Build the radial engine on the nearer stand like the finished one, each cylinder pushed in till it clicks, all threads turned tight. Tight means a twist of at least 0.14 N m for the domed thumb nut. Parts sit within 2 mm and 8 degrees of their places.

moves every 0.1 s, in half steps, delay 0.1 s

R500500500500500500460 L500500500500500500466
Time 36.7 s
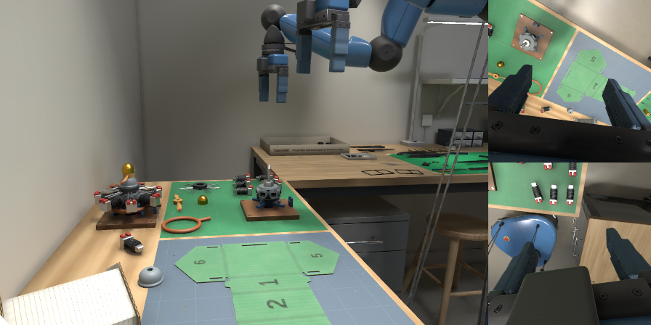C512 R520510524500600500458500591094e595476509 L535491429500600500542500409094e609458416

R494510481500500500460 L500504478
R487526451500498500460 L498512444
R478542424500494500500 L499520412
R472550404500490500460 L503528389
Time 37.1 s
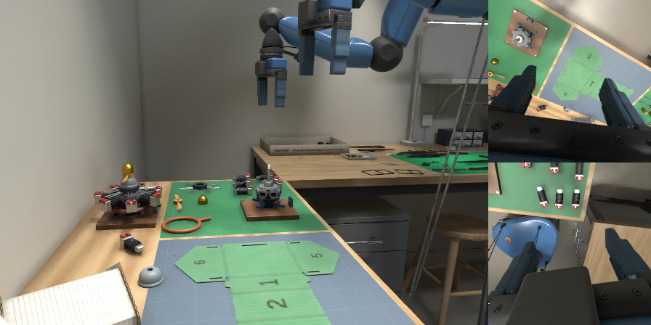C512 R518514518500600500457500590084e595476508 L534493421500600500542500409077e610459413

R469554397500488500460 L514534384
R469556397500488502464 L531538388
R470556401498488502500 L555542410
R470554403498488500500 L580546435
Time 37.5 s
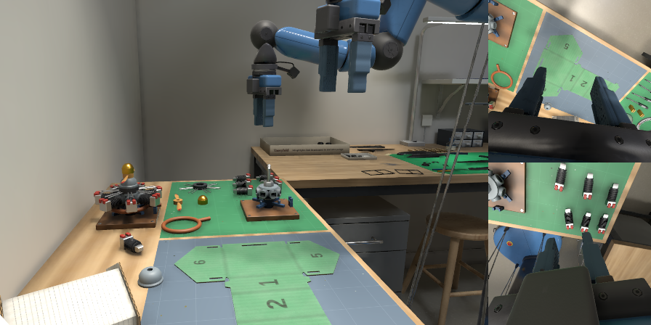C512 R512526495500600501449499586027e592475502 L539501396500600501542501409060e615463403

R475546416498492500500 L597546470
R479536434498494502500 L609544503
R488522459 L610538529
R494508485 L607532545
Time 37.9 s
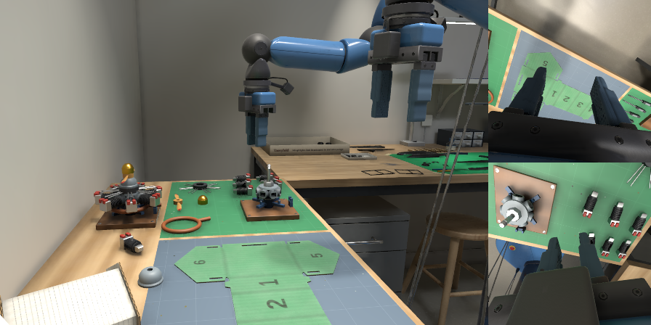C512 R507536478500600500444500583027e585472496 L561511392500600500542500409060e634474401

R500500498 L594524549
L573518545
L545512529
R498500500 L517506512
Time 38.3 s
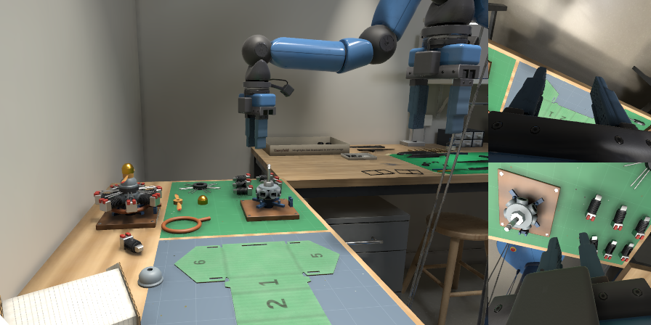C512 R507536477500600500444500583027e585471495 L579516402499600500542500409060e655479405

hold
L498500498
hold
hold
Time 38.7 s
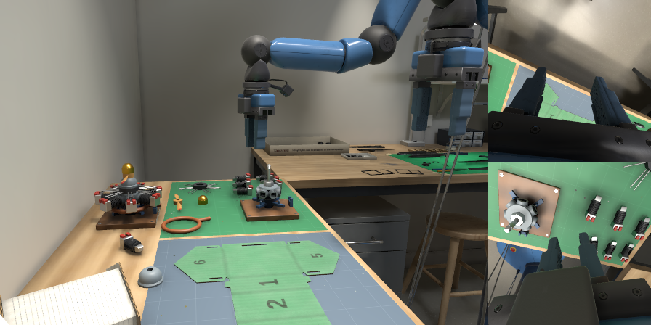C512 R506536477500600500444500583027e584471495 L580516402500600500542500409060e657479405

hold
R502498502 L502498502
hold
hold
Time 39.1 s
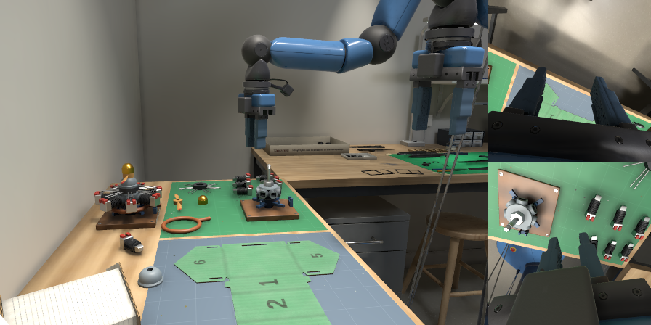C512 R507536477500600500444500583027e585471495 L580516403500600500542500409060e657479405

hold
B502501500
B506504500
B513507500
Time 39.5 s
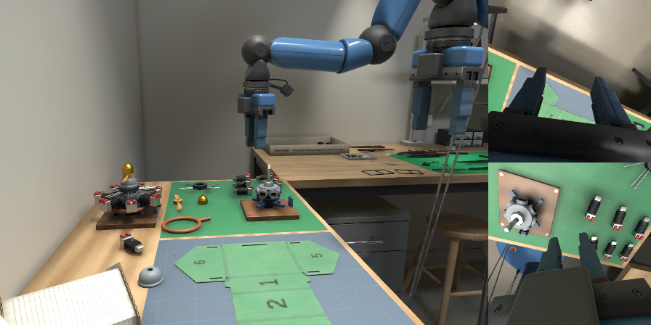C512 R506536477500600500444500583027e584471495 L580516402500600500542500409060e657479405

B519511500
B524514500
B528517500
B531518500
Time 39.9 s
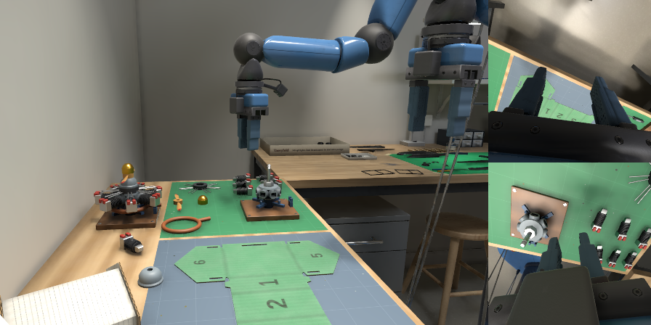C512 R501536469500600500444500583027e580471488 L574516394500600500542500409060e652479398

B533519500
B533519500
B532519500
B530518500
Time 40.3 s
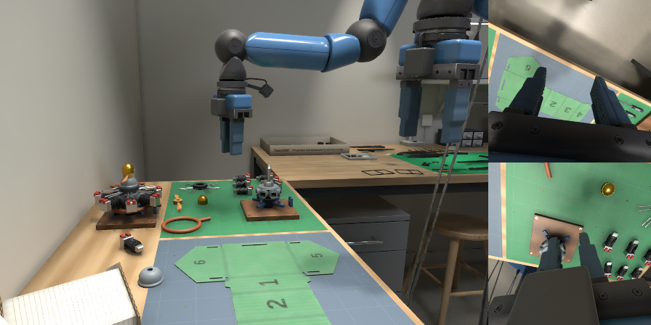C512 R491536455500600500444500583027e570471474 L565516380500600500542500409060e643479384

B528516500
B524514500
B519511500
B513508500
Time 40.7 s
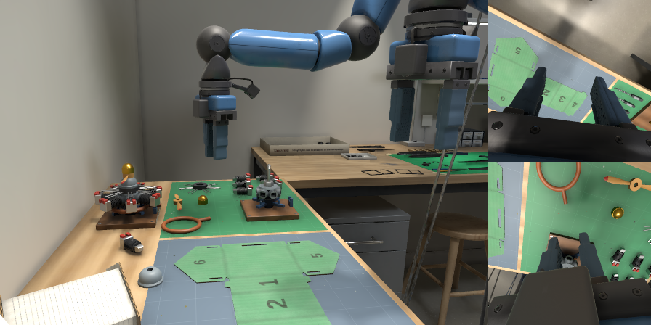C512 R483536443500600500444500583027e562471462 L557516369500600500542500409060e635479372

B506504500
hold
hold
hold
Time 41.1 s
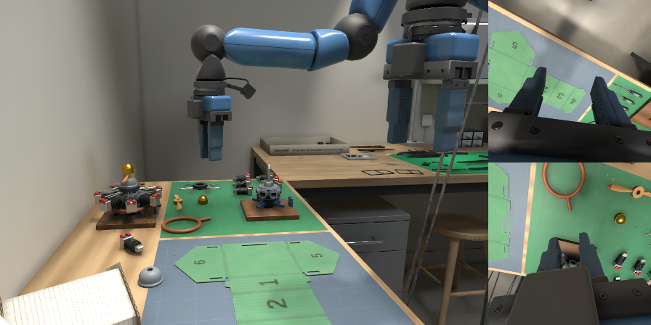C512 R481536441500600500444500583027e559471459 L555516366500600500542500409060e632479369

hold
hold
hold
hold
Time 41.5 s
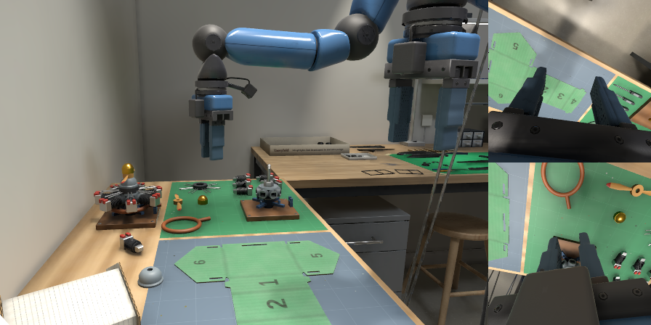C512 R482536441500600500444500583027e560471459 L555516367500600500542500409060e632479369

hold
hold
hold
R500508500e500508500 L500508500e500508500
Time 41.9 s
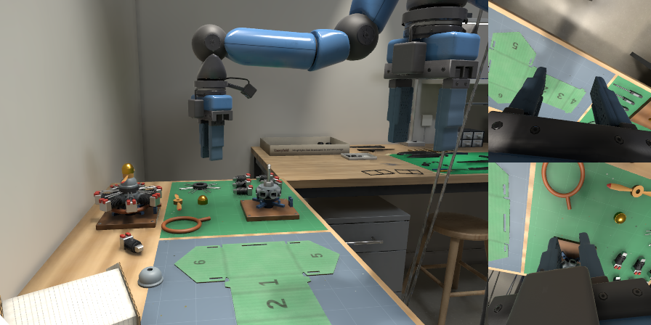C512 R482536441500600500444500583027e560471459 L555516367500600500542500409060e632479369

R500524500e500524500 L500524500e500524500
R500538498e500538500 L500538498e500538500
R500548500e500542500 L500548500e502542500
R500552500e498540500 L500552500e502542500
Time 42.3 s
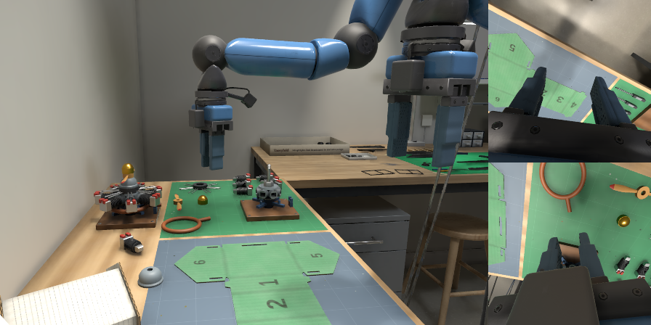C512 R482543441500600500444500583027e560476459 L555523367500600500542500409060e633484369

R500544500e500540500 L500544500e502540500
R500538500e500540500 L500540500e500540500
R500538500e500540500 L500538500e500540500
R500538500e500540500 L502538500e500540500
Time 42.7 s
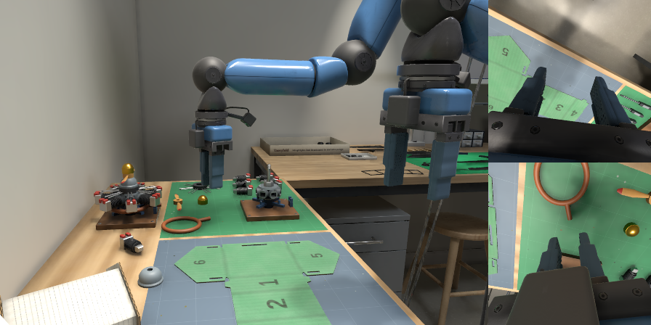C512 R482553441500600500444500583027e559485459 L555533367500600500542500409060e633493369

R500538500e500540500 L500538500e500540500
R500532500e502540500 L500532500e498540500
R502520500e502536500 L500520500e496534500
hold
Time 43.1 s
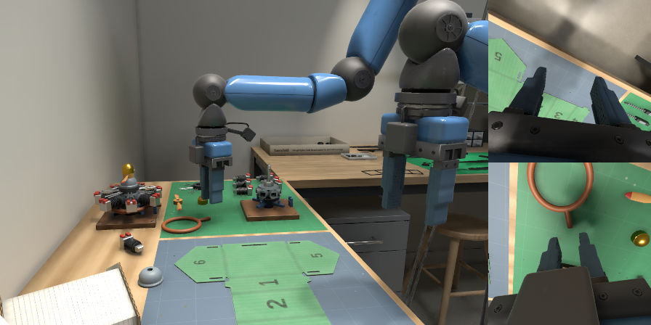C512 R482560441500600500444500583027e559494459 L555540367500600500542500409060e633502369

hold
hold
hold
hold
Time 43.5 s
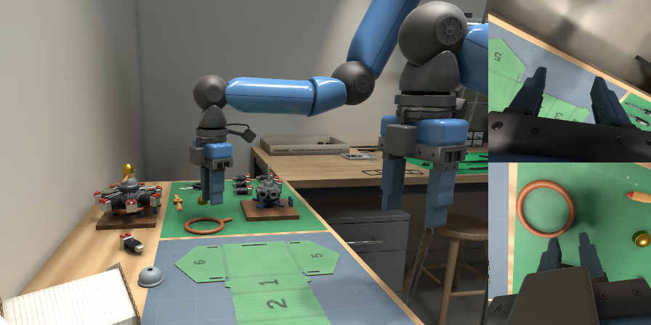C512 R482560441500600500444500583027e560496459 L555541367500600500542500409060e632504369

hold
R479502468500498500474
R457502436500496500500
R452502429 L500500500
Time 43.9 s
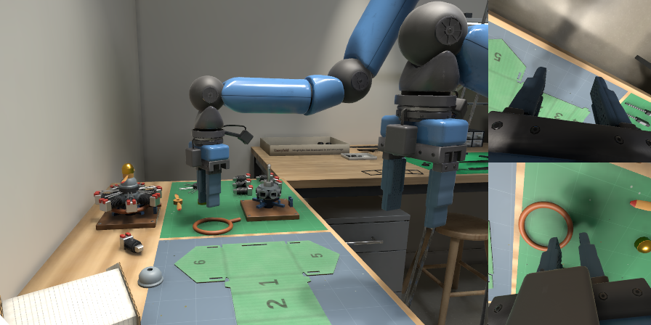C512 R479561437500600500443500582027e557495458 L556541367500600500542500409060e632504369

R461502438500498500500
R478500462
hold
hold
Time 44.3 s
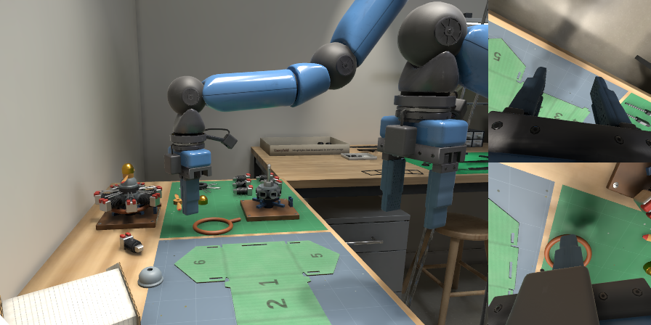C512 R472561425500600500442500582000e547487450 L555541366500600500542500409060e632504369

hold
hold
hold
hold
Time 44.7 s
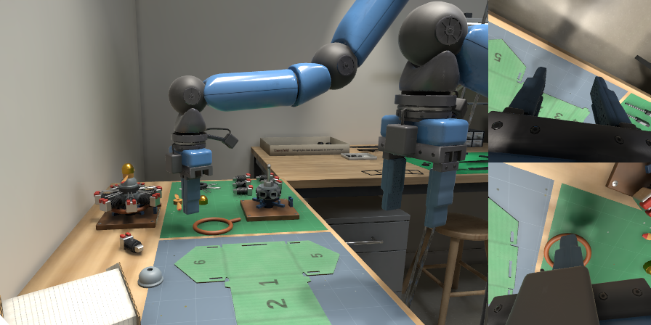C512 R472561426500600500442500582000e547487451 L555541367500600500542500409060e632504369

hold
hold
R498500500
hold
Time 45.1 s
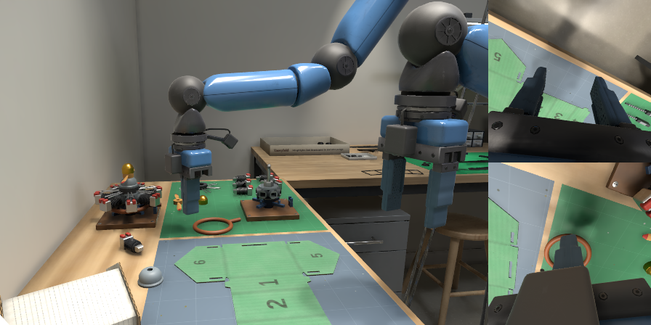C512 R472561426500600500442500582000e547487451 L555541367500600500542500409060e632504369

hold
hold
R508514499
R514528501
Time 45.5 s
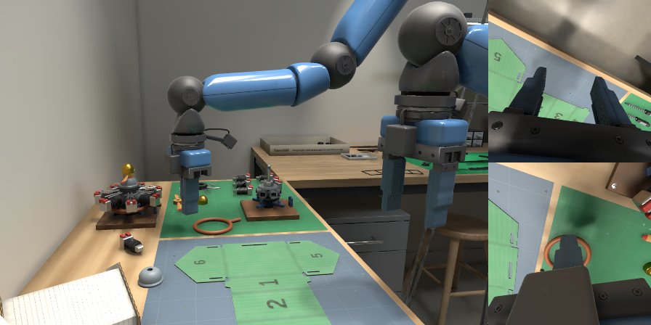C512 R472562426500600500442500582000e546487450 L555541367500600500542500409060e632504369

R512532501
R504524500
R500516498
R500510498
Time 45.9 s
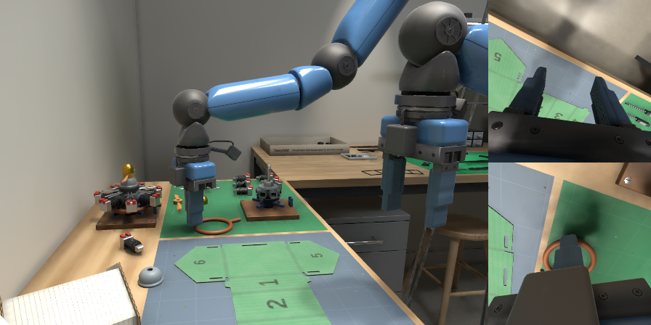C512 R474568426500600500442500582000e547487450 L555541367500600500542500409060e632504369

R500506500
hold
hold
hold
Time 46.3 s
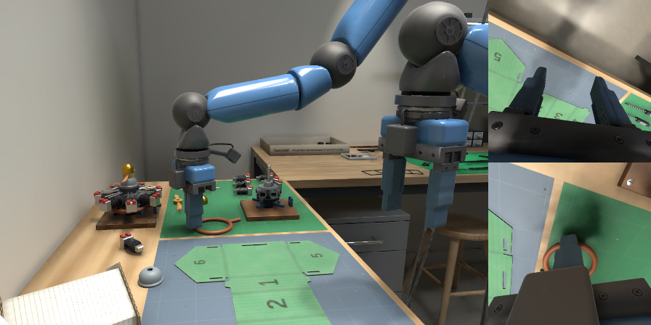C512 R474569426500600500442500582000e546487450 L555541367500600500542500409060e632504369

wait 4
R498502500
R494502499
R489502495
R489504495
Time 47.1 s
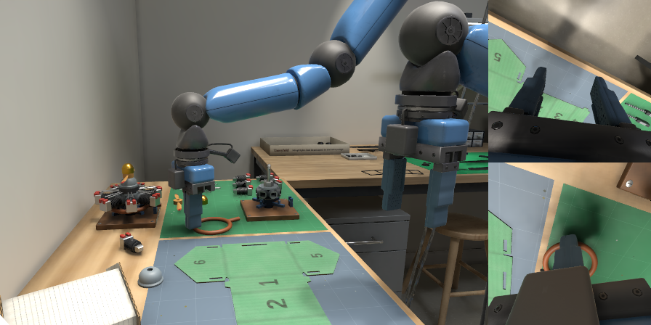C512 R473569425500600500442500582000e545486450 L556541367500600500542500409060e632504369

R489504495
R487504493
R485502493
R487502493
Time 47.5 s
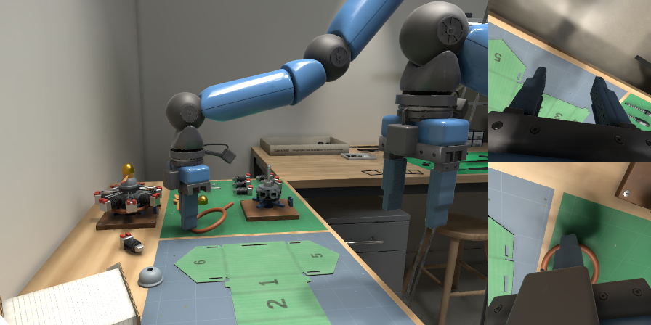C512 R471569424500600500442500582000e542483449 L556541367500600500542500409060e632504369

R489502495
hold
hold
hold
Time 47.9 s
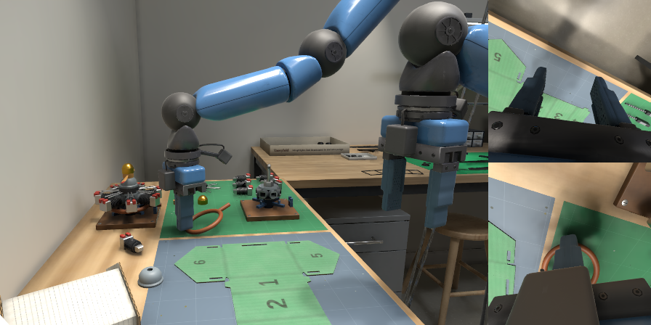C512 R469569424500600500442500582000e540481448 L555541367500600500542500409060e632504369

R500490500
R500478500500500500527
R500470500
R502468500
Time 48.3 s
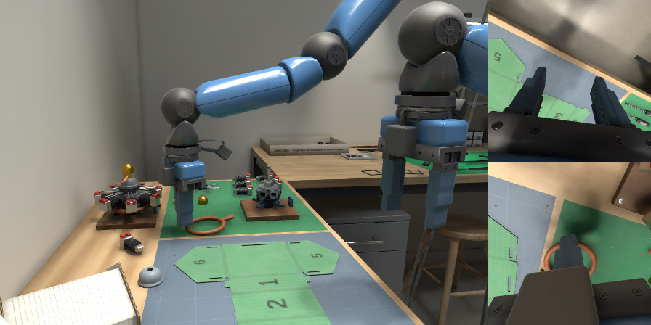C512 R469566424500600500442500582000e541482448 L555541367500600500542500409060e632504369

R502474500
R500484500
R500492500
R500496500
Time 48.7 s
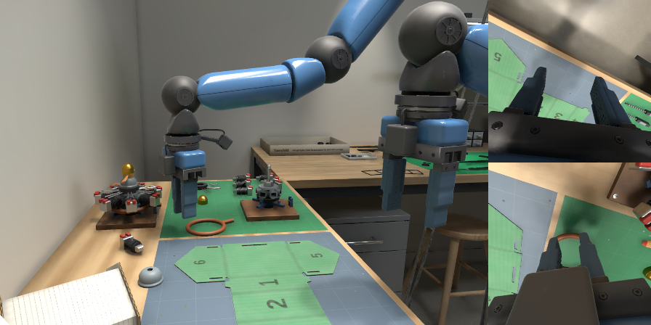C512 R469561424500600500442500582027e543484449 L555541367500600500542500409060e632504369

hold
hold
L497516506500544500460
L493532513500588500460
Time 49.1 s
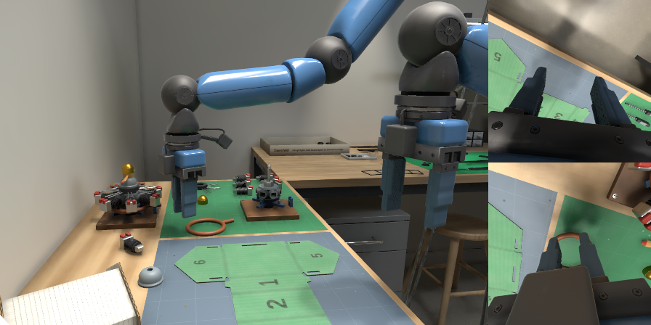C512 R469561424500600500442500582027e543484449 L555541367500600500538500408060e632504369

L493534515500602500460
L495528511500604500465
L495524511500604500500
L495524511500604500500
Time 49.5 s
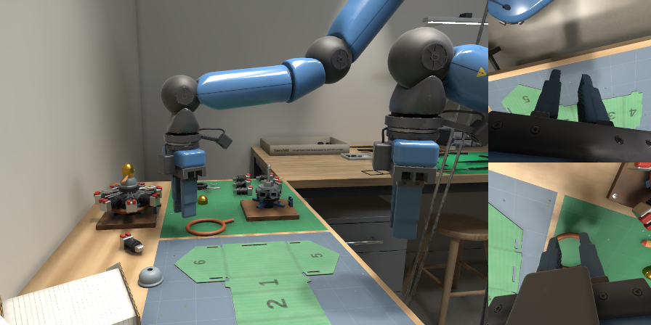C512 R469561424500600500442500582027e543484449 L554548369500600500463500407020e632504369

L495524509500606500500
R500500500 L495524509500604502500
L495524511500604502500
L495526511500604500500
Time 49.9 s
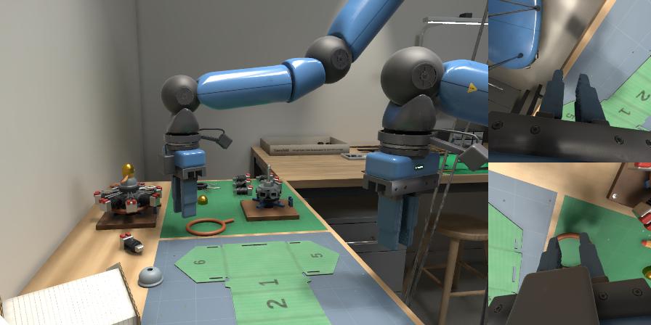C512 R469561424500600500442500582027e543484449 L553554372500600500408500462019e632504370

L493530513500604500500
L493532513500594500500
L495520509500558500500
L498506502
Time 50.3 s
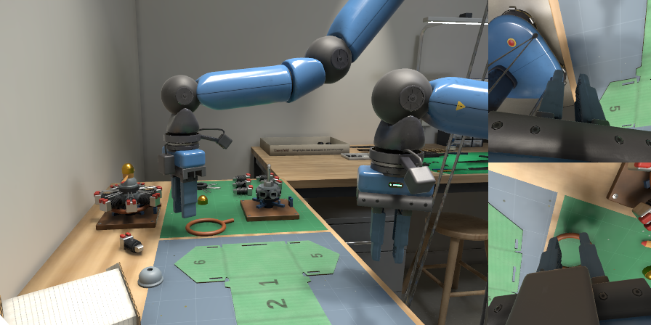C512 R469561424500600500442500582027e543484449 L551560374500600500405500532019e631504370

hold
L502500500500500500500
hold
hold
B503498495
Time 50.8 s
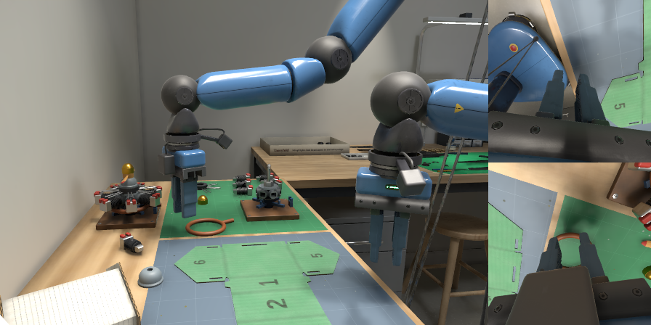C512 R469561424500600500442500582027e543484449 L551561374500600500406500535019e631504370

B508494486
B514489475
B520485467
B525482459
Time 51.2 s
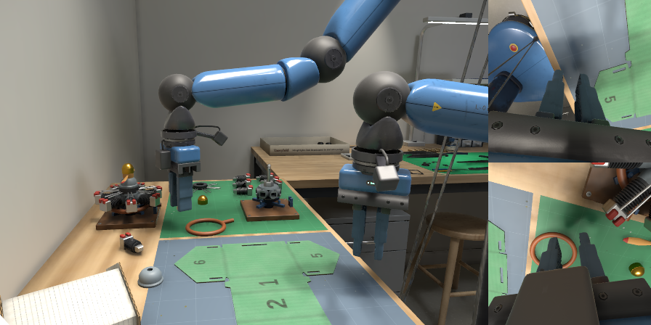C512 R465560434500600500447500585027e540484453 L544560380500600500408500540019e625504371

B528479453
B529476448
B531475445
B531475444
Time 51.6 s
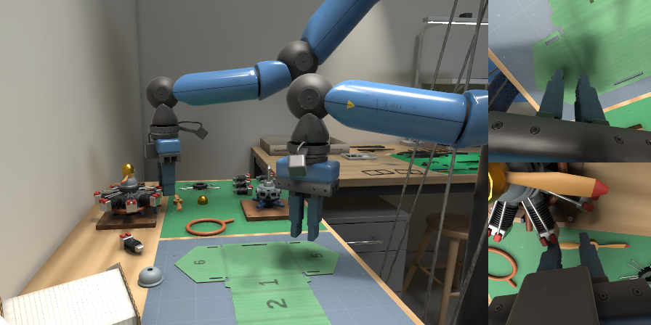C512 R452561463500600500460500592027e530484471 L522561398500600500415500553019e603504377

B531476445
B529477447
B527479452
B523482459
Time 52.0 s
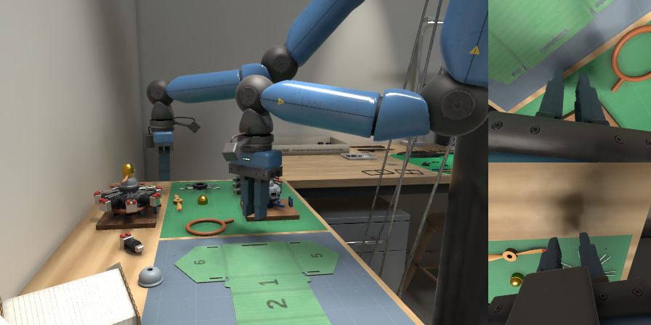C512 R444561499500600500476500597027e522484493 L502561423500600500425500566019e578504389

B519485466
B514489475
B509494485
B503498494
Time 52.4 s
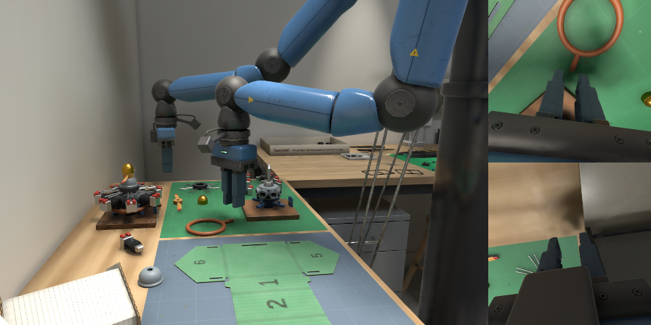C512 R442561519500600500485500599027e519484507 L493561438500600499432501573019e563504398

hold
hold
hold
hold
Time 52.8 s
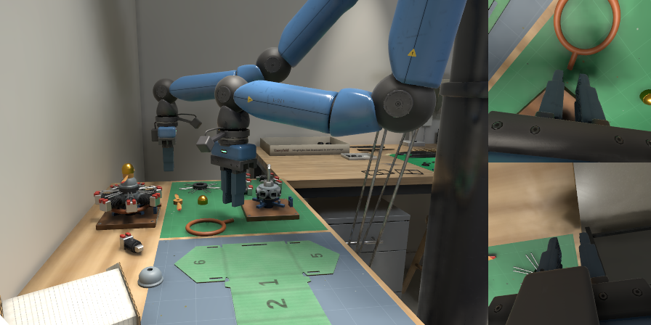C512 R443561519500600500485500599027e519484509 L493561438500600500432500574019e562504399

hold
hold
hold
hold
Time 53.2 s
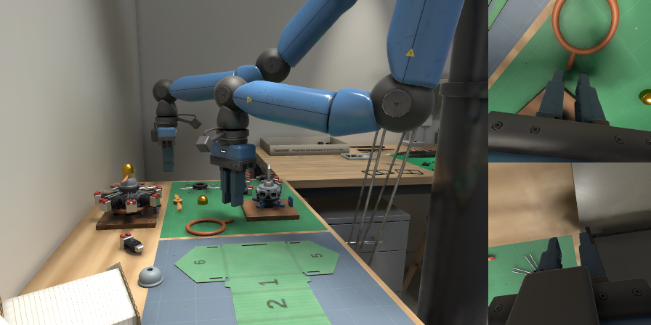C512 R442561520500600500485500599027e519484509 L493561439500600500432500574019e562504399

L502502500500502500500
L506522501500516500500
L508540503500528500500
L506546503500520500500
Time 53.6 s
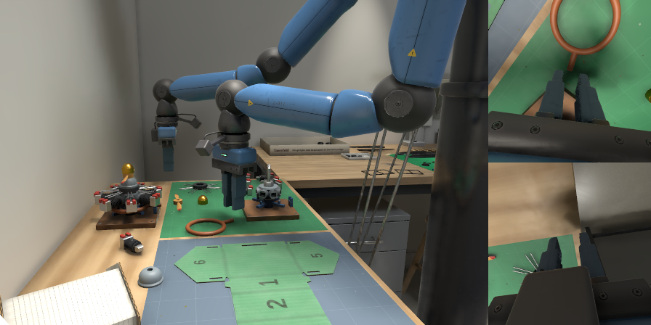C512 R442561520500600500485500599027e519484509 L494564439500600500438500579019e563504399

L502540502500508500500
L502522500
hold
hold
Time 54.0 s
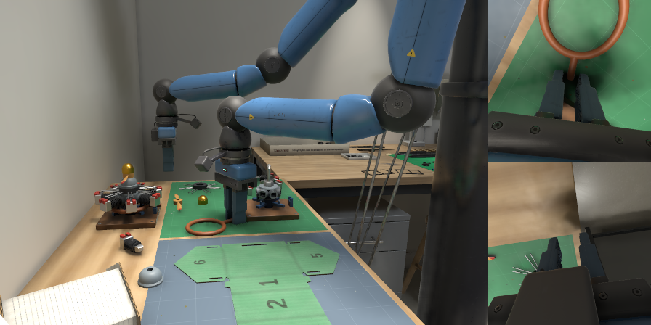C512 R442561520500600500485500599027e519484509 L495571439501600500444501583019e563504399

L500500500500500500481
hold
hold
hold
hold
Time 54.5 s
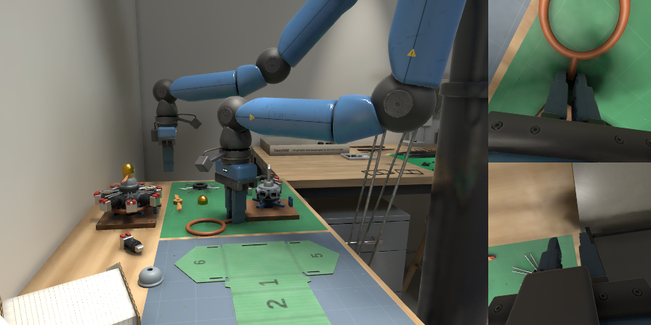C512 R442561520500600500485500599027e519484509 L495571439501600500444501583008e563504399

hold
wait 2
L512464503
L529428505500504500500
L556412512500514500500
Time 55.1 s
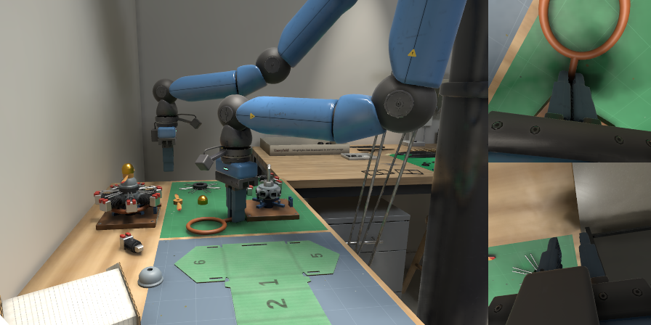C512 R442561520500600500485500599027e519484509 L495568439500600500444501583007e564504398

L582408520500526500500
L596412530500536500500
L599422540500542498500
L596442552500542498500
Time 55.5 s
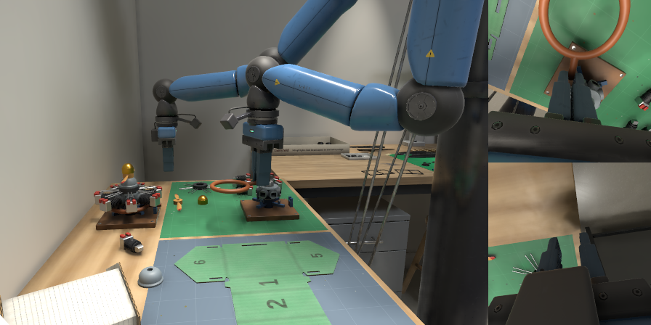C512 R442561520500600500485500599027e519484509 L511549444499600500459500591007e572504394

L591470559500540498500
L569514549500528498500
L544550534502514498500
L522566518
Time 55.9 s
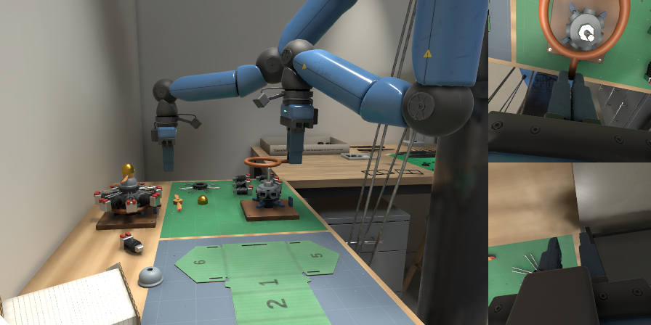C512 R442561520500600500485500599027e519484509 L529542455499600499485501599007e573504392

L507562505
L502536500500500500500
L500510500
hold
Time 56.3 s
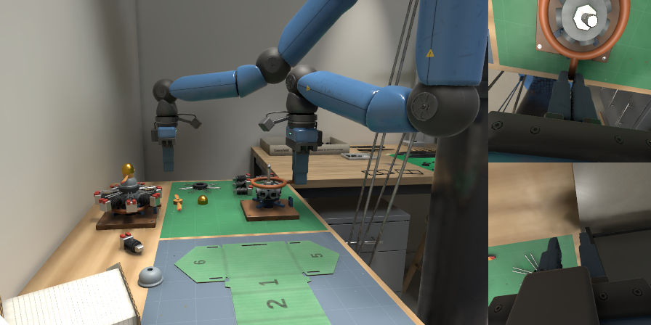C512 R442561520500600500485500599027e519484509 L532554457500600500487500599007e574504390

hold
L500500500
L500502502
L500506502
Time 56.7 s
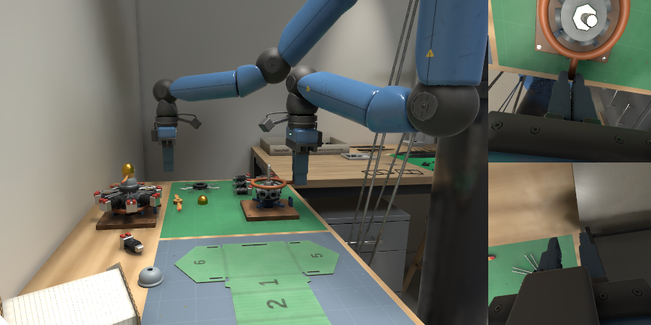C512 R442561520500600500485500599027e519484509 L532555458500600500487500599007e574504390

L500508502
L500510500
L500510500
L500512498
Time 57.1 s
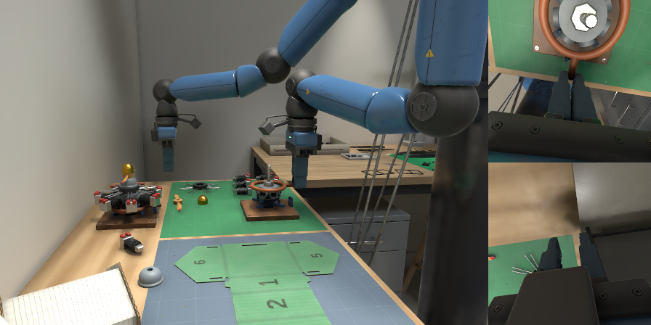C512 R442561520500600500485500599027e519484509 L532557458500600500487500599007e574504390

L500512500
L500510500
L500510500
L502510500
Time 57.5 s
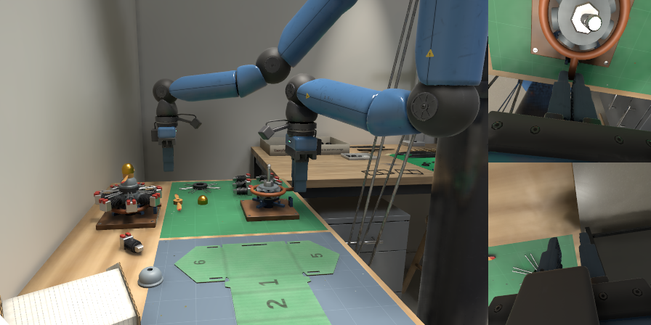C512 R442561520500600500485500599027e519484509 L532559458500600500487500599007e574504390

L502510500
L500510500
L500510500
L500510500
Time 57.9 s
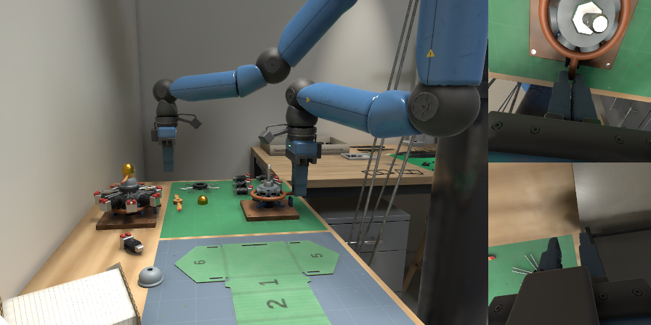C512 R442561520500600500485500599027e519484509 L532562458500600500487500599007e574504390

L500512500
L500510500
L500510500
hold
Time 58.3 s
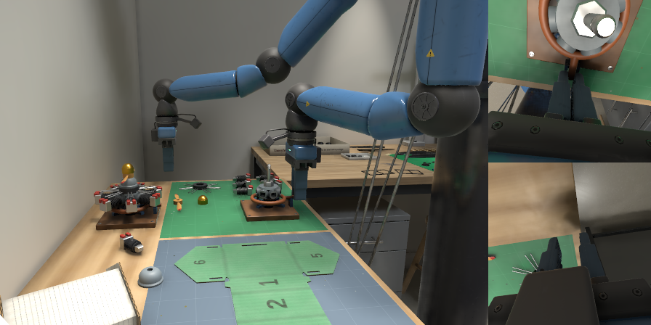C512 R442561520500600500485500599027e519484509 L532564458500600500487500599007e574504390

L500502500
hold
hold
L500502500500500500513
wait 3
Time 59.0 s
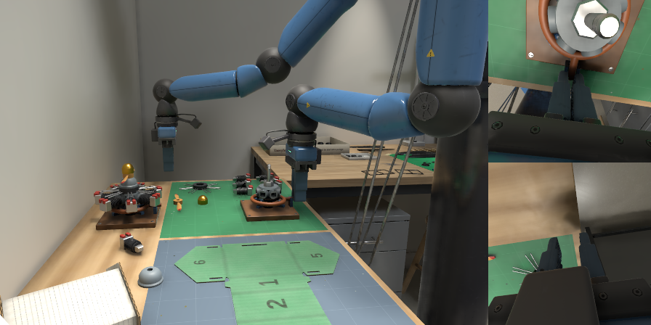C512 R442561520500600500485500599027e519484509 L532565458500600500487500599008e574504390

L500500500
hold
L500488498
L497460494
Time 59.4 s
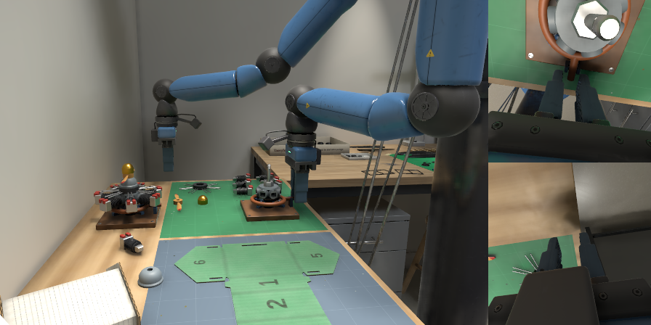C512 R442561520500600500485500599027e519484509 L532565458500600500487500599020e574504390

L486436479500494500520
L460432446500482500500
L435446414500464500500
L421476402500438500500
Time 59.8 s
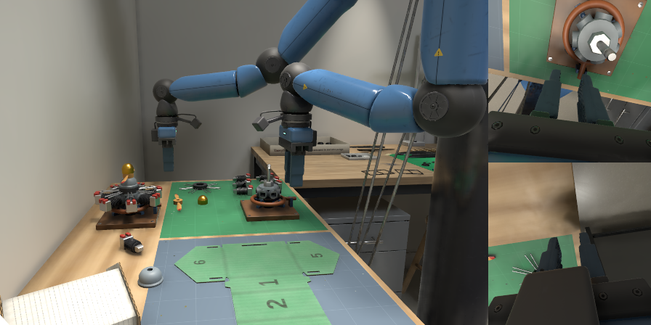C512 R442561520500600500485500599027e519484509 L526552450500600500478500597033e576504389

L416502404498416500500
L410514411498402500500
L403518418498398500500
L398518426498396500500
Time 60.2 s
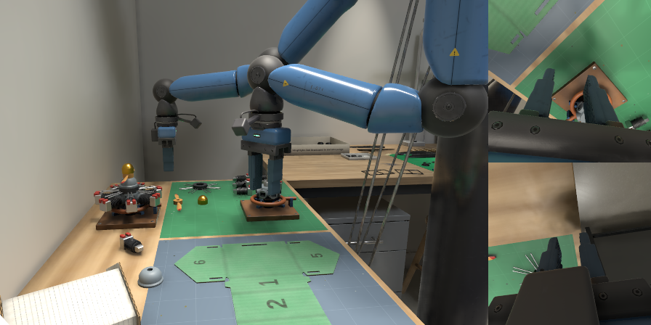C512 R442561520500600500485500599027e519484509 L507552429500600501424500565040e577504390

L392518433498396500500
L389516439498396500500
L386516444498396500500
L380516452498398502500
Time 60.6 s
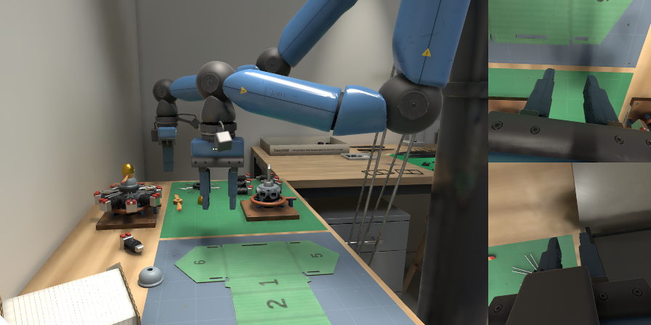C512 R442561520500600500485500599027e519484509 L484555415501600501400501493040e563504395

L379516460498404502500
L378516468498418500500
L385514476498438500500
L404510486498462502500
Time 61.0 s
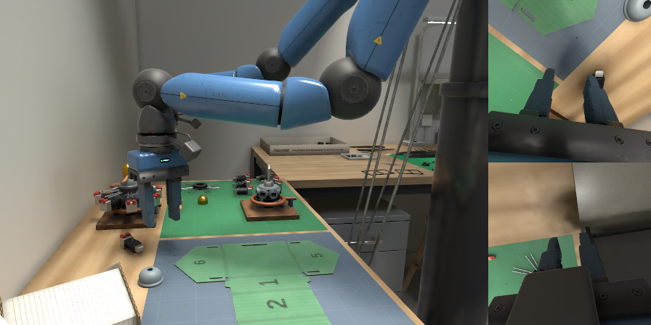C512 R442561520500600500485500599027e519484509 L458559406501600500426501433040e540498397

L433506493500482502500
L465502496
hold
hold
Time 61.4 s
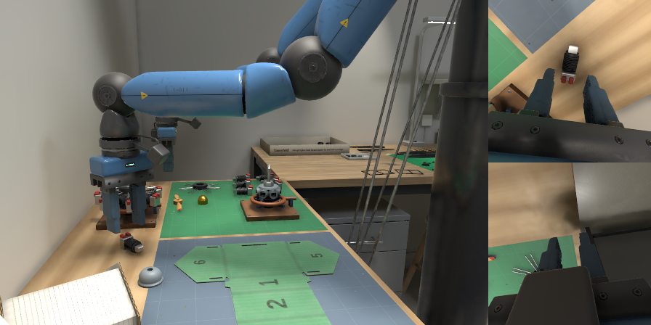C512 R442561520500600500485500599027e519484509 L446560405501600500435501424040e525491397

hold
hold
hold
L498502500
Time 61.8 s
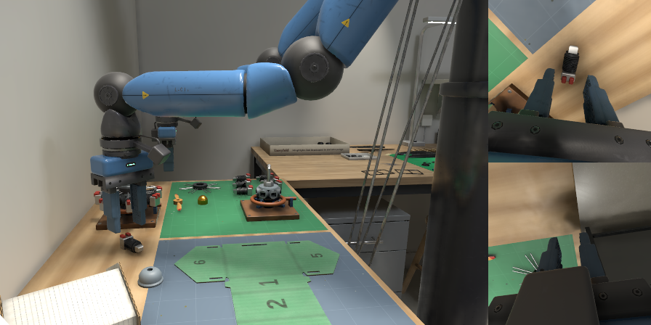C512 R442561520500600500485500599027e519484509 L446560405500600500435500424040e525491397

hold
hold
L502522502
L502544502
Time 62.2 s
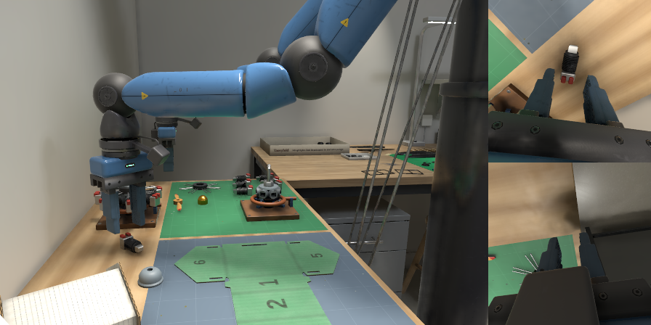C512 R442561520500600500485500599027e519484509 L446561405500600500435500424040e525491397

L502544502
L500534500
L500520500
hold
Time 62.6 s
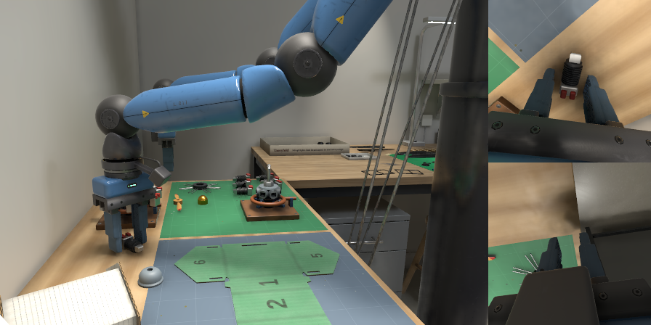C512 R442561520500600500485500599027e519484509 L446570405501600500435500424040e523489398

hold
L502498500500500500460
hold
hold
L500500500
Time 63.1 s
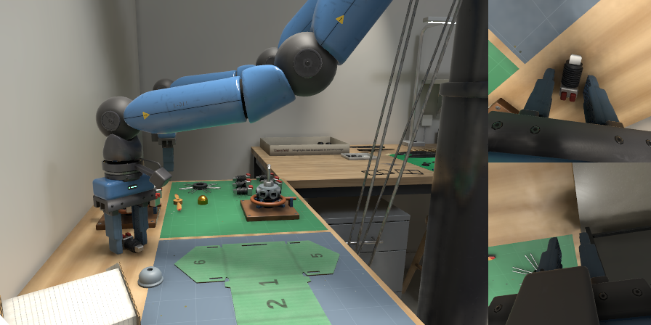C512 R442561520500600500485500599027e519484509 L446570405500600500435500424040e523489398

hold
hold
hold
hold
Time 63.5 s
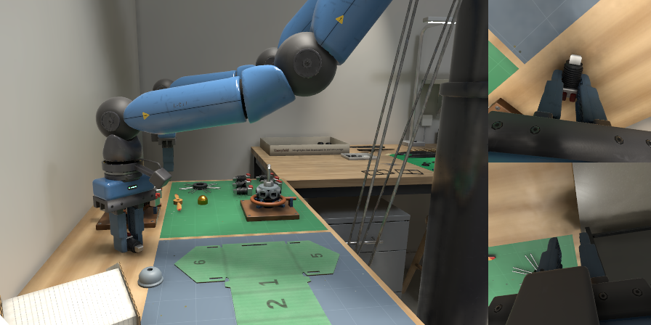C512 R442561520500600500485500599027e519484509 L446570405500600500435500424021e522489398

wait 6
L511484509500496500500
L529470527500490500500
L563472562500474500500
L592478591500458500500
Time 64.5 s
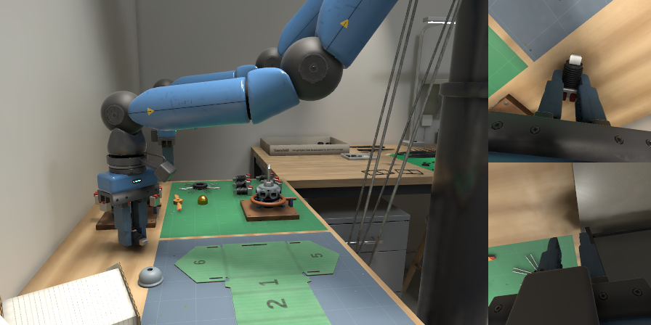C512 R442561520500600500485500599027e519484509 L449567408500600500437500422021e527492398

L603482600500448500500
L599482598500442500500
L594484595500440498500
L592486593502440498500
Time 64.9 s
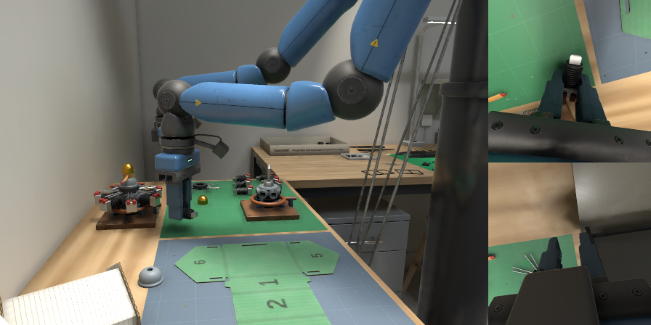C512 R442561520500600500485500599027e519484509 L469563428499600499469499405021e545500403

L592486591502448498500
L587486583502458500500
L575496563500474500500
L556508538500488498500
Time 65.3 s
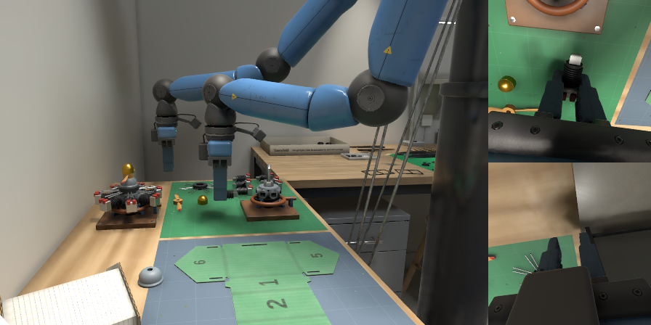C512 R442561520500600500485500599027e519484509 L488559448499600500508500400021e555502404

L530508517
L509504505
hold
L500500500
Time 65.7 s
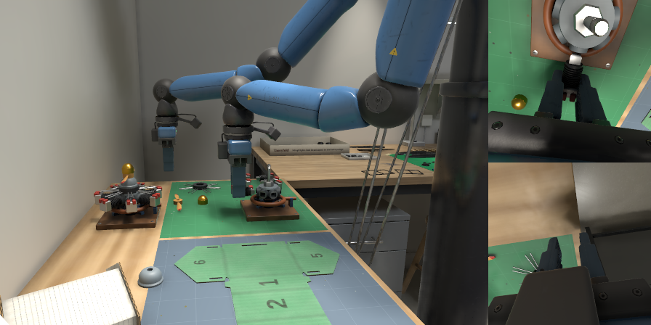C512 R442561520500600500485500599027e519484509 L496560453500600500513500401021e558503404

hold
L506500499
L510500499
L512500499
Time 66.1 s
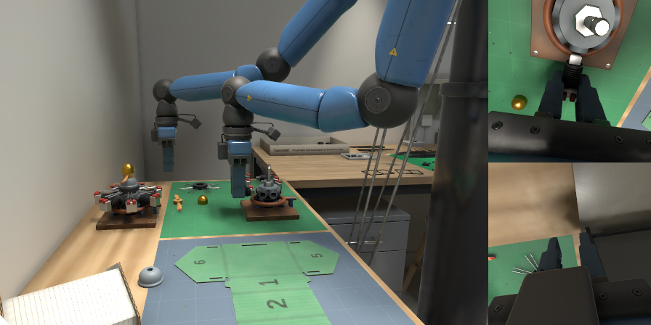C512 R442561520500600500485500599027e519484509 L496561453500600500513500401021e559503404

L514500501
L520500502
L526500503
L528500503
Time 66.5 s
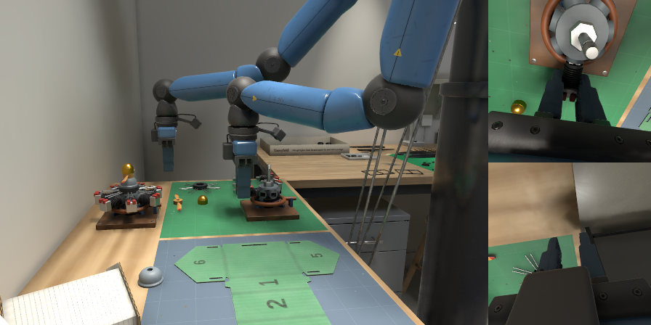C512 R442561520500600500485500599027e519484509 L499561453500600500513500401021e561503403

L535500504
L534500502
L530500503
L514500501
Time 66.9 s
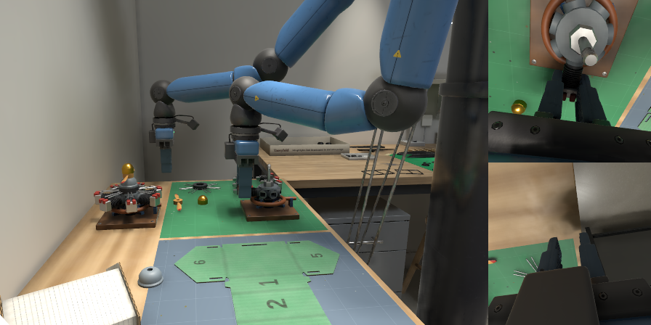C512 R441562519501600500485500599027e519484509 L499561453498600500513500401021e562504402

L498500498
L494500499
hold
hold
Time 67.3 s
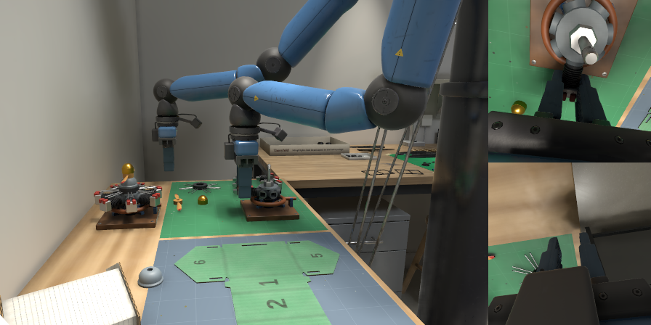C512 R443561520500600500485500599027e520484509 L499561453499600500513500401021e561503403

hold
R538500500500500500513 L500500500500500500510
R579498502500498500500 L500500500
R609500503500496500500 L500500500
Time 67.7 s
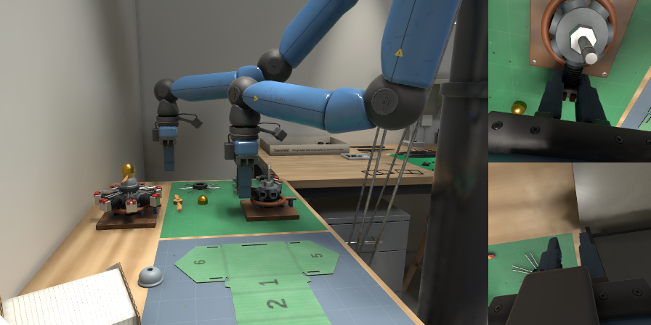C512 R445561520500600500485500599027e523487508 L499561453500600500513500401021e561503403

R621500503500494500500
R629500503500492500500
R631500502500492498500 L500494500
R629500503500492498500 L498470498
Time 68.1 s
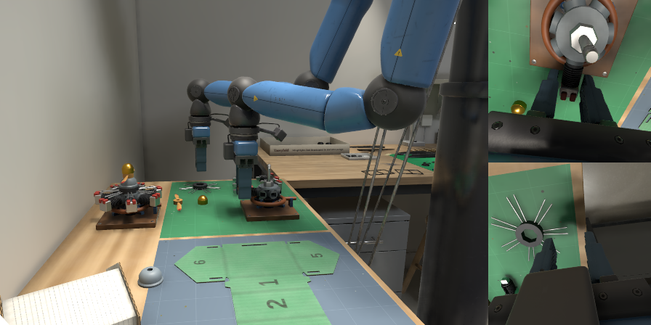C512 R470561521499600500481500598040e549500506 L499561453500600500513500401031e561503403

R621500503500494498500 L495448490500498500500
R601500504500496498500 L489456467500492500500
R574500500 L480478440500480500500
R540500500 L471496413500454500500
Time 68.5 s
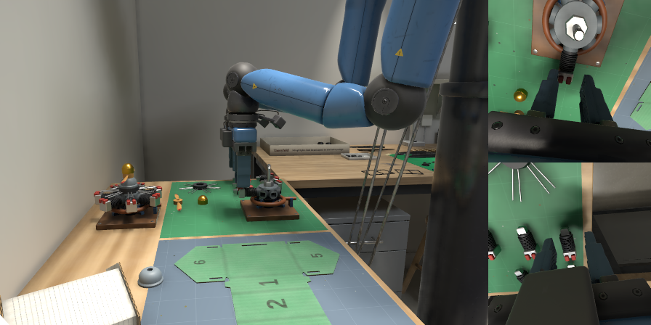C512 R495560522500600500477500597040e573504502 L498553450500600500515500401031e561503402

L465504393500426500500
R500500500 L462508383500412500500
L462508383500408500500
L464508385498406500500
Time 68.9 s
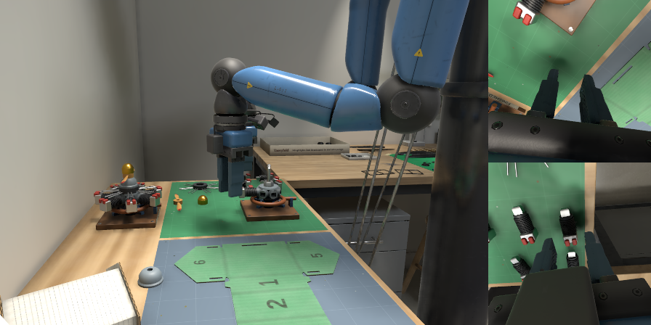C512 R500560522500600500476500597040e577504500 L491553428500600500560500420031e564504397

L464508385498406500500
L464508385498410500500
L464510389498418500500
L468508405498444500500
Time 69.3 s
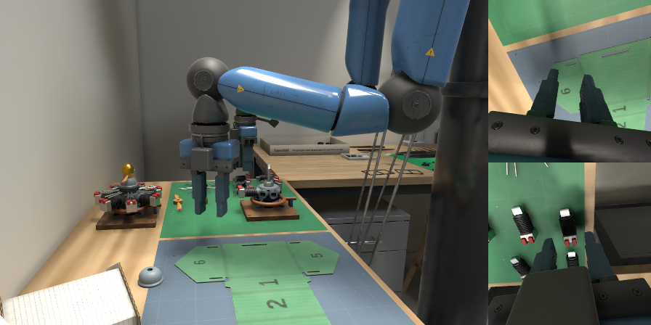C512 R501561522500600500476500597040e577504500 L483555403500600500597500477031e562504394

L474504426498470500500
L486502459
hold
L502500500500500502500
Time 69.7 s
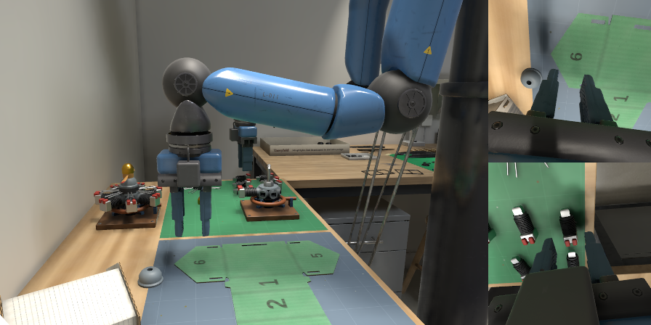C512 R500561522500600500476500597040e577504500 L478556387501600500600499506031e557503392

hold
L500500500
hold
hold
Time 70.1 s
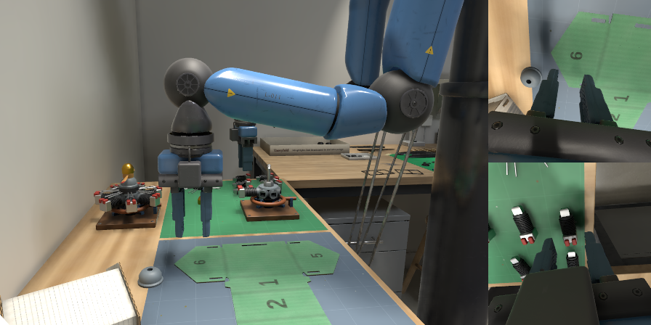C512 R501561522500600500476500597040e577504500 L478556387500600500600500506031e558503392

L498500500
hold
hold
hold
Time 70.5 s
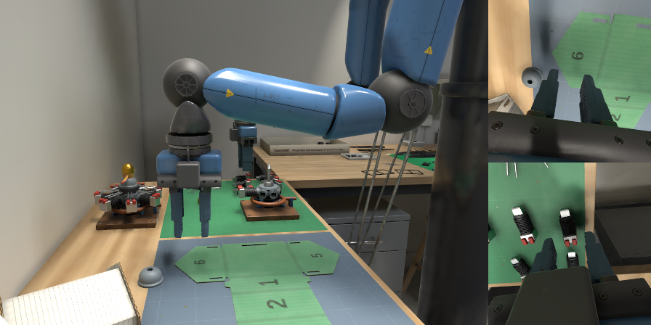C512 R500561522500600500476500597040e577504500 L478556387500600500600500506031e558503392

R502522500
R502544500
R502546500
R500536500
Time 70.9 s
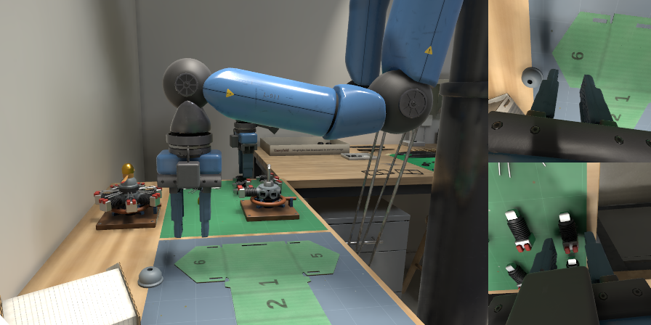C512 R501567522501600500476500597040e577504500 L478556387500600500600500506031e558503392

R500520500
hold
hold
R500498500500500502460
hold
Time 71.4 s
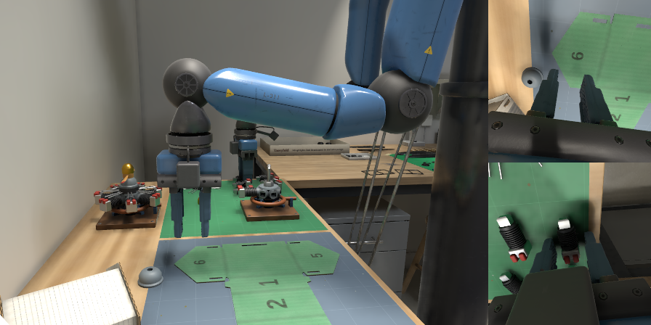C512 R501570522500600500476500597040e577504500 L478556387500600500600500506031e558503392

hold
hold
hold
hold
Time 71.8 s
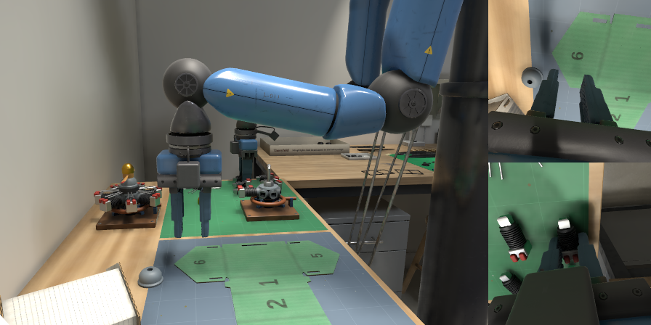C512 R501570522499600500476500597022e578504500 L478556387500600500600500506031e558503392

hold
hold
R505474485500496500500
R511448467500488500500
R518452442500466500500
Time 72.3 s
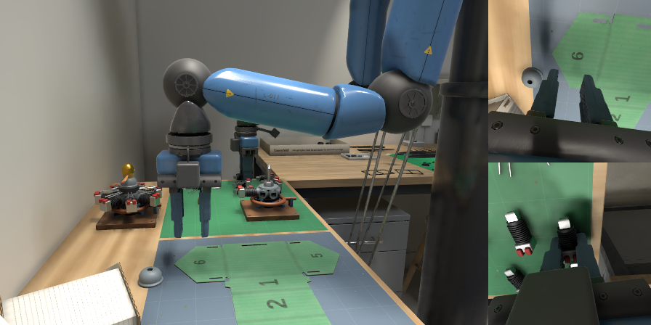C512 R501566520499600500474500597021e579504500 L478556387500600500600500506031e558503392

R526470421500442498500
R529482411500424498500
R529490409500414500500
R528494407498410500500
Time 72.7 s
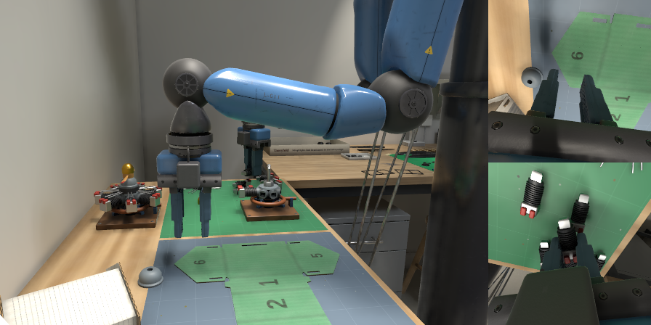C512 R507560503500600501434499575021e586504500 L478556387500600500600500506031e558503392

R530496406498410500500
R528496407498420500500
R527498411498436498500
R519502428498462498500
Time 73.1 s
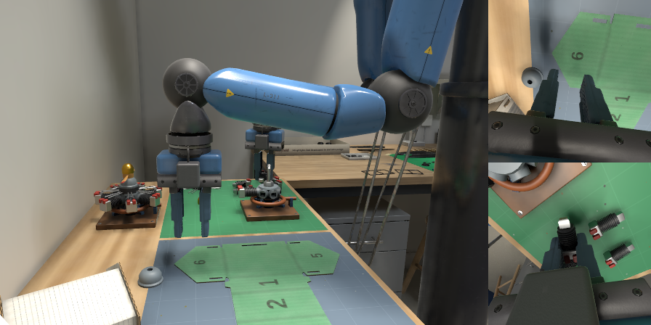C512 R514559482499600501402499522021e591503504 L478556387500600500600500506031e558503392

R509510447498484500500
R501508472
hold
R500500498500500500500
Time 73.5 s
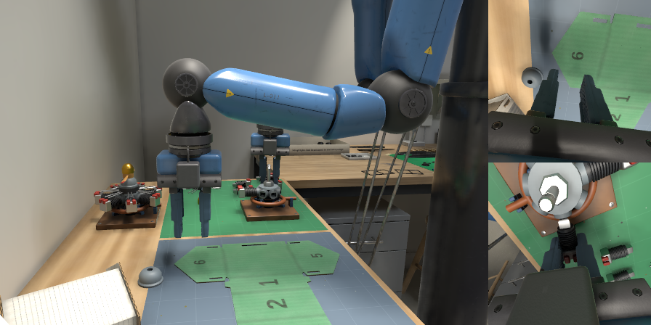C512 R515560473500600500400500510021e588504506 L478556387500600500600500506031e558503392

hold
R500500500
hold
R500500498
R499498494
R497498490
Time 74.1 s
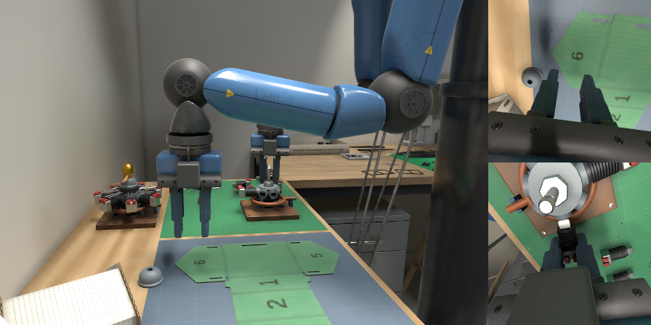C512 R515561473500600500400500510021e588504506 L478556387500600500600500506031e558503392

R498500484
R498500478
R497500474
R497500470
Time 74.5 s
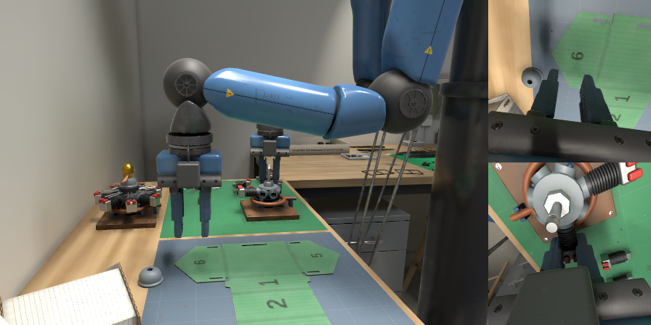C512 R515560470500600501400500510021e586504506 L478556387500600500600500506031e558503392

R496500464
R496500466
R497500472
R499500488
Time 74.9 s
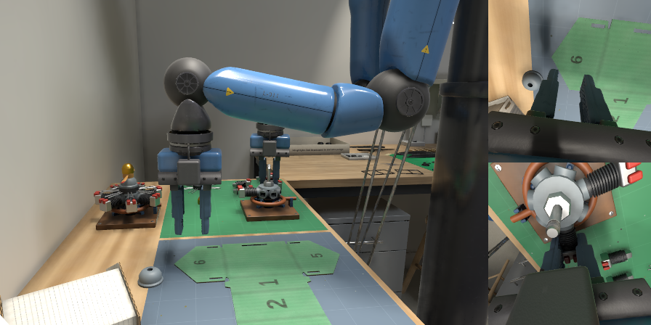C512 R515560470500600502401500510021e585504506 L478556389500600499600500505031e558503392

R500500504 L499502492
R501500506
hold
hold
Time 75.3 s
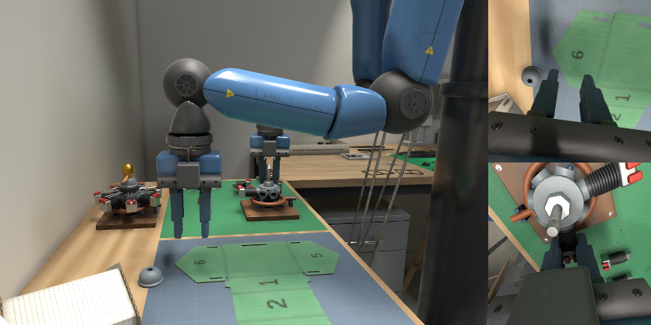C512 R515561470500600501400500510021e586504506 L478556386500600500600500506031e558503392

hold
R500500498498500500510
hold
hold
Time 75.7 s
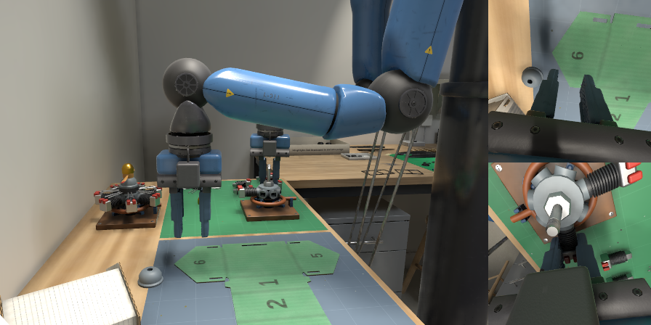C512 R515561470500600501400500510021e586504506 L478556387500600500600500506031e558503392

R500500500
hold
R500494500
R500470504
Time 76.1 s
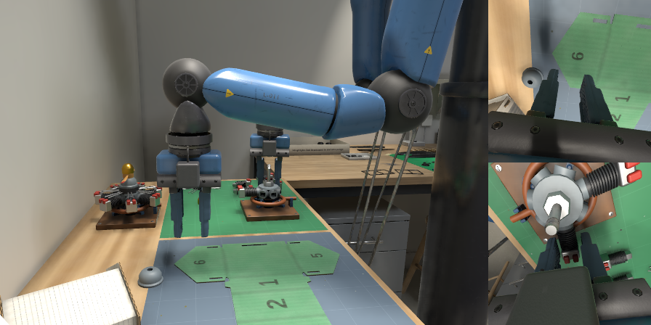C512 R515561470500600500401500510031e586504506 L478556387500600500600500506031e558503392

R497448512500506500509
R486458540500528500500
R473482567500554500500
R468504582500580500500
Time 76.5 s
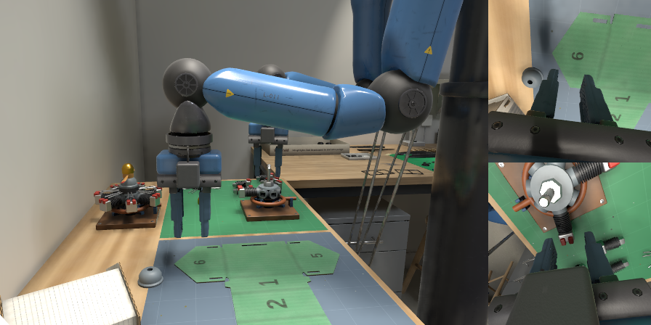C512 R513553474500600500402500519040e587504505 L478556387500600500600500506031e558503392

R467516586500598500500
R465526588500606500500
R465530586502602500500
R470528578502578500500
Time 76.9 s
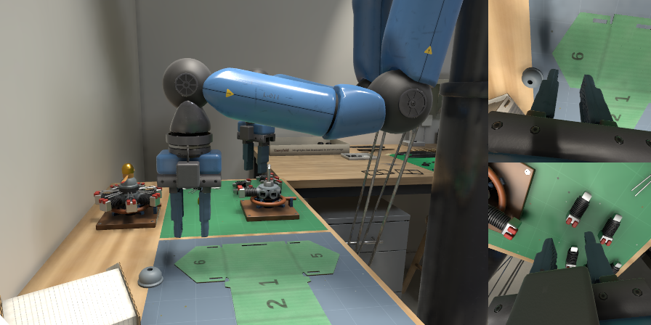C512 R506555492500600499436500577040e585504502 L478556387500600500600500506031e558503392

R475524565502552500500
R486514538502526500500
R495504513
R500500502500502502500
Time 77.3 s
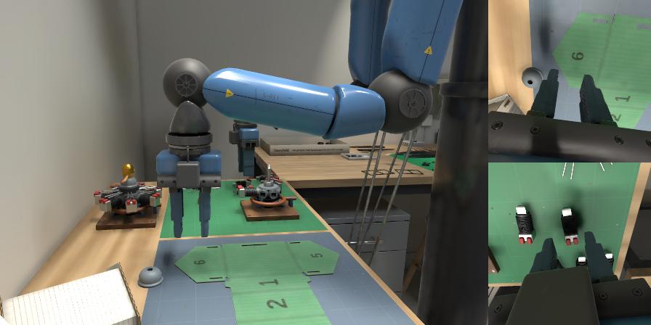C512 R501560506500600500474500596040e580504500 L478556387500600500600500506031e558503392

hold
hold
R500524498
R500546498
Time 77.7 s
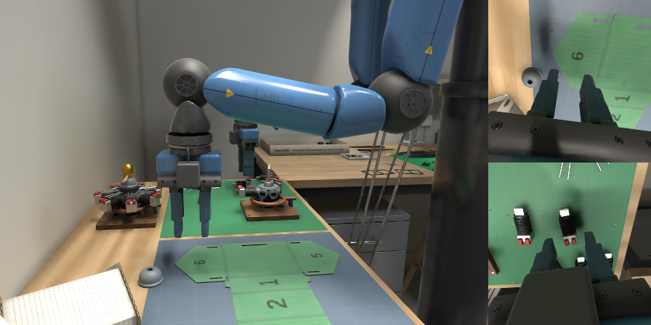C512 R501560506500600500475500597040e581504500 L478556387500600500600500506031e558503392

R500546498
R500536500
R500520500
hold
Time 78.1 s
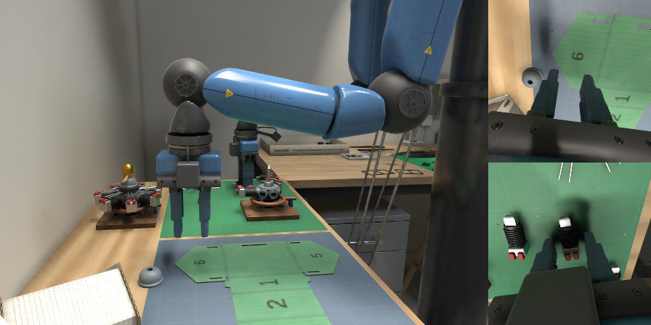C512 R501570505500600500474500597040e580504500 L478556387500600500600500506031e558503392

hold
R500500500500500500460
hold
hold
hold
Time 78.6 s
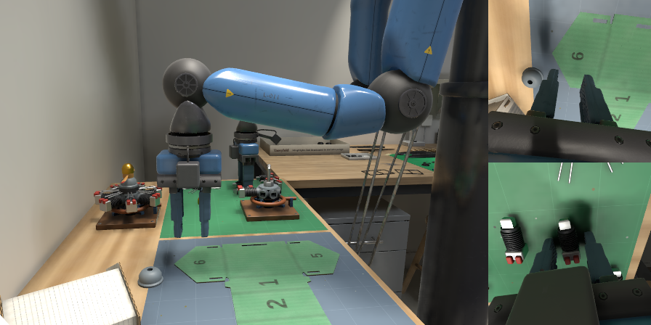C512 R501571505500600500474500597036e580504500 L478556387500600500600500506031e558503392

hold
hold
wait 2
R511472487500498500500
R523446469500496500500
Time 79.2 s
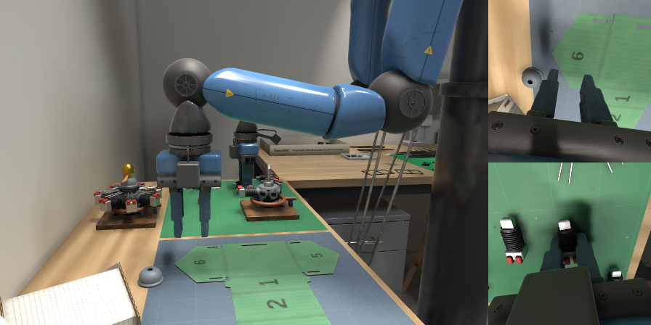C512 R501571505500600500474500597021e580504500 L478556387500600500600500506031e558503392

R544440443500488500500
R562444419500482498500
R569450410500478498500
R567456411498474500500
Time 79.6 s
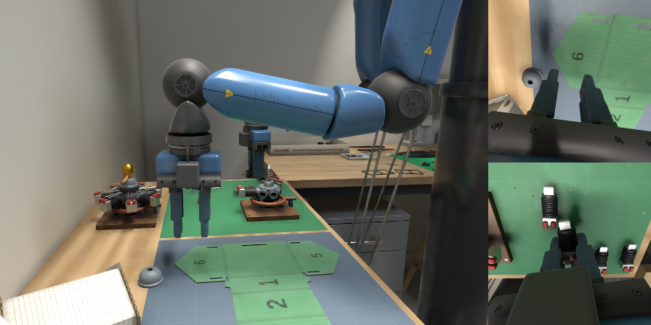C512 R509559494500600501467499594021e589504502 L478556387500600500600500506031e558503392

R567470411498474498500
R567488413498476498500
R557514428498482498500
R540534444498490498500
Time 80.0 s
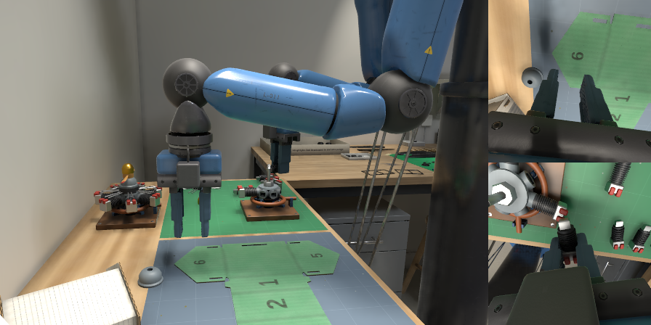C512 R524552475500600501450499587021e595502510 L478556387500600500600500506031e558503392

R516542458
R497540470500498500500
R492524485
hold
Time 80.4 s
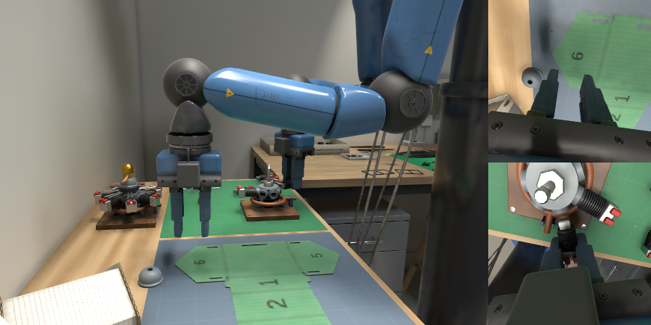C512 R529560465500600500446500584021e593502513 L478556387500600500600500506031e558503392

hold
hold
hold
hold
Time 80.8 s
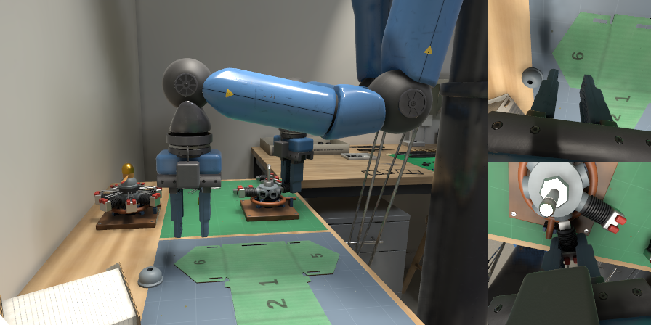C512 R528561465500600500446500584021e592502513 L478556387500600500600500506031e558503392

R498500498
R496500496
R491500495
R487500493
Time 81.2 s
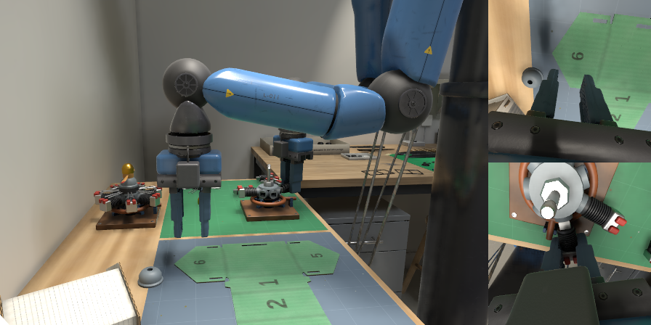C512 R528561464500600500446500584021e592502512 L478556387500600500600500506031e558503392

R481500488
R472500483
R463500478
R470500481
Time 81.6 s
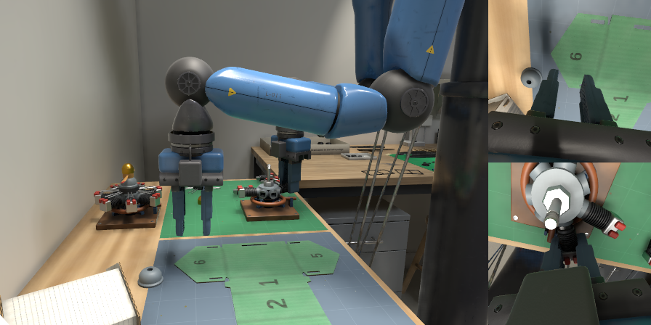C512 R526561463501600501445500584021e589503510 L479556387499600500600501506031e558503392

hold
R474500485
R489500493
R502500502
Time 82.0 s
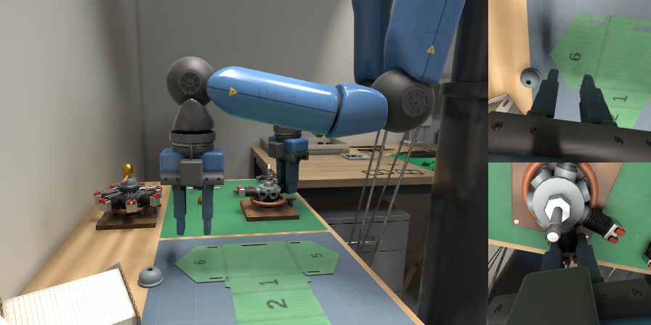C512 R526561463502600502445500584021e588503509 L479555388499600500600501506031e558503392

R504498502
R504498502
hold
hold
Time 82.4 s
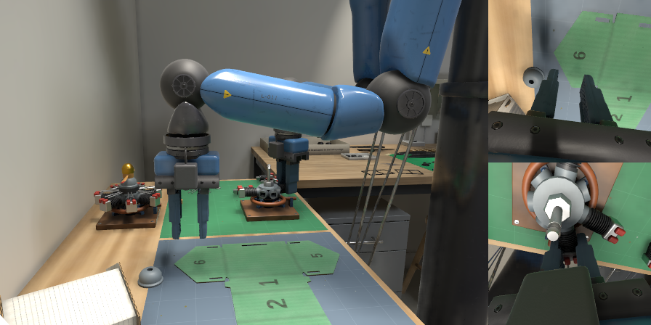C512 R526561463502600501445500584021e589503510 L477556386500600500600500506031e557503392

R500498500496500504510
R500500500
R500500500498500502500
hold
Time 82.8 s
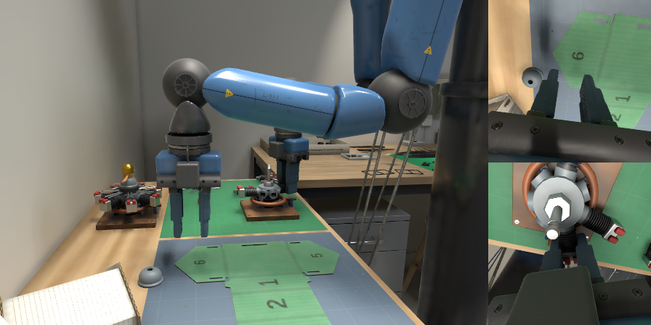C512 R526561463501600501445500584021e589503510 L478556387500600500600500506031e558503392

hold
R500494500
R502470502
R503450508
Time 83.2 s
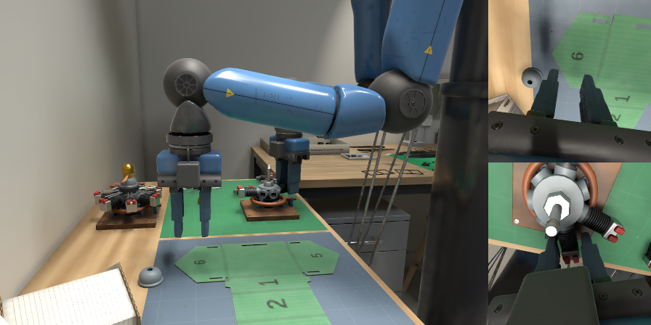C512 R526560463500600500445500584031e590503511 L478556387500600500600500506031e558503392

R499458532500502500500
R494478559500504500500
R491500585500508500500
R489516604500512500500
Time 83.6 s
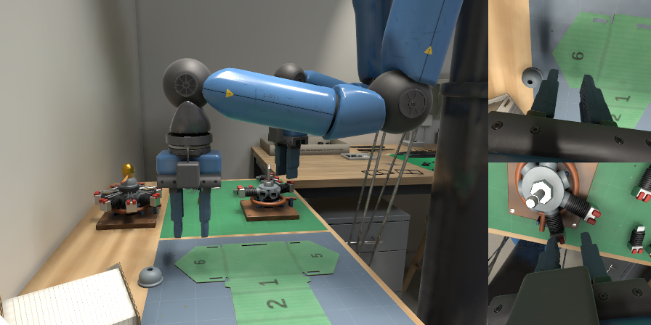C512 R525552470500600500447500585031e594502511 L478556387500600500600500506031e558503392

R489528608502512500500
R489532604502512502500
R491530585502508502500
R494522563502504500500
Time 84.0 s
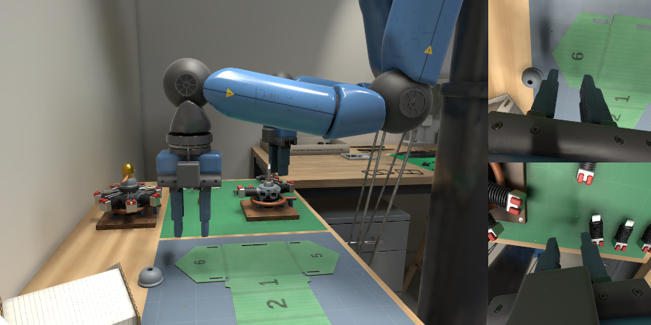C512 R523557493500600499454501589031e602501504 L478556387500600500600500506031e558503392

R496512535
R497504512
hold
hold
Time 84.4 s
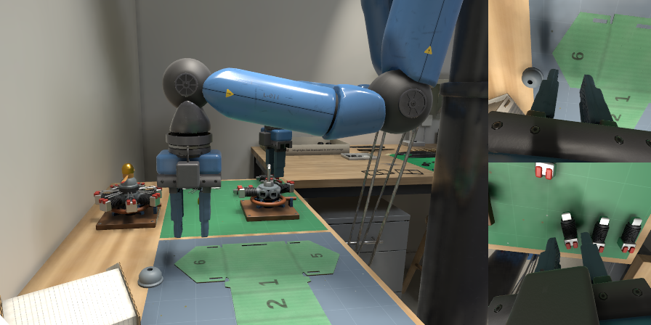C512 R522560501500600499456501590031e601501500 L478556387500600500600500506031e558503392

R502522500
R502542498
R500542498
R498532500
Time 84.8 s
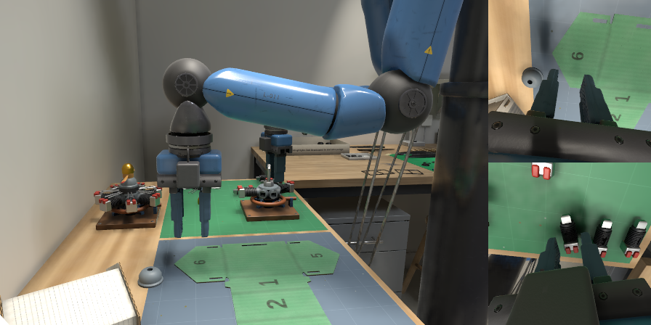C512 R522565501500600500456500590031e601501500 L478556387500600500600500506031e558503392

R500516500
R500504500
hold
R500500500500502500469
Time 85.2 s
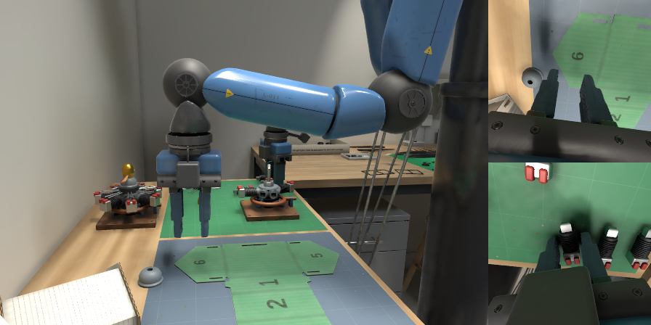C512 R522570501500600500456500590031e601501501 L478556387500600500600500506031e558503392

hold
hold
hold
hold
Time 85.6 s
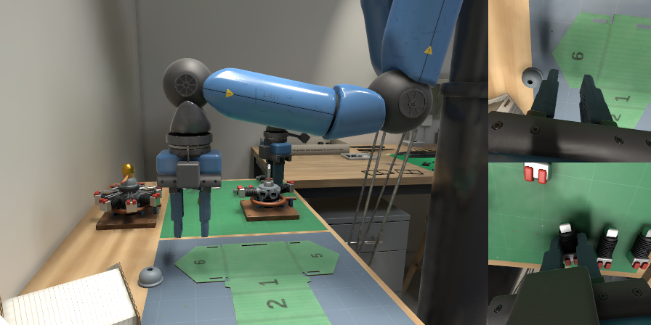C512 R522570501500600500457500590021e601501501 L478556387500600500600500506031e558503392

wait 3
R494470485500502500500
R488440463500508500500
R480426426500524500500
R479426394500540500500
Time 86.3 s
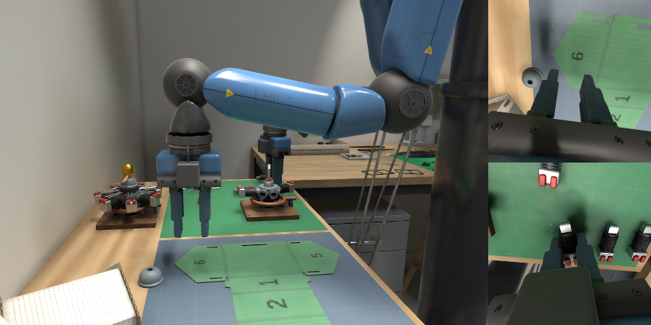C512 R520563497500600500459500591021e600501502 L478556387500600500600500506031e558503392

R492440380500552500500
R507458379498560500500
R528474378496564500500
R546486383498564498500
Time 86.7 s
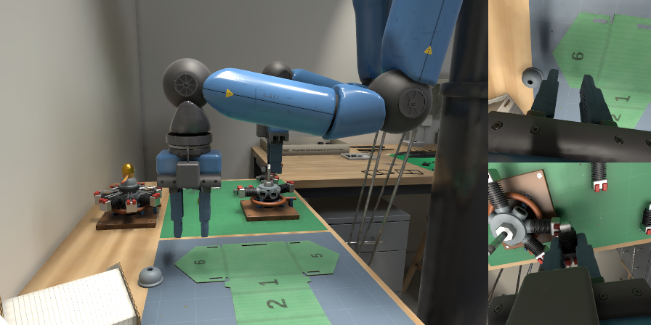C512 R519550473499600501495499600021e590503508 L478556387500600500600500506031e558503392

R556512402498548498500
R551540426498528500500
R524554459498514500500
R497552488
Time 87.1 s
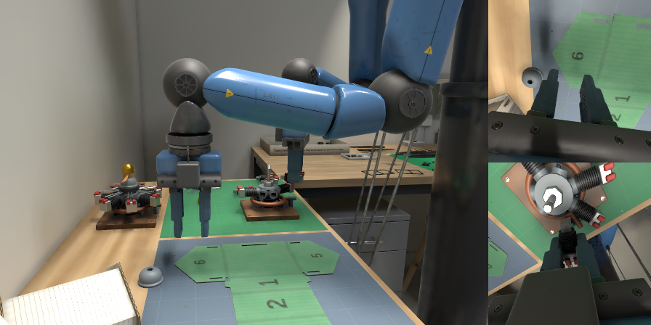C512 R530552452499600501530499595021e584504509 L478556387500600500600500506031e558503392

R490534501
hold
hold
hold
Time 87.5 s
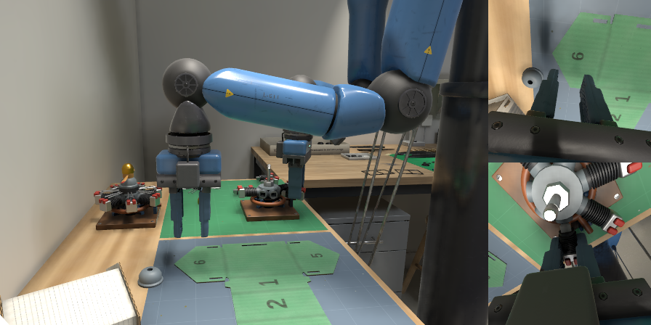C512 R529560450500600500532500595021e584504509 L478556387500600500600500506031e558503392

R498500502
R494500503
R488500503
R485500506
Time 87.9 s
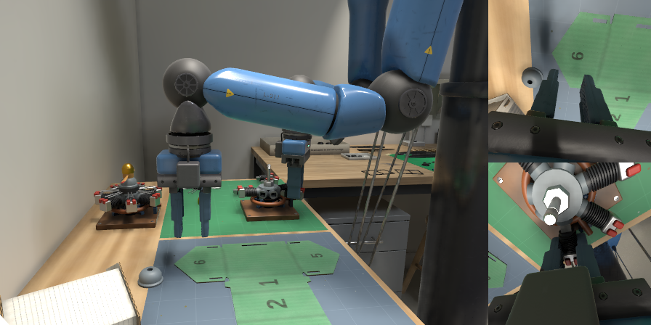C512 R528560450500600500532500595021e584504508 L478556387500600500600500506031e558503392

R481500508
R477500508
R471500509
R465500512
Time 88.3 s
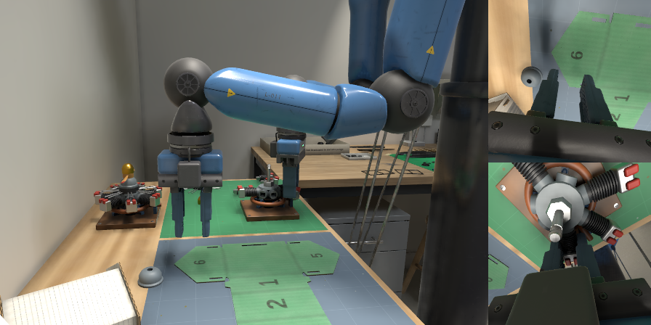C512 R526560451502600499531500595021e583504507 L479556386499600500600501506031e558503392

R465500512
R471500509
R486500503
R502500500
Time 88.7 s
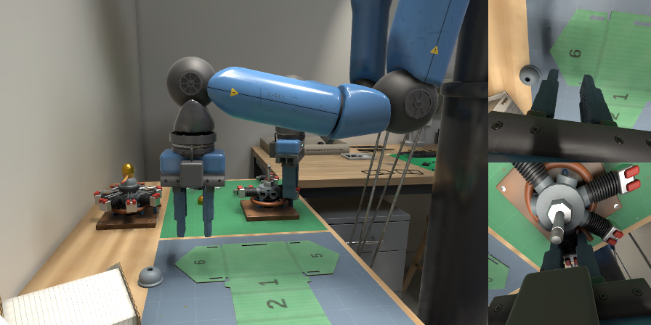C512 R526560451502600500531500595021e582504506 L479556386499600500600501506031e558503392

R504500500500500504500
R504500500
hold
hold
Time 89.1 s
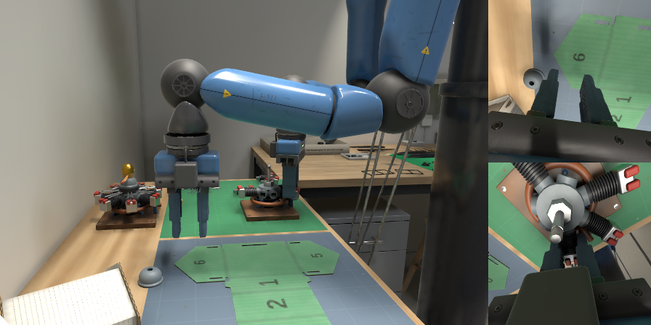C512 R526560451501600500531500595021e583504507 L477556387500600500600500506031e557503392

R500500500500500502510
R498500500
hold
hold
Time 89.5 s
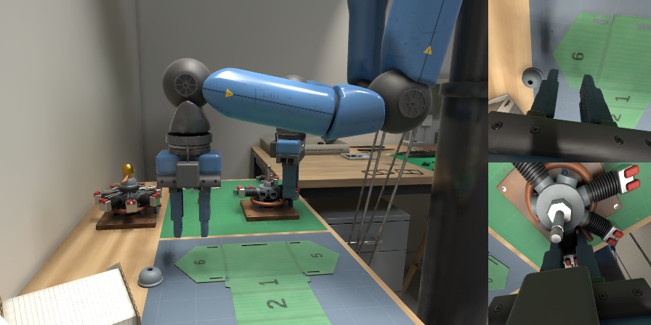C512 R526560451501600500531500595021e583504507 L478556387500600500600500506031e558503392

R500500500
R500496500
R502472502
R503450510
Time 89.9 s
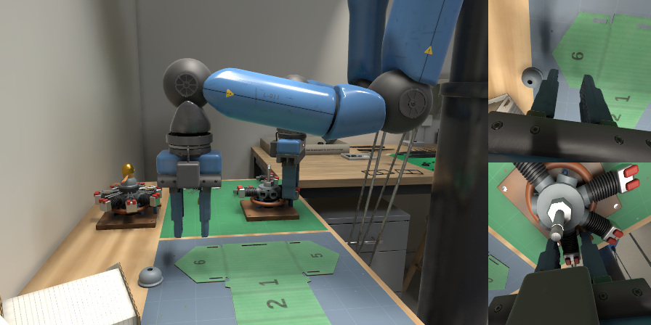C512 R526559451500600500531500595031e583504507 L478556387500600500600500506031e558503392

R499460544500496500500
R493482583500490500500
R491496609500482500500
R491502624502474500500
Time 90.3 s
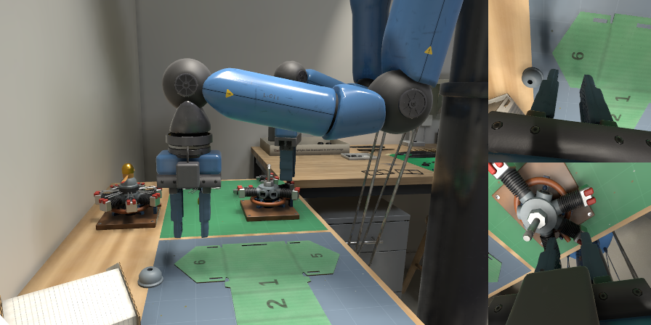C512 R525552464500600499526501596031e588503510 L478556387500600500600500506031e558503392

R489508630502470502500
R489514628502470502500
R489520626502470500500
R487524626502470500500
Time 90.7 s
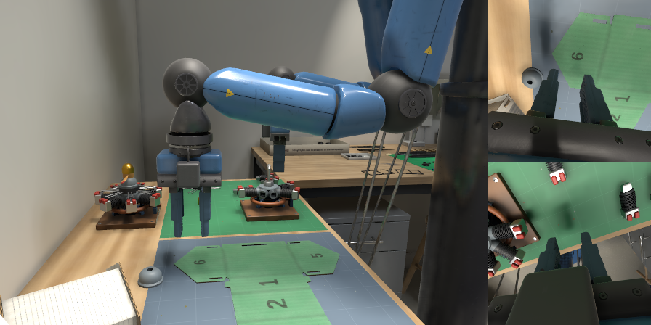C512 R522554491500600499505501600031e600501506 L478556387500600500600500506031e558503392

R487524626502472500500
R491524622502476500500
R490520602502484502500
R494516577504490502500
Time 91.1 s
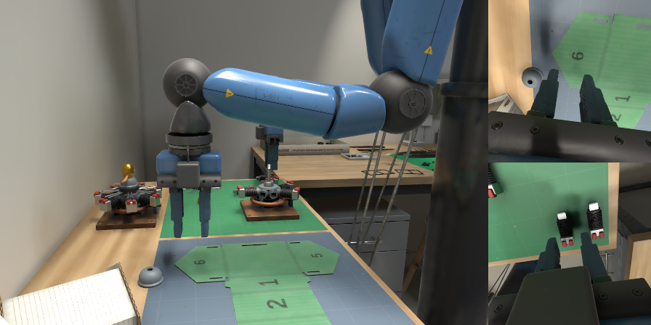C512 R520559517500600498486502599031e597502495 L478556387500600500600500506031e558503392

R496508543
R499502514
hold
hold
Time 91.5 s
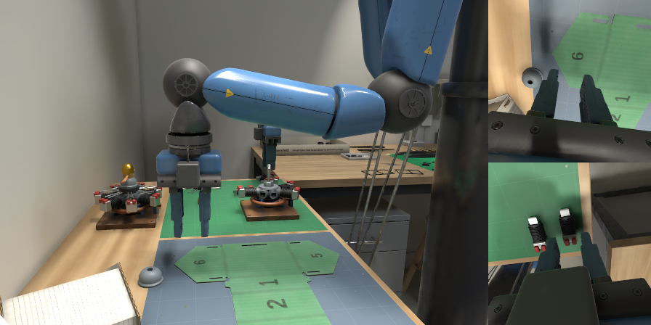C512 R519560525500600500483500599031e593503494 L478556387500600500600500506031e558503392

R500524500
R500546500
R500548500
R498536500
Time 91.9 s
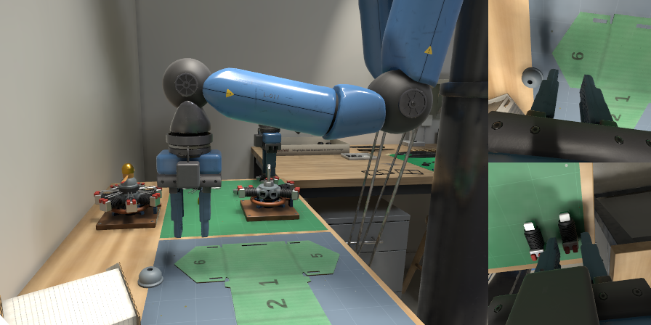C512 R519567525500600500483500599031e593503494 L478556387500600500600500506031e558503392

R500520500
hold
hold
R500498500500500500469
hold
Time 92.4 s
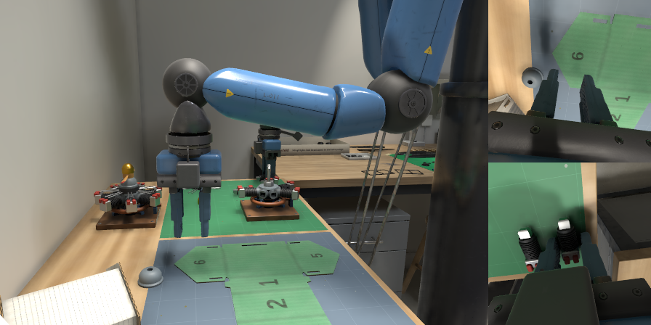C512 R519571525500600500483500599031e592503494 L478556387500600500600500506031e558503392

hold
hold
R500500500
hold
hold
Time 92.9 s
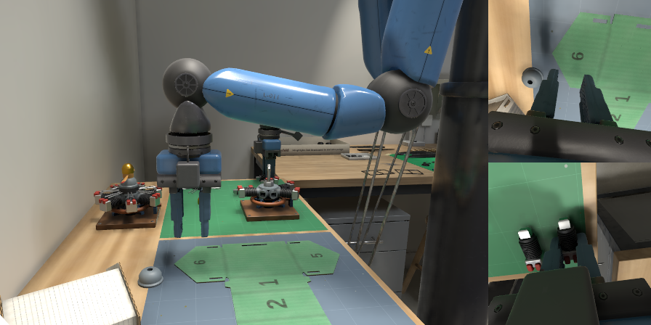C512 R519570525500600500483500599021e592503494 L478556387500600500600500506031e558503392

hold
R499470492
R500440480500502500500
R501438450500510500500
R502450419498520500500
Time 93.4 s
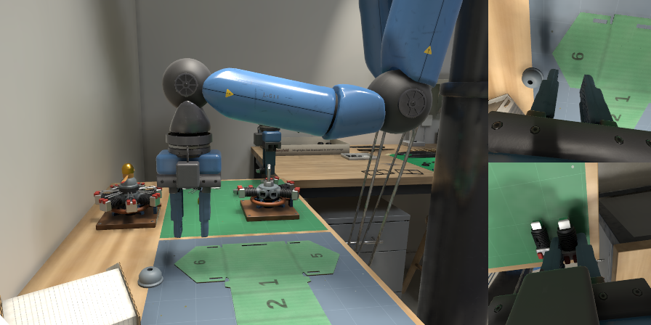C512 R519562521499600501485499599021e594503494 L478556387500600500600500506031e558503392

R503458397498538498500
R502458387498554500500
R502460385498560500500
R500460385498562500500
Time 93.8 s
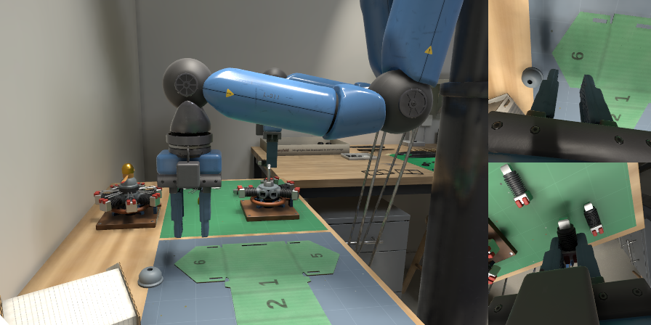C512 R519553499499600501516499599021e599502500 L478556387500600500600500506031e558503392

R500460385498564500500
R502460383498566498500
R502458381498566498500
R500460381498566500500
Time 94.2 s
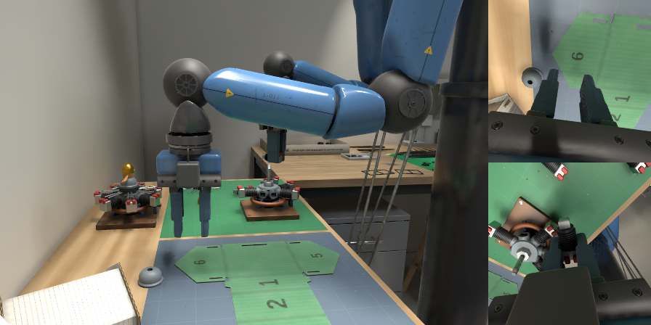C512 R520544474500600501560499580021e592503507 L478556387500600500600500506031e558503392

R500474381498566500500
R502490383498562500500
R502516399498546500500
R502542421498530500500
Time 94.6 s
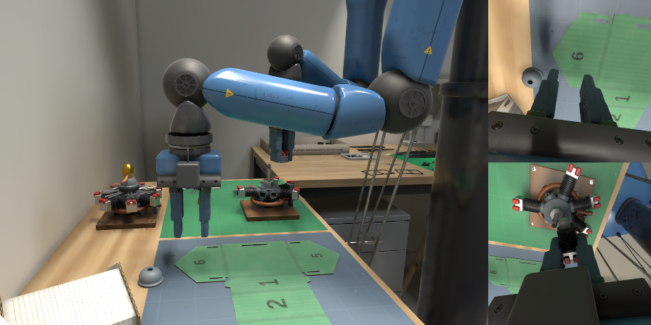C512 R520540449499600501589500545021e578504502 L478556387500600500600500506031e558503392

R500570440498518500500
R499588454498508500500
R496578480
R494556505498502500500
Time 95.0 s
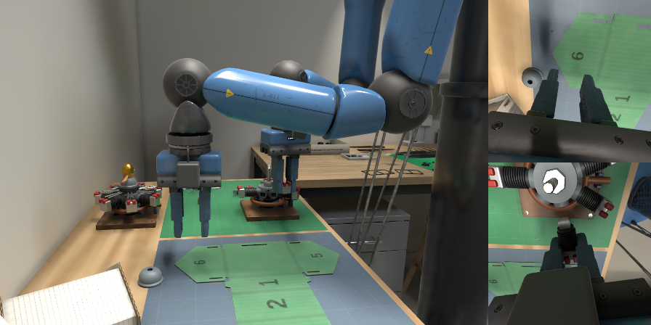C512 R521555437500600501594500535021e573504497 L478556387500600500600500506031e558503392

R495530511
R499510506
R500502502
hold
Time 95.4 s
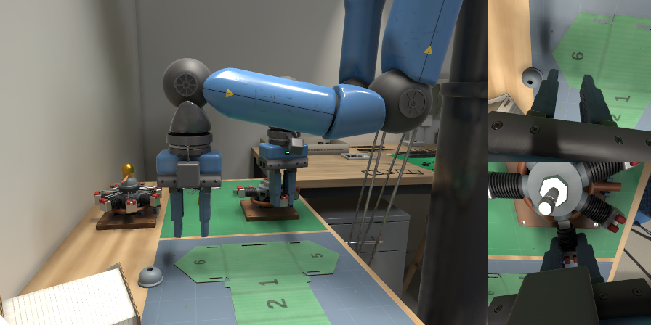C512 R520561439500600500594500534021e574504498 L478556387500600500600500506031e558503392

hold
hold
R498498504
R497498510
R495498515
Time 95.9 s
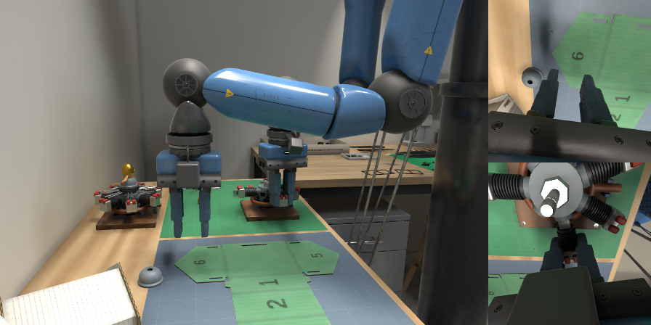C512 R519561439500600500594500534021e574504498 L478556387500600500600500506031e558503392

R494500519
R492500523
R491500527
R487500533
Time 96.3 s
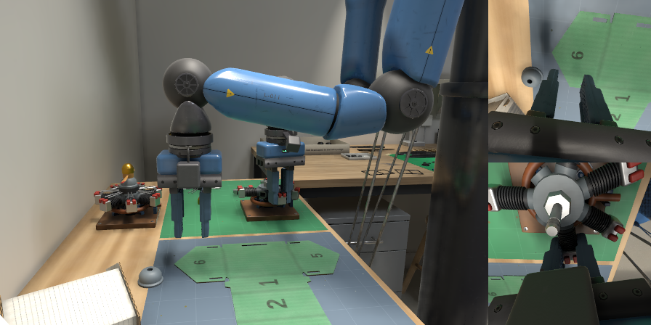C512 R519561441501600498594500535021e575504499 L478556386500600500600500506031e558503392

R487500531
R489500527
R495500513
R500500496
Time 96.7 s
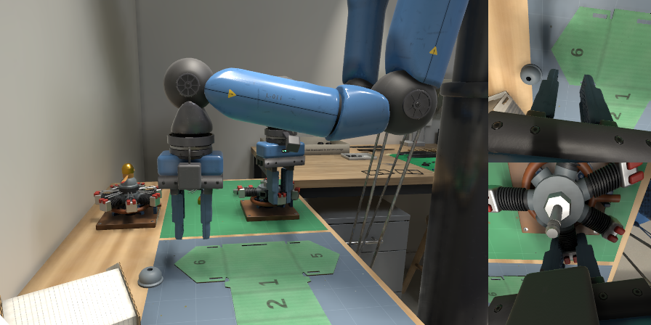C512 R519561442500600498594500535021e575505499 L478556385499600501600500506031e558503392

R501500494
hold
hold
hold
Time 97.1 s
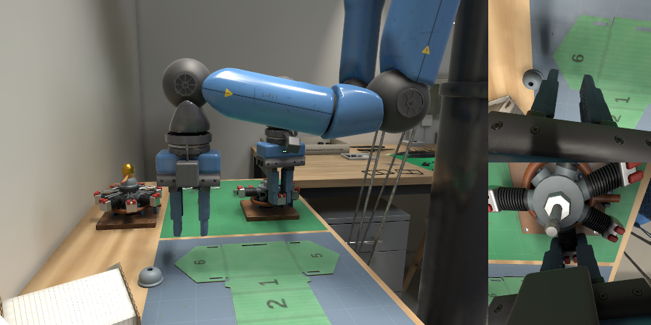C512 R519561442500600499594500534021e574504499 L478556388500600500600500505031e557503392

R500500500502500500510
R500500500
R500500500
hold
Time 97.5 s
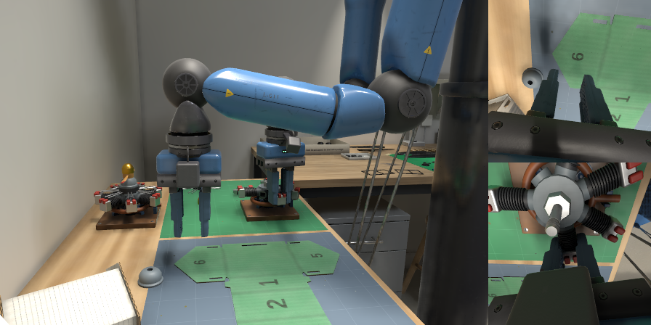C512 R519561442500600500594500535021e575504499 L478556387500600500600500506031e558503392

hold
R500494500
R500468500
R498438504500498500509
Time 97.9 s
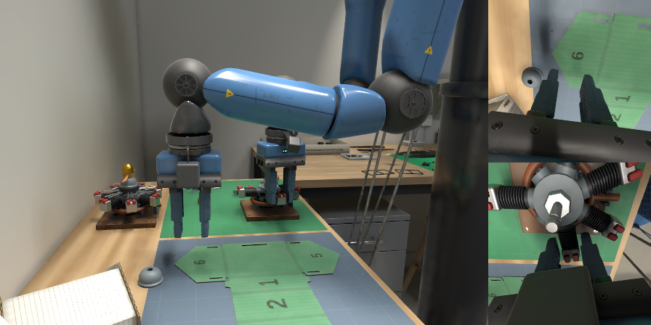C512 R519560441500600500594500535031e574504499 L478556387500600500600500506031e558503392

R491420525500490500500
R483420548500478500500
R479438565500458500500
R475460573500440500500
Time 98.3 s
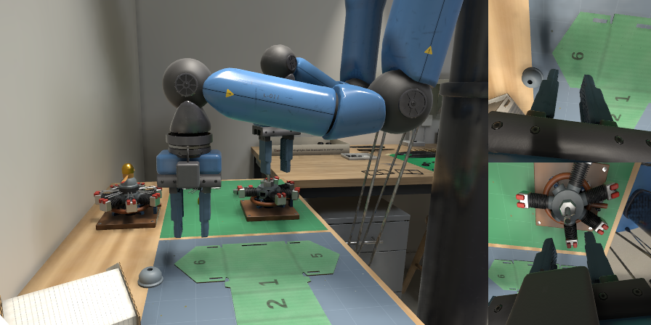C512 R516543448500600500589501546040e574504499 L478556387500600500600500506031e558503392

R472488581502426500500
R471514587502416500500
R469542590502414500500
R471562587502416500500
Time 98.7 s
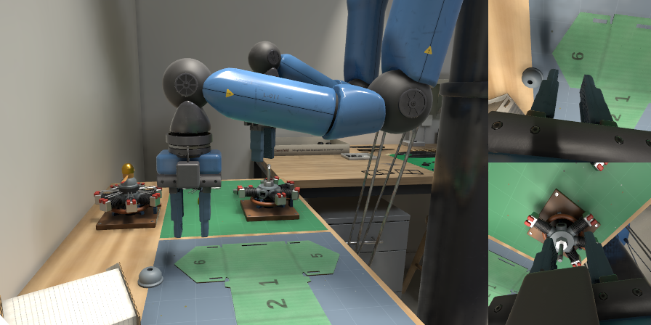C512 R510542466500600499550501587040e578504501 L478556387500600500600500506031e558503392

R473570585502422500500
R472566579500432502500
R477554567500454502500
R483542550502476500500
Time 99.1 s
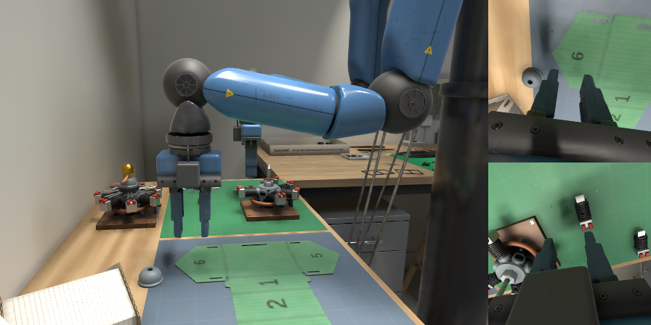C512 R503556484500600499498501600040e581504502 L478556387500600500600500506031e558503392

R491524527
hold
hold
hold
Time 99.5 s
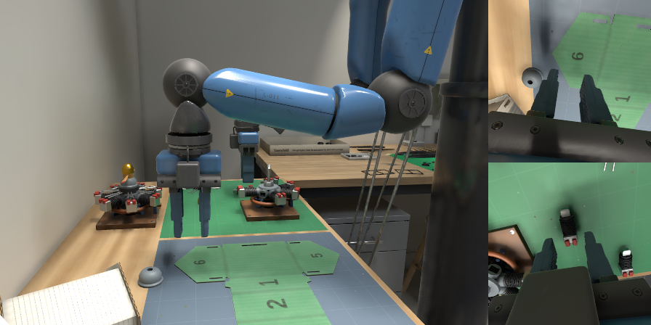C512 R502561489501600500492500600040e580504501 L478556387500600500600500506031e558503392

R502522500
R502544502
R500546502
R500536500
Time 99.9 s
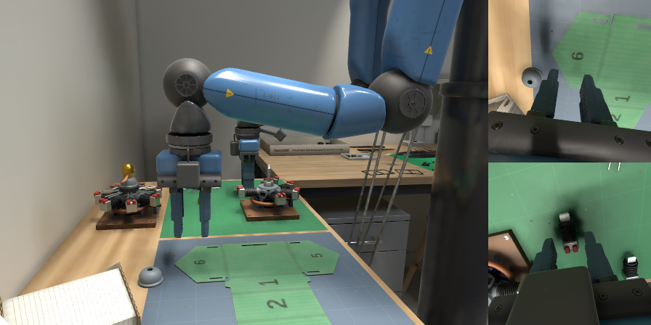C512 R502567489501600500492500600040e580504501 L478556387500600500600500506031e558503392

R500520498
R500506500
hold
R500500500500500502460
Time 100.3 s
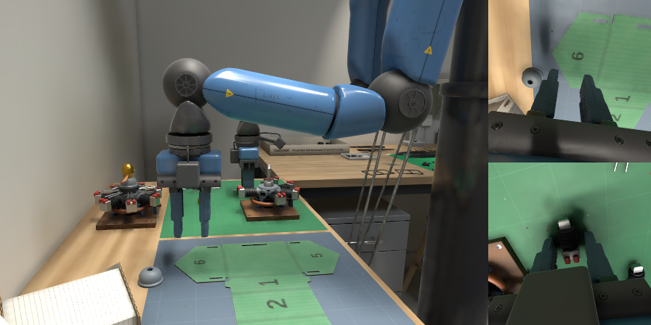C512 R502570489500600500492500600040e580504501 L478556387500600500600500506031e558503392

hold
hold
hold
hold
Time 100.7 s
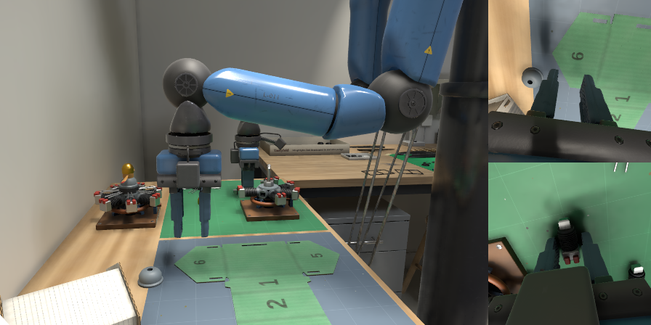C512 R502571489500600500492500600026e580504501 L478556387500600500600500506031e558503392

hold
hold
hold
R500472484500510500500
R500446466500526500500
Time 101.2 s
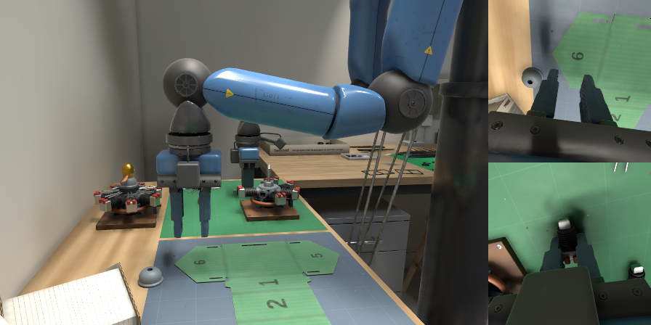C512 R502570488500600500493500600021e581504501 L478556387500600500600500506031e558503392

R500444444500554500500
R500452426498578498500
R500456424498590500500
R501458432500596500500
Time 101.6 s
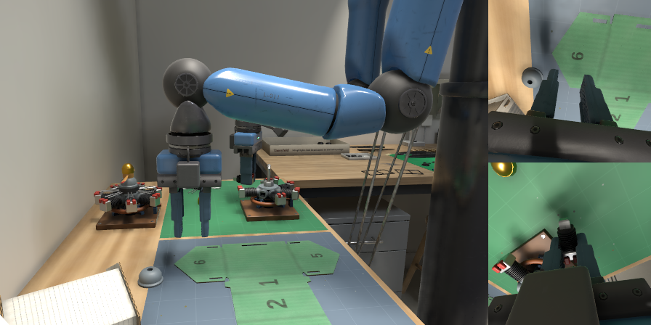C512 R502558475500600500538500593021e578504501 L478556387500600500600500506031e558503392

R501462436498598500500
R501466436498602500500
R501476436498602500500
R501488436498602500500
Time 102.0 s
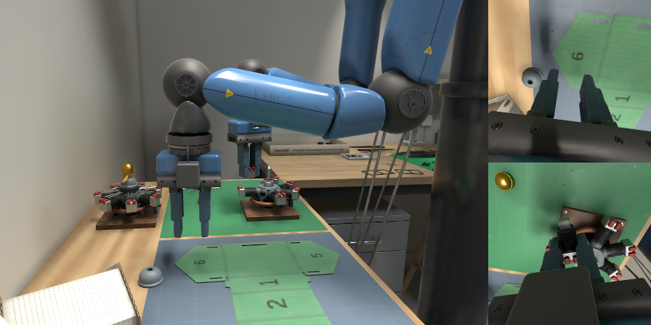C512 R502550461499600500591500542021e573504499 L478556387500600500600500506031e558503392

R501498434500604500500
R501506430500602498500
R499520432498584500500
R500534438498562500500
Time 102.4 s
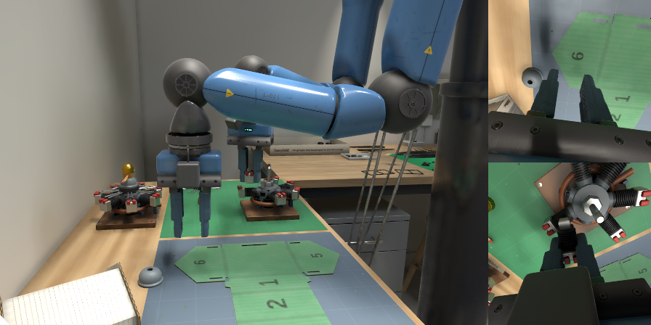C512 R503551446500600501595500469021e566504494 L478556387500600500600500506031e558503392

R506544461498536500500
R512546495
R511532509
R505512508
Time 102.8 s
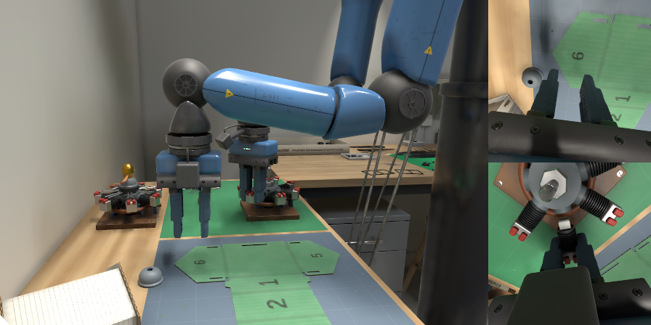C512 R504560440500600500586500448021e565503491 L478556387500600500600500506031e558503392

hold
hold
R500500502
R502500504
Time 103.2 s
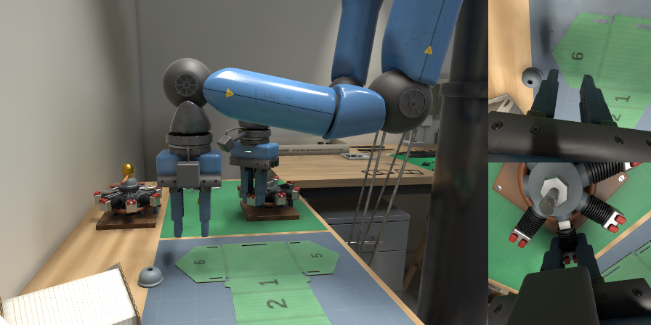C512 R504561440500600500586500449021e566503492 L478556387500600500600500506031e558503392

R507498509
R509498513
R512500519
R514500523
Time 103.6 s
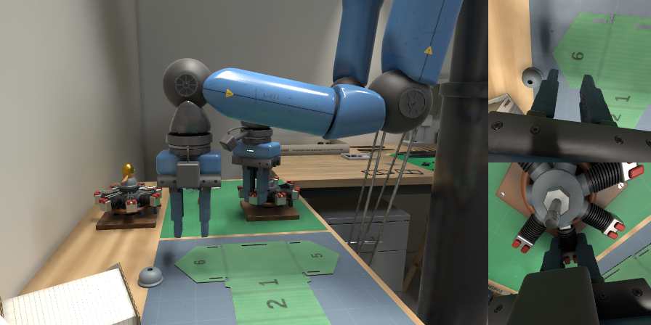C512 R506561442500600500586500449021e567504493 L478556387500600500600500506031e558503392

R515500525
R519502530
R519502530
R517500524
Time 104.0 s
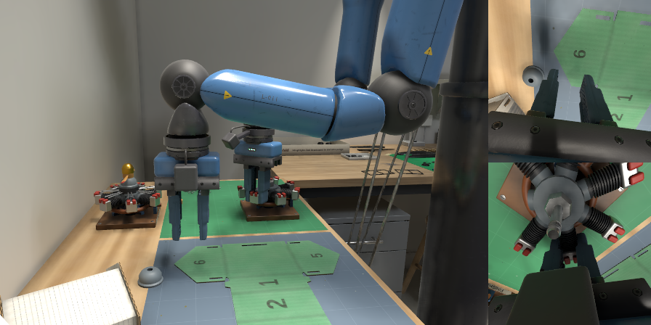C512 R506561443499600498586500449021e570504495 L477557385500600501600500506031e558503392

R507500511 L505494508498500500500
R500500498
R497500494
hold
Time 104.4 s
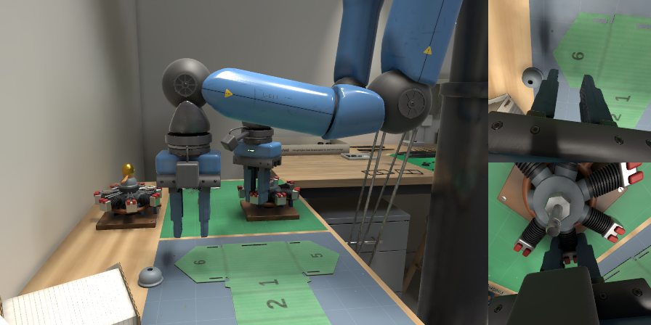C512 R506561443500600500586500448021e568504494 L478556387500600500600500505031e557503392

hold
hold
R500498500500500500510
R500498502
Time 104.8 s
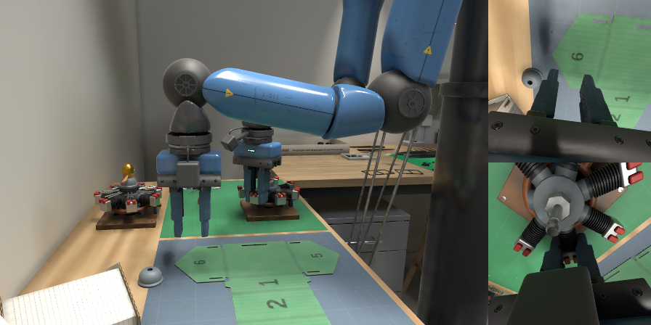C512 R506561443500600500586500448021e568504494 L478556387500600500600500506031e558503392

hold
hold
hold
R500494500
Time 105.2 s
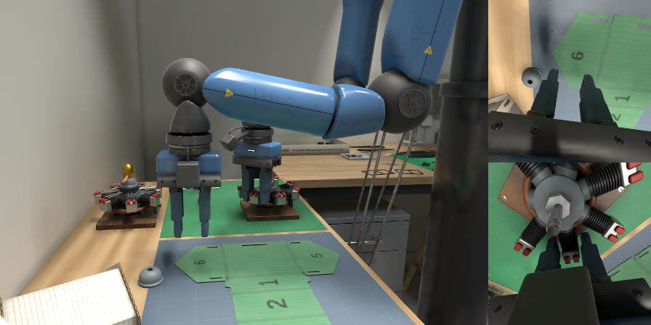C512 R506561443500600500586500448031e568504494 L478556387500600500600500506031e558503392

R500466500
R503432506500502500500
R509414525500504500500
R517414550502508500500
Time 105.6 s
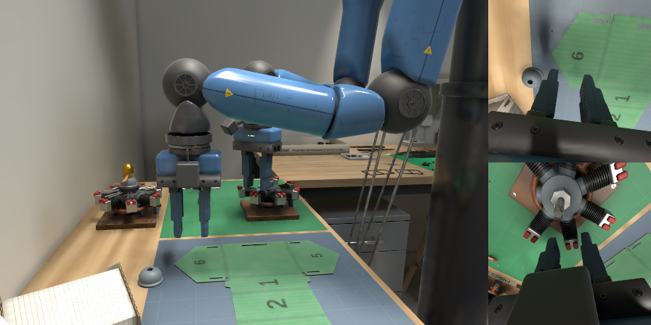C512 R506551444500600499585500448031e568504494 L478556387500600500600500506031e557503392

R526438572502518500500
R531470587500528500500
R537500601500540500500
R539520608502548498500
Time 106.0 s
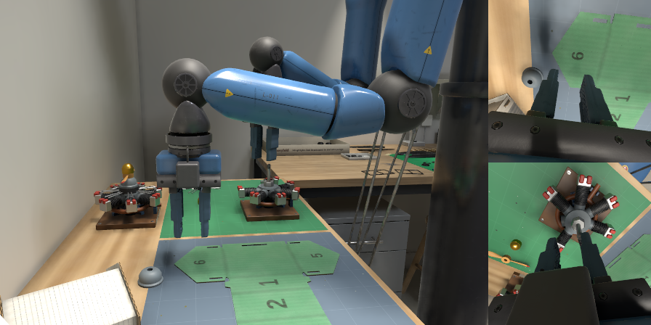C512 R512540460499600499576500435031e575504500 L478556387500600500600500506031e557503392

R540534610502550498500
R537544609502548500500
R539548608502548500500
R539548607502548502500
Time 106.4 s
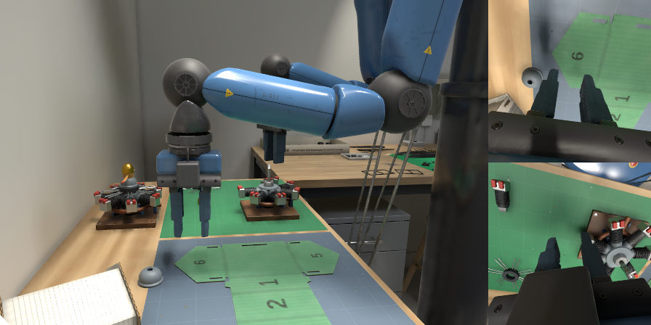C512 R520547484500600500547499412031e593503506 L478556387500600500600500506031e557503392

R537548607502544502500
R535546601502536500500
R531540583502524500500
R523530562502512500500
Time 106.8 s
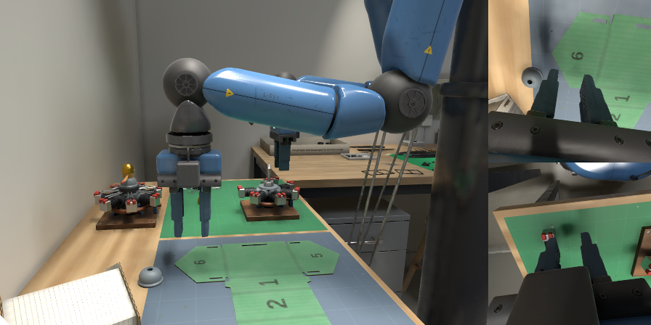C512 R527557506500600499518499402031e606499498 L478556387500600500600500506031e558503392

R512516535
hold
hold
hold
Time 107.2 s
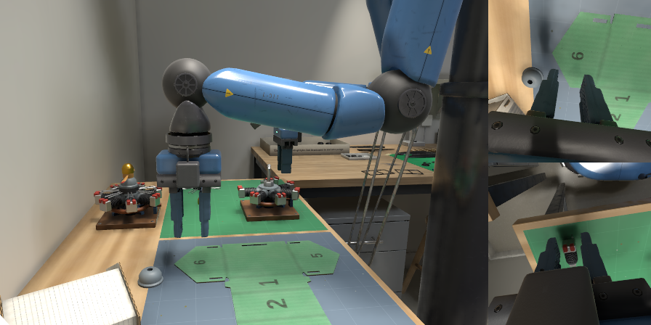C512 R529560513500600500515500401031e607499493 L478556387500600500600500506031e558503392

B503500499
B510501497
B518502495
R496502500 B522502494
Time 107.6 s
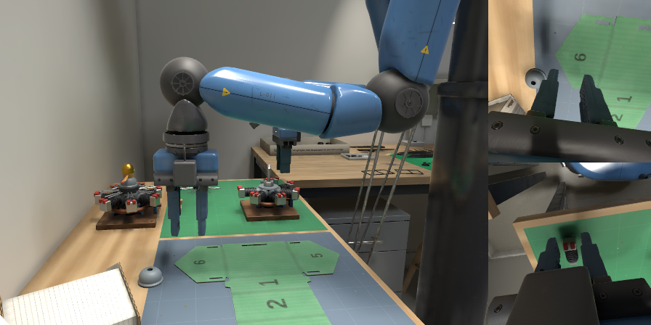C512 R528560513500600500515500401031e605499493 L476555387499600500600501505031e556503392

B518502495
B509501497
hold
hold
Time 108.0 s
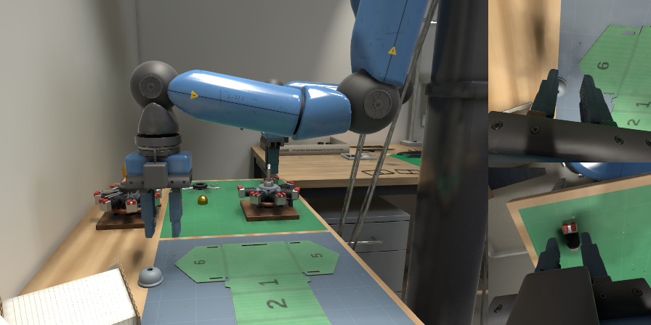C512 R520561513501600500514500401031e599499492 L466557388501600500600499504031e547503392

hold
hold
hold
hold
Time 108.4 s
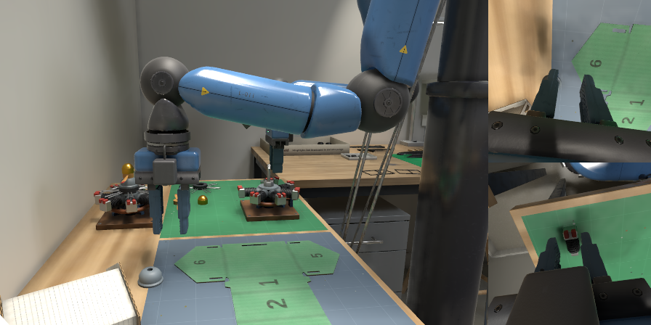C512 R523560513500600500514500401031e600499492 L469556388500600500600500504031e548503392

hold
hold
hold
R502520498
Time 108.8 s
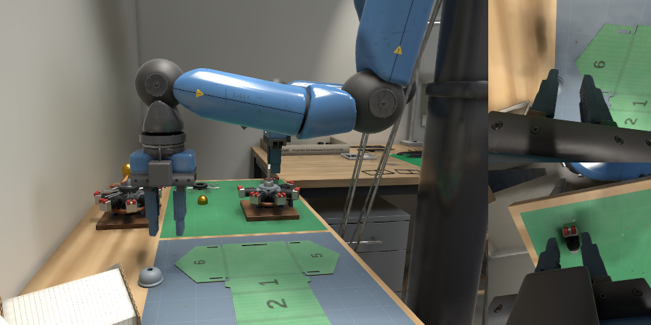C512 R522560513500600500514500401031e599499492 L468556388500600500600500504031e548503392

R498542496500498500500
R496544498
R498534500
R500518500
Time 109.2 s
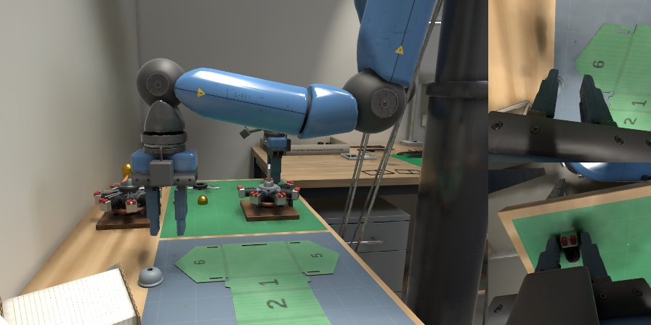C512 R522568513500600500514500401031e599499493 L468556388500600500600500504031e548503392

hold
hold
R500498500500500500469
R500500500
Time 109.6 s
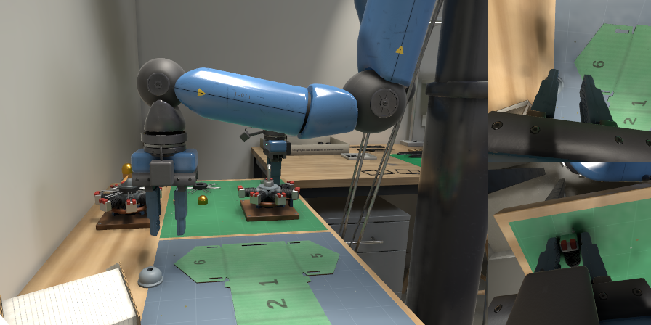C512 R522569513500600500514500401031e598499493 L468556388500600500600500504031e548503392

hold
hold
hold
hold
hold
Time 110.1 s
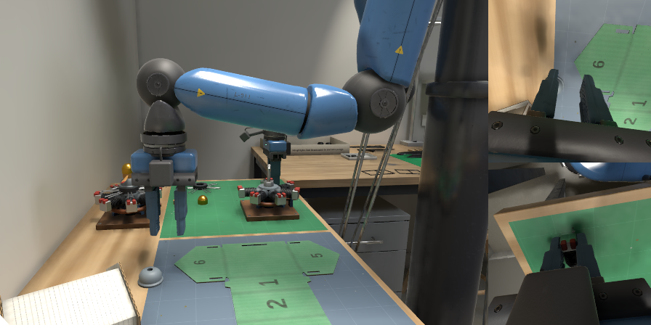C512 R522570513500600500514500401021e598499493 L468556388500600500600500504031e548503392

hold
R495484490500490500500
R488470477500474500500
R475472454500446500500
R463482433500422500500
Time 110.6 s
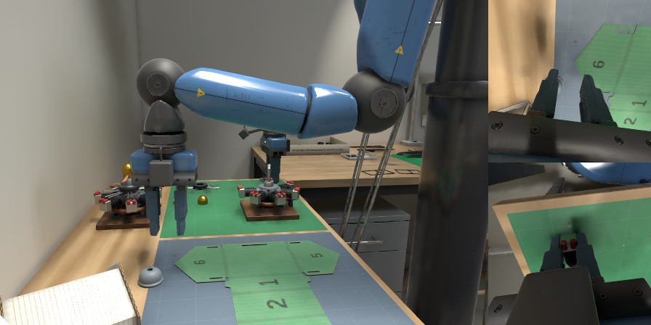C512 R521566511500600501523501403021e599499494 L468556388500600500600500504031e548503392

R463488433500410500500
R468490443498406498500
R473490449498406498500
R473488451498406500500
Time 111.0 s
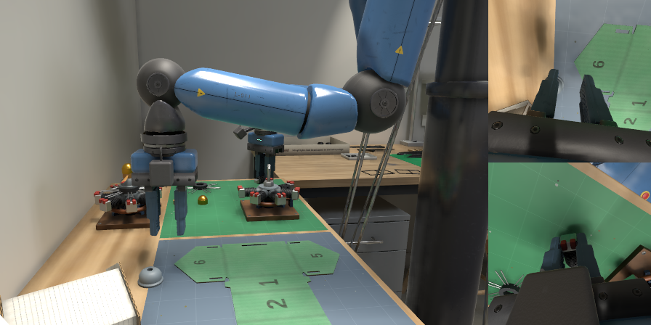C512 R513563497500600501577501437021e593501502 L468556388500600500600500504031e548503392

R473488451498406500500
R473488451500406500500
R473488451500406498500
R471490449500408498500
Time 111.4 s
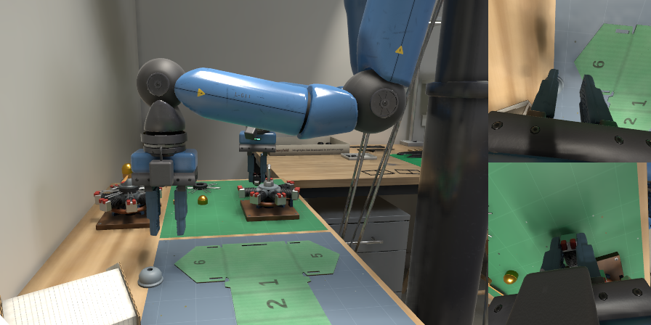C512 R507561486500600501600500503021e585503505 L468556388500600500600500504031e548503392

R468490443498412500500
R469492439498420500500
R484500445500448500500
R500508458500478500500
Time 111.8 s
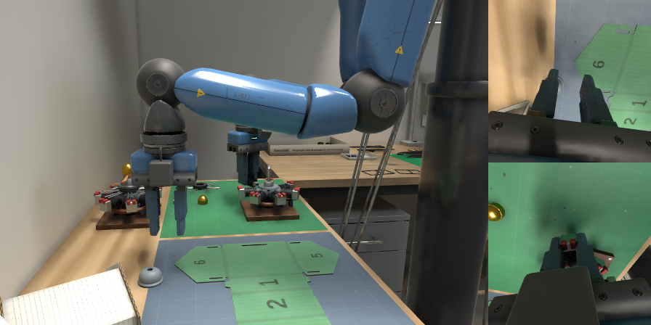C512 R501559474500600500577500564021e575504503 L468556388500600500600500504031e548503392

R504508477498494500500
hold
R502500500500500500500
hold
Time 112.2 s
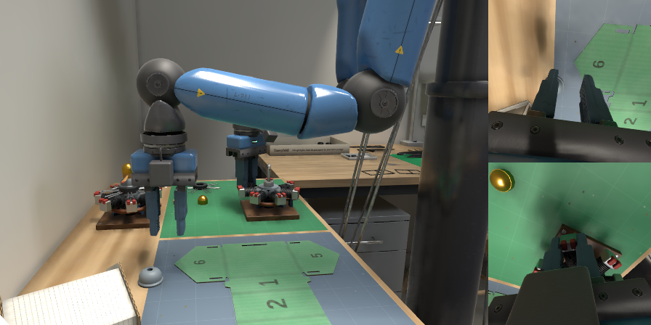C512 R501560468500600500569500572021e573504503 L468556388500600500600500504031e548503392

R500500500
hold
hold
R502498498
R504498496
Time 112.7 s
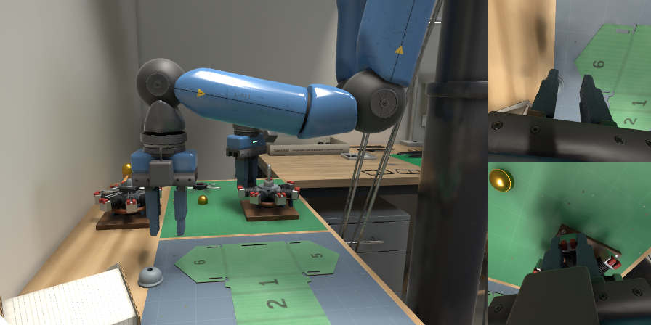C512 R501560468500600500569500572021e573504503 L468556388500600500600500504031e548503392

R507498493
R511498491
R516500484
R518500482
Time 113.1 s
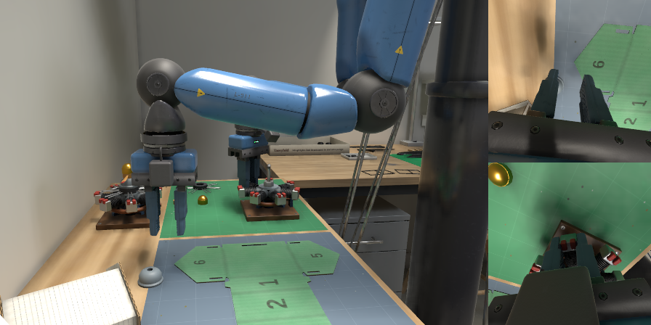C512 R502560466500600501569500572021e573504503 L468556388500600500600500504031e548503392

R520500480
R526500475
R526500475
R522500480
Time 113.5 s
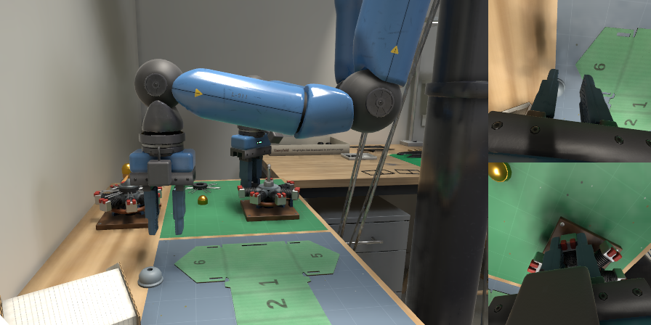C512 R503560465498600502570500572021e574504504 L467556390500600499600500504031e548503392

R509500491
R498500502
R496500504
hold
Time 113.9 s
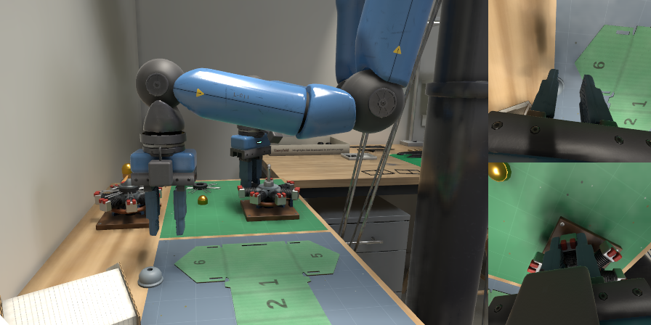C512 R503560465499600501570500572021e574504503 L468556388500600500600500504031e548503392

hold
hold
R500500500498500498510
R500500498
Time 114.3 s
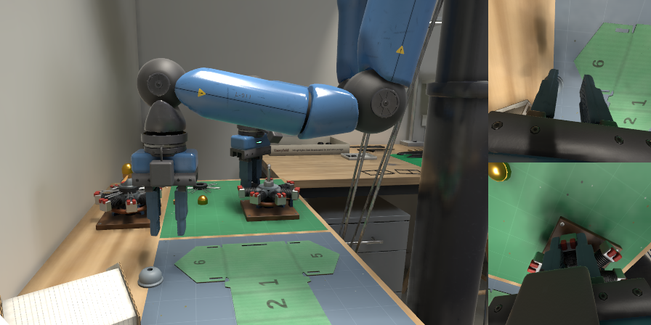C512 R503560465499600501570500572021e574504503 L468556388500600500600500504031e548503392

hold
R500500500
hold
R500496500
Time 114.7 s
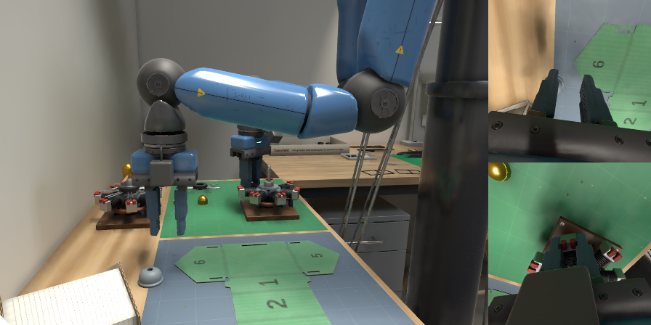C512 R503560465499600501570500572021e574504503 L468556388500600500600500504031e548503392

R496474502
R491454509
R475462529
R457482551500502498527
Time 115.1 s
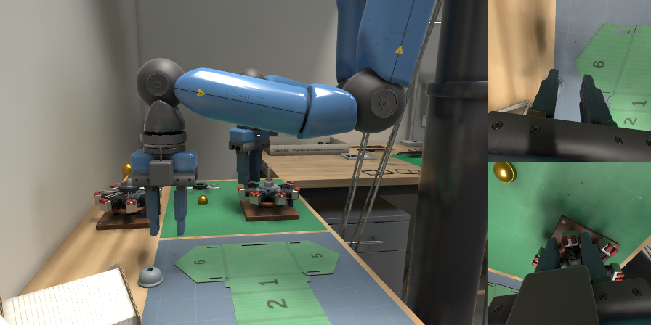C512 R502555466499600500570500572031e573504503 L468556388500600500600500504031e548503392

R439502569500506498500
R428516580500508500500
R425522586502510502500
R425522588502510502500
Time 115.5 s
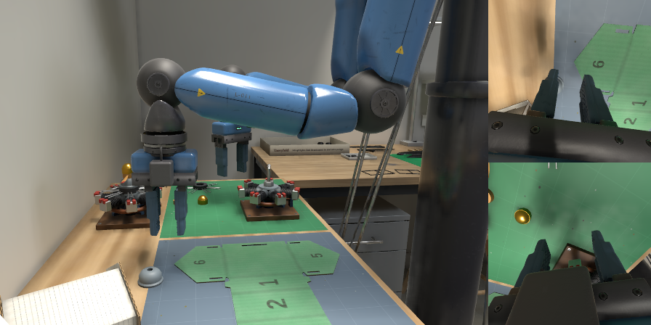C512 R490554480500600500572500569058e566504500 L468556388500600500600500504031e548503392

R426520584500510500500
R430520580500508500500
R441516567502506502500
R457512549
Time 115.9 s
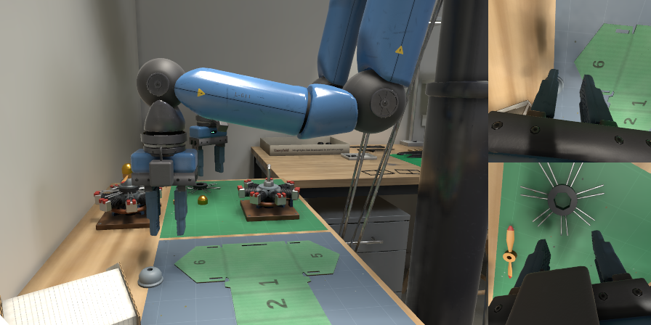C512 R473559498501600499577500564058e553503500 L468556388500600500600500504031e548503392

R477506527
hold
hold
hold
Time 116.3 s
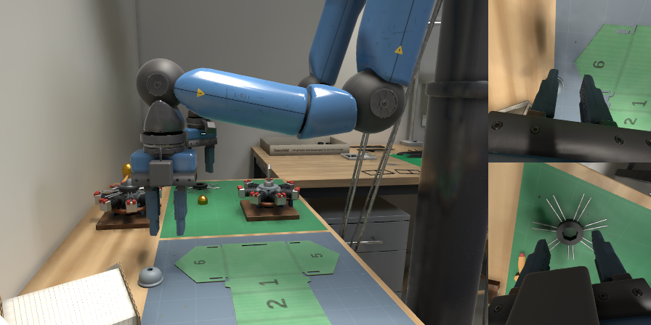C512 R467560505500600500578500563058e547502501 L468556388500600500600500504031e548503392

hold
R502522498
R502544498
R502544498
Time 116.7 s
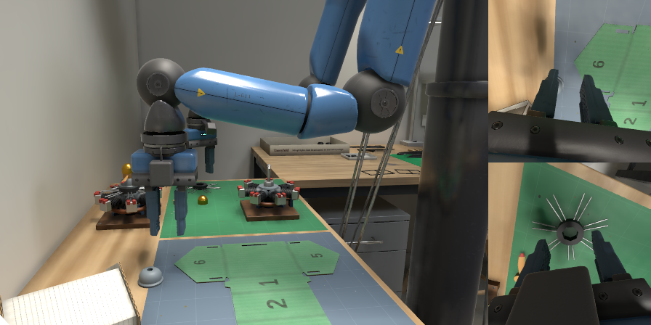C512 R467562505500600500578500563058e547502501 L468556388500600500600500504031e548503392

R500532500
R500518500
hold
hold
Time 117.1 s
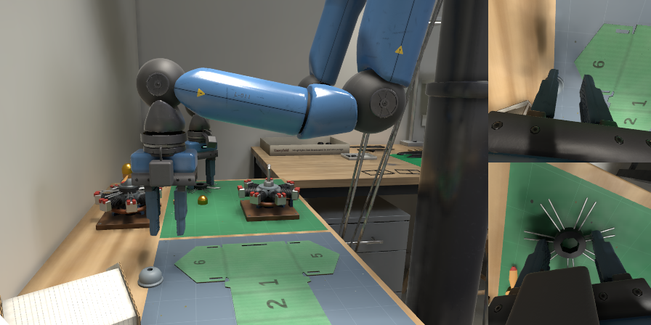C512 R468570505500600500578500563058e547502501 L468556388500600500600500504031e548503392

R500498500500500500460
R500500500500500500460
R500500500500500500460
hold
R500498500500500500460
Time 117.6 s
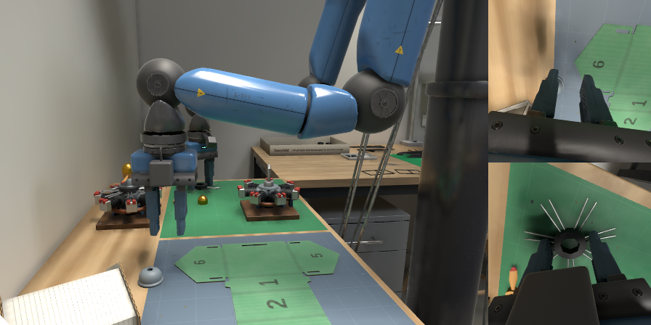C512 R468570505500600500578500563044e547502501 L468556388500600500600500504031e548503392

R500498500500500500490
R500498500500500500490
R500500500500500500490
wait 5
R500496500 L500496500
R500490500e500492500 L500490500e500492500
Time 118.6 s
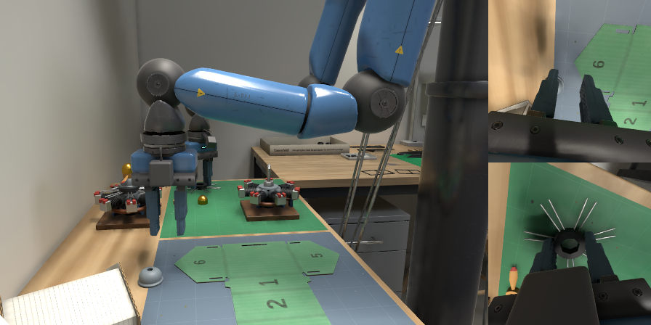C512 R468570505500600500578500563041e547502501 L468556388500600500600500504031e548503392

R502486500e500486500 L500486500e500486500
Re500488500 Le500488500
hold
hold
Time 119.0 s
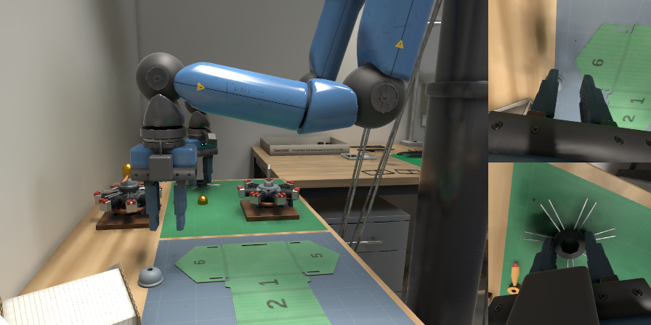C512 R468568505500600500578500563041e547500501 L468554388500600500600500504031e548501392

R522478476
R547456447500502500500
R567444427500506500500
R578440417500510500500
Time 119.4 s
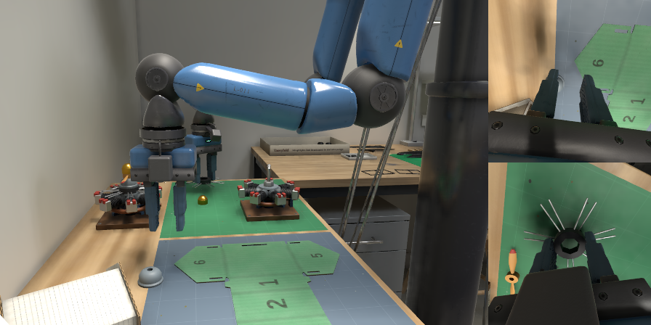C512 R472563499500600501578500562041e553501500 L468554389500600500600500504031e548501392

R581438413500512498500
R579438413498510498500
R577438414498510498500
R579440413498512498500
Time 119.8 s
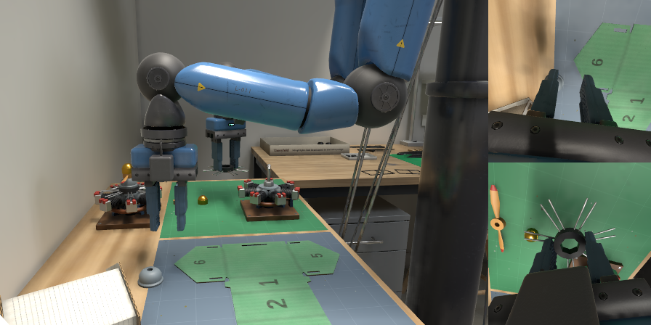C512 R490550481499600501583500556041e567502500 L468554388500600500600500504031e548501392

R581450413500512498500
R579464413500510498500
R567484427
R551502446498502498500
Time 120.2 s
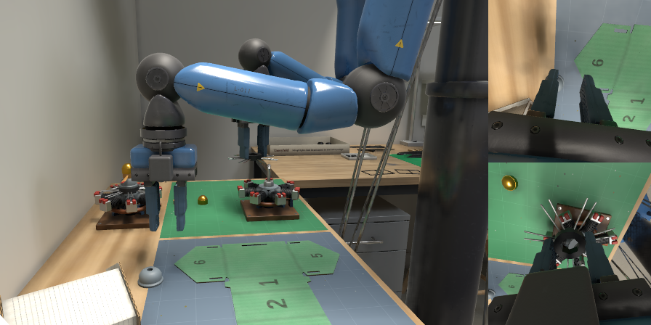C512 R507539462500600501587500549041e572502503 L468554388500600500600500504031e548501392

R527522471498502498500
R509538491
R502542498
R500538500
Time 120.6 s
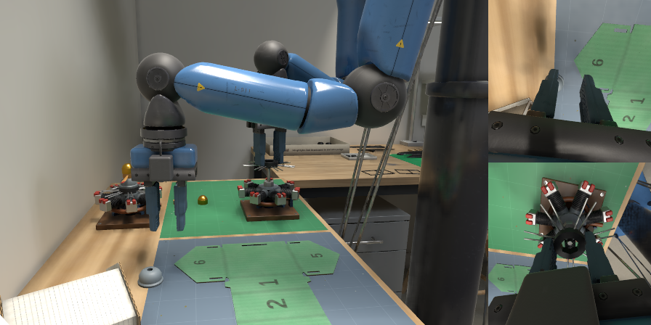C512 R514543455500600500588499548041e574502505 L468554388500600500600500504031e548501392

R500528500
R500516500
R500508500
R500502500
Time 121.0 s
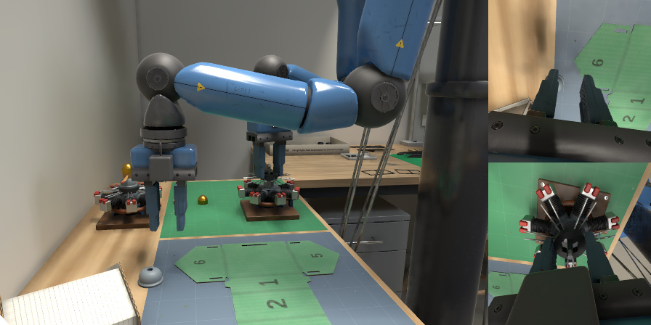C512 R514550455500600500588500548041e575502505 L468554388500600500600500504031e548501392

hold
hold
hold
R502502500500498500500
R502506498
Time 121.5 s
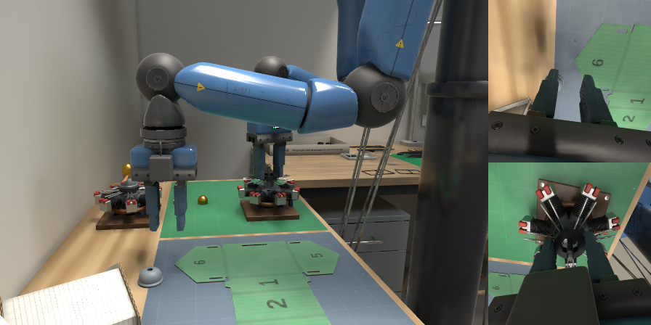C512 R514550455500600500588500548041e575502505 L468554388500600500600500504031e548501392

R500508498
R500510500
R500512502
R502512500
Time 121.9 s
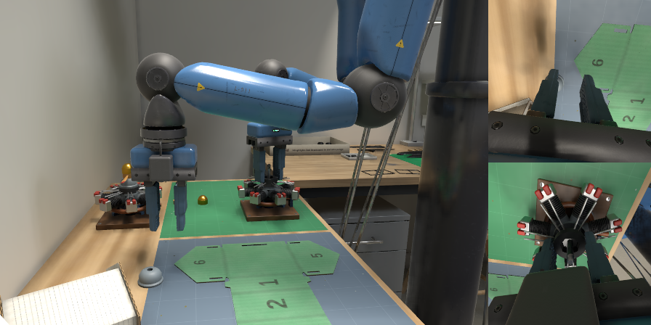C512 R514552455500600500587500549041e575502506 L468554388500600500600500504031e548501392

R500510500
R500508500
hold
hold
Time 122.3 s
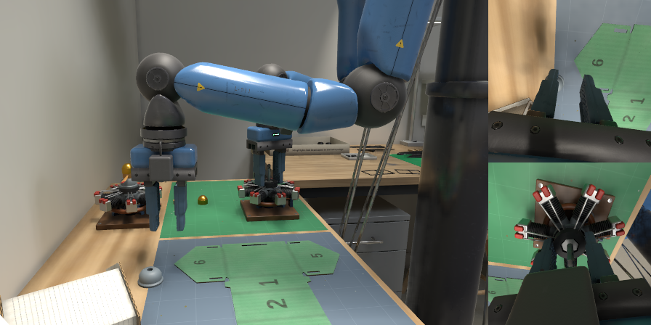C512 R514554455500600500587500549041e575502506 L468554388500600500600500504031e548501392

R502502500500500500513
hold
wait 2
R500500500
hold
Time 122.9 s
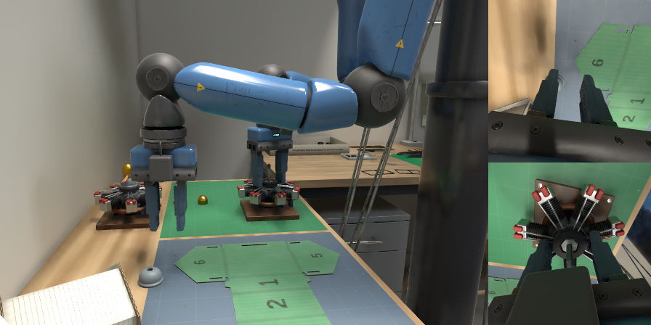C512 R514554455500600500587500549054e575502506 L468554388500600500600500504031e548501392

R500494500 L497502494500498500521
R500472504 L487514471500490500500
R500456522 L477526450500484500500
R501470570 L474528446500482500500
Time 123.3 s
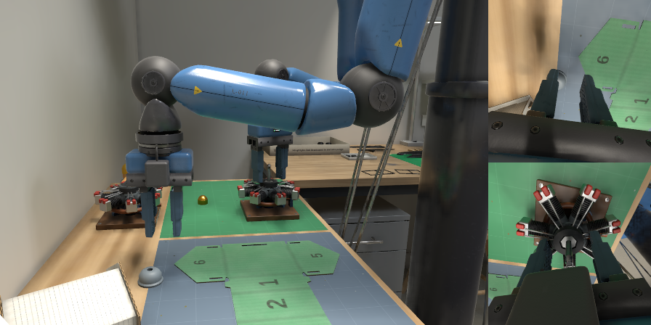C512 R514550456500600500587500549054e575502506 L466556384500600500600500509031e547501392

R502492614 L479524454500484500500
R504506632 L489512475
R506514630
R505516626
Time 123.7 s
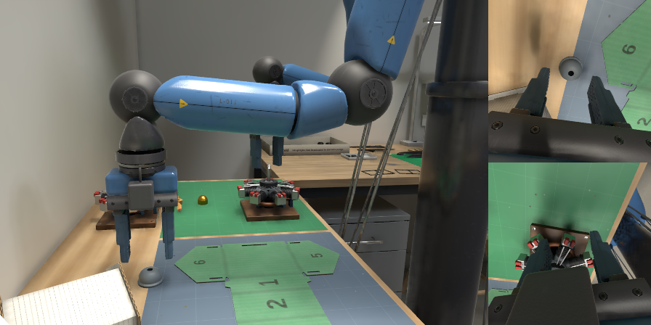C512 R514549480501600499587500549054e586500508 L463561376500600500598500517052e541500389

R503516624
R501516625
R502516620
R503512602
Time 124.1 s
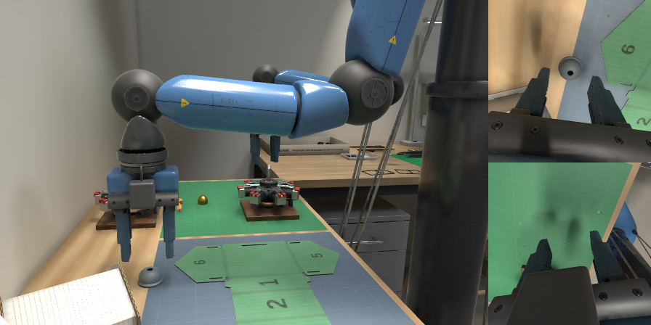C512 R515552507500600499587500549054e594499499 L463560376500600500598500517052e542500389

R502510578
R503506544
hold
R500500502
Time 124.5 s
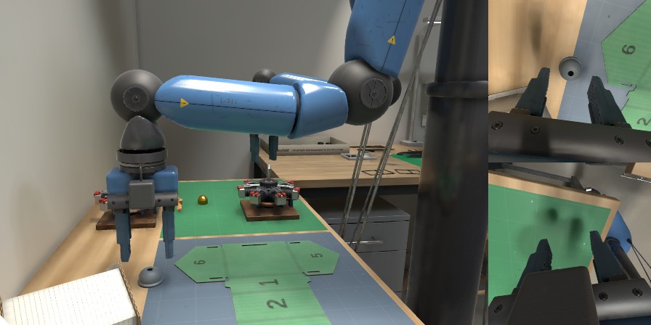C512 R515554520500600499587500549054e590500493 L463560377500600500598500517052e542500389

hold
hold
L500502500
L500520500
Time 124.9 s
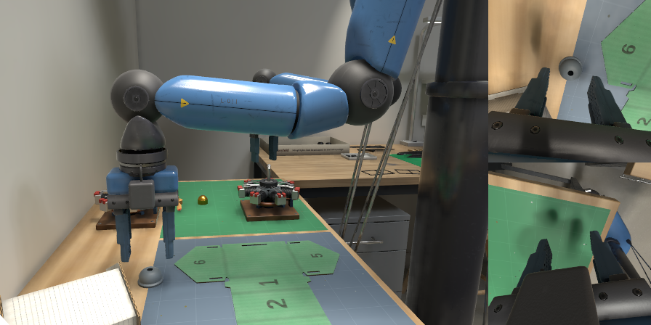C512 R515554520500600500587500549054e589500493 L463561376500600500598500517052e542500389

L502538502
L502542502
L502534500
L500518500
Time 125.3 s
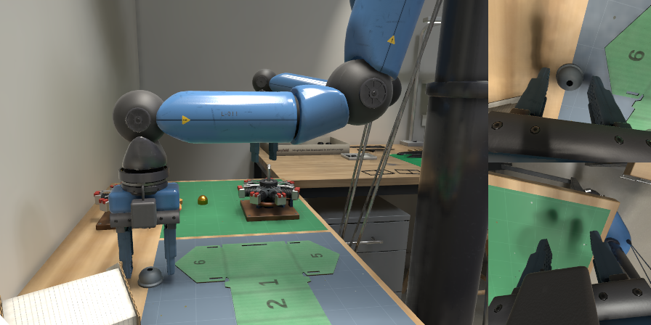C512 R515554520500600500587500549054e589500493 L463568377500600500598500517052e541500389

L500504500
hold
L500498500500500500460
L500500500500500500460
L500500500500500500460
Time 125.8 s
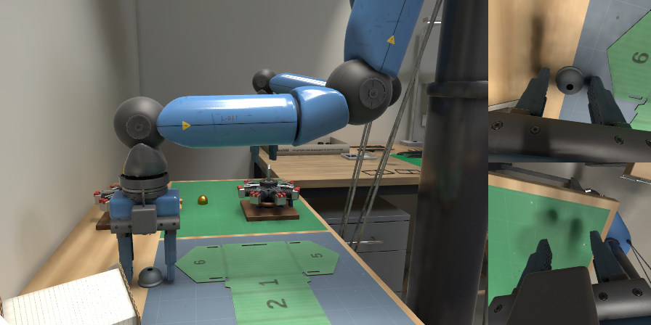C512 R515554520500600500587500549054e589500493 L463569377500600500598500517052e541500389

L500500500500500500460
L500500500500500500464
hold
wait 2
L509480511
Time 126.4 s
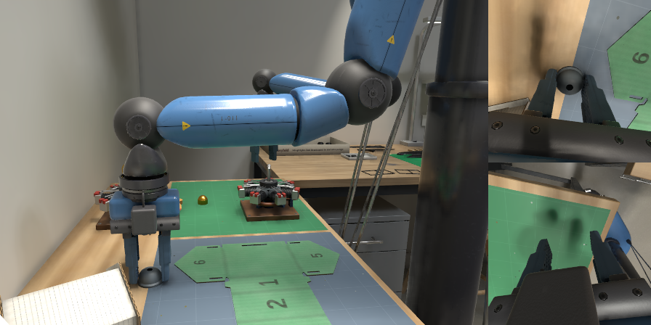C512 R515554520500600500587500549054e589500493 L463570377500600500598500517035e541500389

L521460532
L545454570
L569456603
L576458613
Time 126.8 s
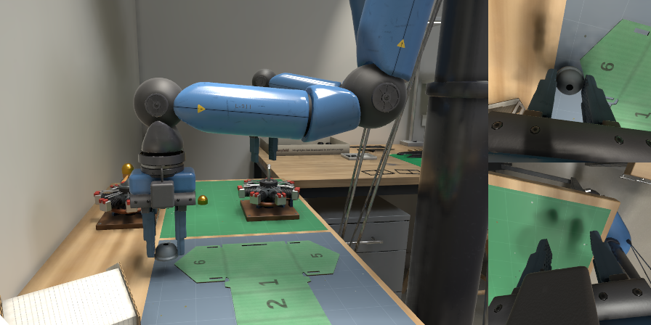C512 R515554520500600500587500549054e589500493 L470562387500600500598500517035e548501392

L574460609
L569460605
L567460604
L567460604
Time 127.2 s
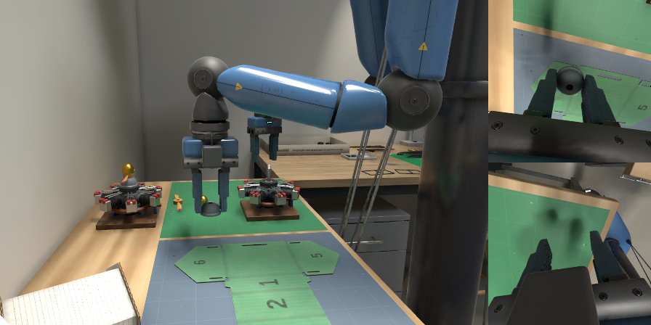C512 R515554520500600500587500549054e589500493 L485553411499600499599501517035e562502393

L569460603
L571460605
L569460605
L567462604
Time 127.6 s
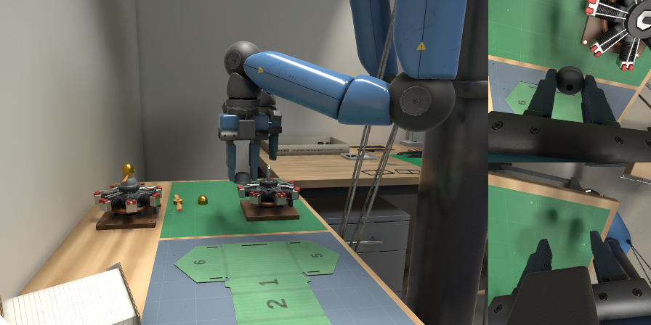C512 R515554520500600500587500549054e589500493 L500544434499600499599501517035e566502391

L562468596
L550486579
L536502559
L519506530
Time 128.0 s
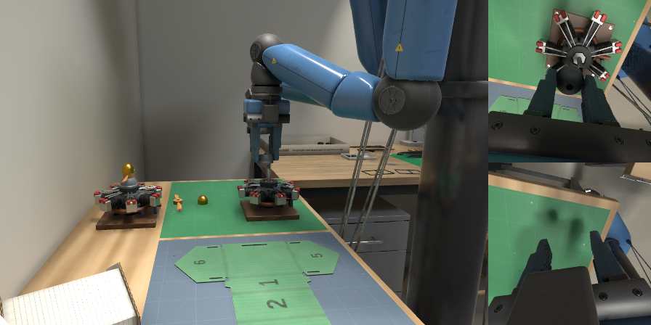C512 R515554520500600500587500549054e589500493 L512539453500600499599500517035e562502394

L507502509
hold
hold
hold
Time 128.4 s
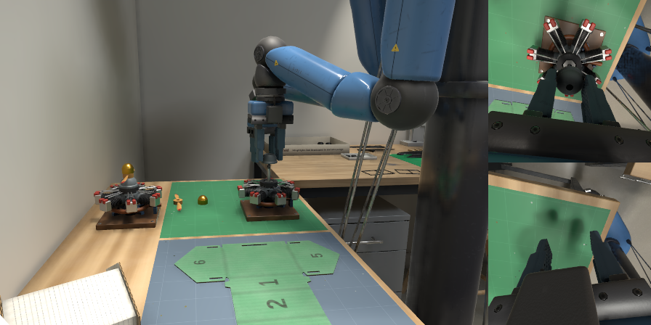C512 R515554520500600500587500549054e589500493 L514540455500600500598500517035e561502395

L498502500
L498504500
L500506500
L500508500
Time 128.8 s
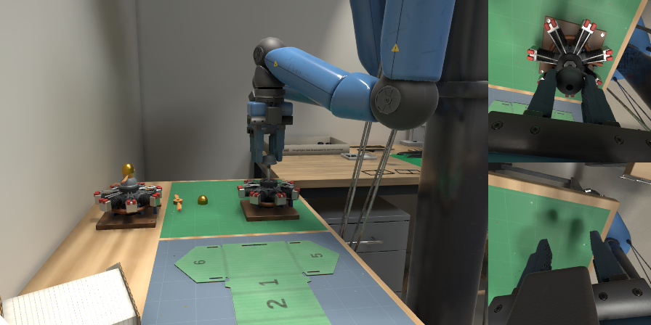C512 R515554520500600500587500549054e589500493 L513540455500600500598500517035e561502395

L500510500
L500512500
L500510500
L498506498
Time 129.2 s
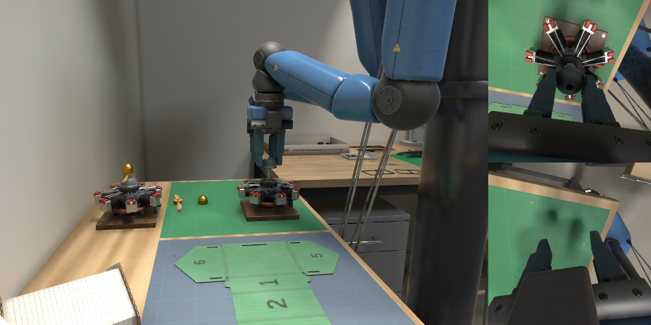C512 R515554520500600500587500549054e589500493 L513543455500600500598500517035e562502394

L500504500
L504502500
L502502502
L496502502
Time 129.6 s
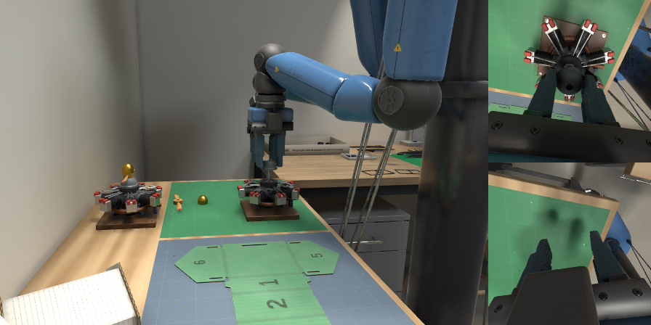C512 R515554520500600500587500549054e589500493 L514543455500600500598500517035e562502394

L496500500500498500500
L500500498
L502500500
L502500504
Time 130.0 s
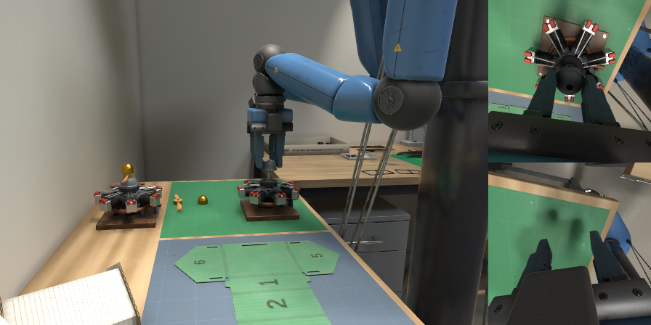C512 R515554520500600500587500549054e589500493 L514544455500600500598500518035e562502394

L500504504
L500508502
L500510502
L500512502
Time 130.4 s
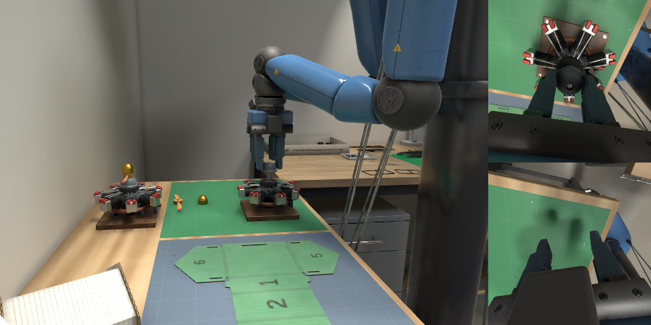C512 R515554520500600500587500549054e589500493 L514545455500600500598500518035e562502394

L500512502
L500512502
L500510500
L500510500
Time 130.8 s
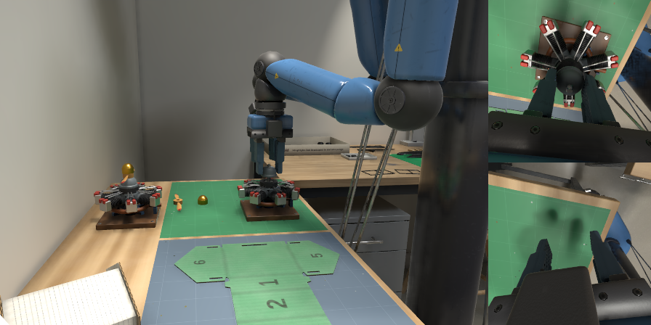C512 R515554520500600500587500549054e589500493 L514548455500600500598500518035e562502394

L500512500
L500512500
L500510500
L500508500
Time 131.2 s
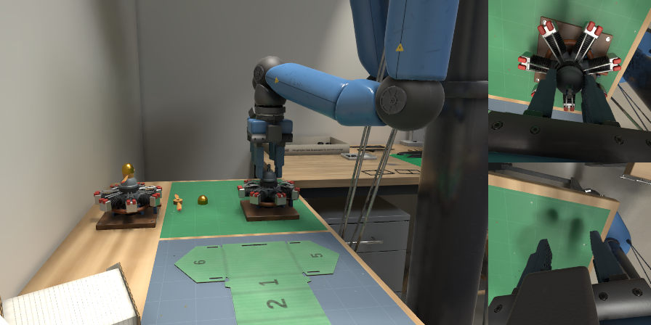C512 R515554520500600500587500549054e589500493 L514550455500600500598500518035e563502393

hold
hold
L500500500
hold
hold
hold
L500500500500500500511
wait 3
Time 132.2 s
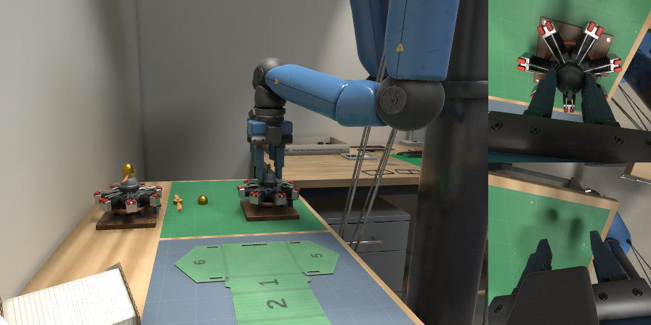C512 R515554520500600500587500549054e589500493 L514551455500600500598500518036e563502393

hold
hold
L498486500
L492454501
L475438507500500500494
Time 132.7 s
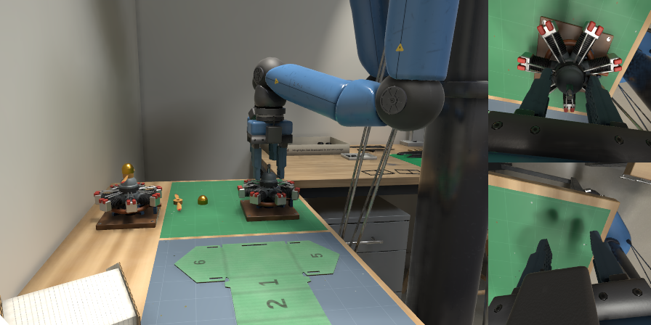C512 R515554520500600500587500549054e589500493 L513550455500600500598500518046e562502393

L445454516
L416484523500498500500
L394520527
L385544530500496500500
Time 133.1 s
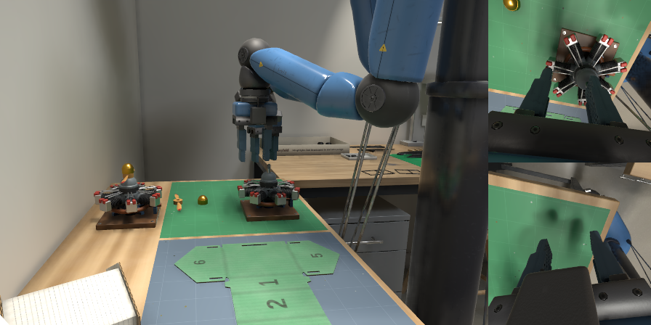C512 R515554520500600500587500549054e590500493 L502541458500600500598500519045e555502402

L383552530
L385554530500496502500
L386554530500496502500
L396548527500496502500
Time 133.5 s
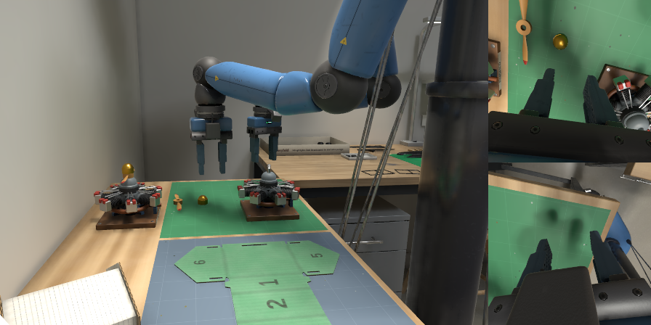C512 R515554520500600500587500549054e589500493 L477551464501600500598499521040e538496414

L414538523
L441528516
L473514509
hold
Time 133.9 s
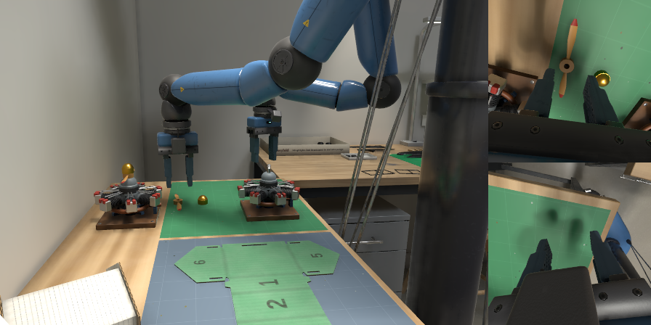C512 R515554520500600500587500549054e590500493 L458560469501600500597499523040e521486423

hold
hold
hold
hold
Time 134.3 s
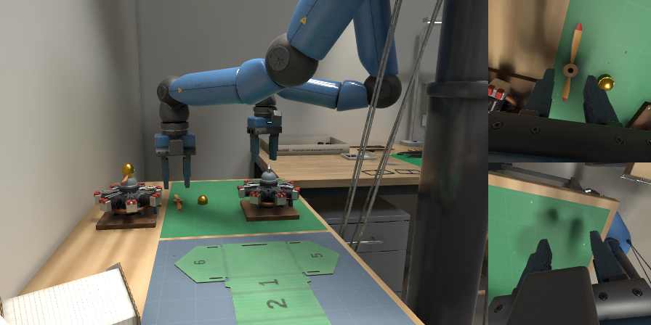C512 R515554520500600500587500549054e589500493 L457560469500600500597500523040e521486423

L500502500
hold
L502500500
hold
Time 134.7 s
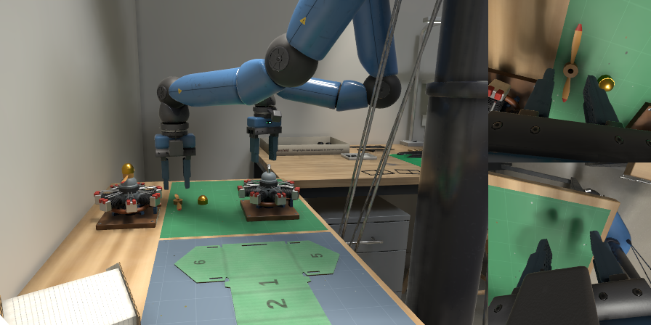C512 R515554520500600500587500549054e589500493 L457561469500600500597500523040e521486423

hold
L500522500
L502544500
L502546500
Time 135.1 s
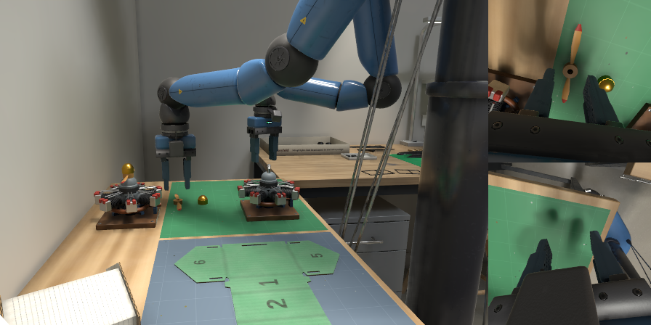C512 R515554520500600500587500549054e589500493 L457562469500600500597500523040e520486424

L500536500
L500520500
hold
hold
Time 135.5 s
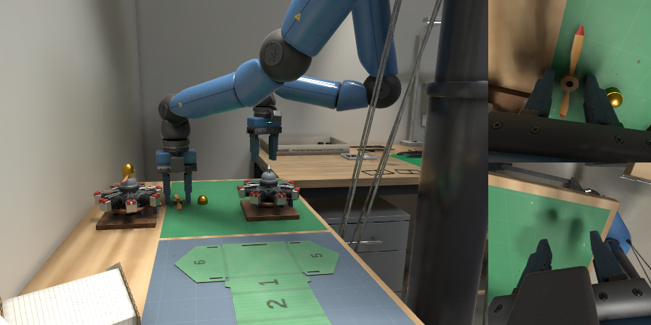C512 R515554520500600500587500549054e589500493 L458571469500600500597500523040e518484425

L500500500500500500460
hold
hold
hold
hold
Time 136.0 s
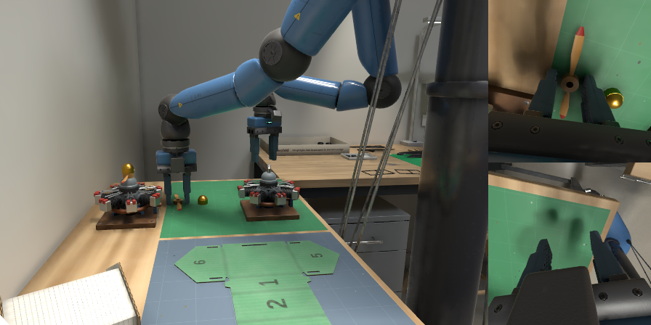C512 R515554520500600500587500549054e589500493 L457571469500600500597500523027e518483426

hold
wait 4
L502498500
hold
hold
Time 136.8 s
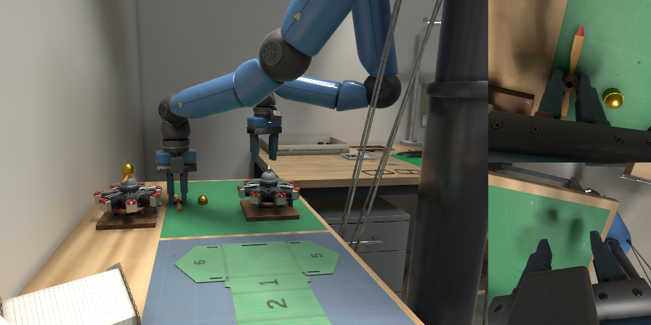C512 R515554520500600500587500549054e589500493 L458571469500600500597500523021e518484425

hold
L515470494
L535442490
L567440483500502500500
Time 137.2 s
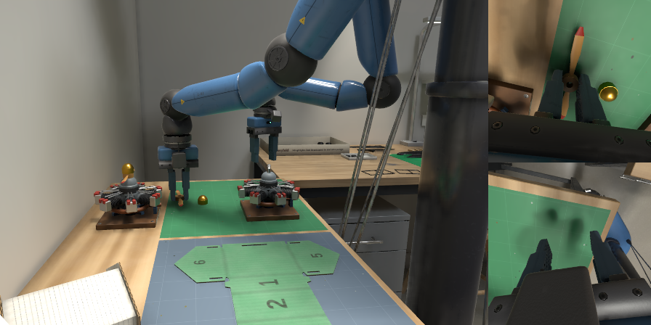C512 R515554520500600500587500549054e589500493 L460566469500600500597500523021e520486424

L588444477500504500500
L600444474500506500500
L604444473500506498500
L606444471498508498500
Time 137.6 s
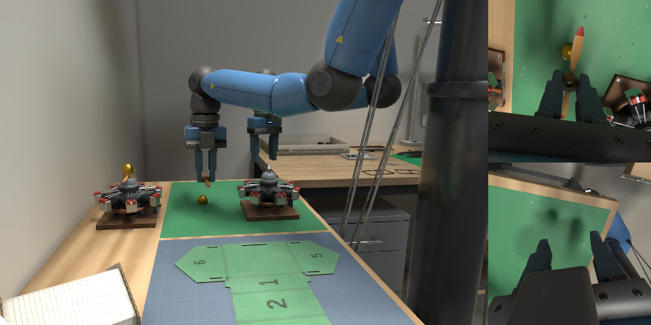C512 R515554520500600500587500549054e589500493 L479553464499600501598501520021e538496414

L608444471498508498500
L606448473500506498500
L604454473500506498500
L588472477
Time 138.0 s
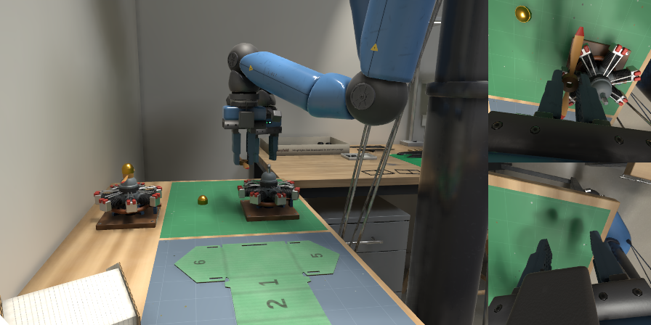C512 R515554520500600500587500549054e589500493 L501541458499600500599501515021e553501403

L566496481
L539506490500502498500
L514504497
hold
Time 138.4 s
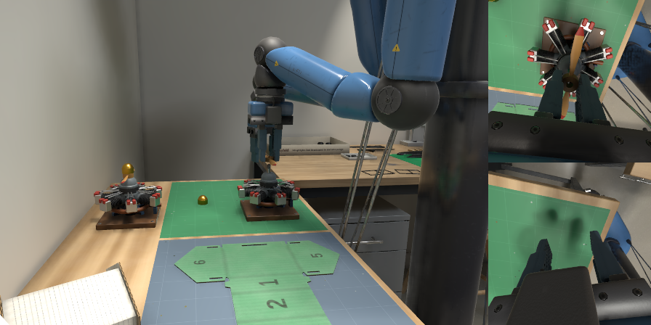C512 R515554520500600500587500549054e589500493 L514540455500600500599500513021e561502395

hold
hold
hold
L500502500
L500506502
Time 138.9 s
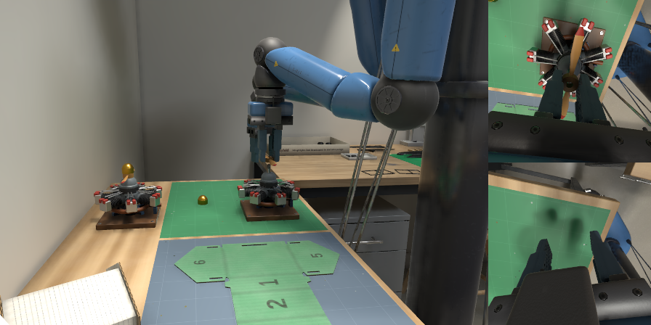C512 R515554520500600500587500549054e589500493 L514540455500600500599500513021e561502395

L500510502
L500512500
L500512498
L500512500
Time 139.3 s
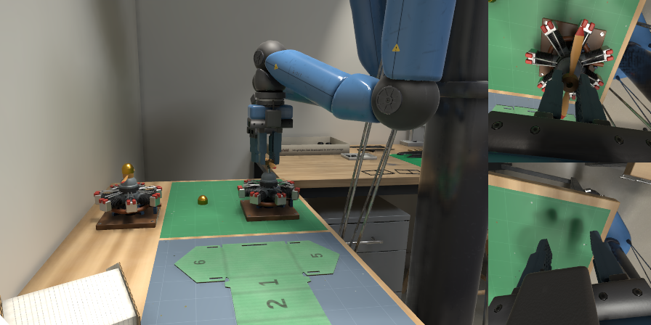C512 R515554520500600500587500549054e589500493 L514542455500600500599500513021e562502394

L500508500
L498504498
L500502498
L504502500
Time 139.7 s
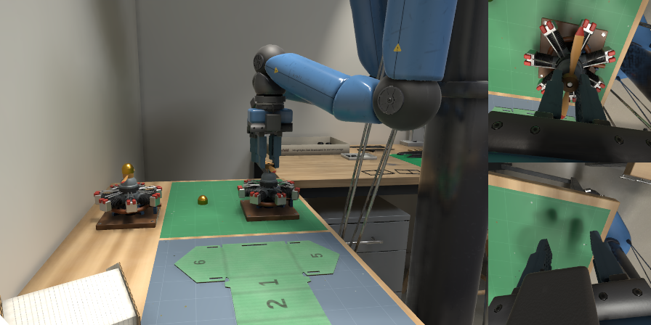C512 R515554520500600500587500549054e589500493 L513544455500600500599500513021e562502394

L502502502
L496502502
L498502500
L502500498
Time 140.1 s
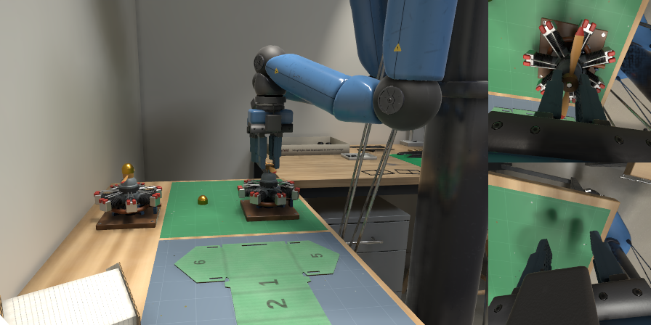C512 R515554520500600500587500549054e589500493 L514544455500600500599500513021e562502394

L502500500
L502502504
L500504504
L500508502500500500500
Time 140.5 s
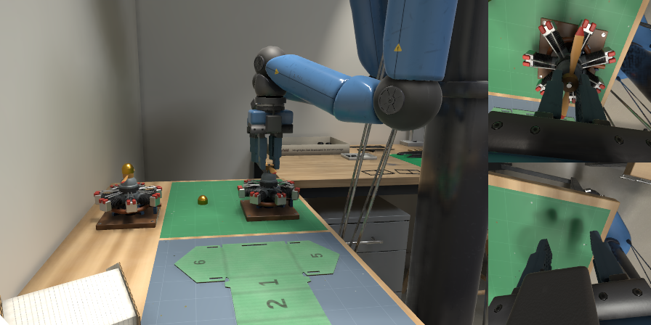C512 R515554520500600500587500549054e589500493 L514545455500600500599500513021e562502394

L500510500
L500508500
hold
hold
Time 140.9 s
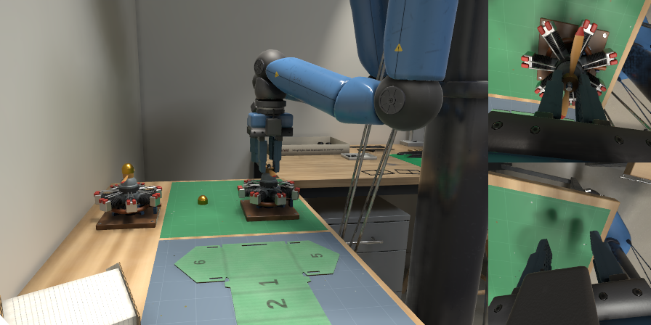C512 R515554520500600500587500549054e589500493 L514546455500600500599500513021e562502394

L500500500500500500514
hold
hold
hold
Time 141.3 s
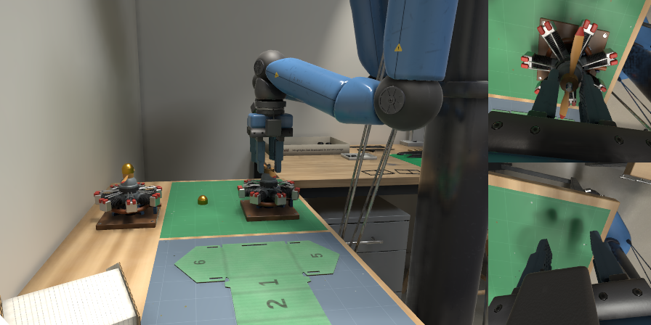C512 R515554520500600500587500549054e589500493 L514547455500600500599500513035e562502394

hold
L496482500
L492458503500500500507
L465460514
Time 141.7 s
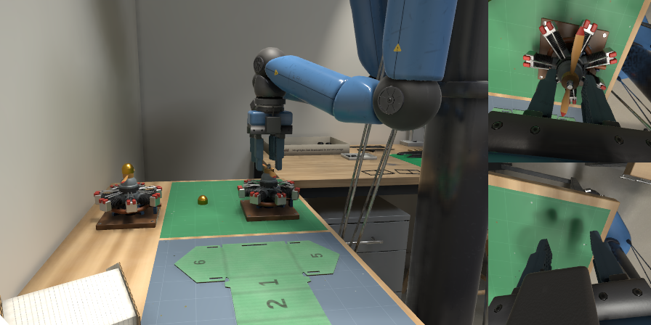C512 R515554520500600500587500549054e589500493 L513544456500600500599500513041e562502394

L424484528500498500500
L401520536
L397550539500498500500
L399566539500496500500
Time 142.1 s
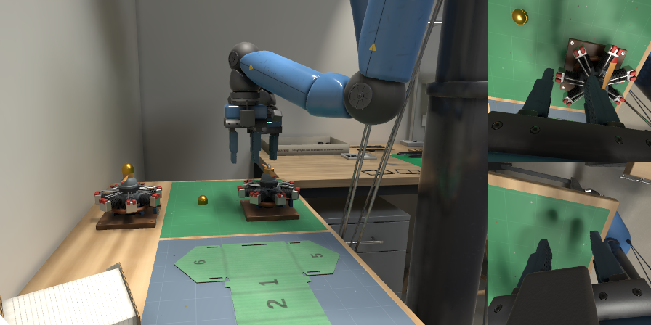C512 R515554520500600500587500549054e590500493 L497544461500600500599500514042e553501404

L403570536
L415562531
L432548525
L459530516
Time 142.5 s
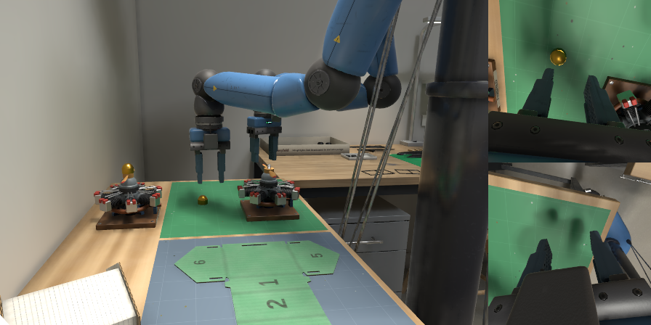C512 R515554520500600500587500549054e589500493 L477558468501600499599499516042e538496415

L485512506500498502500
hold
L502500500
hold
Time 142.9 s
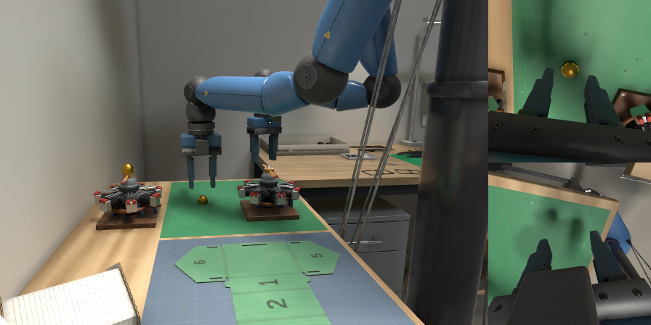C512 R515554520500600500587500549054e589500493 L473560470500600499599500516042e533494418

L500516500
L500538502
L500544502500498500500
L502540500
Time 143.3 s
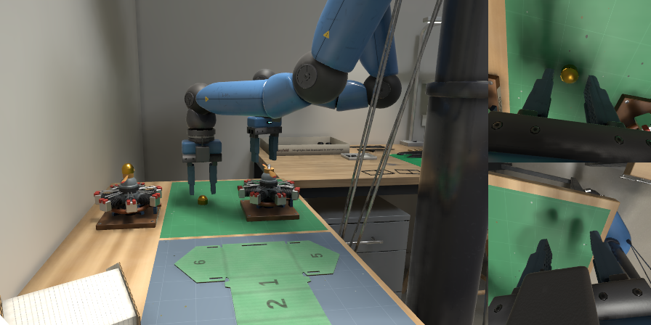C512 R515554520500600500587500549054e589500493 L473566470500600499599500517042e533493419

L502526500502500502500
L500510500
hold
L500500500500500500460
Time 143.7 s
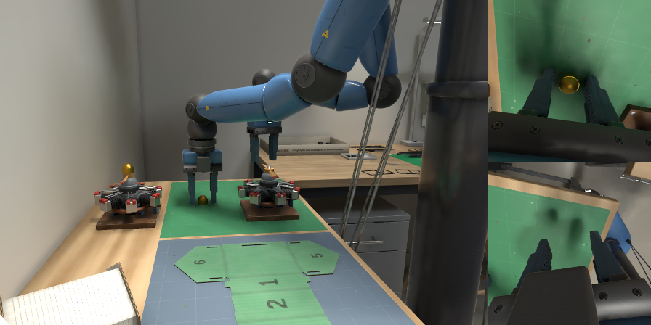C512 R515554520500600500587500549054e589500493 L473570470500600500599500517042e532493419

L500500500500500500460
L500500500500500500460
L500498500500500500464
hold
hold
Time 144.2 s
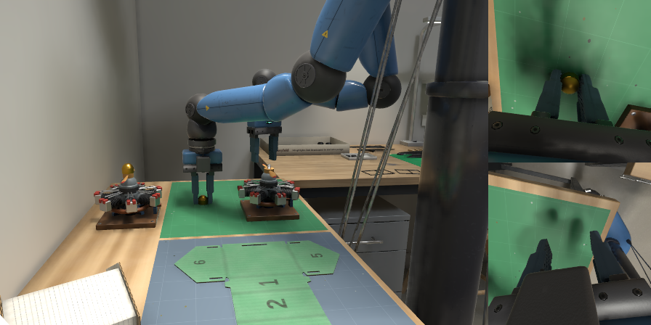C512 R515554520500600500587500549054e589500493 L473570470500600500599500517024e532493419

hold
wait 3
L517472494500498500500
L537442486500496500500
L566426475500490500500
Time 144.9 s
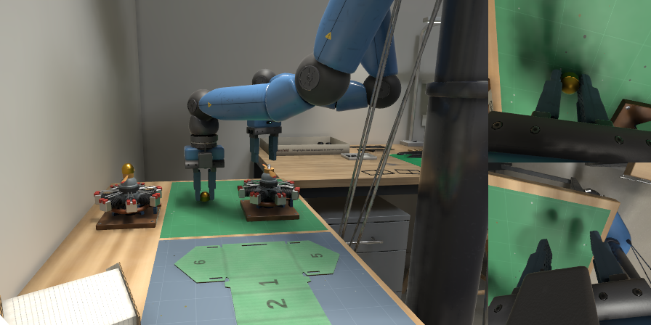C512 R515554520500600500587500549054e589500493 L476566469500600500598500518024e534494418

L587422467500484500500
L595420464498480498500
L593422464498480498500
L591430466500480498500
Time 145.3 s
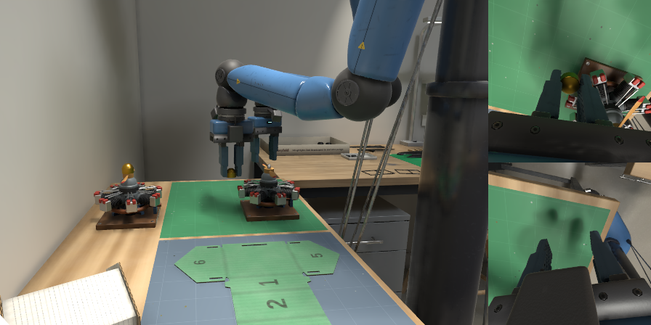C512 R515554520500600500587500549054e589500493 L494549463499600500595501530024e548500407

L589442467500480498500
L576470472498486498500
L556498478498492498500
L531506487
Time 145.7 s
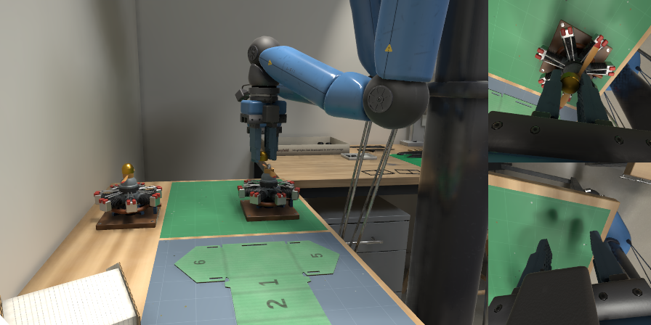C512 R515554520500600500587500549054e589500493 L511539456499600500591501541024e559502397

hold
hold
hold
hold
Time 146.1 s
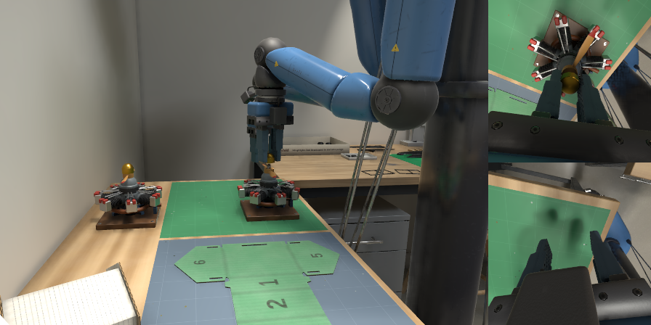C512 R515554520500600500587500549054e589500493 L514540455500600500591500542024e561502395

hold
L500500500
L500504500
L500508500
L500510500
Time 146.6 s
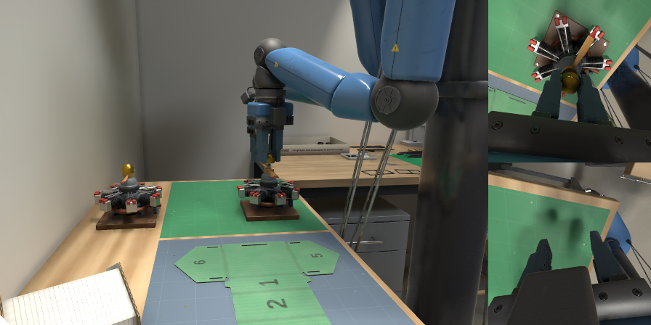C512 R515554520500600500587500549054e589500493 L514541455500600500591500542024e561502395

L500510500
L500508500
hold
hold
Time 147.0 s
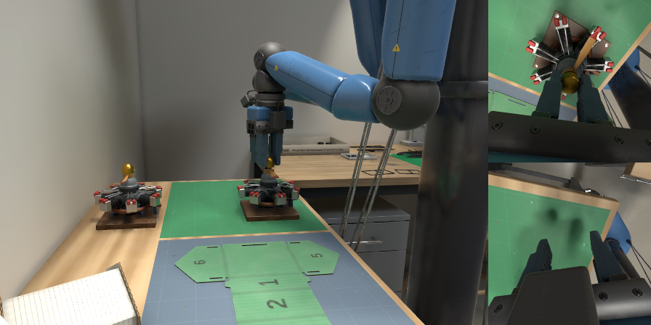C512 R515554520500600500587500549054e589500493 L514543455500600499591500542024e562502394

L500502500502508500500
L500502500502550500500
L500502500500594500500
L500502500500614500500
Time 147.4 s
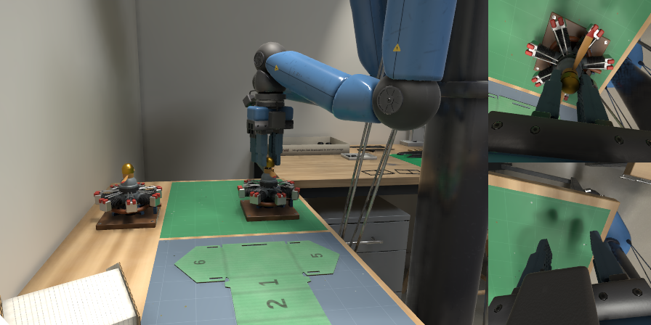C512 R515554520500600500587500549054e589500493 L514543455500600500596500527024e562502394

L500502500500620500500
L500502500500620500500
L500502500500620500500
L500502500500620500500
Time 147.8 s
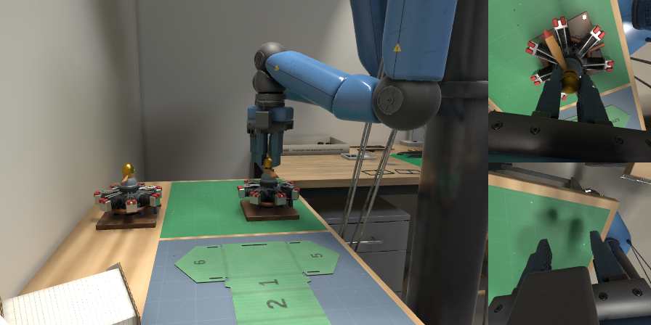C512 R515554520500600500587500549054e589500493 L514543455500600500582500443024e562502394

L498502500500618500500
L498502502500618500500
L498502502500620500500
L498502502500620500500
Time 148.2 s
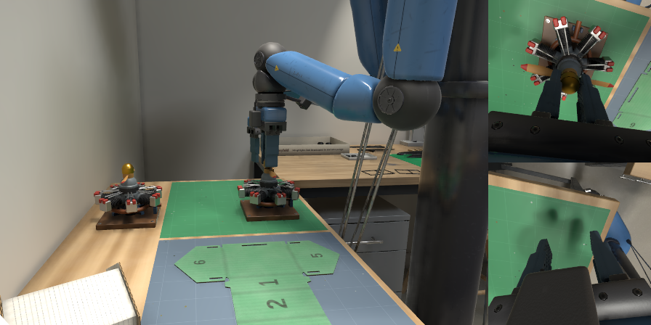C512 R515554520500600500587500549054e589500493 L514543455500600500508500400024e562502394

L498502502500620500500
L498502502500620500500
L498502502500620500500
L498502502500620500500
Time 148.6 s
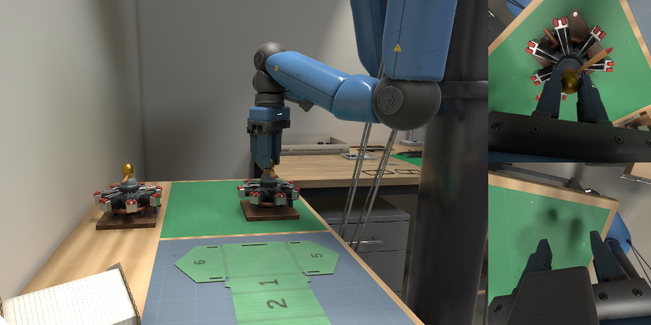C512 R515554520500600500587500549054e589500493 L514543455500600500427500432024e562502394

L498502502500620502500
L500502502500620502500
L500502502500620500500
L500502502500618500500
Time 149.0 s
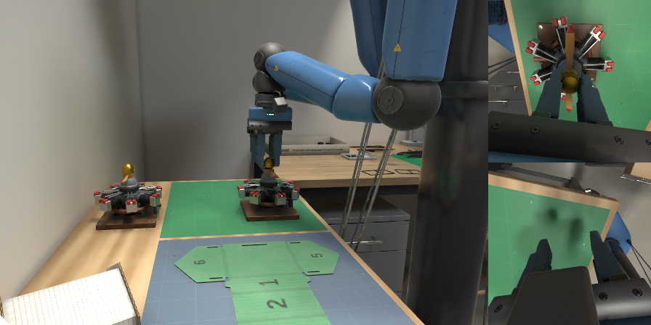C512 R515554520500600500587500549054e589500493 L514543455500600500401500515024e562502394

L500502502500618500500
L500502502500620500500
L500502502500620500500
L500502502500620500500
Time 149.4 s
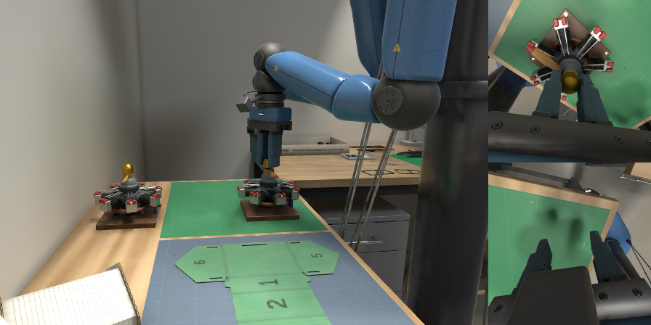C512 R515554520500600500587500549054e589500493 L514543455500600500449500586024e562502394

L500502502500620500500
L500502502500620500500
L500502502500612500510
L500502502500570500500
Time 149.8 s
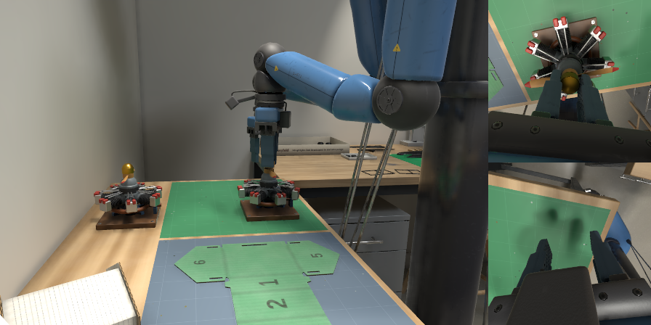C512 R515554520500600500587500549054e589500493 L513543455500600500536500593024e562502394

hold
L500502500500504500500
L500500500
hold
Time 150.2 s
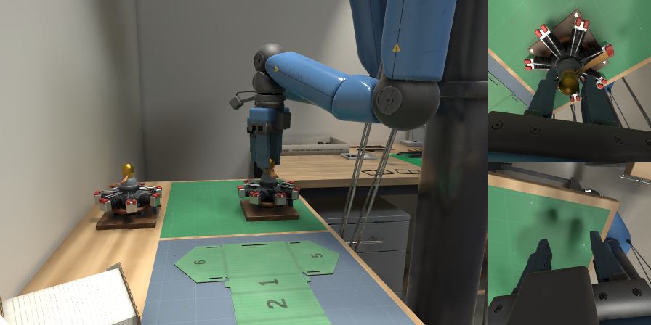C512 R515554520500600500587500549054e589500493 L513543456500600500563500578034e562502394

hold
L500500500500450500500
L500500500500402500500
L500498500500384500500
L500498500500384500500
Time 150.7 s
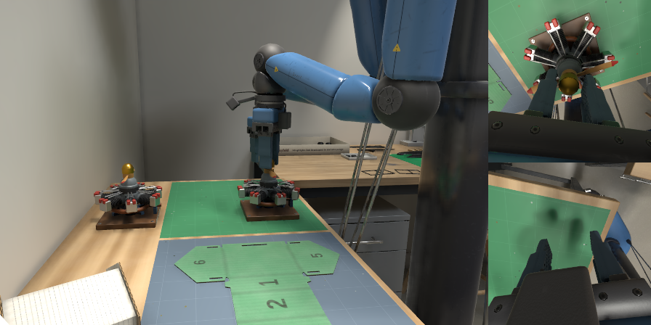C512 R515554520500600500587500549054e589500493 L514543456500600500531500595034e562502394

L500500500500384500500
L500500500500382500500
L500500500500382500500
L500500500500384500500
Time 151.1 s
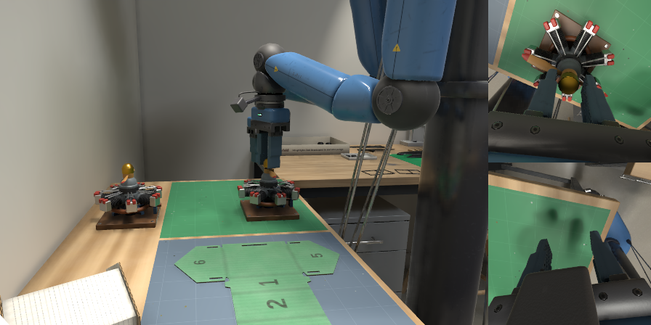C512 R515554520500600500587500549054e589500493 L513543456500600500446500584034e562502394

L500500500500384500500
L500500500500382500500
L502500500500382500500
L502500500500384500500
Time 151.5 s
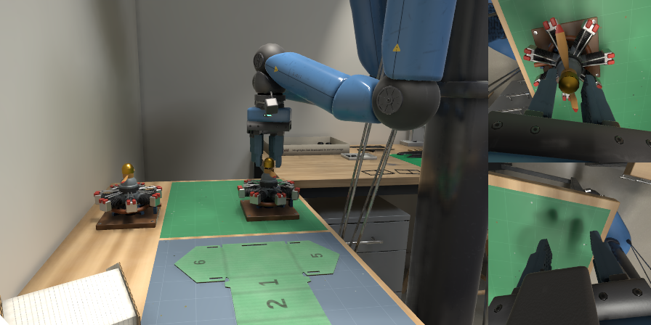C512 R515554520500600500587500549054e589500493 L513543456500600500401500512034e562502394

L500498500500384500500
L500498500500382500500
L500500500500382500500
L500500500500384500500
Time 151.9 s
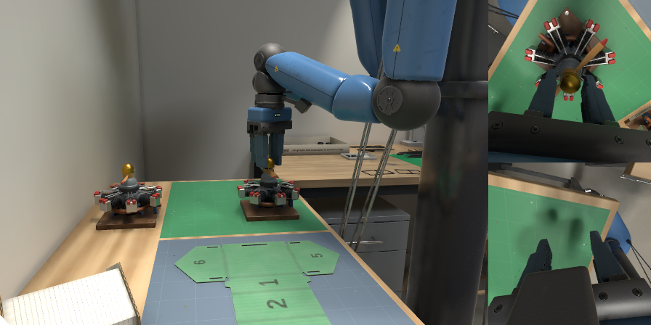C512 R515554520500600500587500549054e589500493 L514543456500600500428500430034e562502394

L500500500500384500500
L500500500500384500500
L500500500500384500500
L500500500500382500500
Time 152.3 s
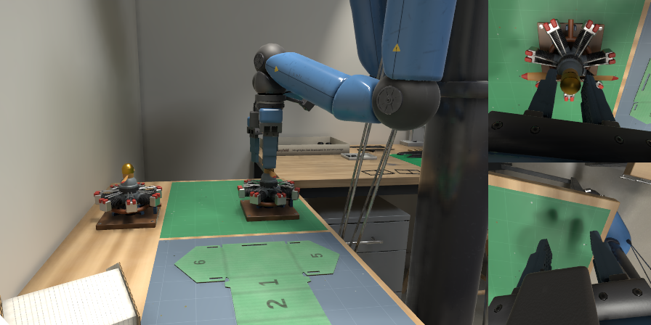C512 R515554520500600500587500549054e589500493 L514543456500600500508500400034e562502394

L500498500500382500500
L500498500500382500500
L500500500500384502500
L500500500500384502500
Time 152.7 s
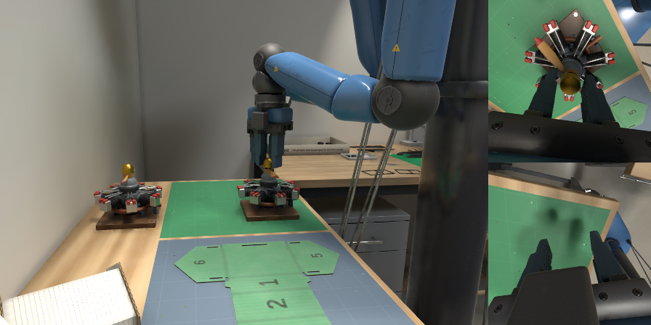C512 R515554520500600500587500549054e589500493 L514543456500600500583500444034e562502395

L500500500502384500500
L500500500502390500466
L500500500500432500500
L500500500500476500500
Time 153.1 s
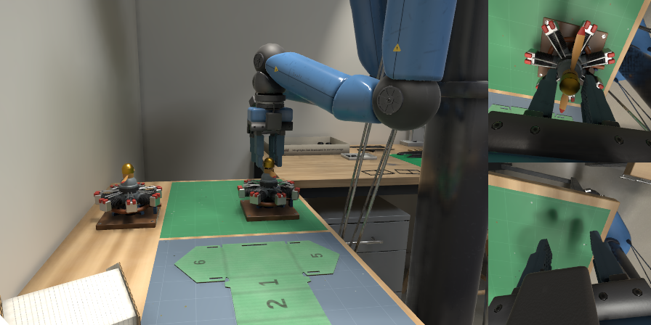C512 R515554520500600500587500549054e589500493 L513543456500600500597500526034e562502394

hold
hold
hold
hold
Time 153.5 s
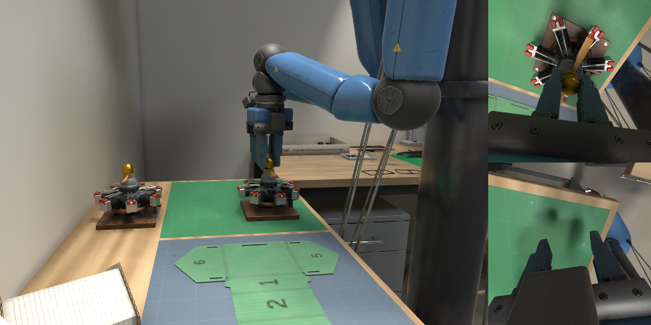C512 R515554520500600500587500549054e589500493 L513543456500600500593500536024e562502394

hold
L500498500500550500500
L500498500500598500500
L500498498500616500500
L500498498500616500500
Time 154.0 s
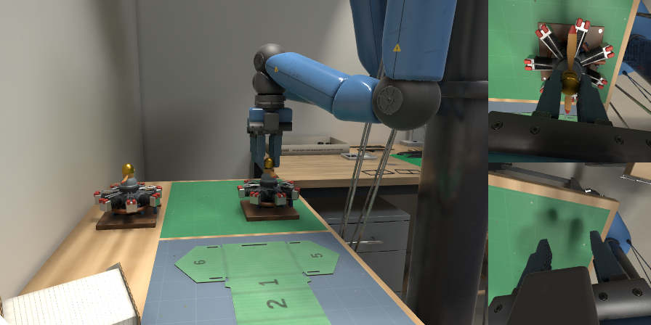C512 R515554520500600500587500549054e589500493 L514543456500600500599500490024e562502394

L500498498498616500500
L498498500500618500500
L498498500500618500500
L498498500500618502500
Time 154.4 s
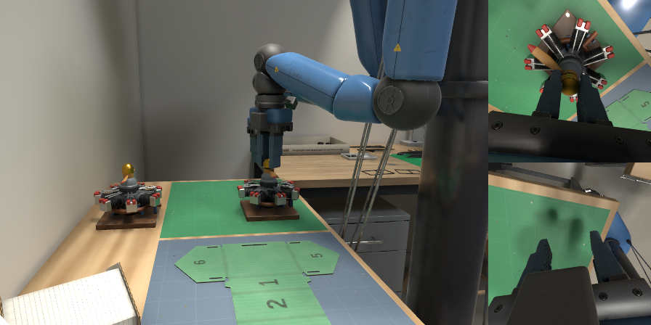C512 R515554520500600500587500549054e589500493 L514543455500600500555500416024e562502394

L498498500500616500500
L496498500500616500500
L496498502500618502500
L496500502500618502500
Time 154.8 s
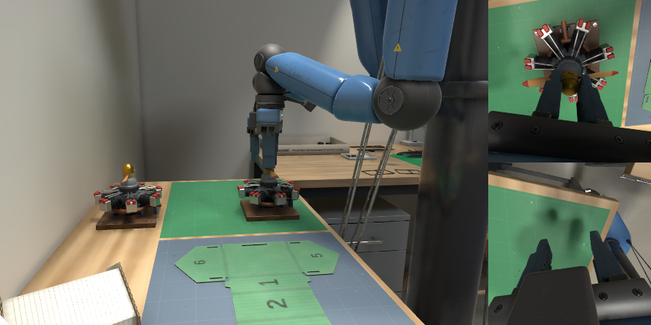C512 R515554520500600500587500549054e589500493 L514543455500600500470500405024e562502394

L496500502500616500500
L498500502500616500500
L498500504500618500500
L498500504500618500500
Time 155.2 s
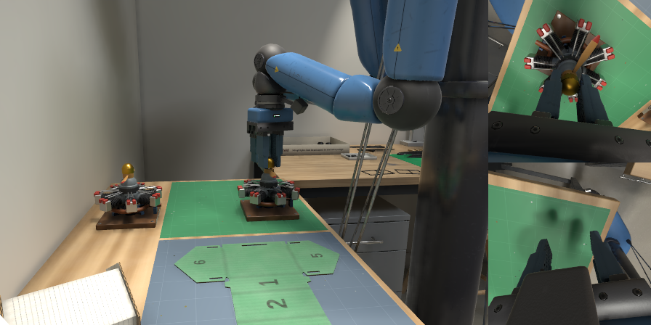C512 R515554520500600500587500549054e589500493 L514543455500600499407500463024e562502394

L498500504502618500500
L498500504502618500500
L500500504500616500500
L500500504500616500500
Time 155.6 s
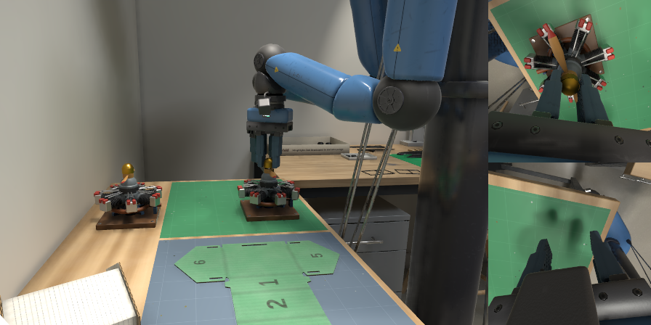C512 R515554520500600500587500549054e589500493 L513543455500600499413500549024e562502394

L500500504502618500500
L502500504500618498500
L502500504500618498500
L502500502500618500500
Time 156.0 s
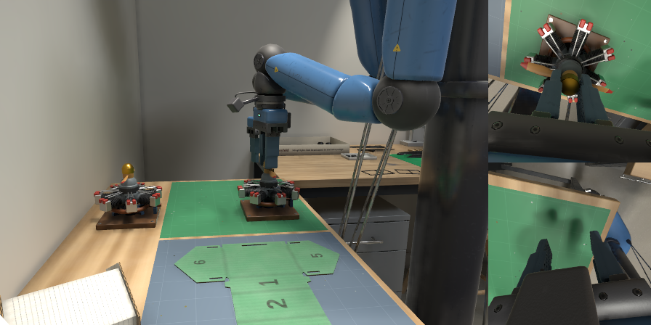C512 R515554520500600500587500549054e589500493 L513544455500600500482500598024e562502394

L502500502500616500500
L502500502500608498510
L502500502500568498500
L502500500500524500500
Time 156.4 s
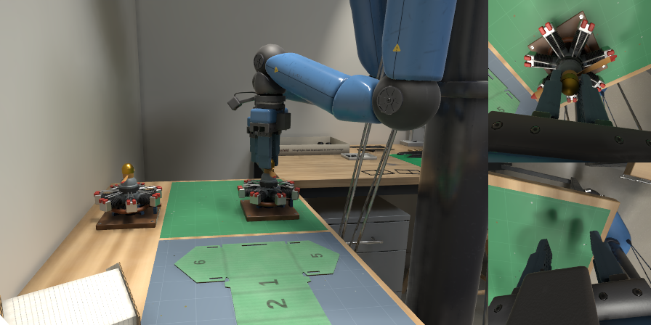C512 R515554520500600500587500549054e589500493 L513544455500600500559500581024e562502394

L502498500500504500500
hold
L500500500
hold
L500500500
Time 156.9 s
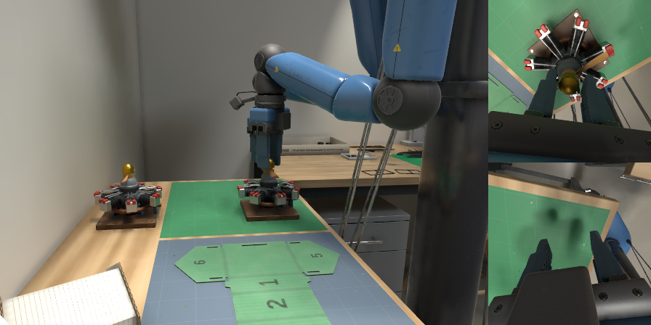C512 R515554520500600500587500549054e590500493 L514543455500600500563500578034e562502394

hold
hold
L500500500500452500500
L500500500500402500500
L500500500500384500500
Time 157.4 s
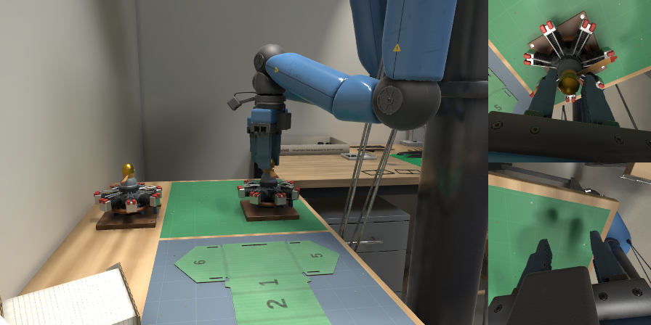C512 R515554520500600500587500549054e589500493 L514544455500600500542500591034e562502394

L500498500500384500500
L500498500500384500500
L500500500500382500500
L500500500500382500500
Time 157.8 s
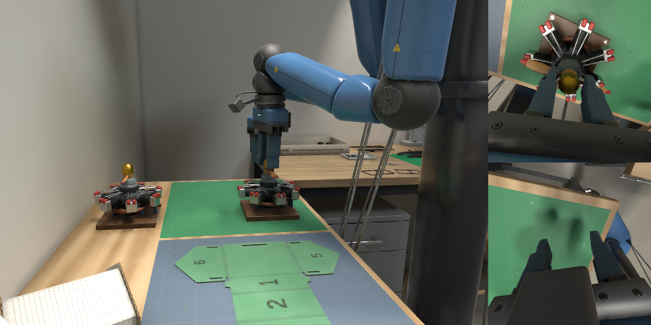C512 R515554520500600500587500549054e589500493 L513543455500600500456500590034e562502394

L500500500500384500500
L500500500500384500500
L500500500500382500500
L500500500500382500500
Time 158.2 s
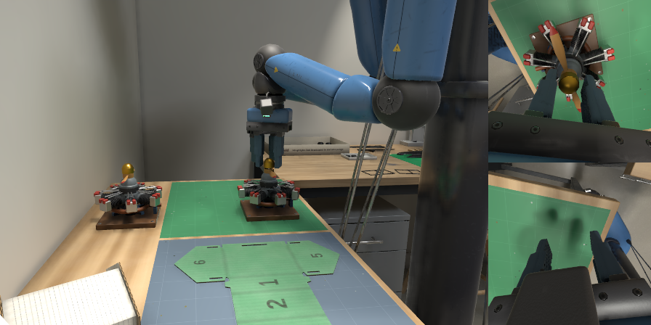C512 R515554520500600500587500549054e589500493 L513544456500600500403500523034e562502394

L502498500500384500500
L502498500500384500500
L500500500500382500500
L500500500500382500500
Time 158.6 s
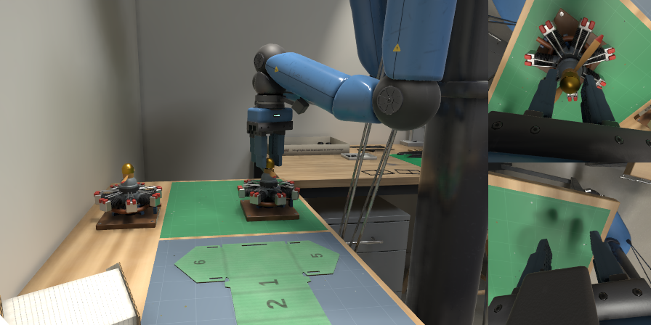C512 R515554520500600500587500549054e589500493 L514543456500600500421500439034e562502394

L500500500500384500500
L500500500500384500500
L500500500500382500500
L500498500500382500500
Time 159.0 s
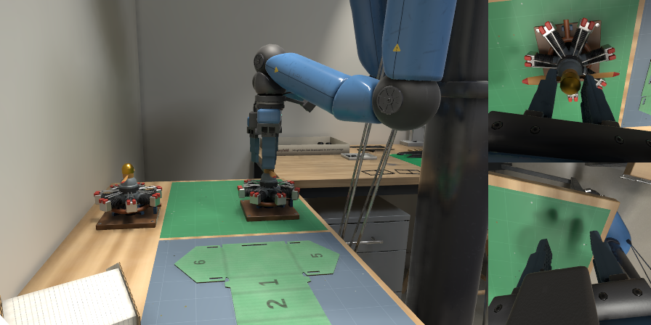C512 R515554520500600500587500549054e589500493 L514544455500600500497500400034e562502394

L500498500500384500500
L500500500500384500500
L500500500500382502500
L500500500500382502500
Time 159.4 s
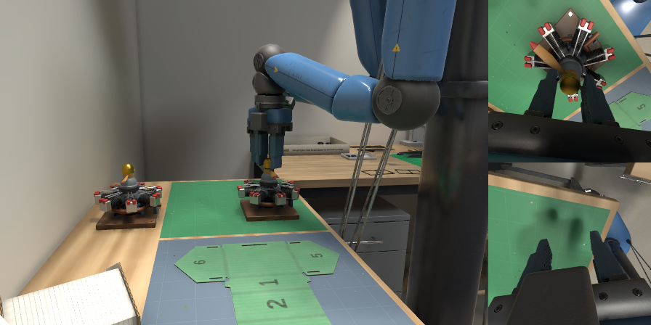C512 R515554520500600500587500549054e589500493 L514544455500600500576500434034e562502394

L500500500502384500500
L500500500502384500500
L500500500500392500466
L500500500500432500500
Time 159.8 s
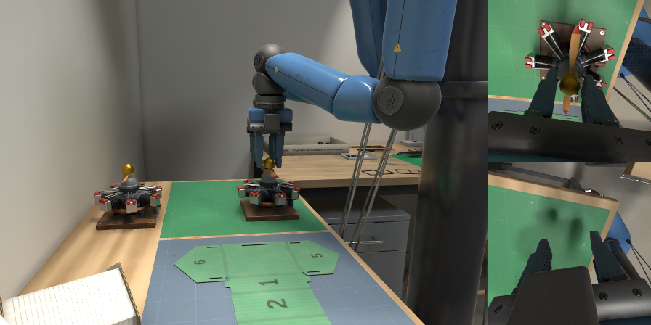C512 R515554520500600500587500549054e589500493 L513544456500600500599500516034e562502394

L500498500500476500500
hold
hold
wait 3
L500500500500548500500
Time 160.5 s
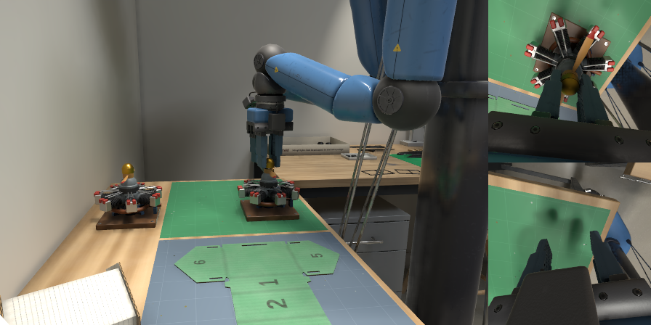C512 R515554520500600500587500549054e589500493 L513544456500600500593500535024e562502394

L500500500500598500500
L500500500500616500500
L500500500500616500500
L500500500500616500500
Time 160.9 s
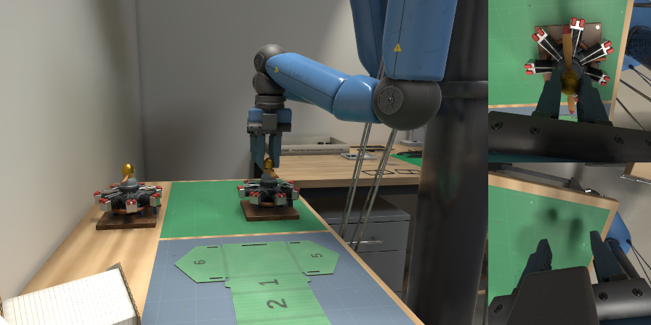C512 R515554520500600500587500549054e589500493 L514544456500600500598500478024e562502394

L498500500500618500500
L498500500500618500500
L498500500500616502500
L498500500500616502500
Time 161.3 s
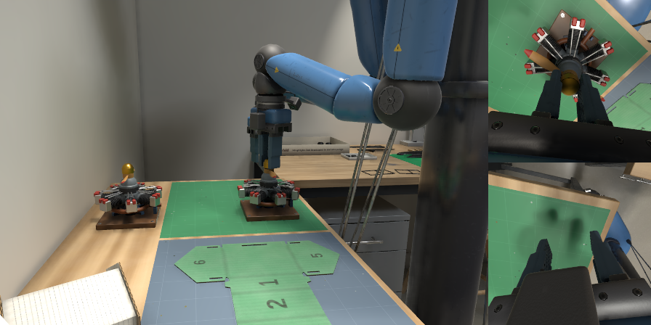C512 R515554520500600500587500549054e589500493 L514544455500600500545500411024e562502394

L498500500500618500500
L496500502500618500500
L496500502500616502500
L496500502500616502500
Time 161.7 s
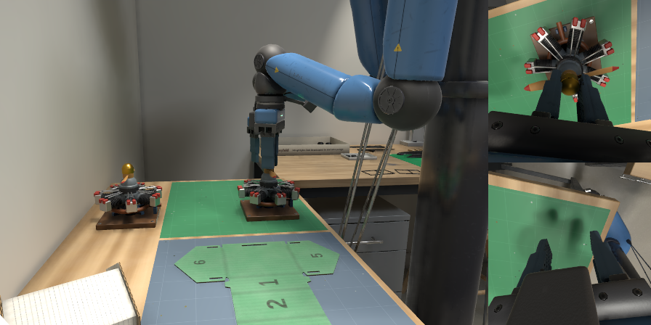C512 R515554520500600500587500549054e589500493 L514544455500600500459500409024e562502394

L498500502500618500500
L498500504500618500500
L498500504500616500500
L498500504500618500500
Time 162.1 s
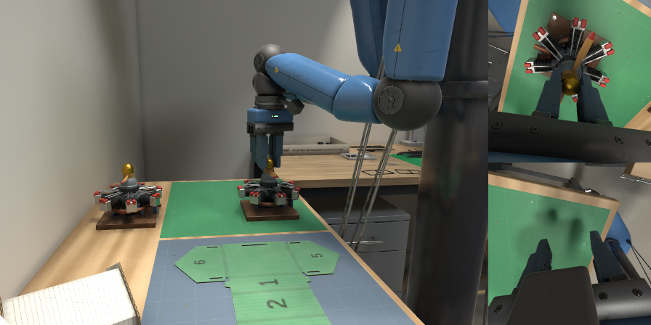C512 R515554520500600500587500549054e589500493 L514544455500600500404500474024e562502394

L498500504500618500500
L500500504500618500500
L500500504500616500500
L500500504500616500500
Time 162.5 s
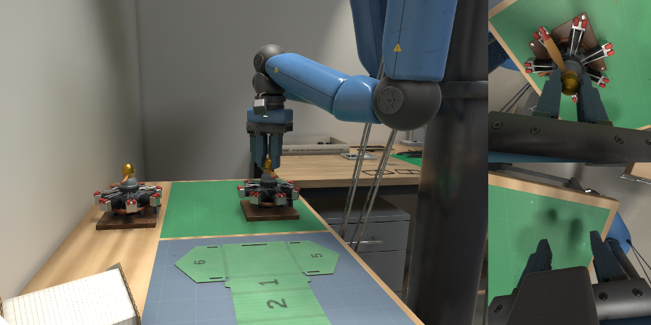C512 R515554520500600500587500549054e589500493 L513544455500600500419500558024e562502394

L500500504500618500500
L502500504500618500500
L502500502500618500500
L502500502500618500500
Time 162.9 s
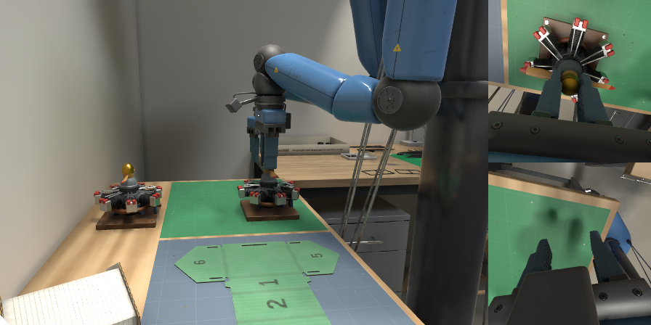C512 R515554520500600500587500549054e589500493 L513544455500600500493500600024e562502394

L502500502500608500510
L502500502500568500500
hold
L502500500500504500500
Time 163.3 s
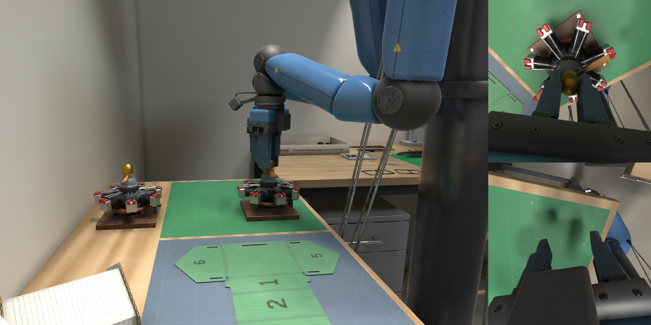C512 R515554520500600500587500549054e589500493 L513544455500600500562500579024e562502394

hold
hold
hold
hold
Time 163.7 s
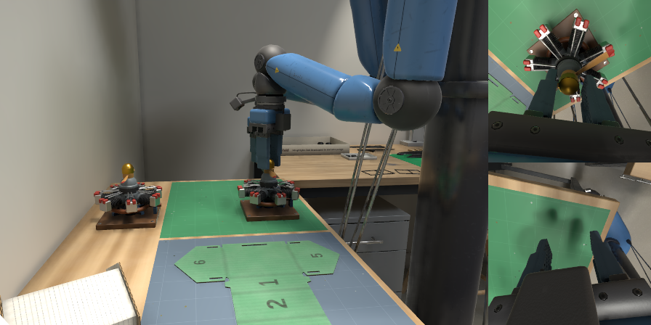C512 R515554520500600500587500549054e590500493 L514544456500600500563500577034e562502394

L500500500500450500500
L500500500500402500500
L500498500500384500500
L500498500500382500500
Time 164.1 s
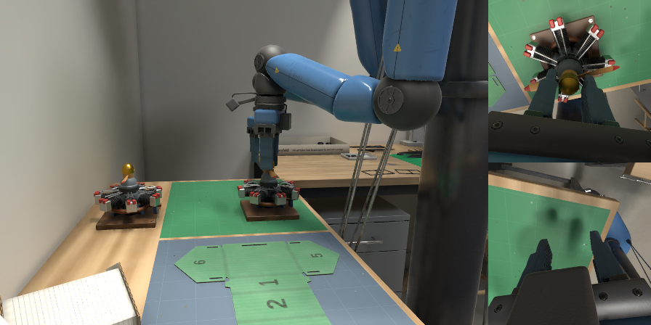C512 R515554520500600500587500549054e589500493 L514544455500600500521500598034e562502394

L500500500500382500500
L500500500500384500500
L500500500500384500500
L500500500500384500500
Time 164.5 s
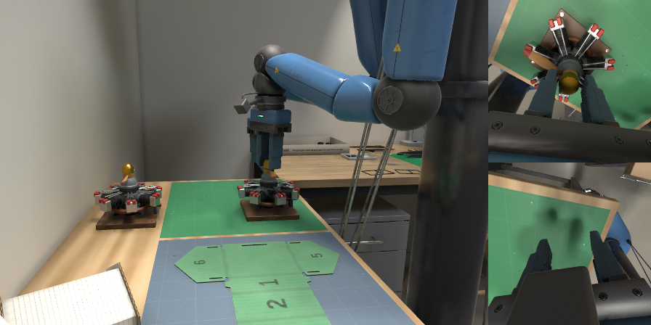C512 R515554520500600500587500549054e589500493 L514544455500600500438500578034e562502394

L500500500500382500500
L500498500500382500500
L500498500500384500500
L500500500500384500500
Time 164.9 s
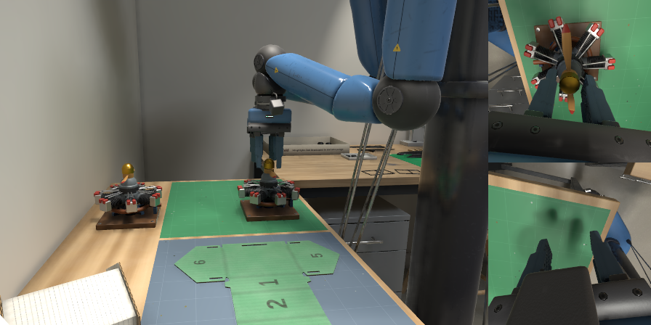C512 R515554520500600500587500549054e589500493 L514544455500600500400500501034e562502394

L500500500500384500500
L500500500500382500500
L500500500500382500500
L500500500500384500500
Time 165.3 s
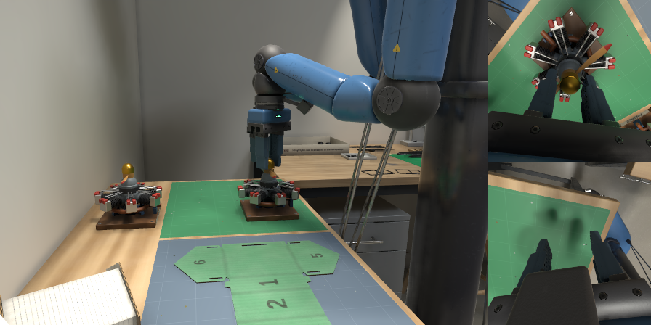C512 R515554520500600500587500549054e589500493 L514544455500600500436500423034e562502394

L500498500500384502500
L500498500500382502500
L500500500502382500500
L500500500502384500500
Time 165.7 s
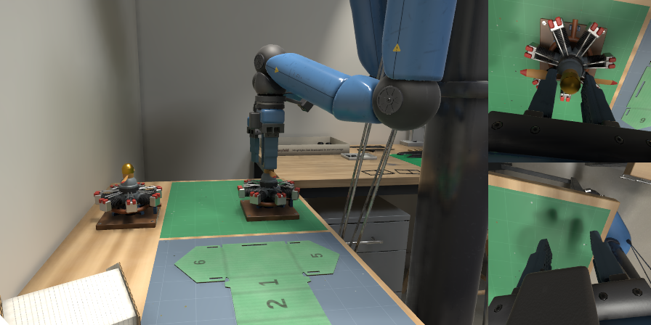C512 R515554520500600500587500549054e589500493 L513544456500600500519500402034e562502394

L500500500500384500500
L502500500500384500500
L500500500500382500500
L500500500500382500500
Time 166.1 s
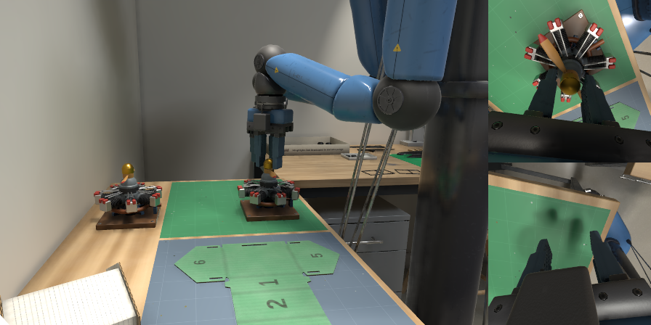C512 R515554520500600500587500549054e589500493 L514544455500600500588500452034e562502394

L500500500500384500500
L500500500500392500466
L500498500500432500500
L500498500500476500500
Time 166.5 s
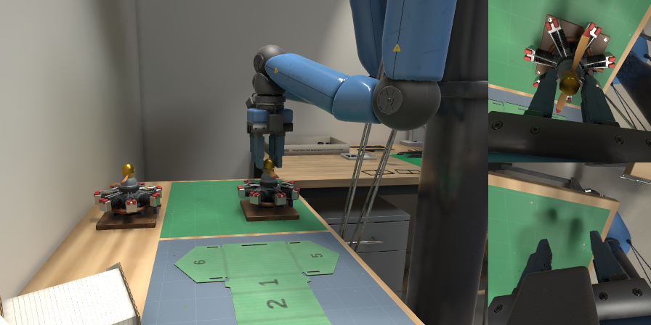C512 R515554520500600500587500549054e589500493 L513544455500600500595500531034e562502394

hold
hold
L500500500
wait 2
L500500500500550500500
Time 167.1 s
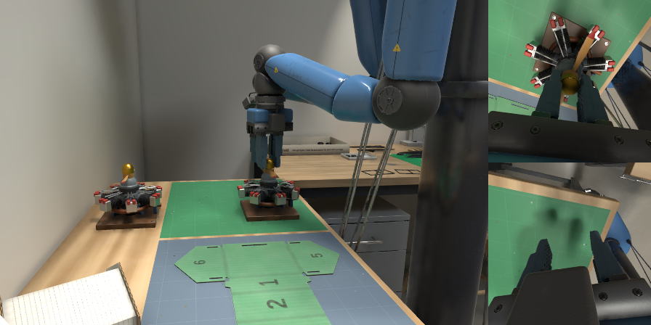C512 R515554520500600500587500549054e589500493 L514544455500600500593500536024e562502394

L500500500500598500500
L500500500500614500500
L500500500500616500500
L500500500500618500500
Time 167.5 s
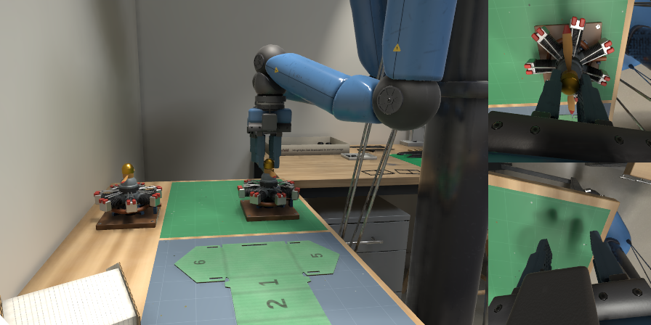C512 R515554520500600500587500549054e589500493 L514544455500600500598500478024e562502394

L498500500500618500500
L498500500500616500500
L498500500500616500500
L498500500500618500500
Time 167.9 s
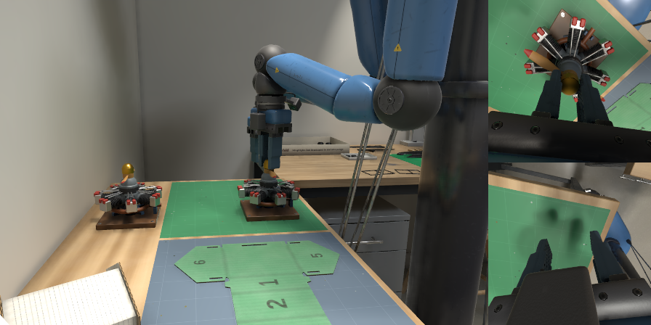C512 R515554520500600500587500549054e589500493 L514544455500600500545500411024e562502394

L498500500500618500500
L498500502500616500500
L498500502500616500500
L498500502500616500500
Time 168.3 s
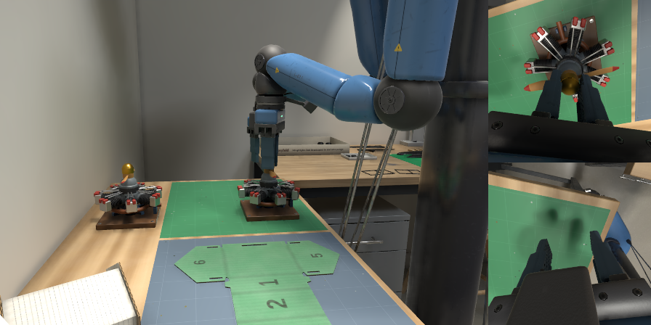C512 R515554520500600500587500549054e589500493 L514544455500600500459500409024e562502394

L498500502500616500500
L498500502500618500500
L498500502500618500500
L498500504500618500500
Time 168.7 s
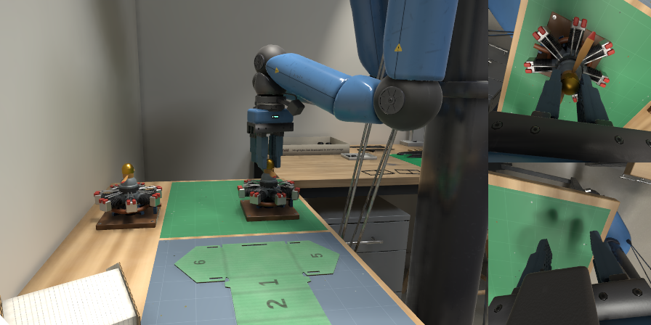C512 R515554520500600500587500549054e589500493 L514544455500600500404500474024e562502394

L500500504500618500500
L500500504500616500500
L500500504500616500500
L500500504500618500500
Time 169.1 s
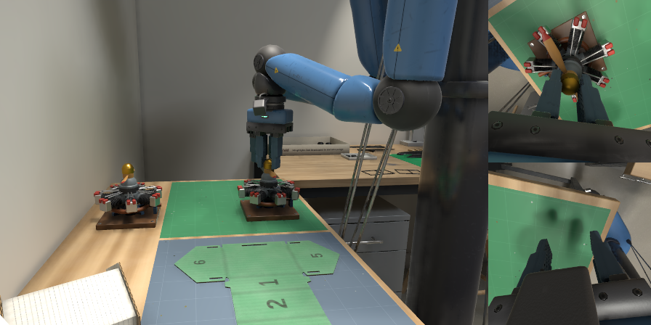C512 R515554520500600500587500549054e589500493 L513544455500600500418500558024e562502394

L500500502500618500500
L500500502500618500500
L502500502500618500500
L502500502500616500500
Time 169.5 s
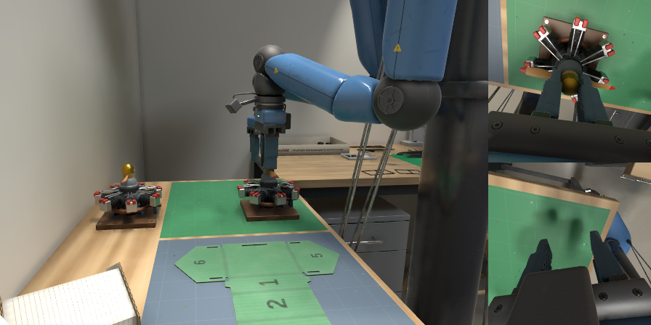C512 R515554520500600500587500549054e589500493 L513544455500600500494500600024e562502394

L502500502500608500510
L502500502500568500500
L500500500500524500500
hold
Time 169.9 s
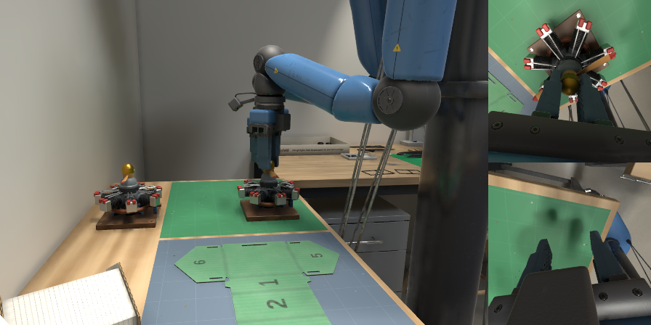C512 R515554520500600500587500549054e589500493 L513544455500600500562500579024e562502394

hold
hold
hold
L502500500
hold
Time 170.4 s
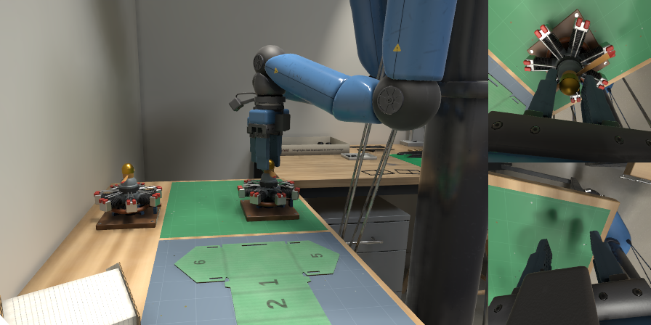C512 R515554520500600500587500549054e590500493 L513544455500600500563500578034e562502394

hold
hold
L500500500500456500500
L500500500500410500500
L500500500500394500500
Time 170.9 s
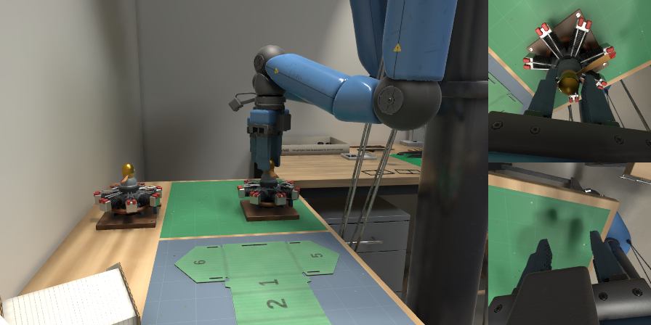C512 R515554520500600500587500549054e589500493 L514544455500600500552500585034e562502394

L500500500500392500500
L500500500500392500500
L500498500500394500500
L500498500500394500500
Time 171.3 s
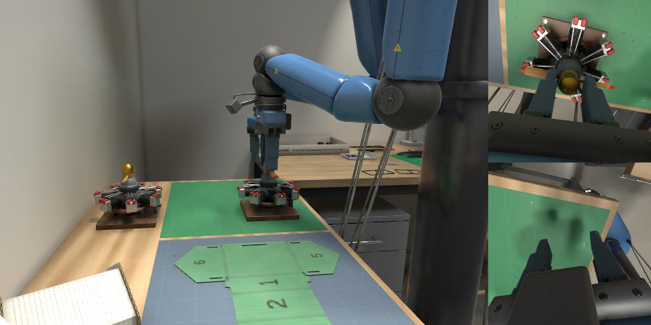C512 R515554520500600500587500549054e589500493 L514544455500600500474500597034e562502394

L500500500500392500500
L500500500500392500500
L500500500500392500500
L500500500500392500500
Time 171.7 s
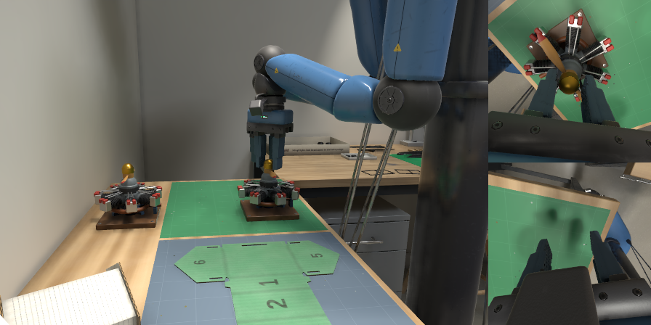C512 R515554520500600500587500549054e589500493 L514544455500600500412500547034e562502394

L500500500500394500500
L500500500500394500500
L500498500500392500500
L500498500500392500500
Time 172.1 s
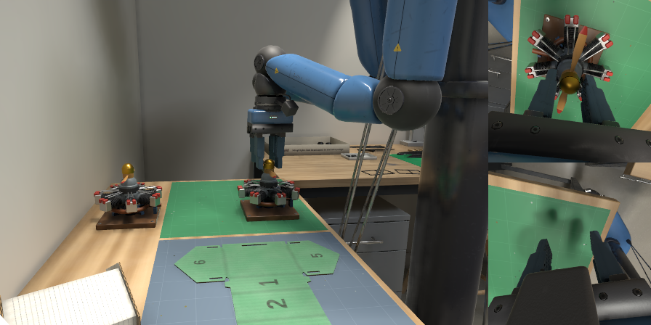C512 R515554520500600500587500549054e589500493 L514544456500600500405500469034e562502394

L500500500500392500500
L500500500500392500500
L500500500500400500500
L500500500500438500500
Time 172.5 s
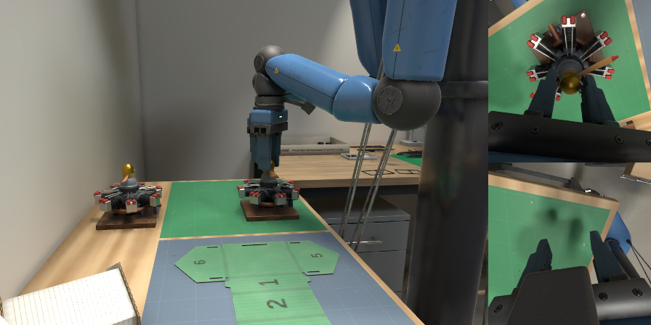C512 R515554520500600500587500549054e589500493 L514544456500600500458500409034e562502394

hold
hold
L500498500502500500466
hold
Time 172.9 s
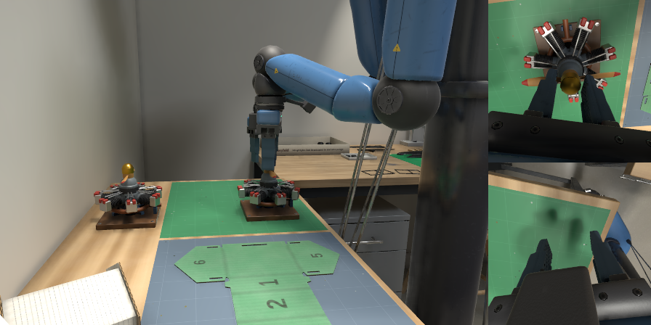C512 R515554520500600500587500549054e589500493 L513544456500600500484499401034e562502394

L500500500500500500500
hold
hold
hold
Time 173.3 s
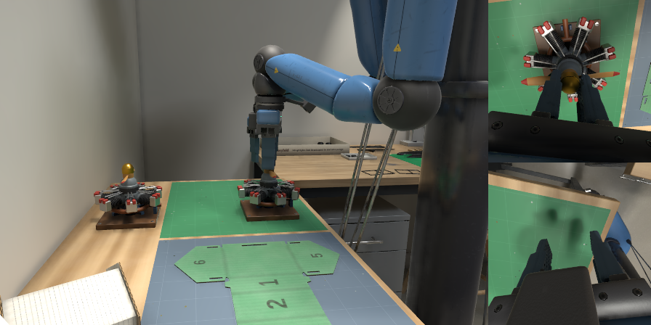C512 R515554520500600500587500549054e589500493 L513544455500600500484500401024e562502394

L502500502500548500500
L502500502500594500500
L502500500500612500500
L500500500500614500500
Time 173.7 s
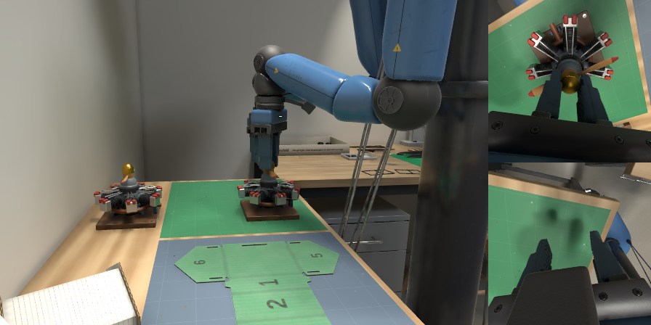C512 R515554520500600500587500549054e589500493 L513544455500600500443500418024e562502394

L500500500500612500500
L500500500500612500500
L500500500500614500500
L500500500500610500500
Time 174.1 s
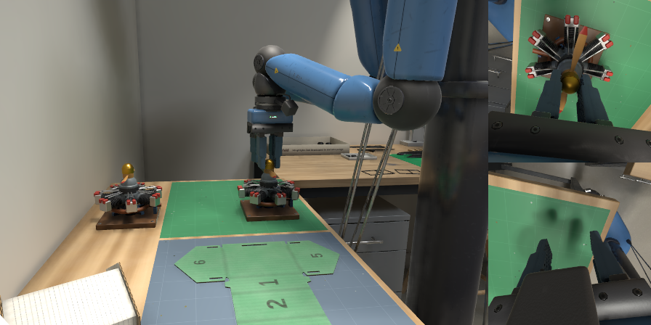C512 R515554520500600500587500549054e590500493 L514544455500600500401500489024e562502394

L500500500500598500500
L500500500500584500500
L500500500500566500500
L498500500500552500500
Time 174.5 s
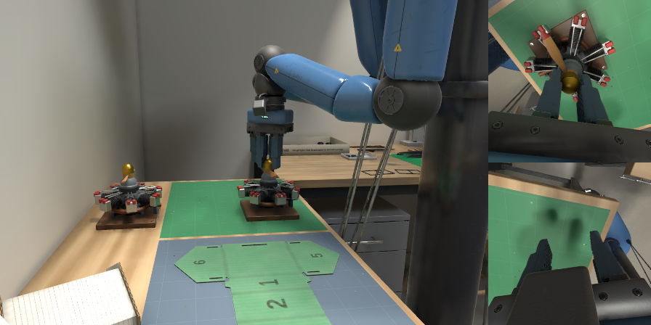C512 R515554520500600500587500549054e589500493 L514544455500600500417500555024e562502394

L498500500500538500500
L498500500500528500500
L500500502500516500500
hold
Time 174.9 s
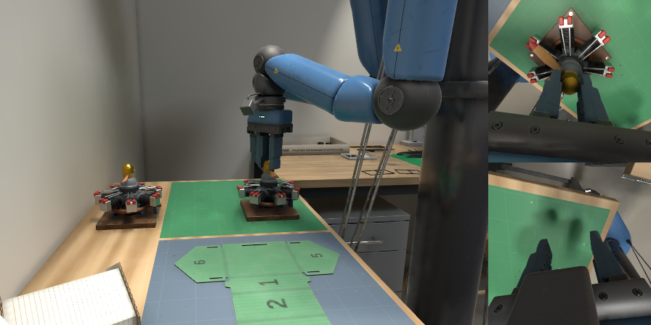C512 R515554520500600500587500549054e589500493 L514544455500600500432500573025e562502394

hold
L500500502500532500500
L500500502500562500500
L498500500500562500500
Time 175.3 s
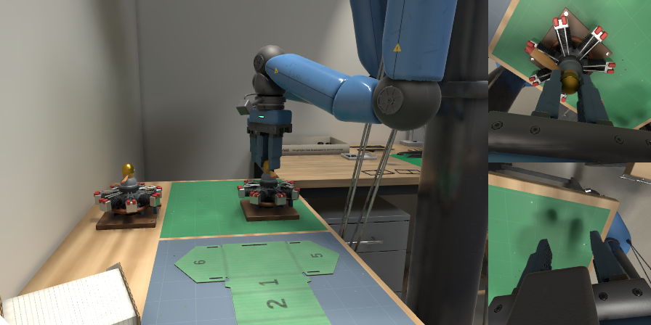C512 R515554520500600500587500549054e589500493 L514544455500600500445500584025e562502394

L498500500500550502500
L498500502500538500500
L500500502500528500500
L498500502502516500500
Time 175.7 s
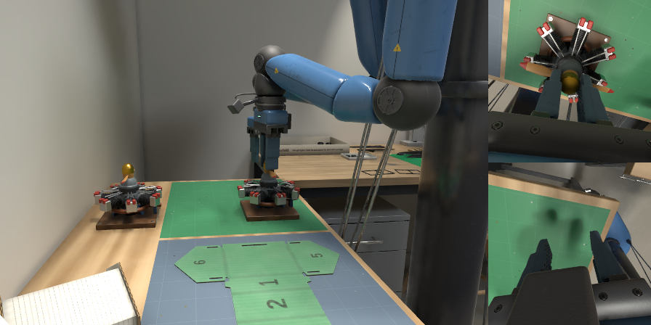C512 R515554520500600500587500549054e589500493 L514544455500600499475501597025e562502394

hold
hold
L500500502500502500517
hold
hold
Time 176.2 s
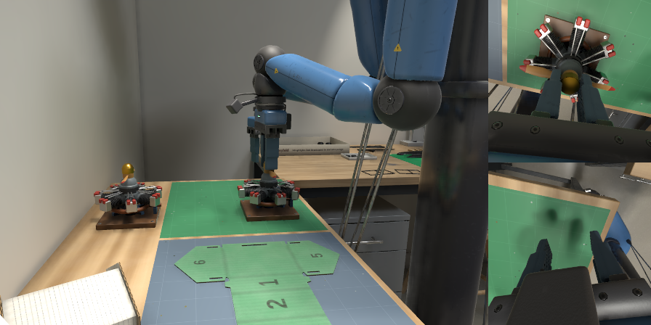C512 R515554520500600500587500549054e589500493 L514544455500600500479500598025e562502394

hold
hold
L500500500
L500496498
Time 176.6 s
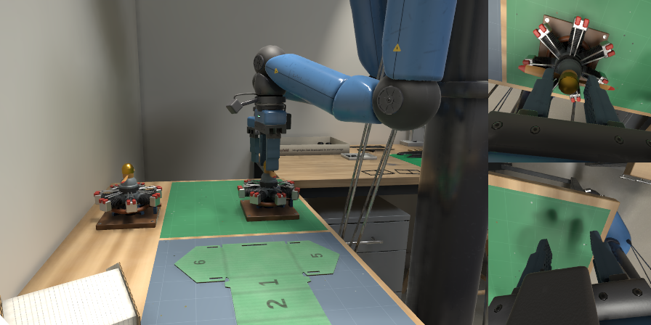C512 R515554520500600500587500549054e589500493 L514544456500600500480500598042e562502394

L498474498
L491454495500500500518
L468464485
L443486474
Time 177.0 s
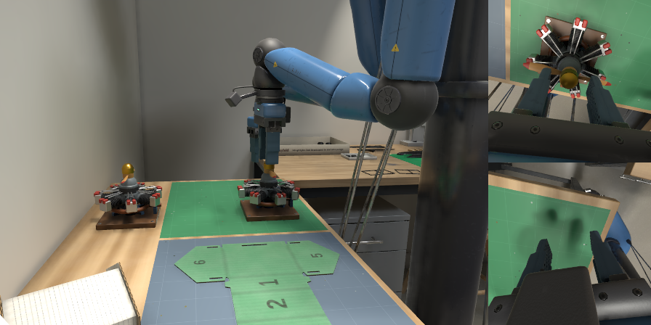C512 R515554520500600500587500549054e589500493 L513539455500600500480500598056e561502395

L423506458
L414520443
L417526432
L428524427
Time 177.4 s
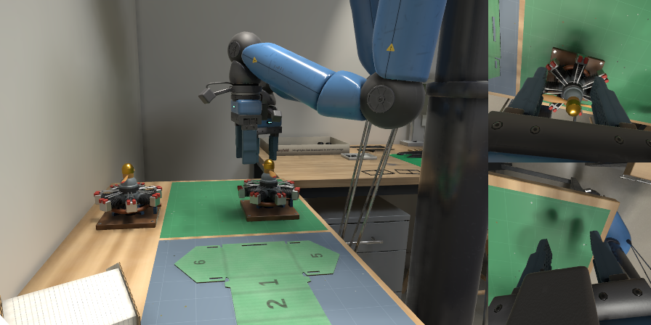C512 R515554520500600500587500549054e589500493 L497539446501600500480500598060e557502398

L445520435
L463516452
L479508474
hold
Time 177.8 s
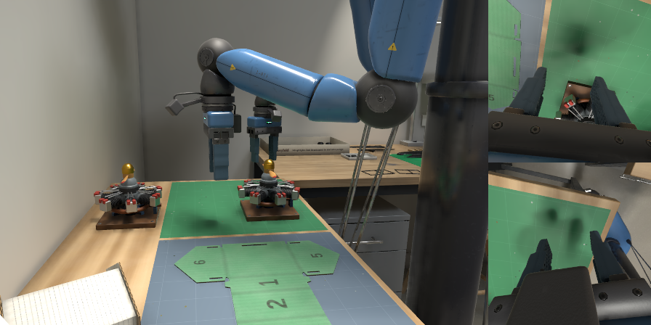C512 R515554520500600500587500549054e589500493 L485544432501600500480500598060e554502397

hold
L502500500
hold
hold
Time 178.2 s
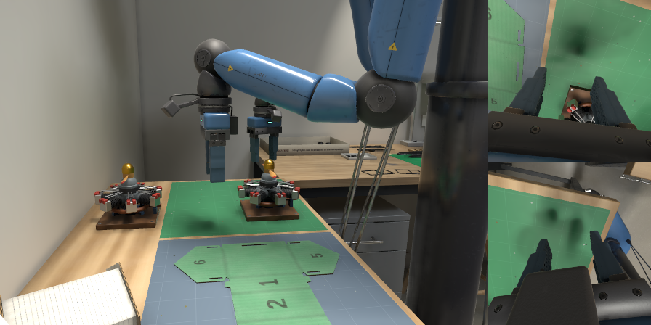C512 R515554520500600500587500549054e589500493 L484544431500600500480500598060e554502397

hold
hold
hold
hold
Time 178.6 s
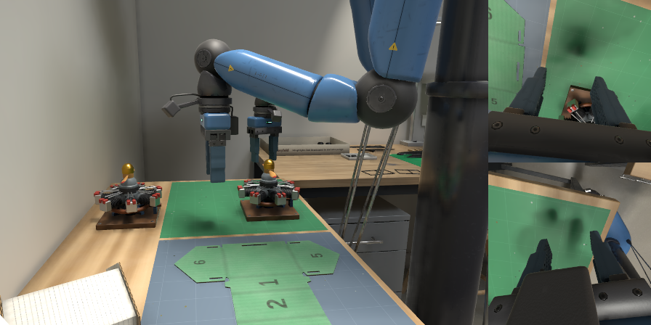C512 R515554520500600500587500549054e589500493 L484544431500600500480500598060e554502397

hold
hold
hold
hold
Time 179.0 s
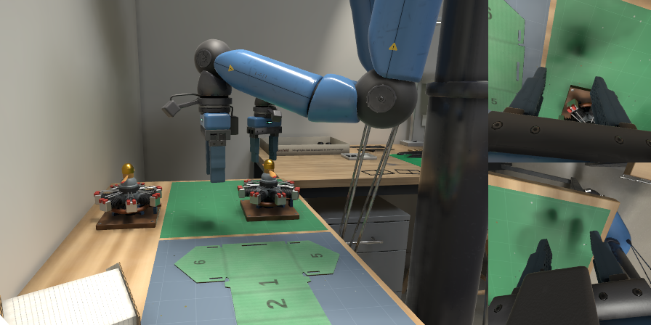C512 R515554520500600500587500549054e589500493 L484544431500600500480500598060e554502397

done
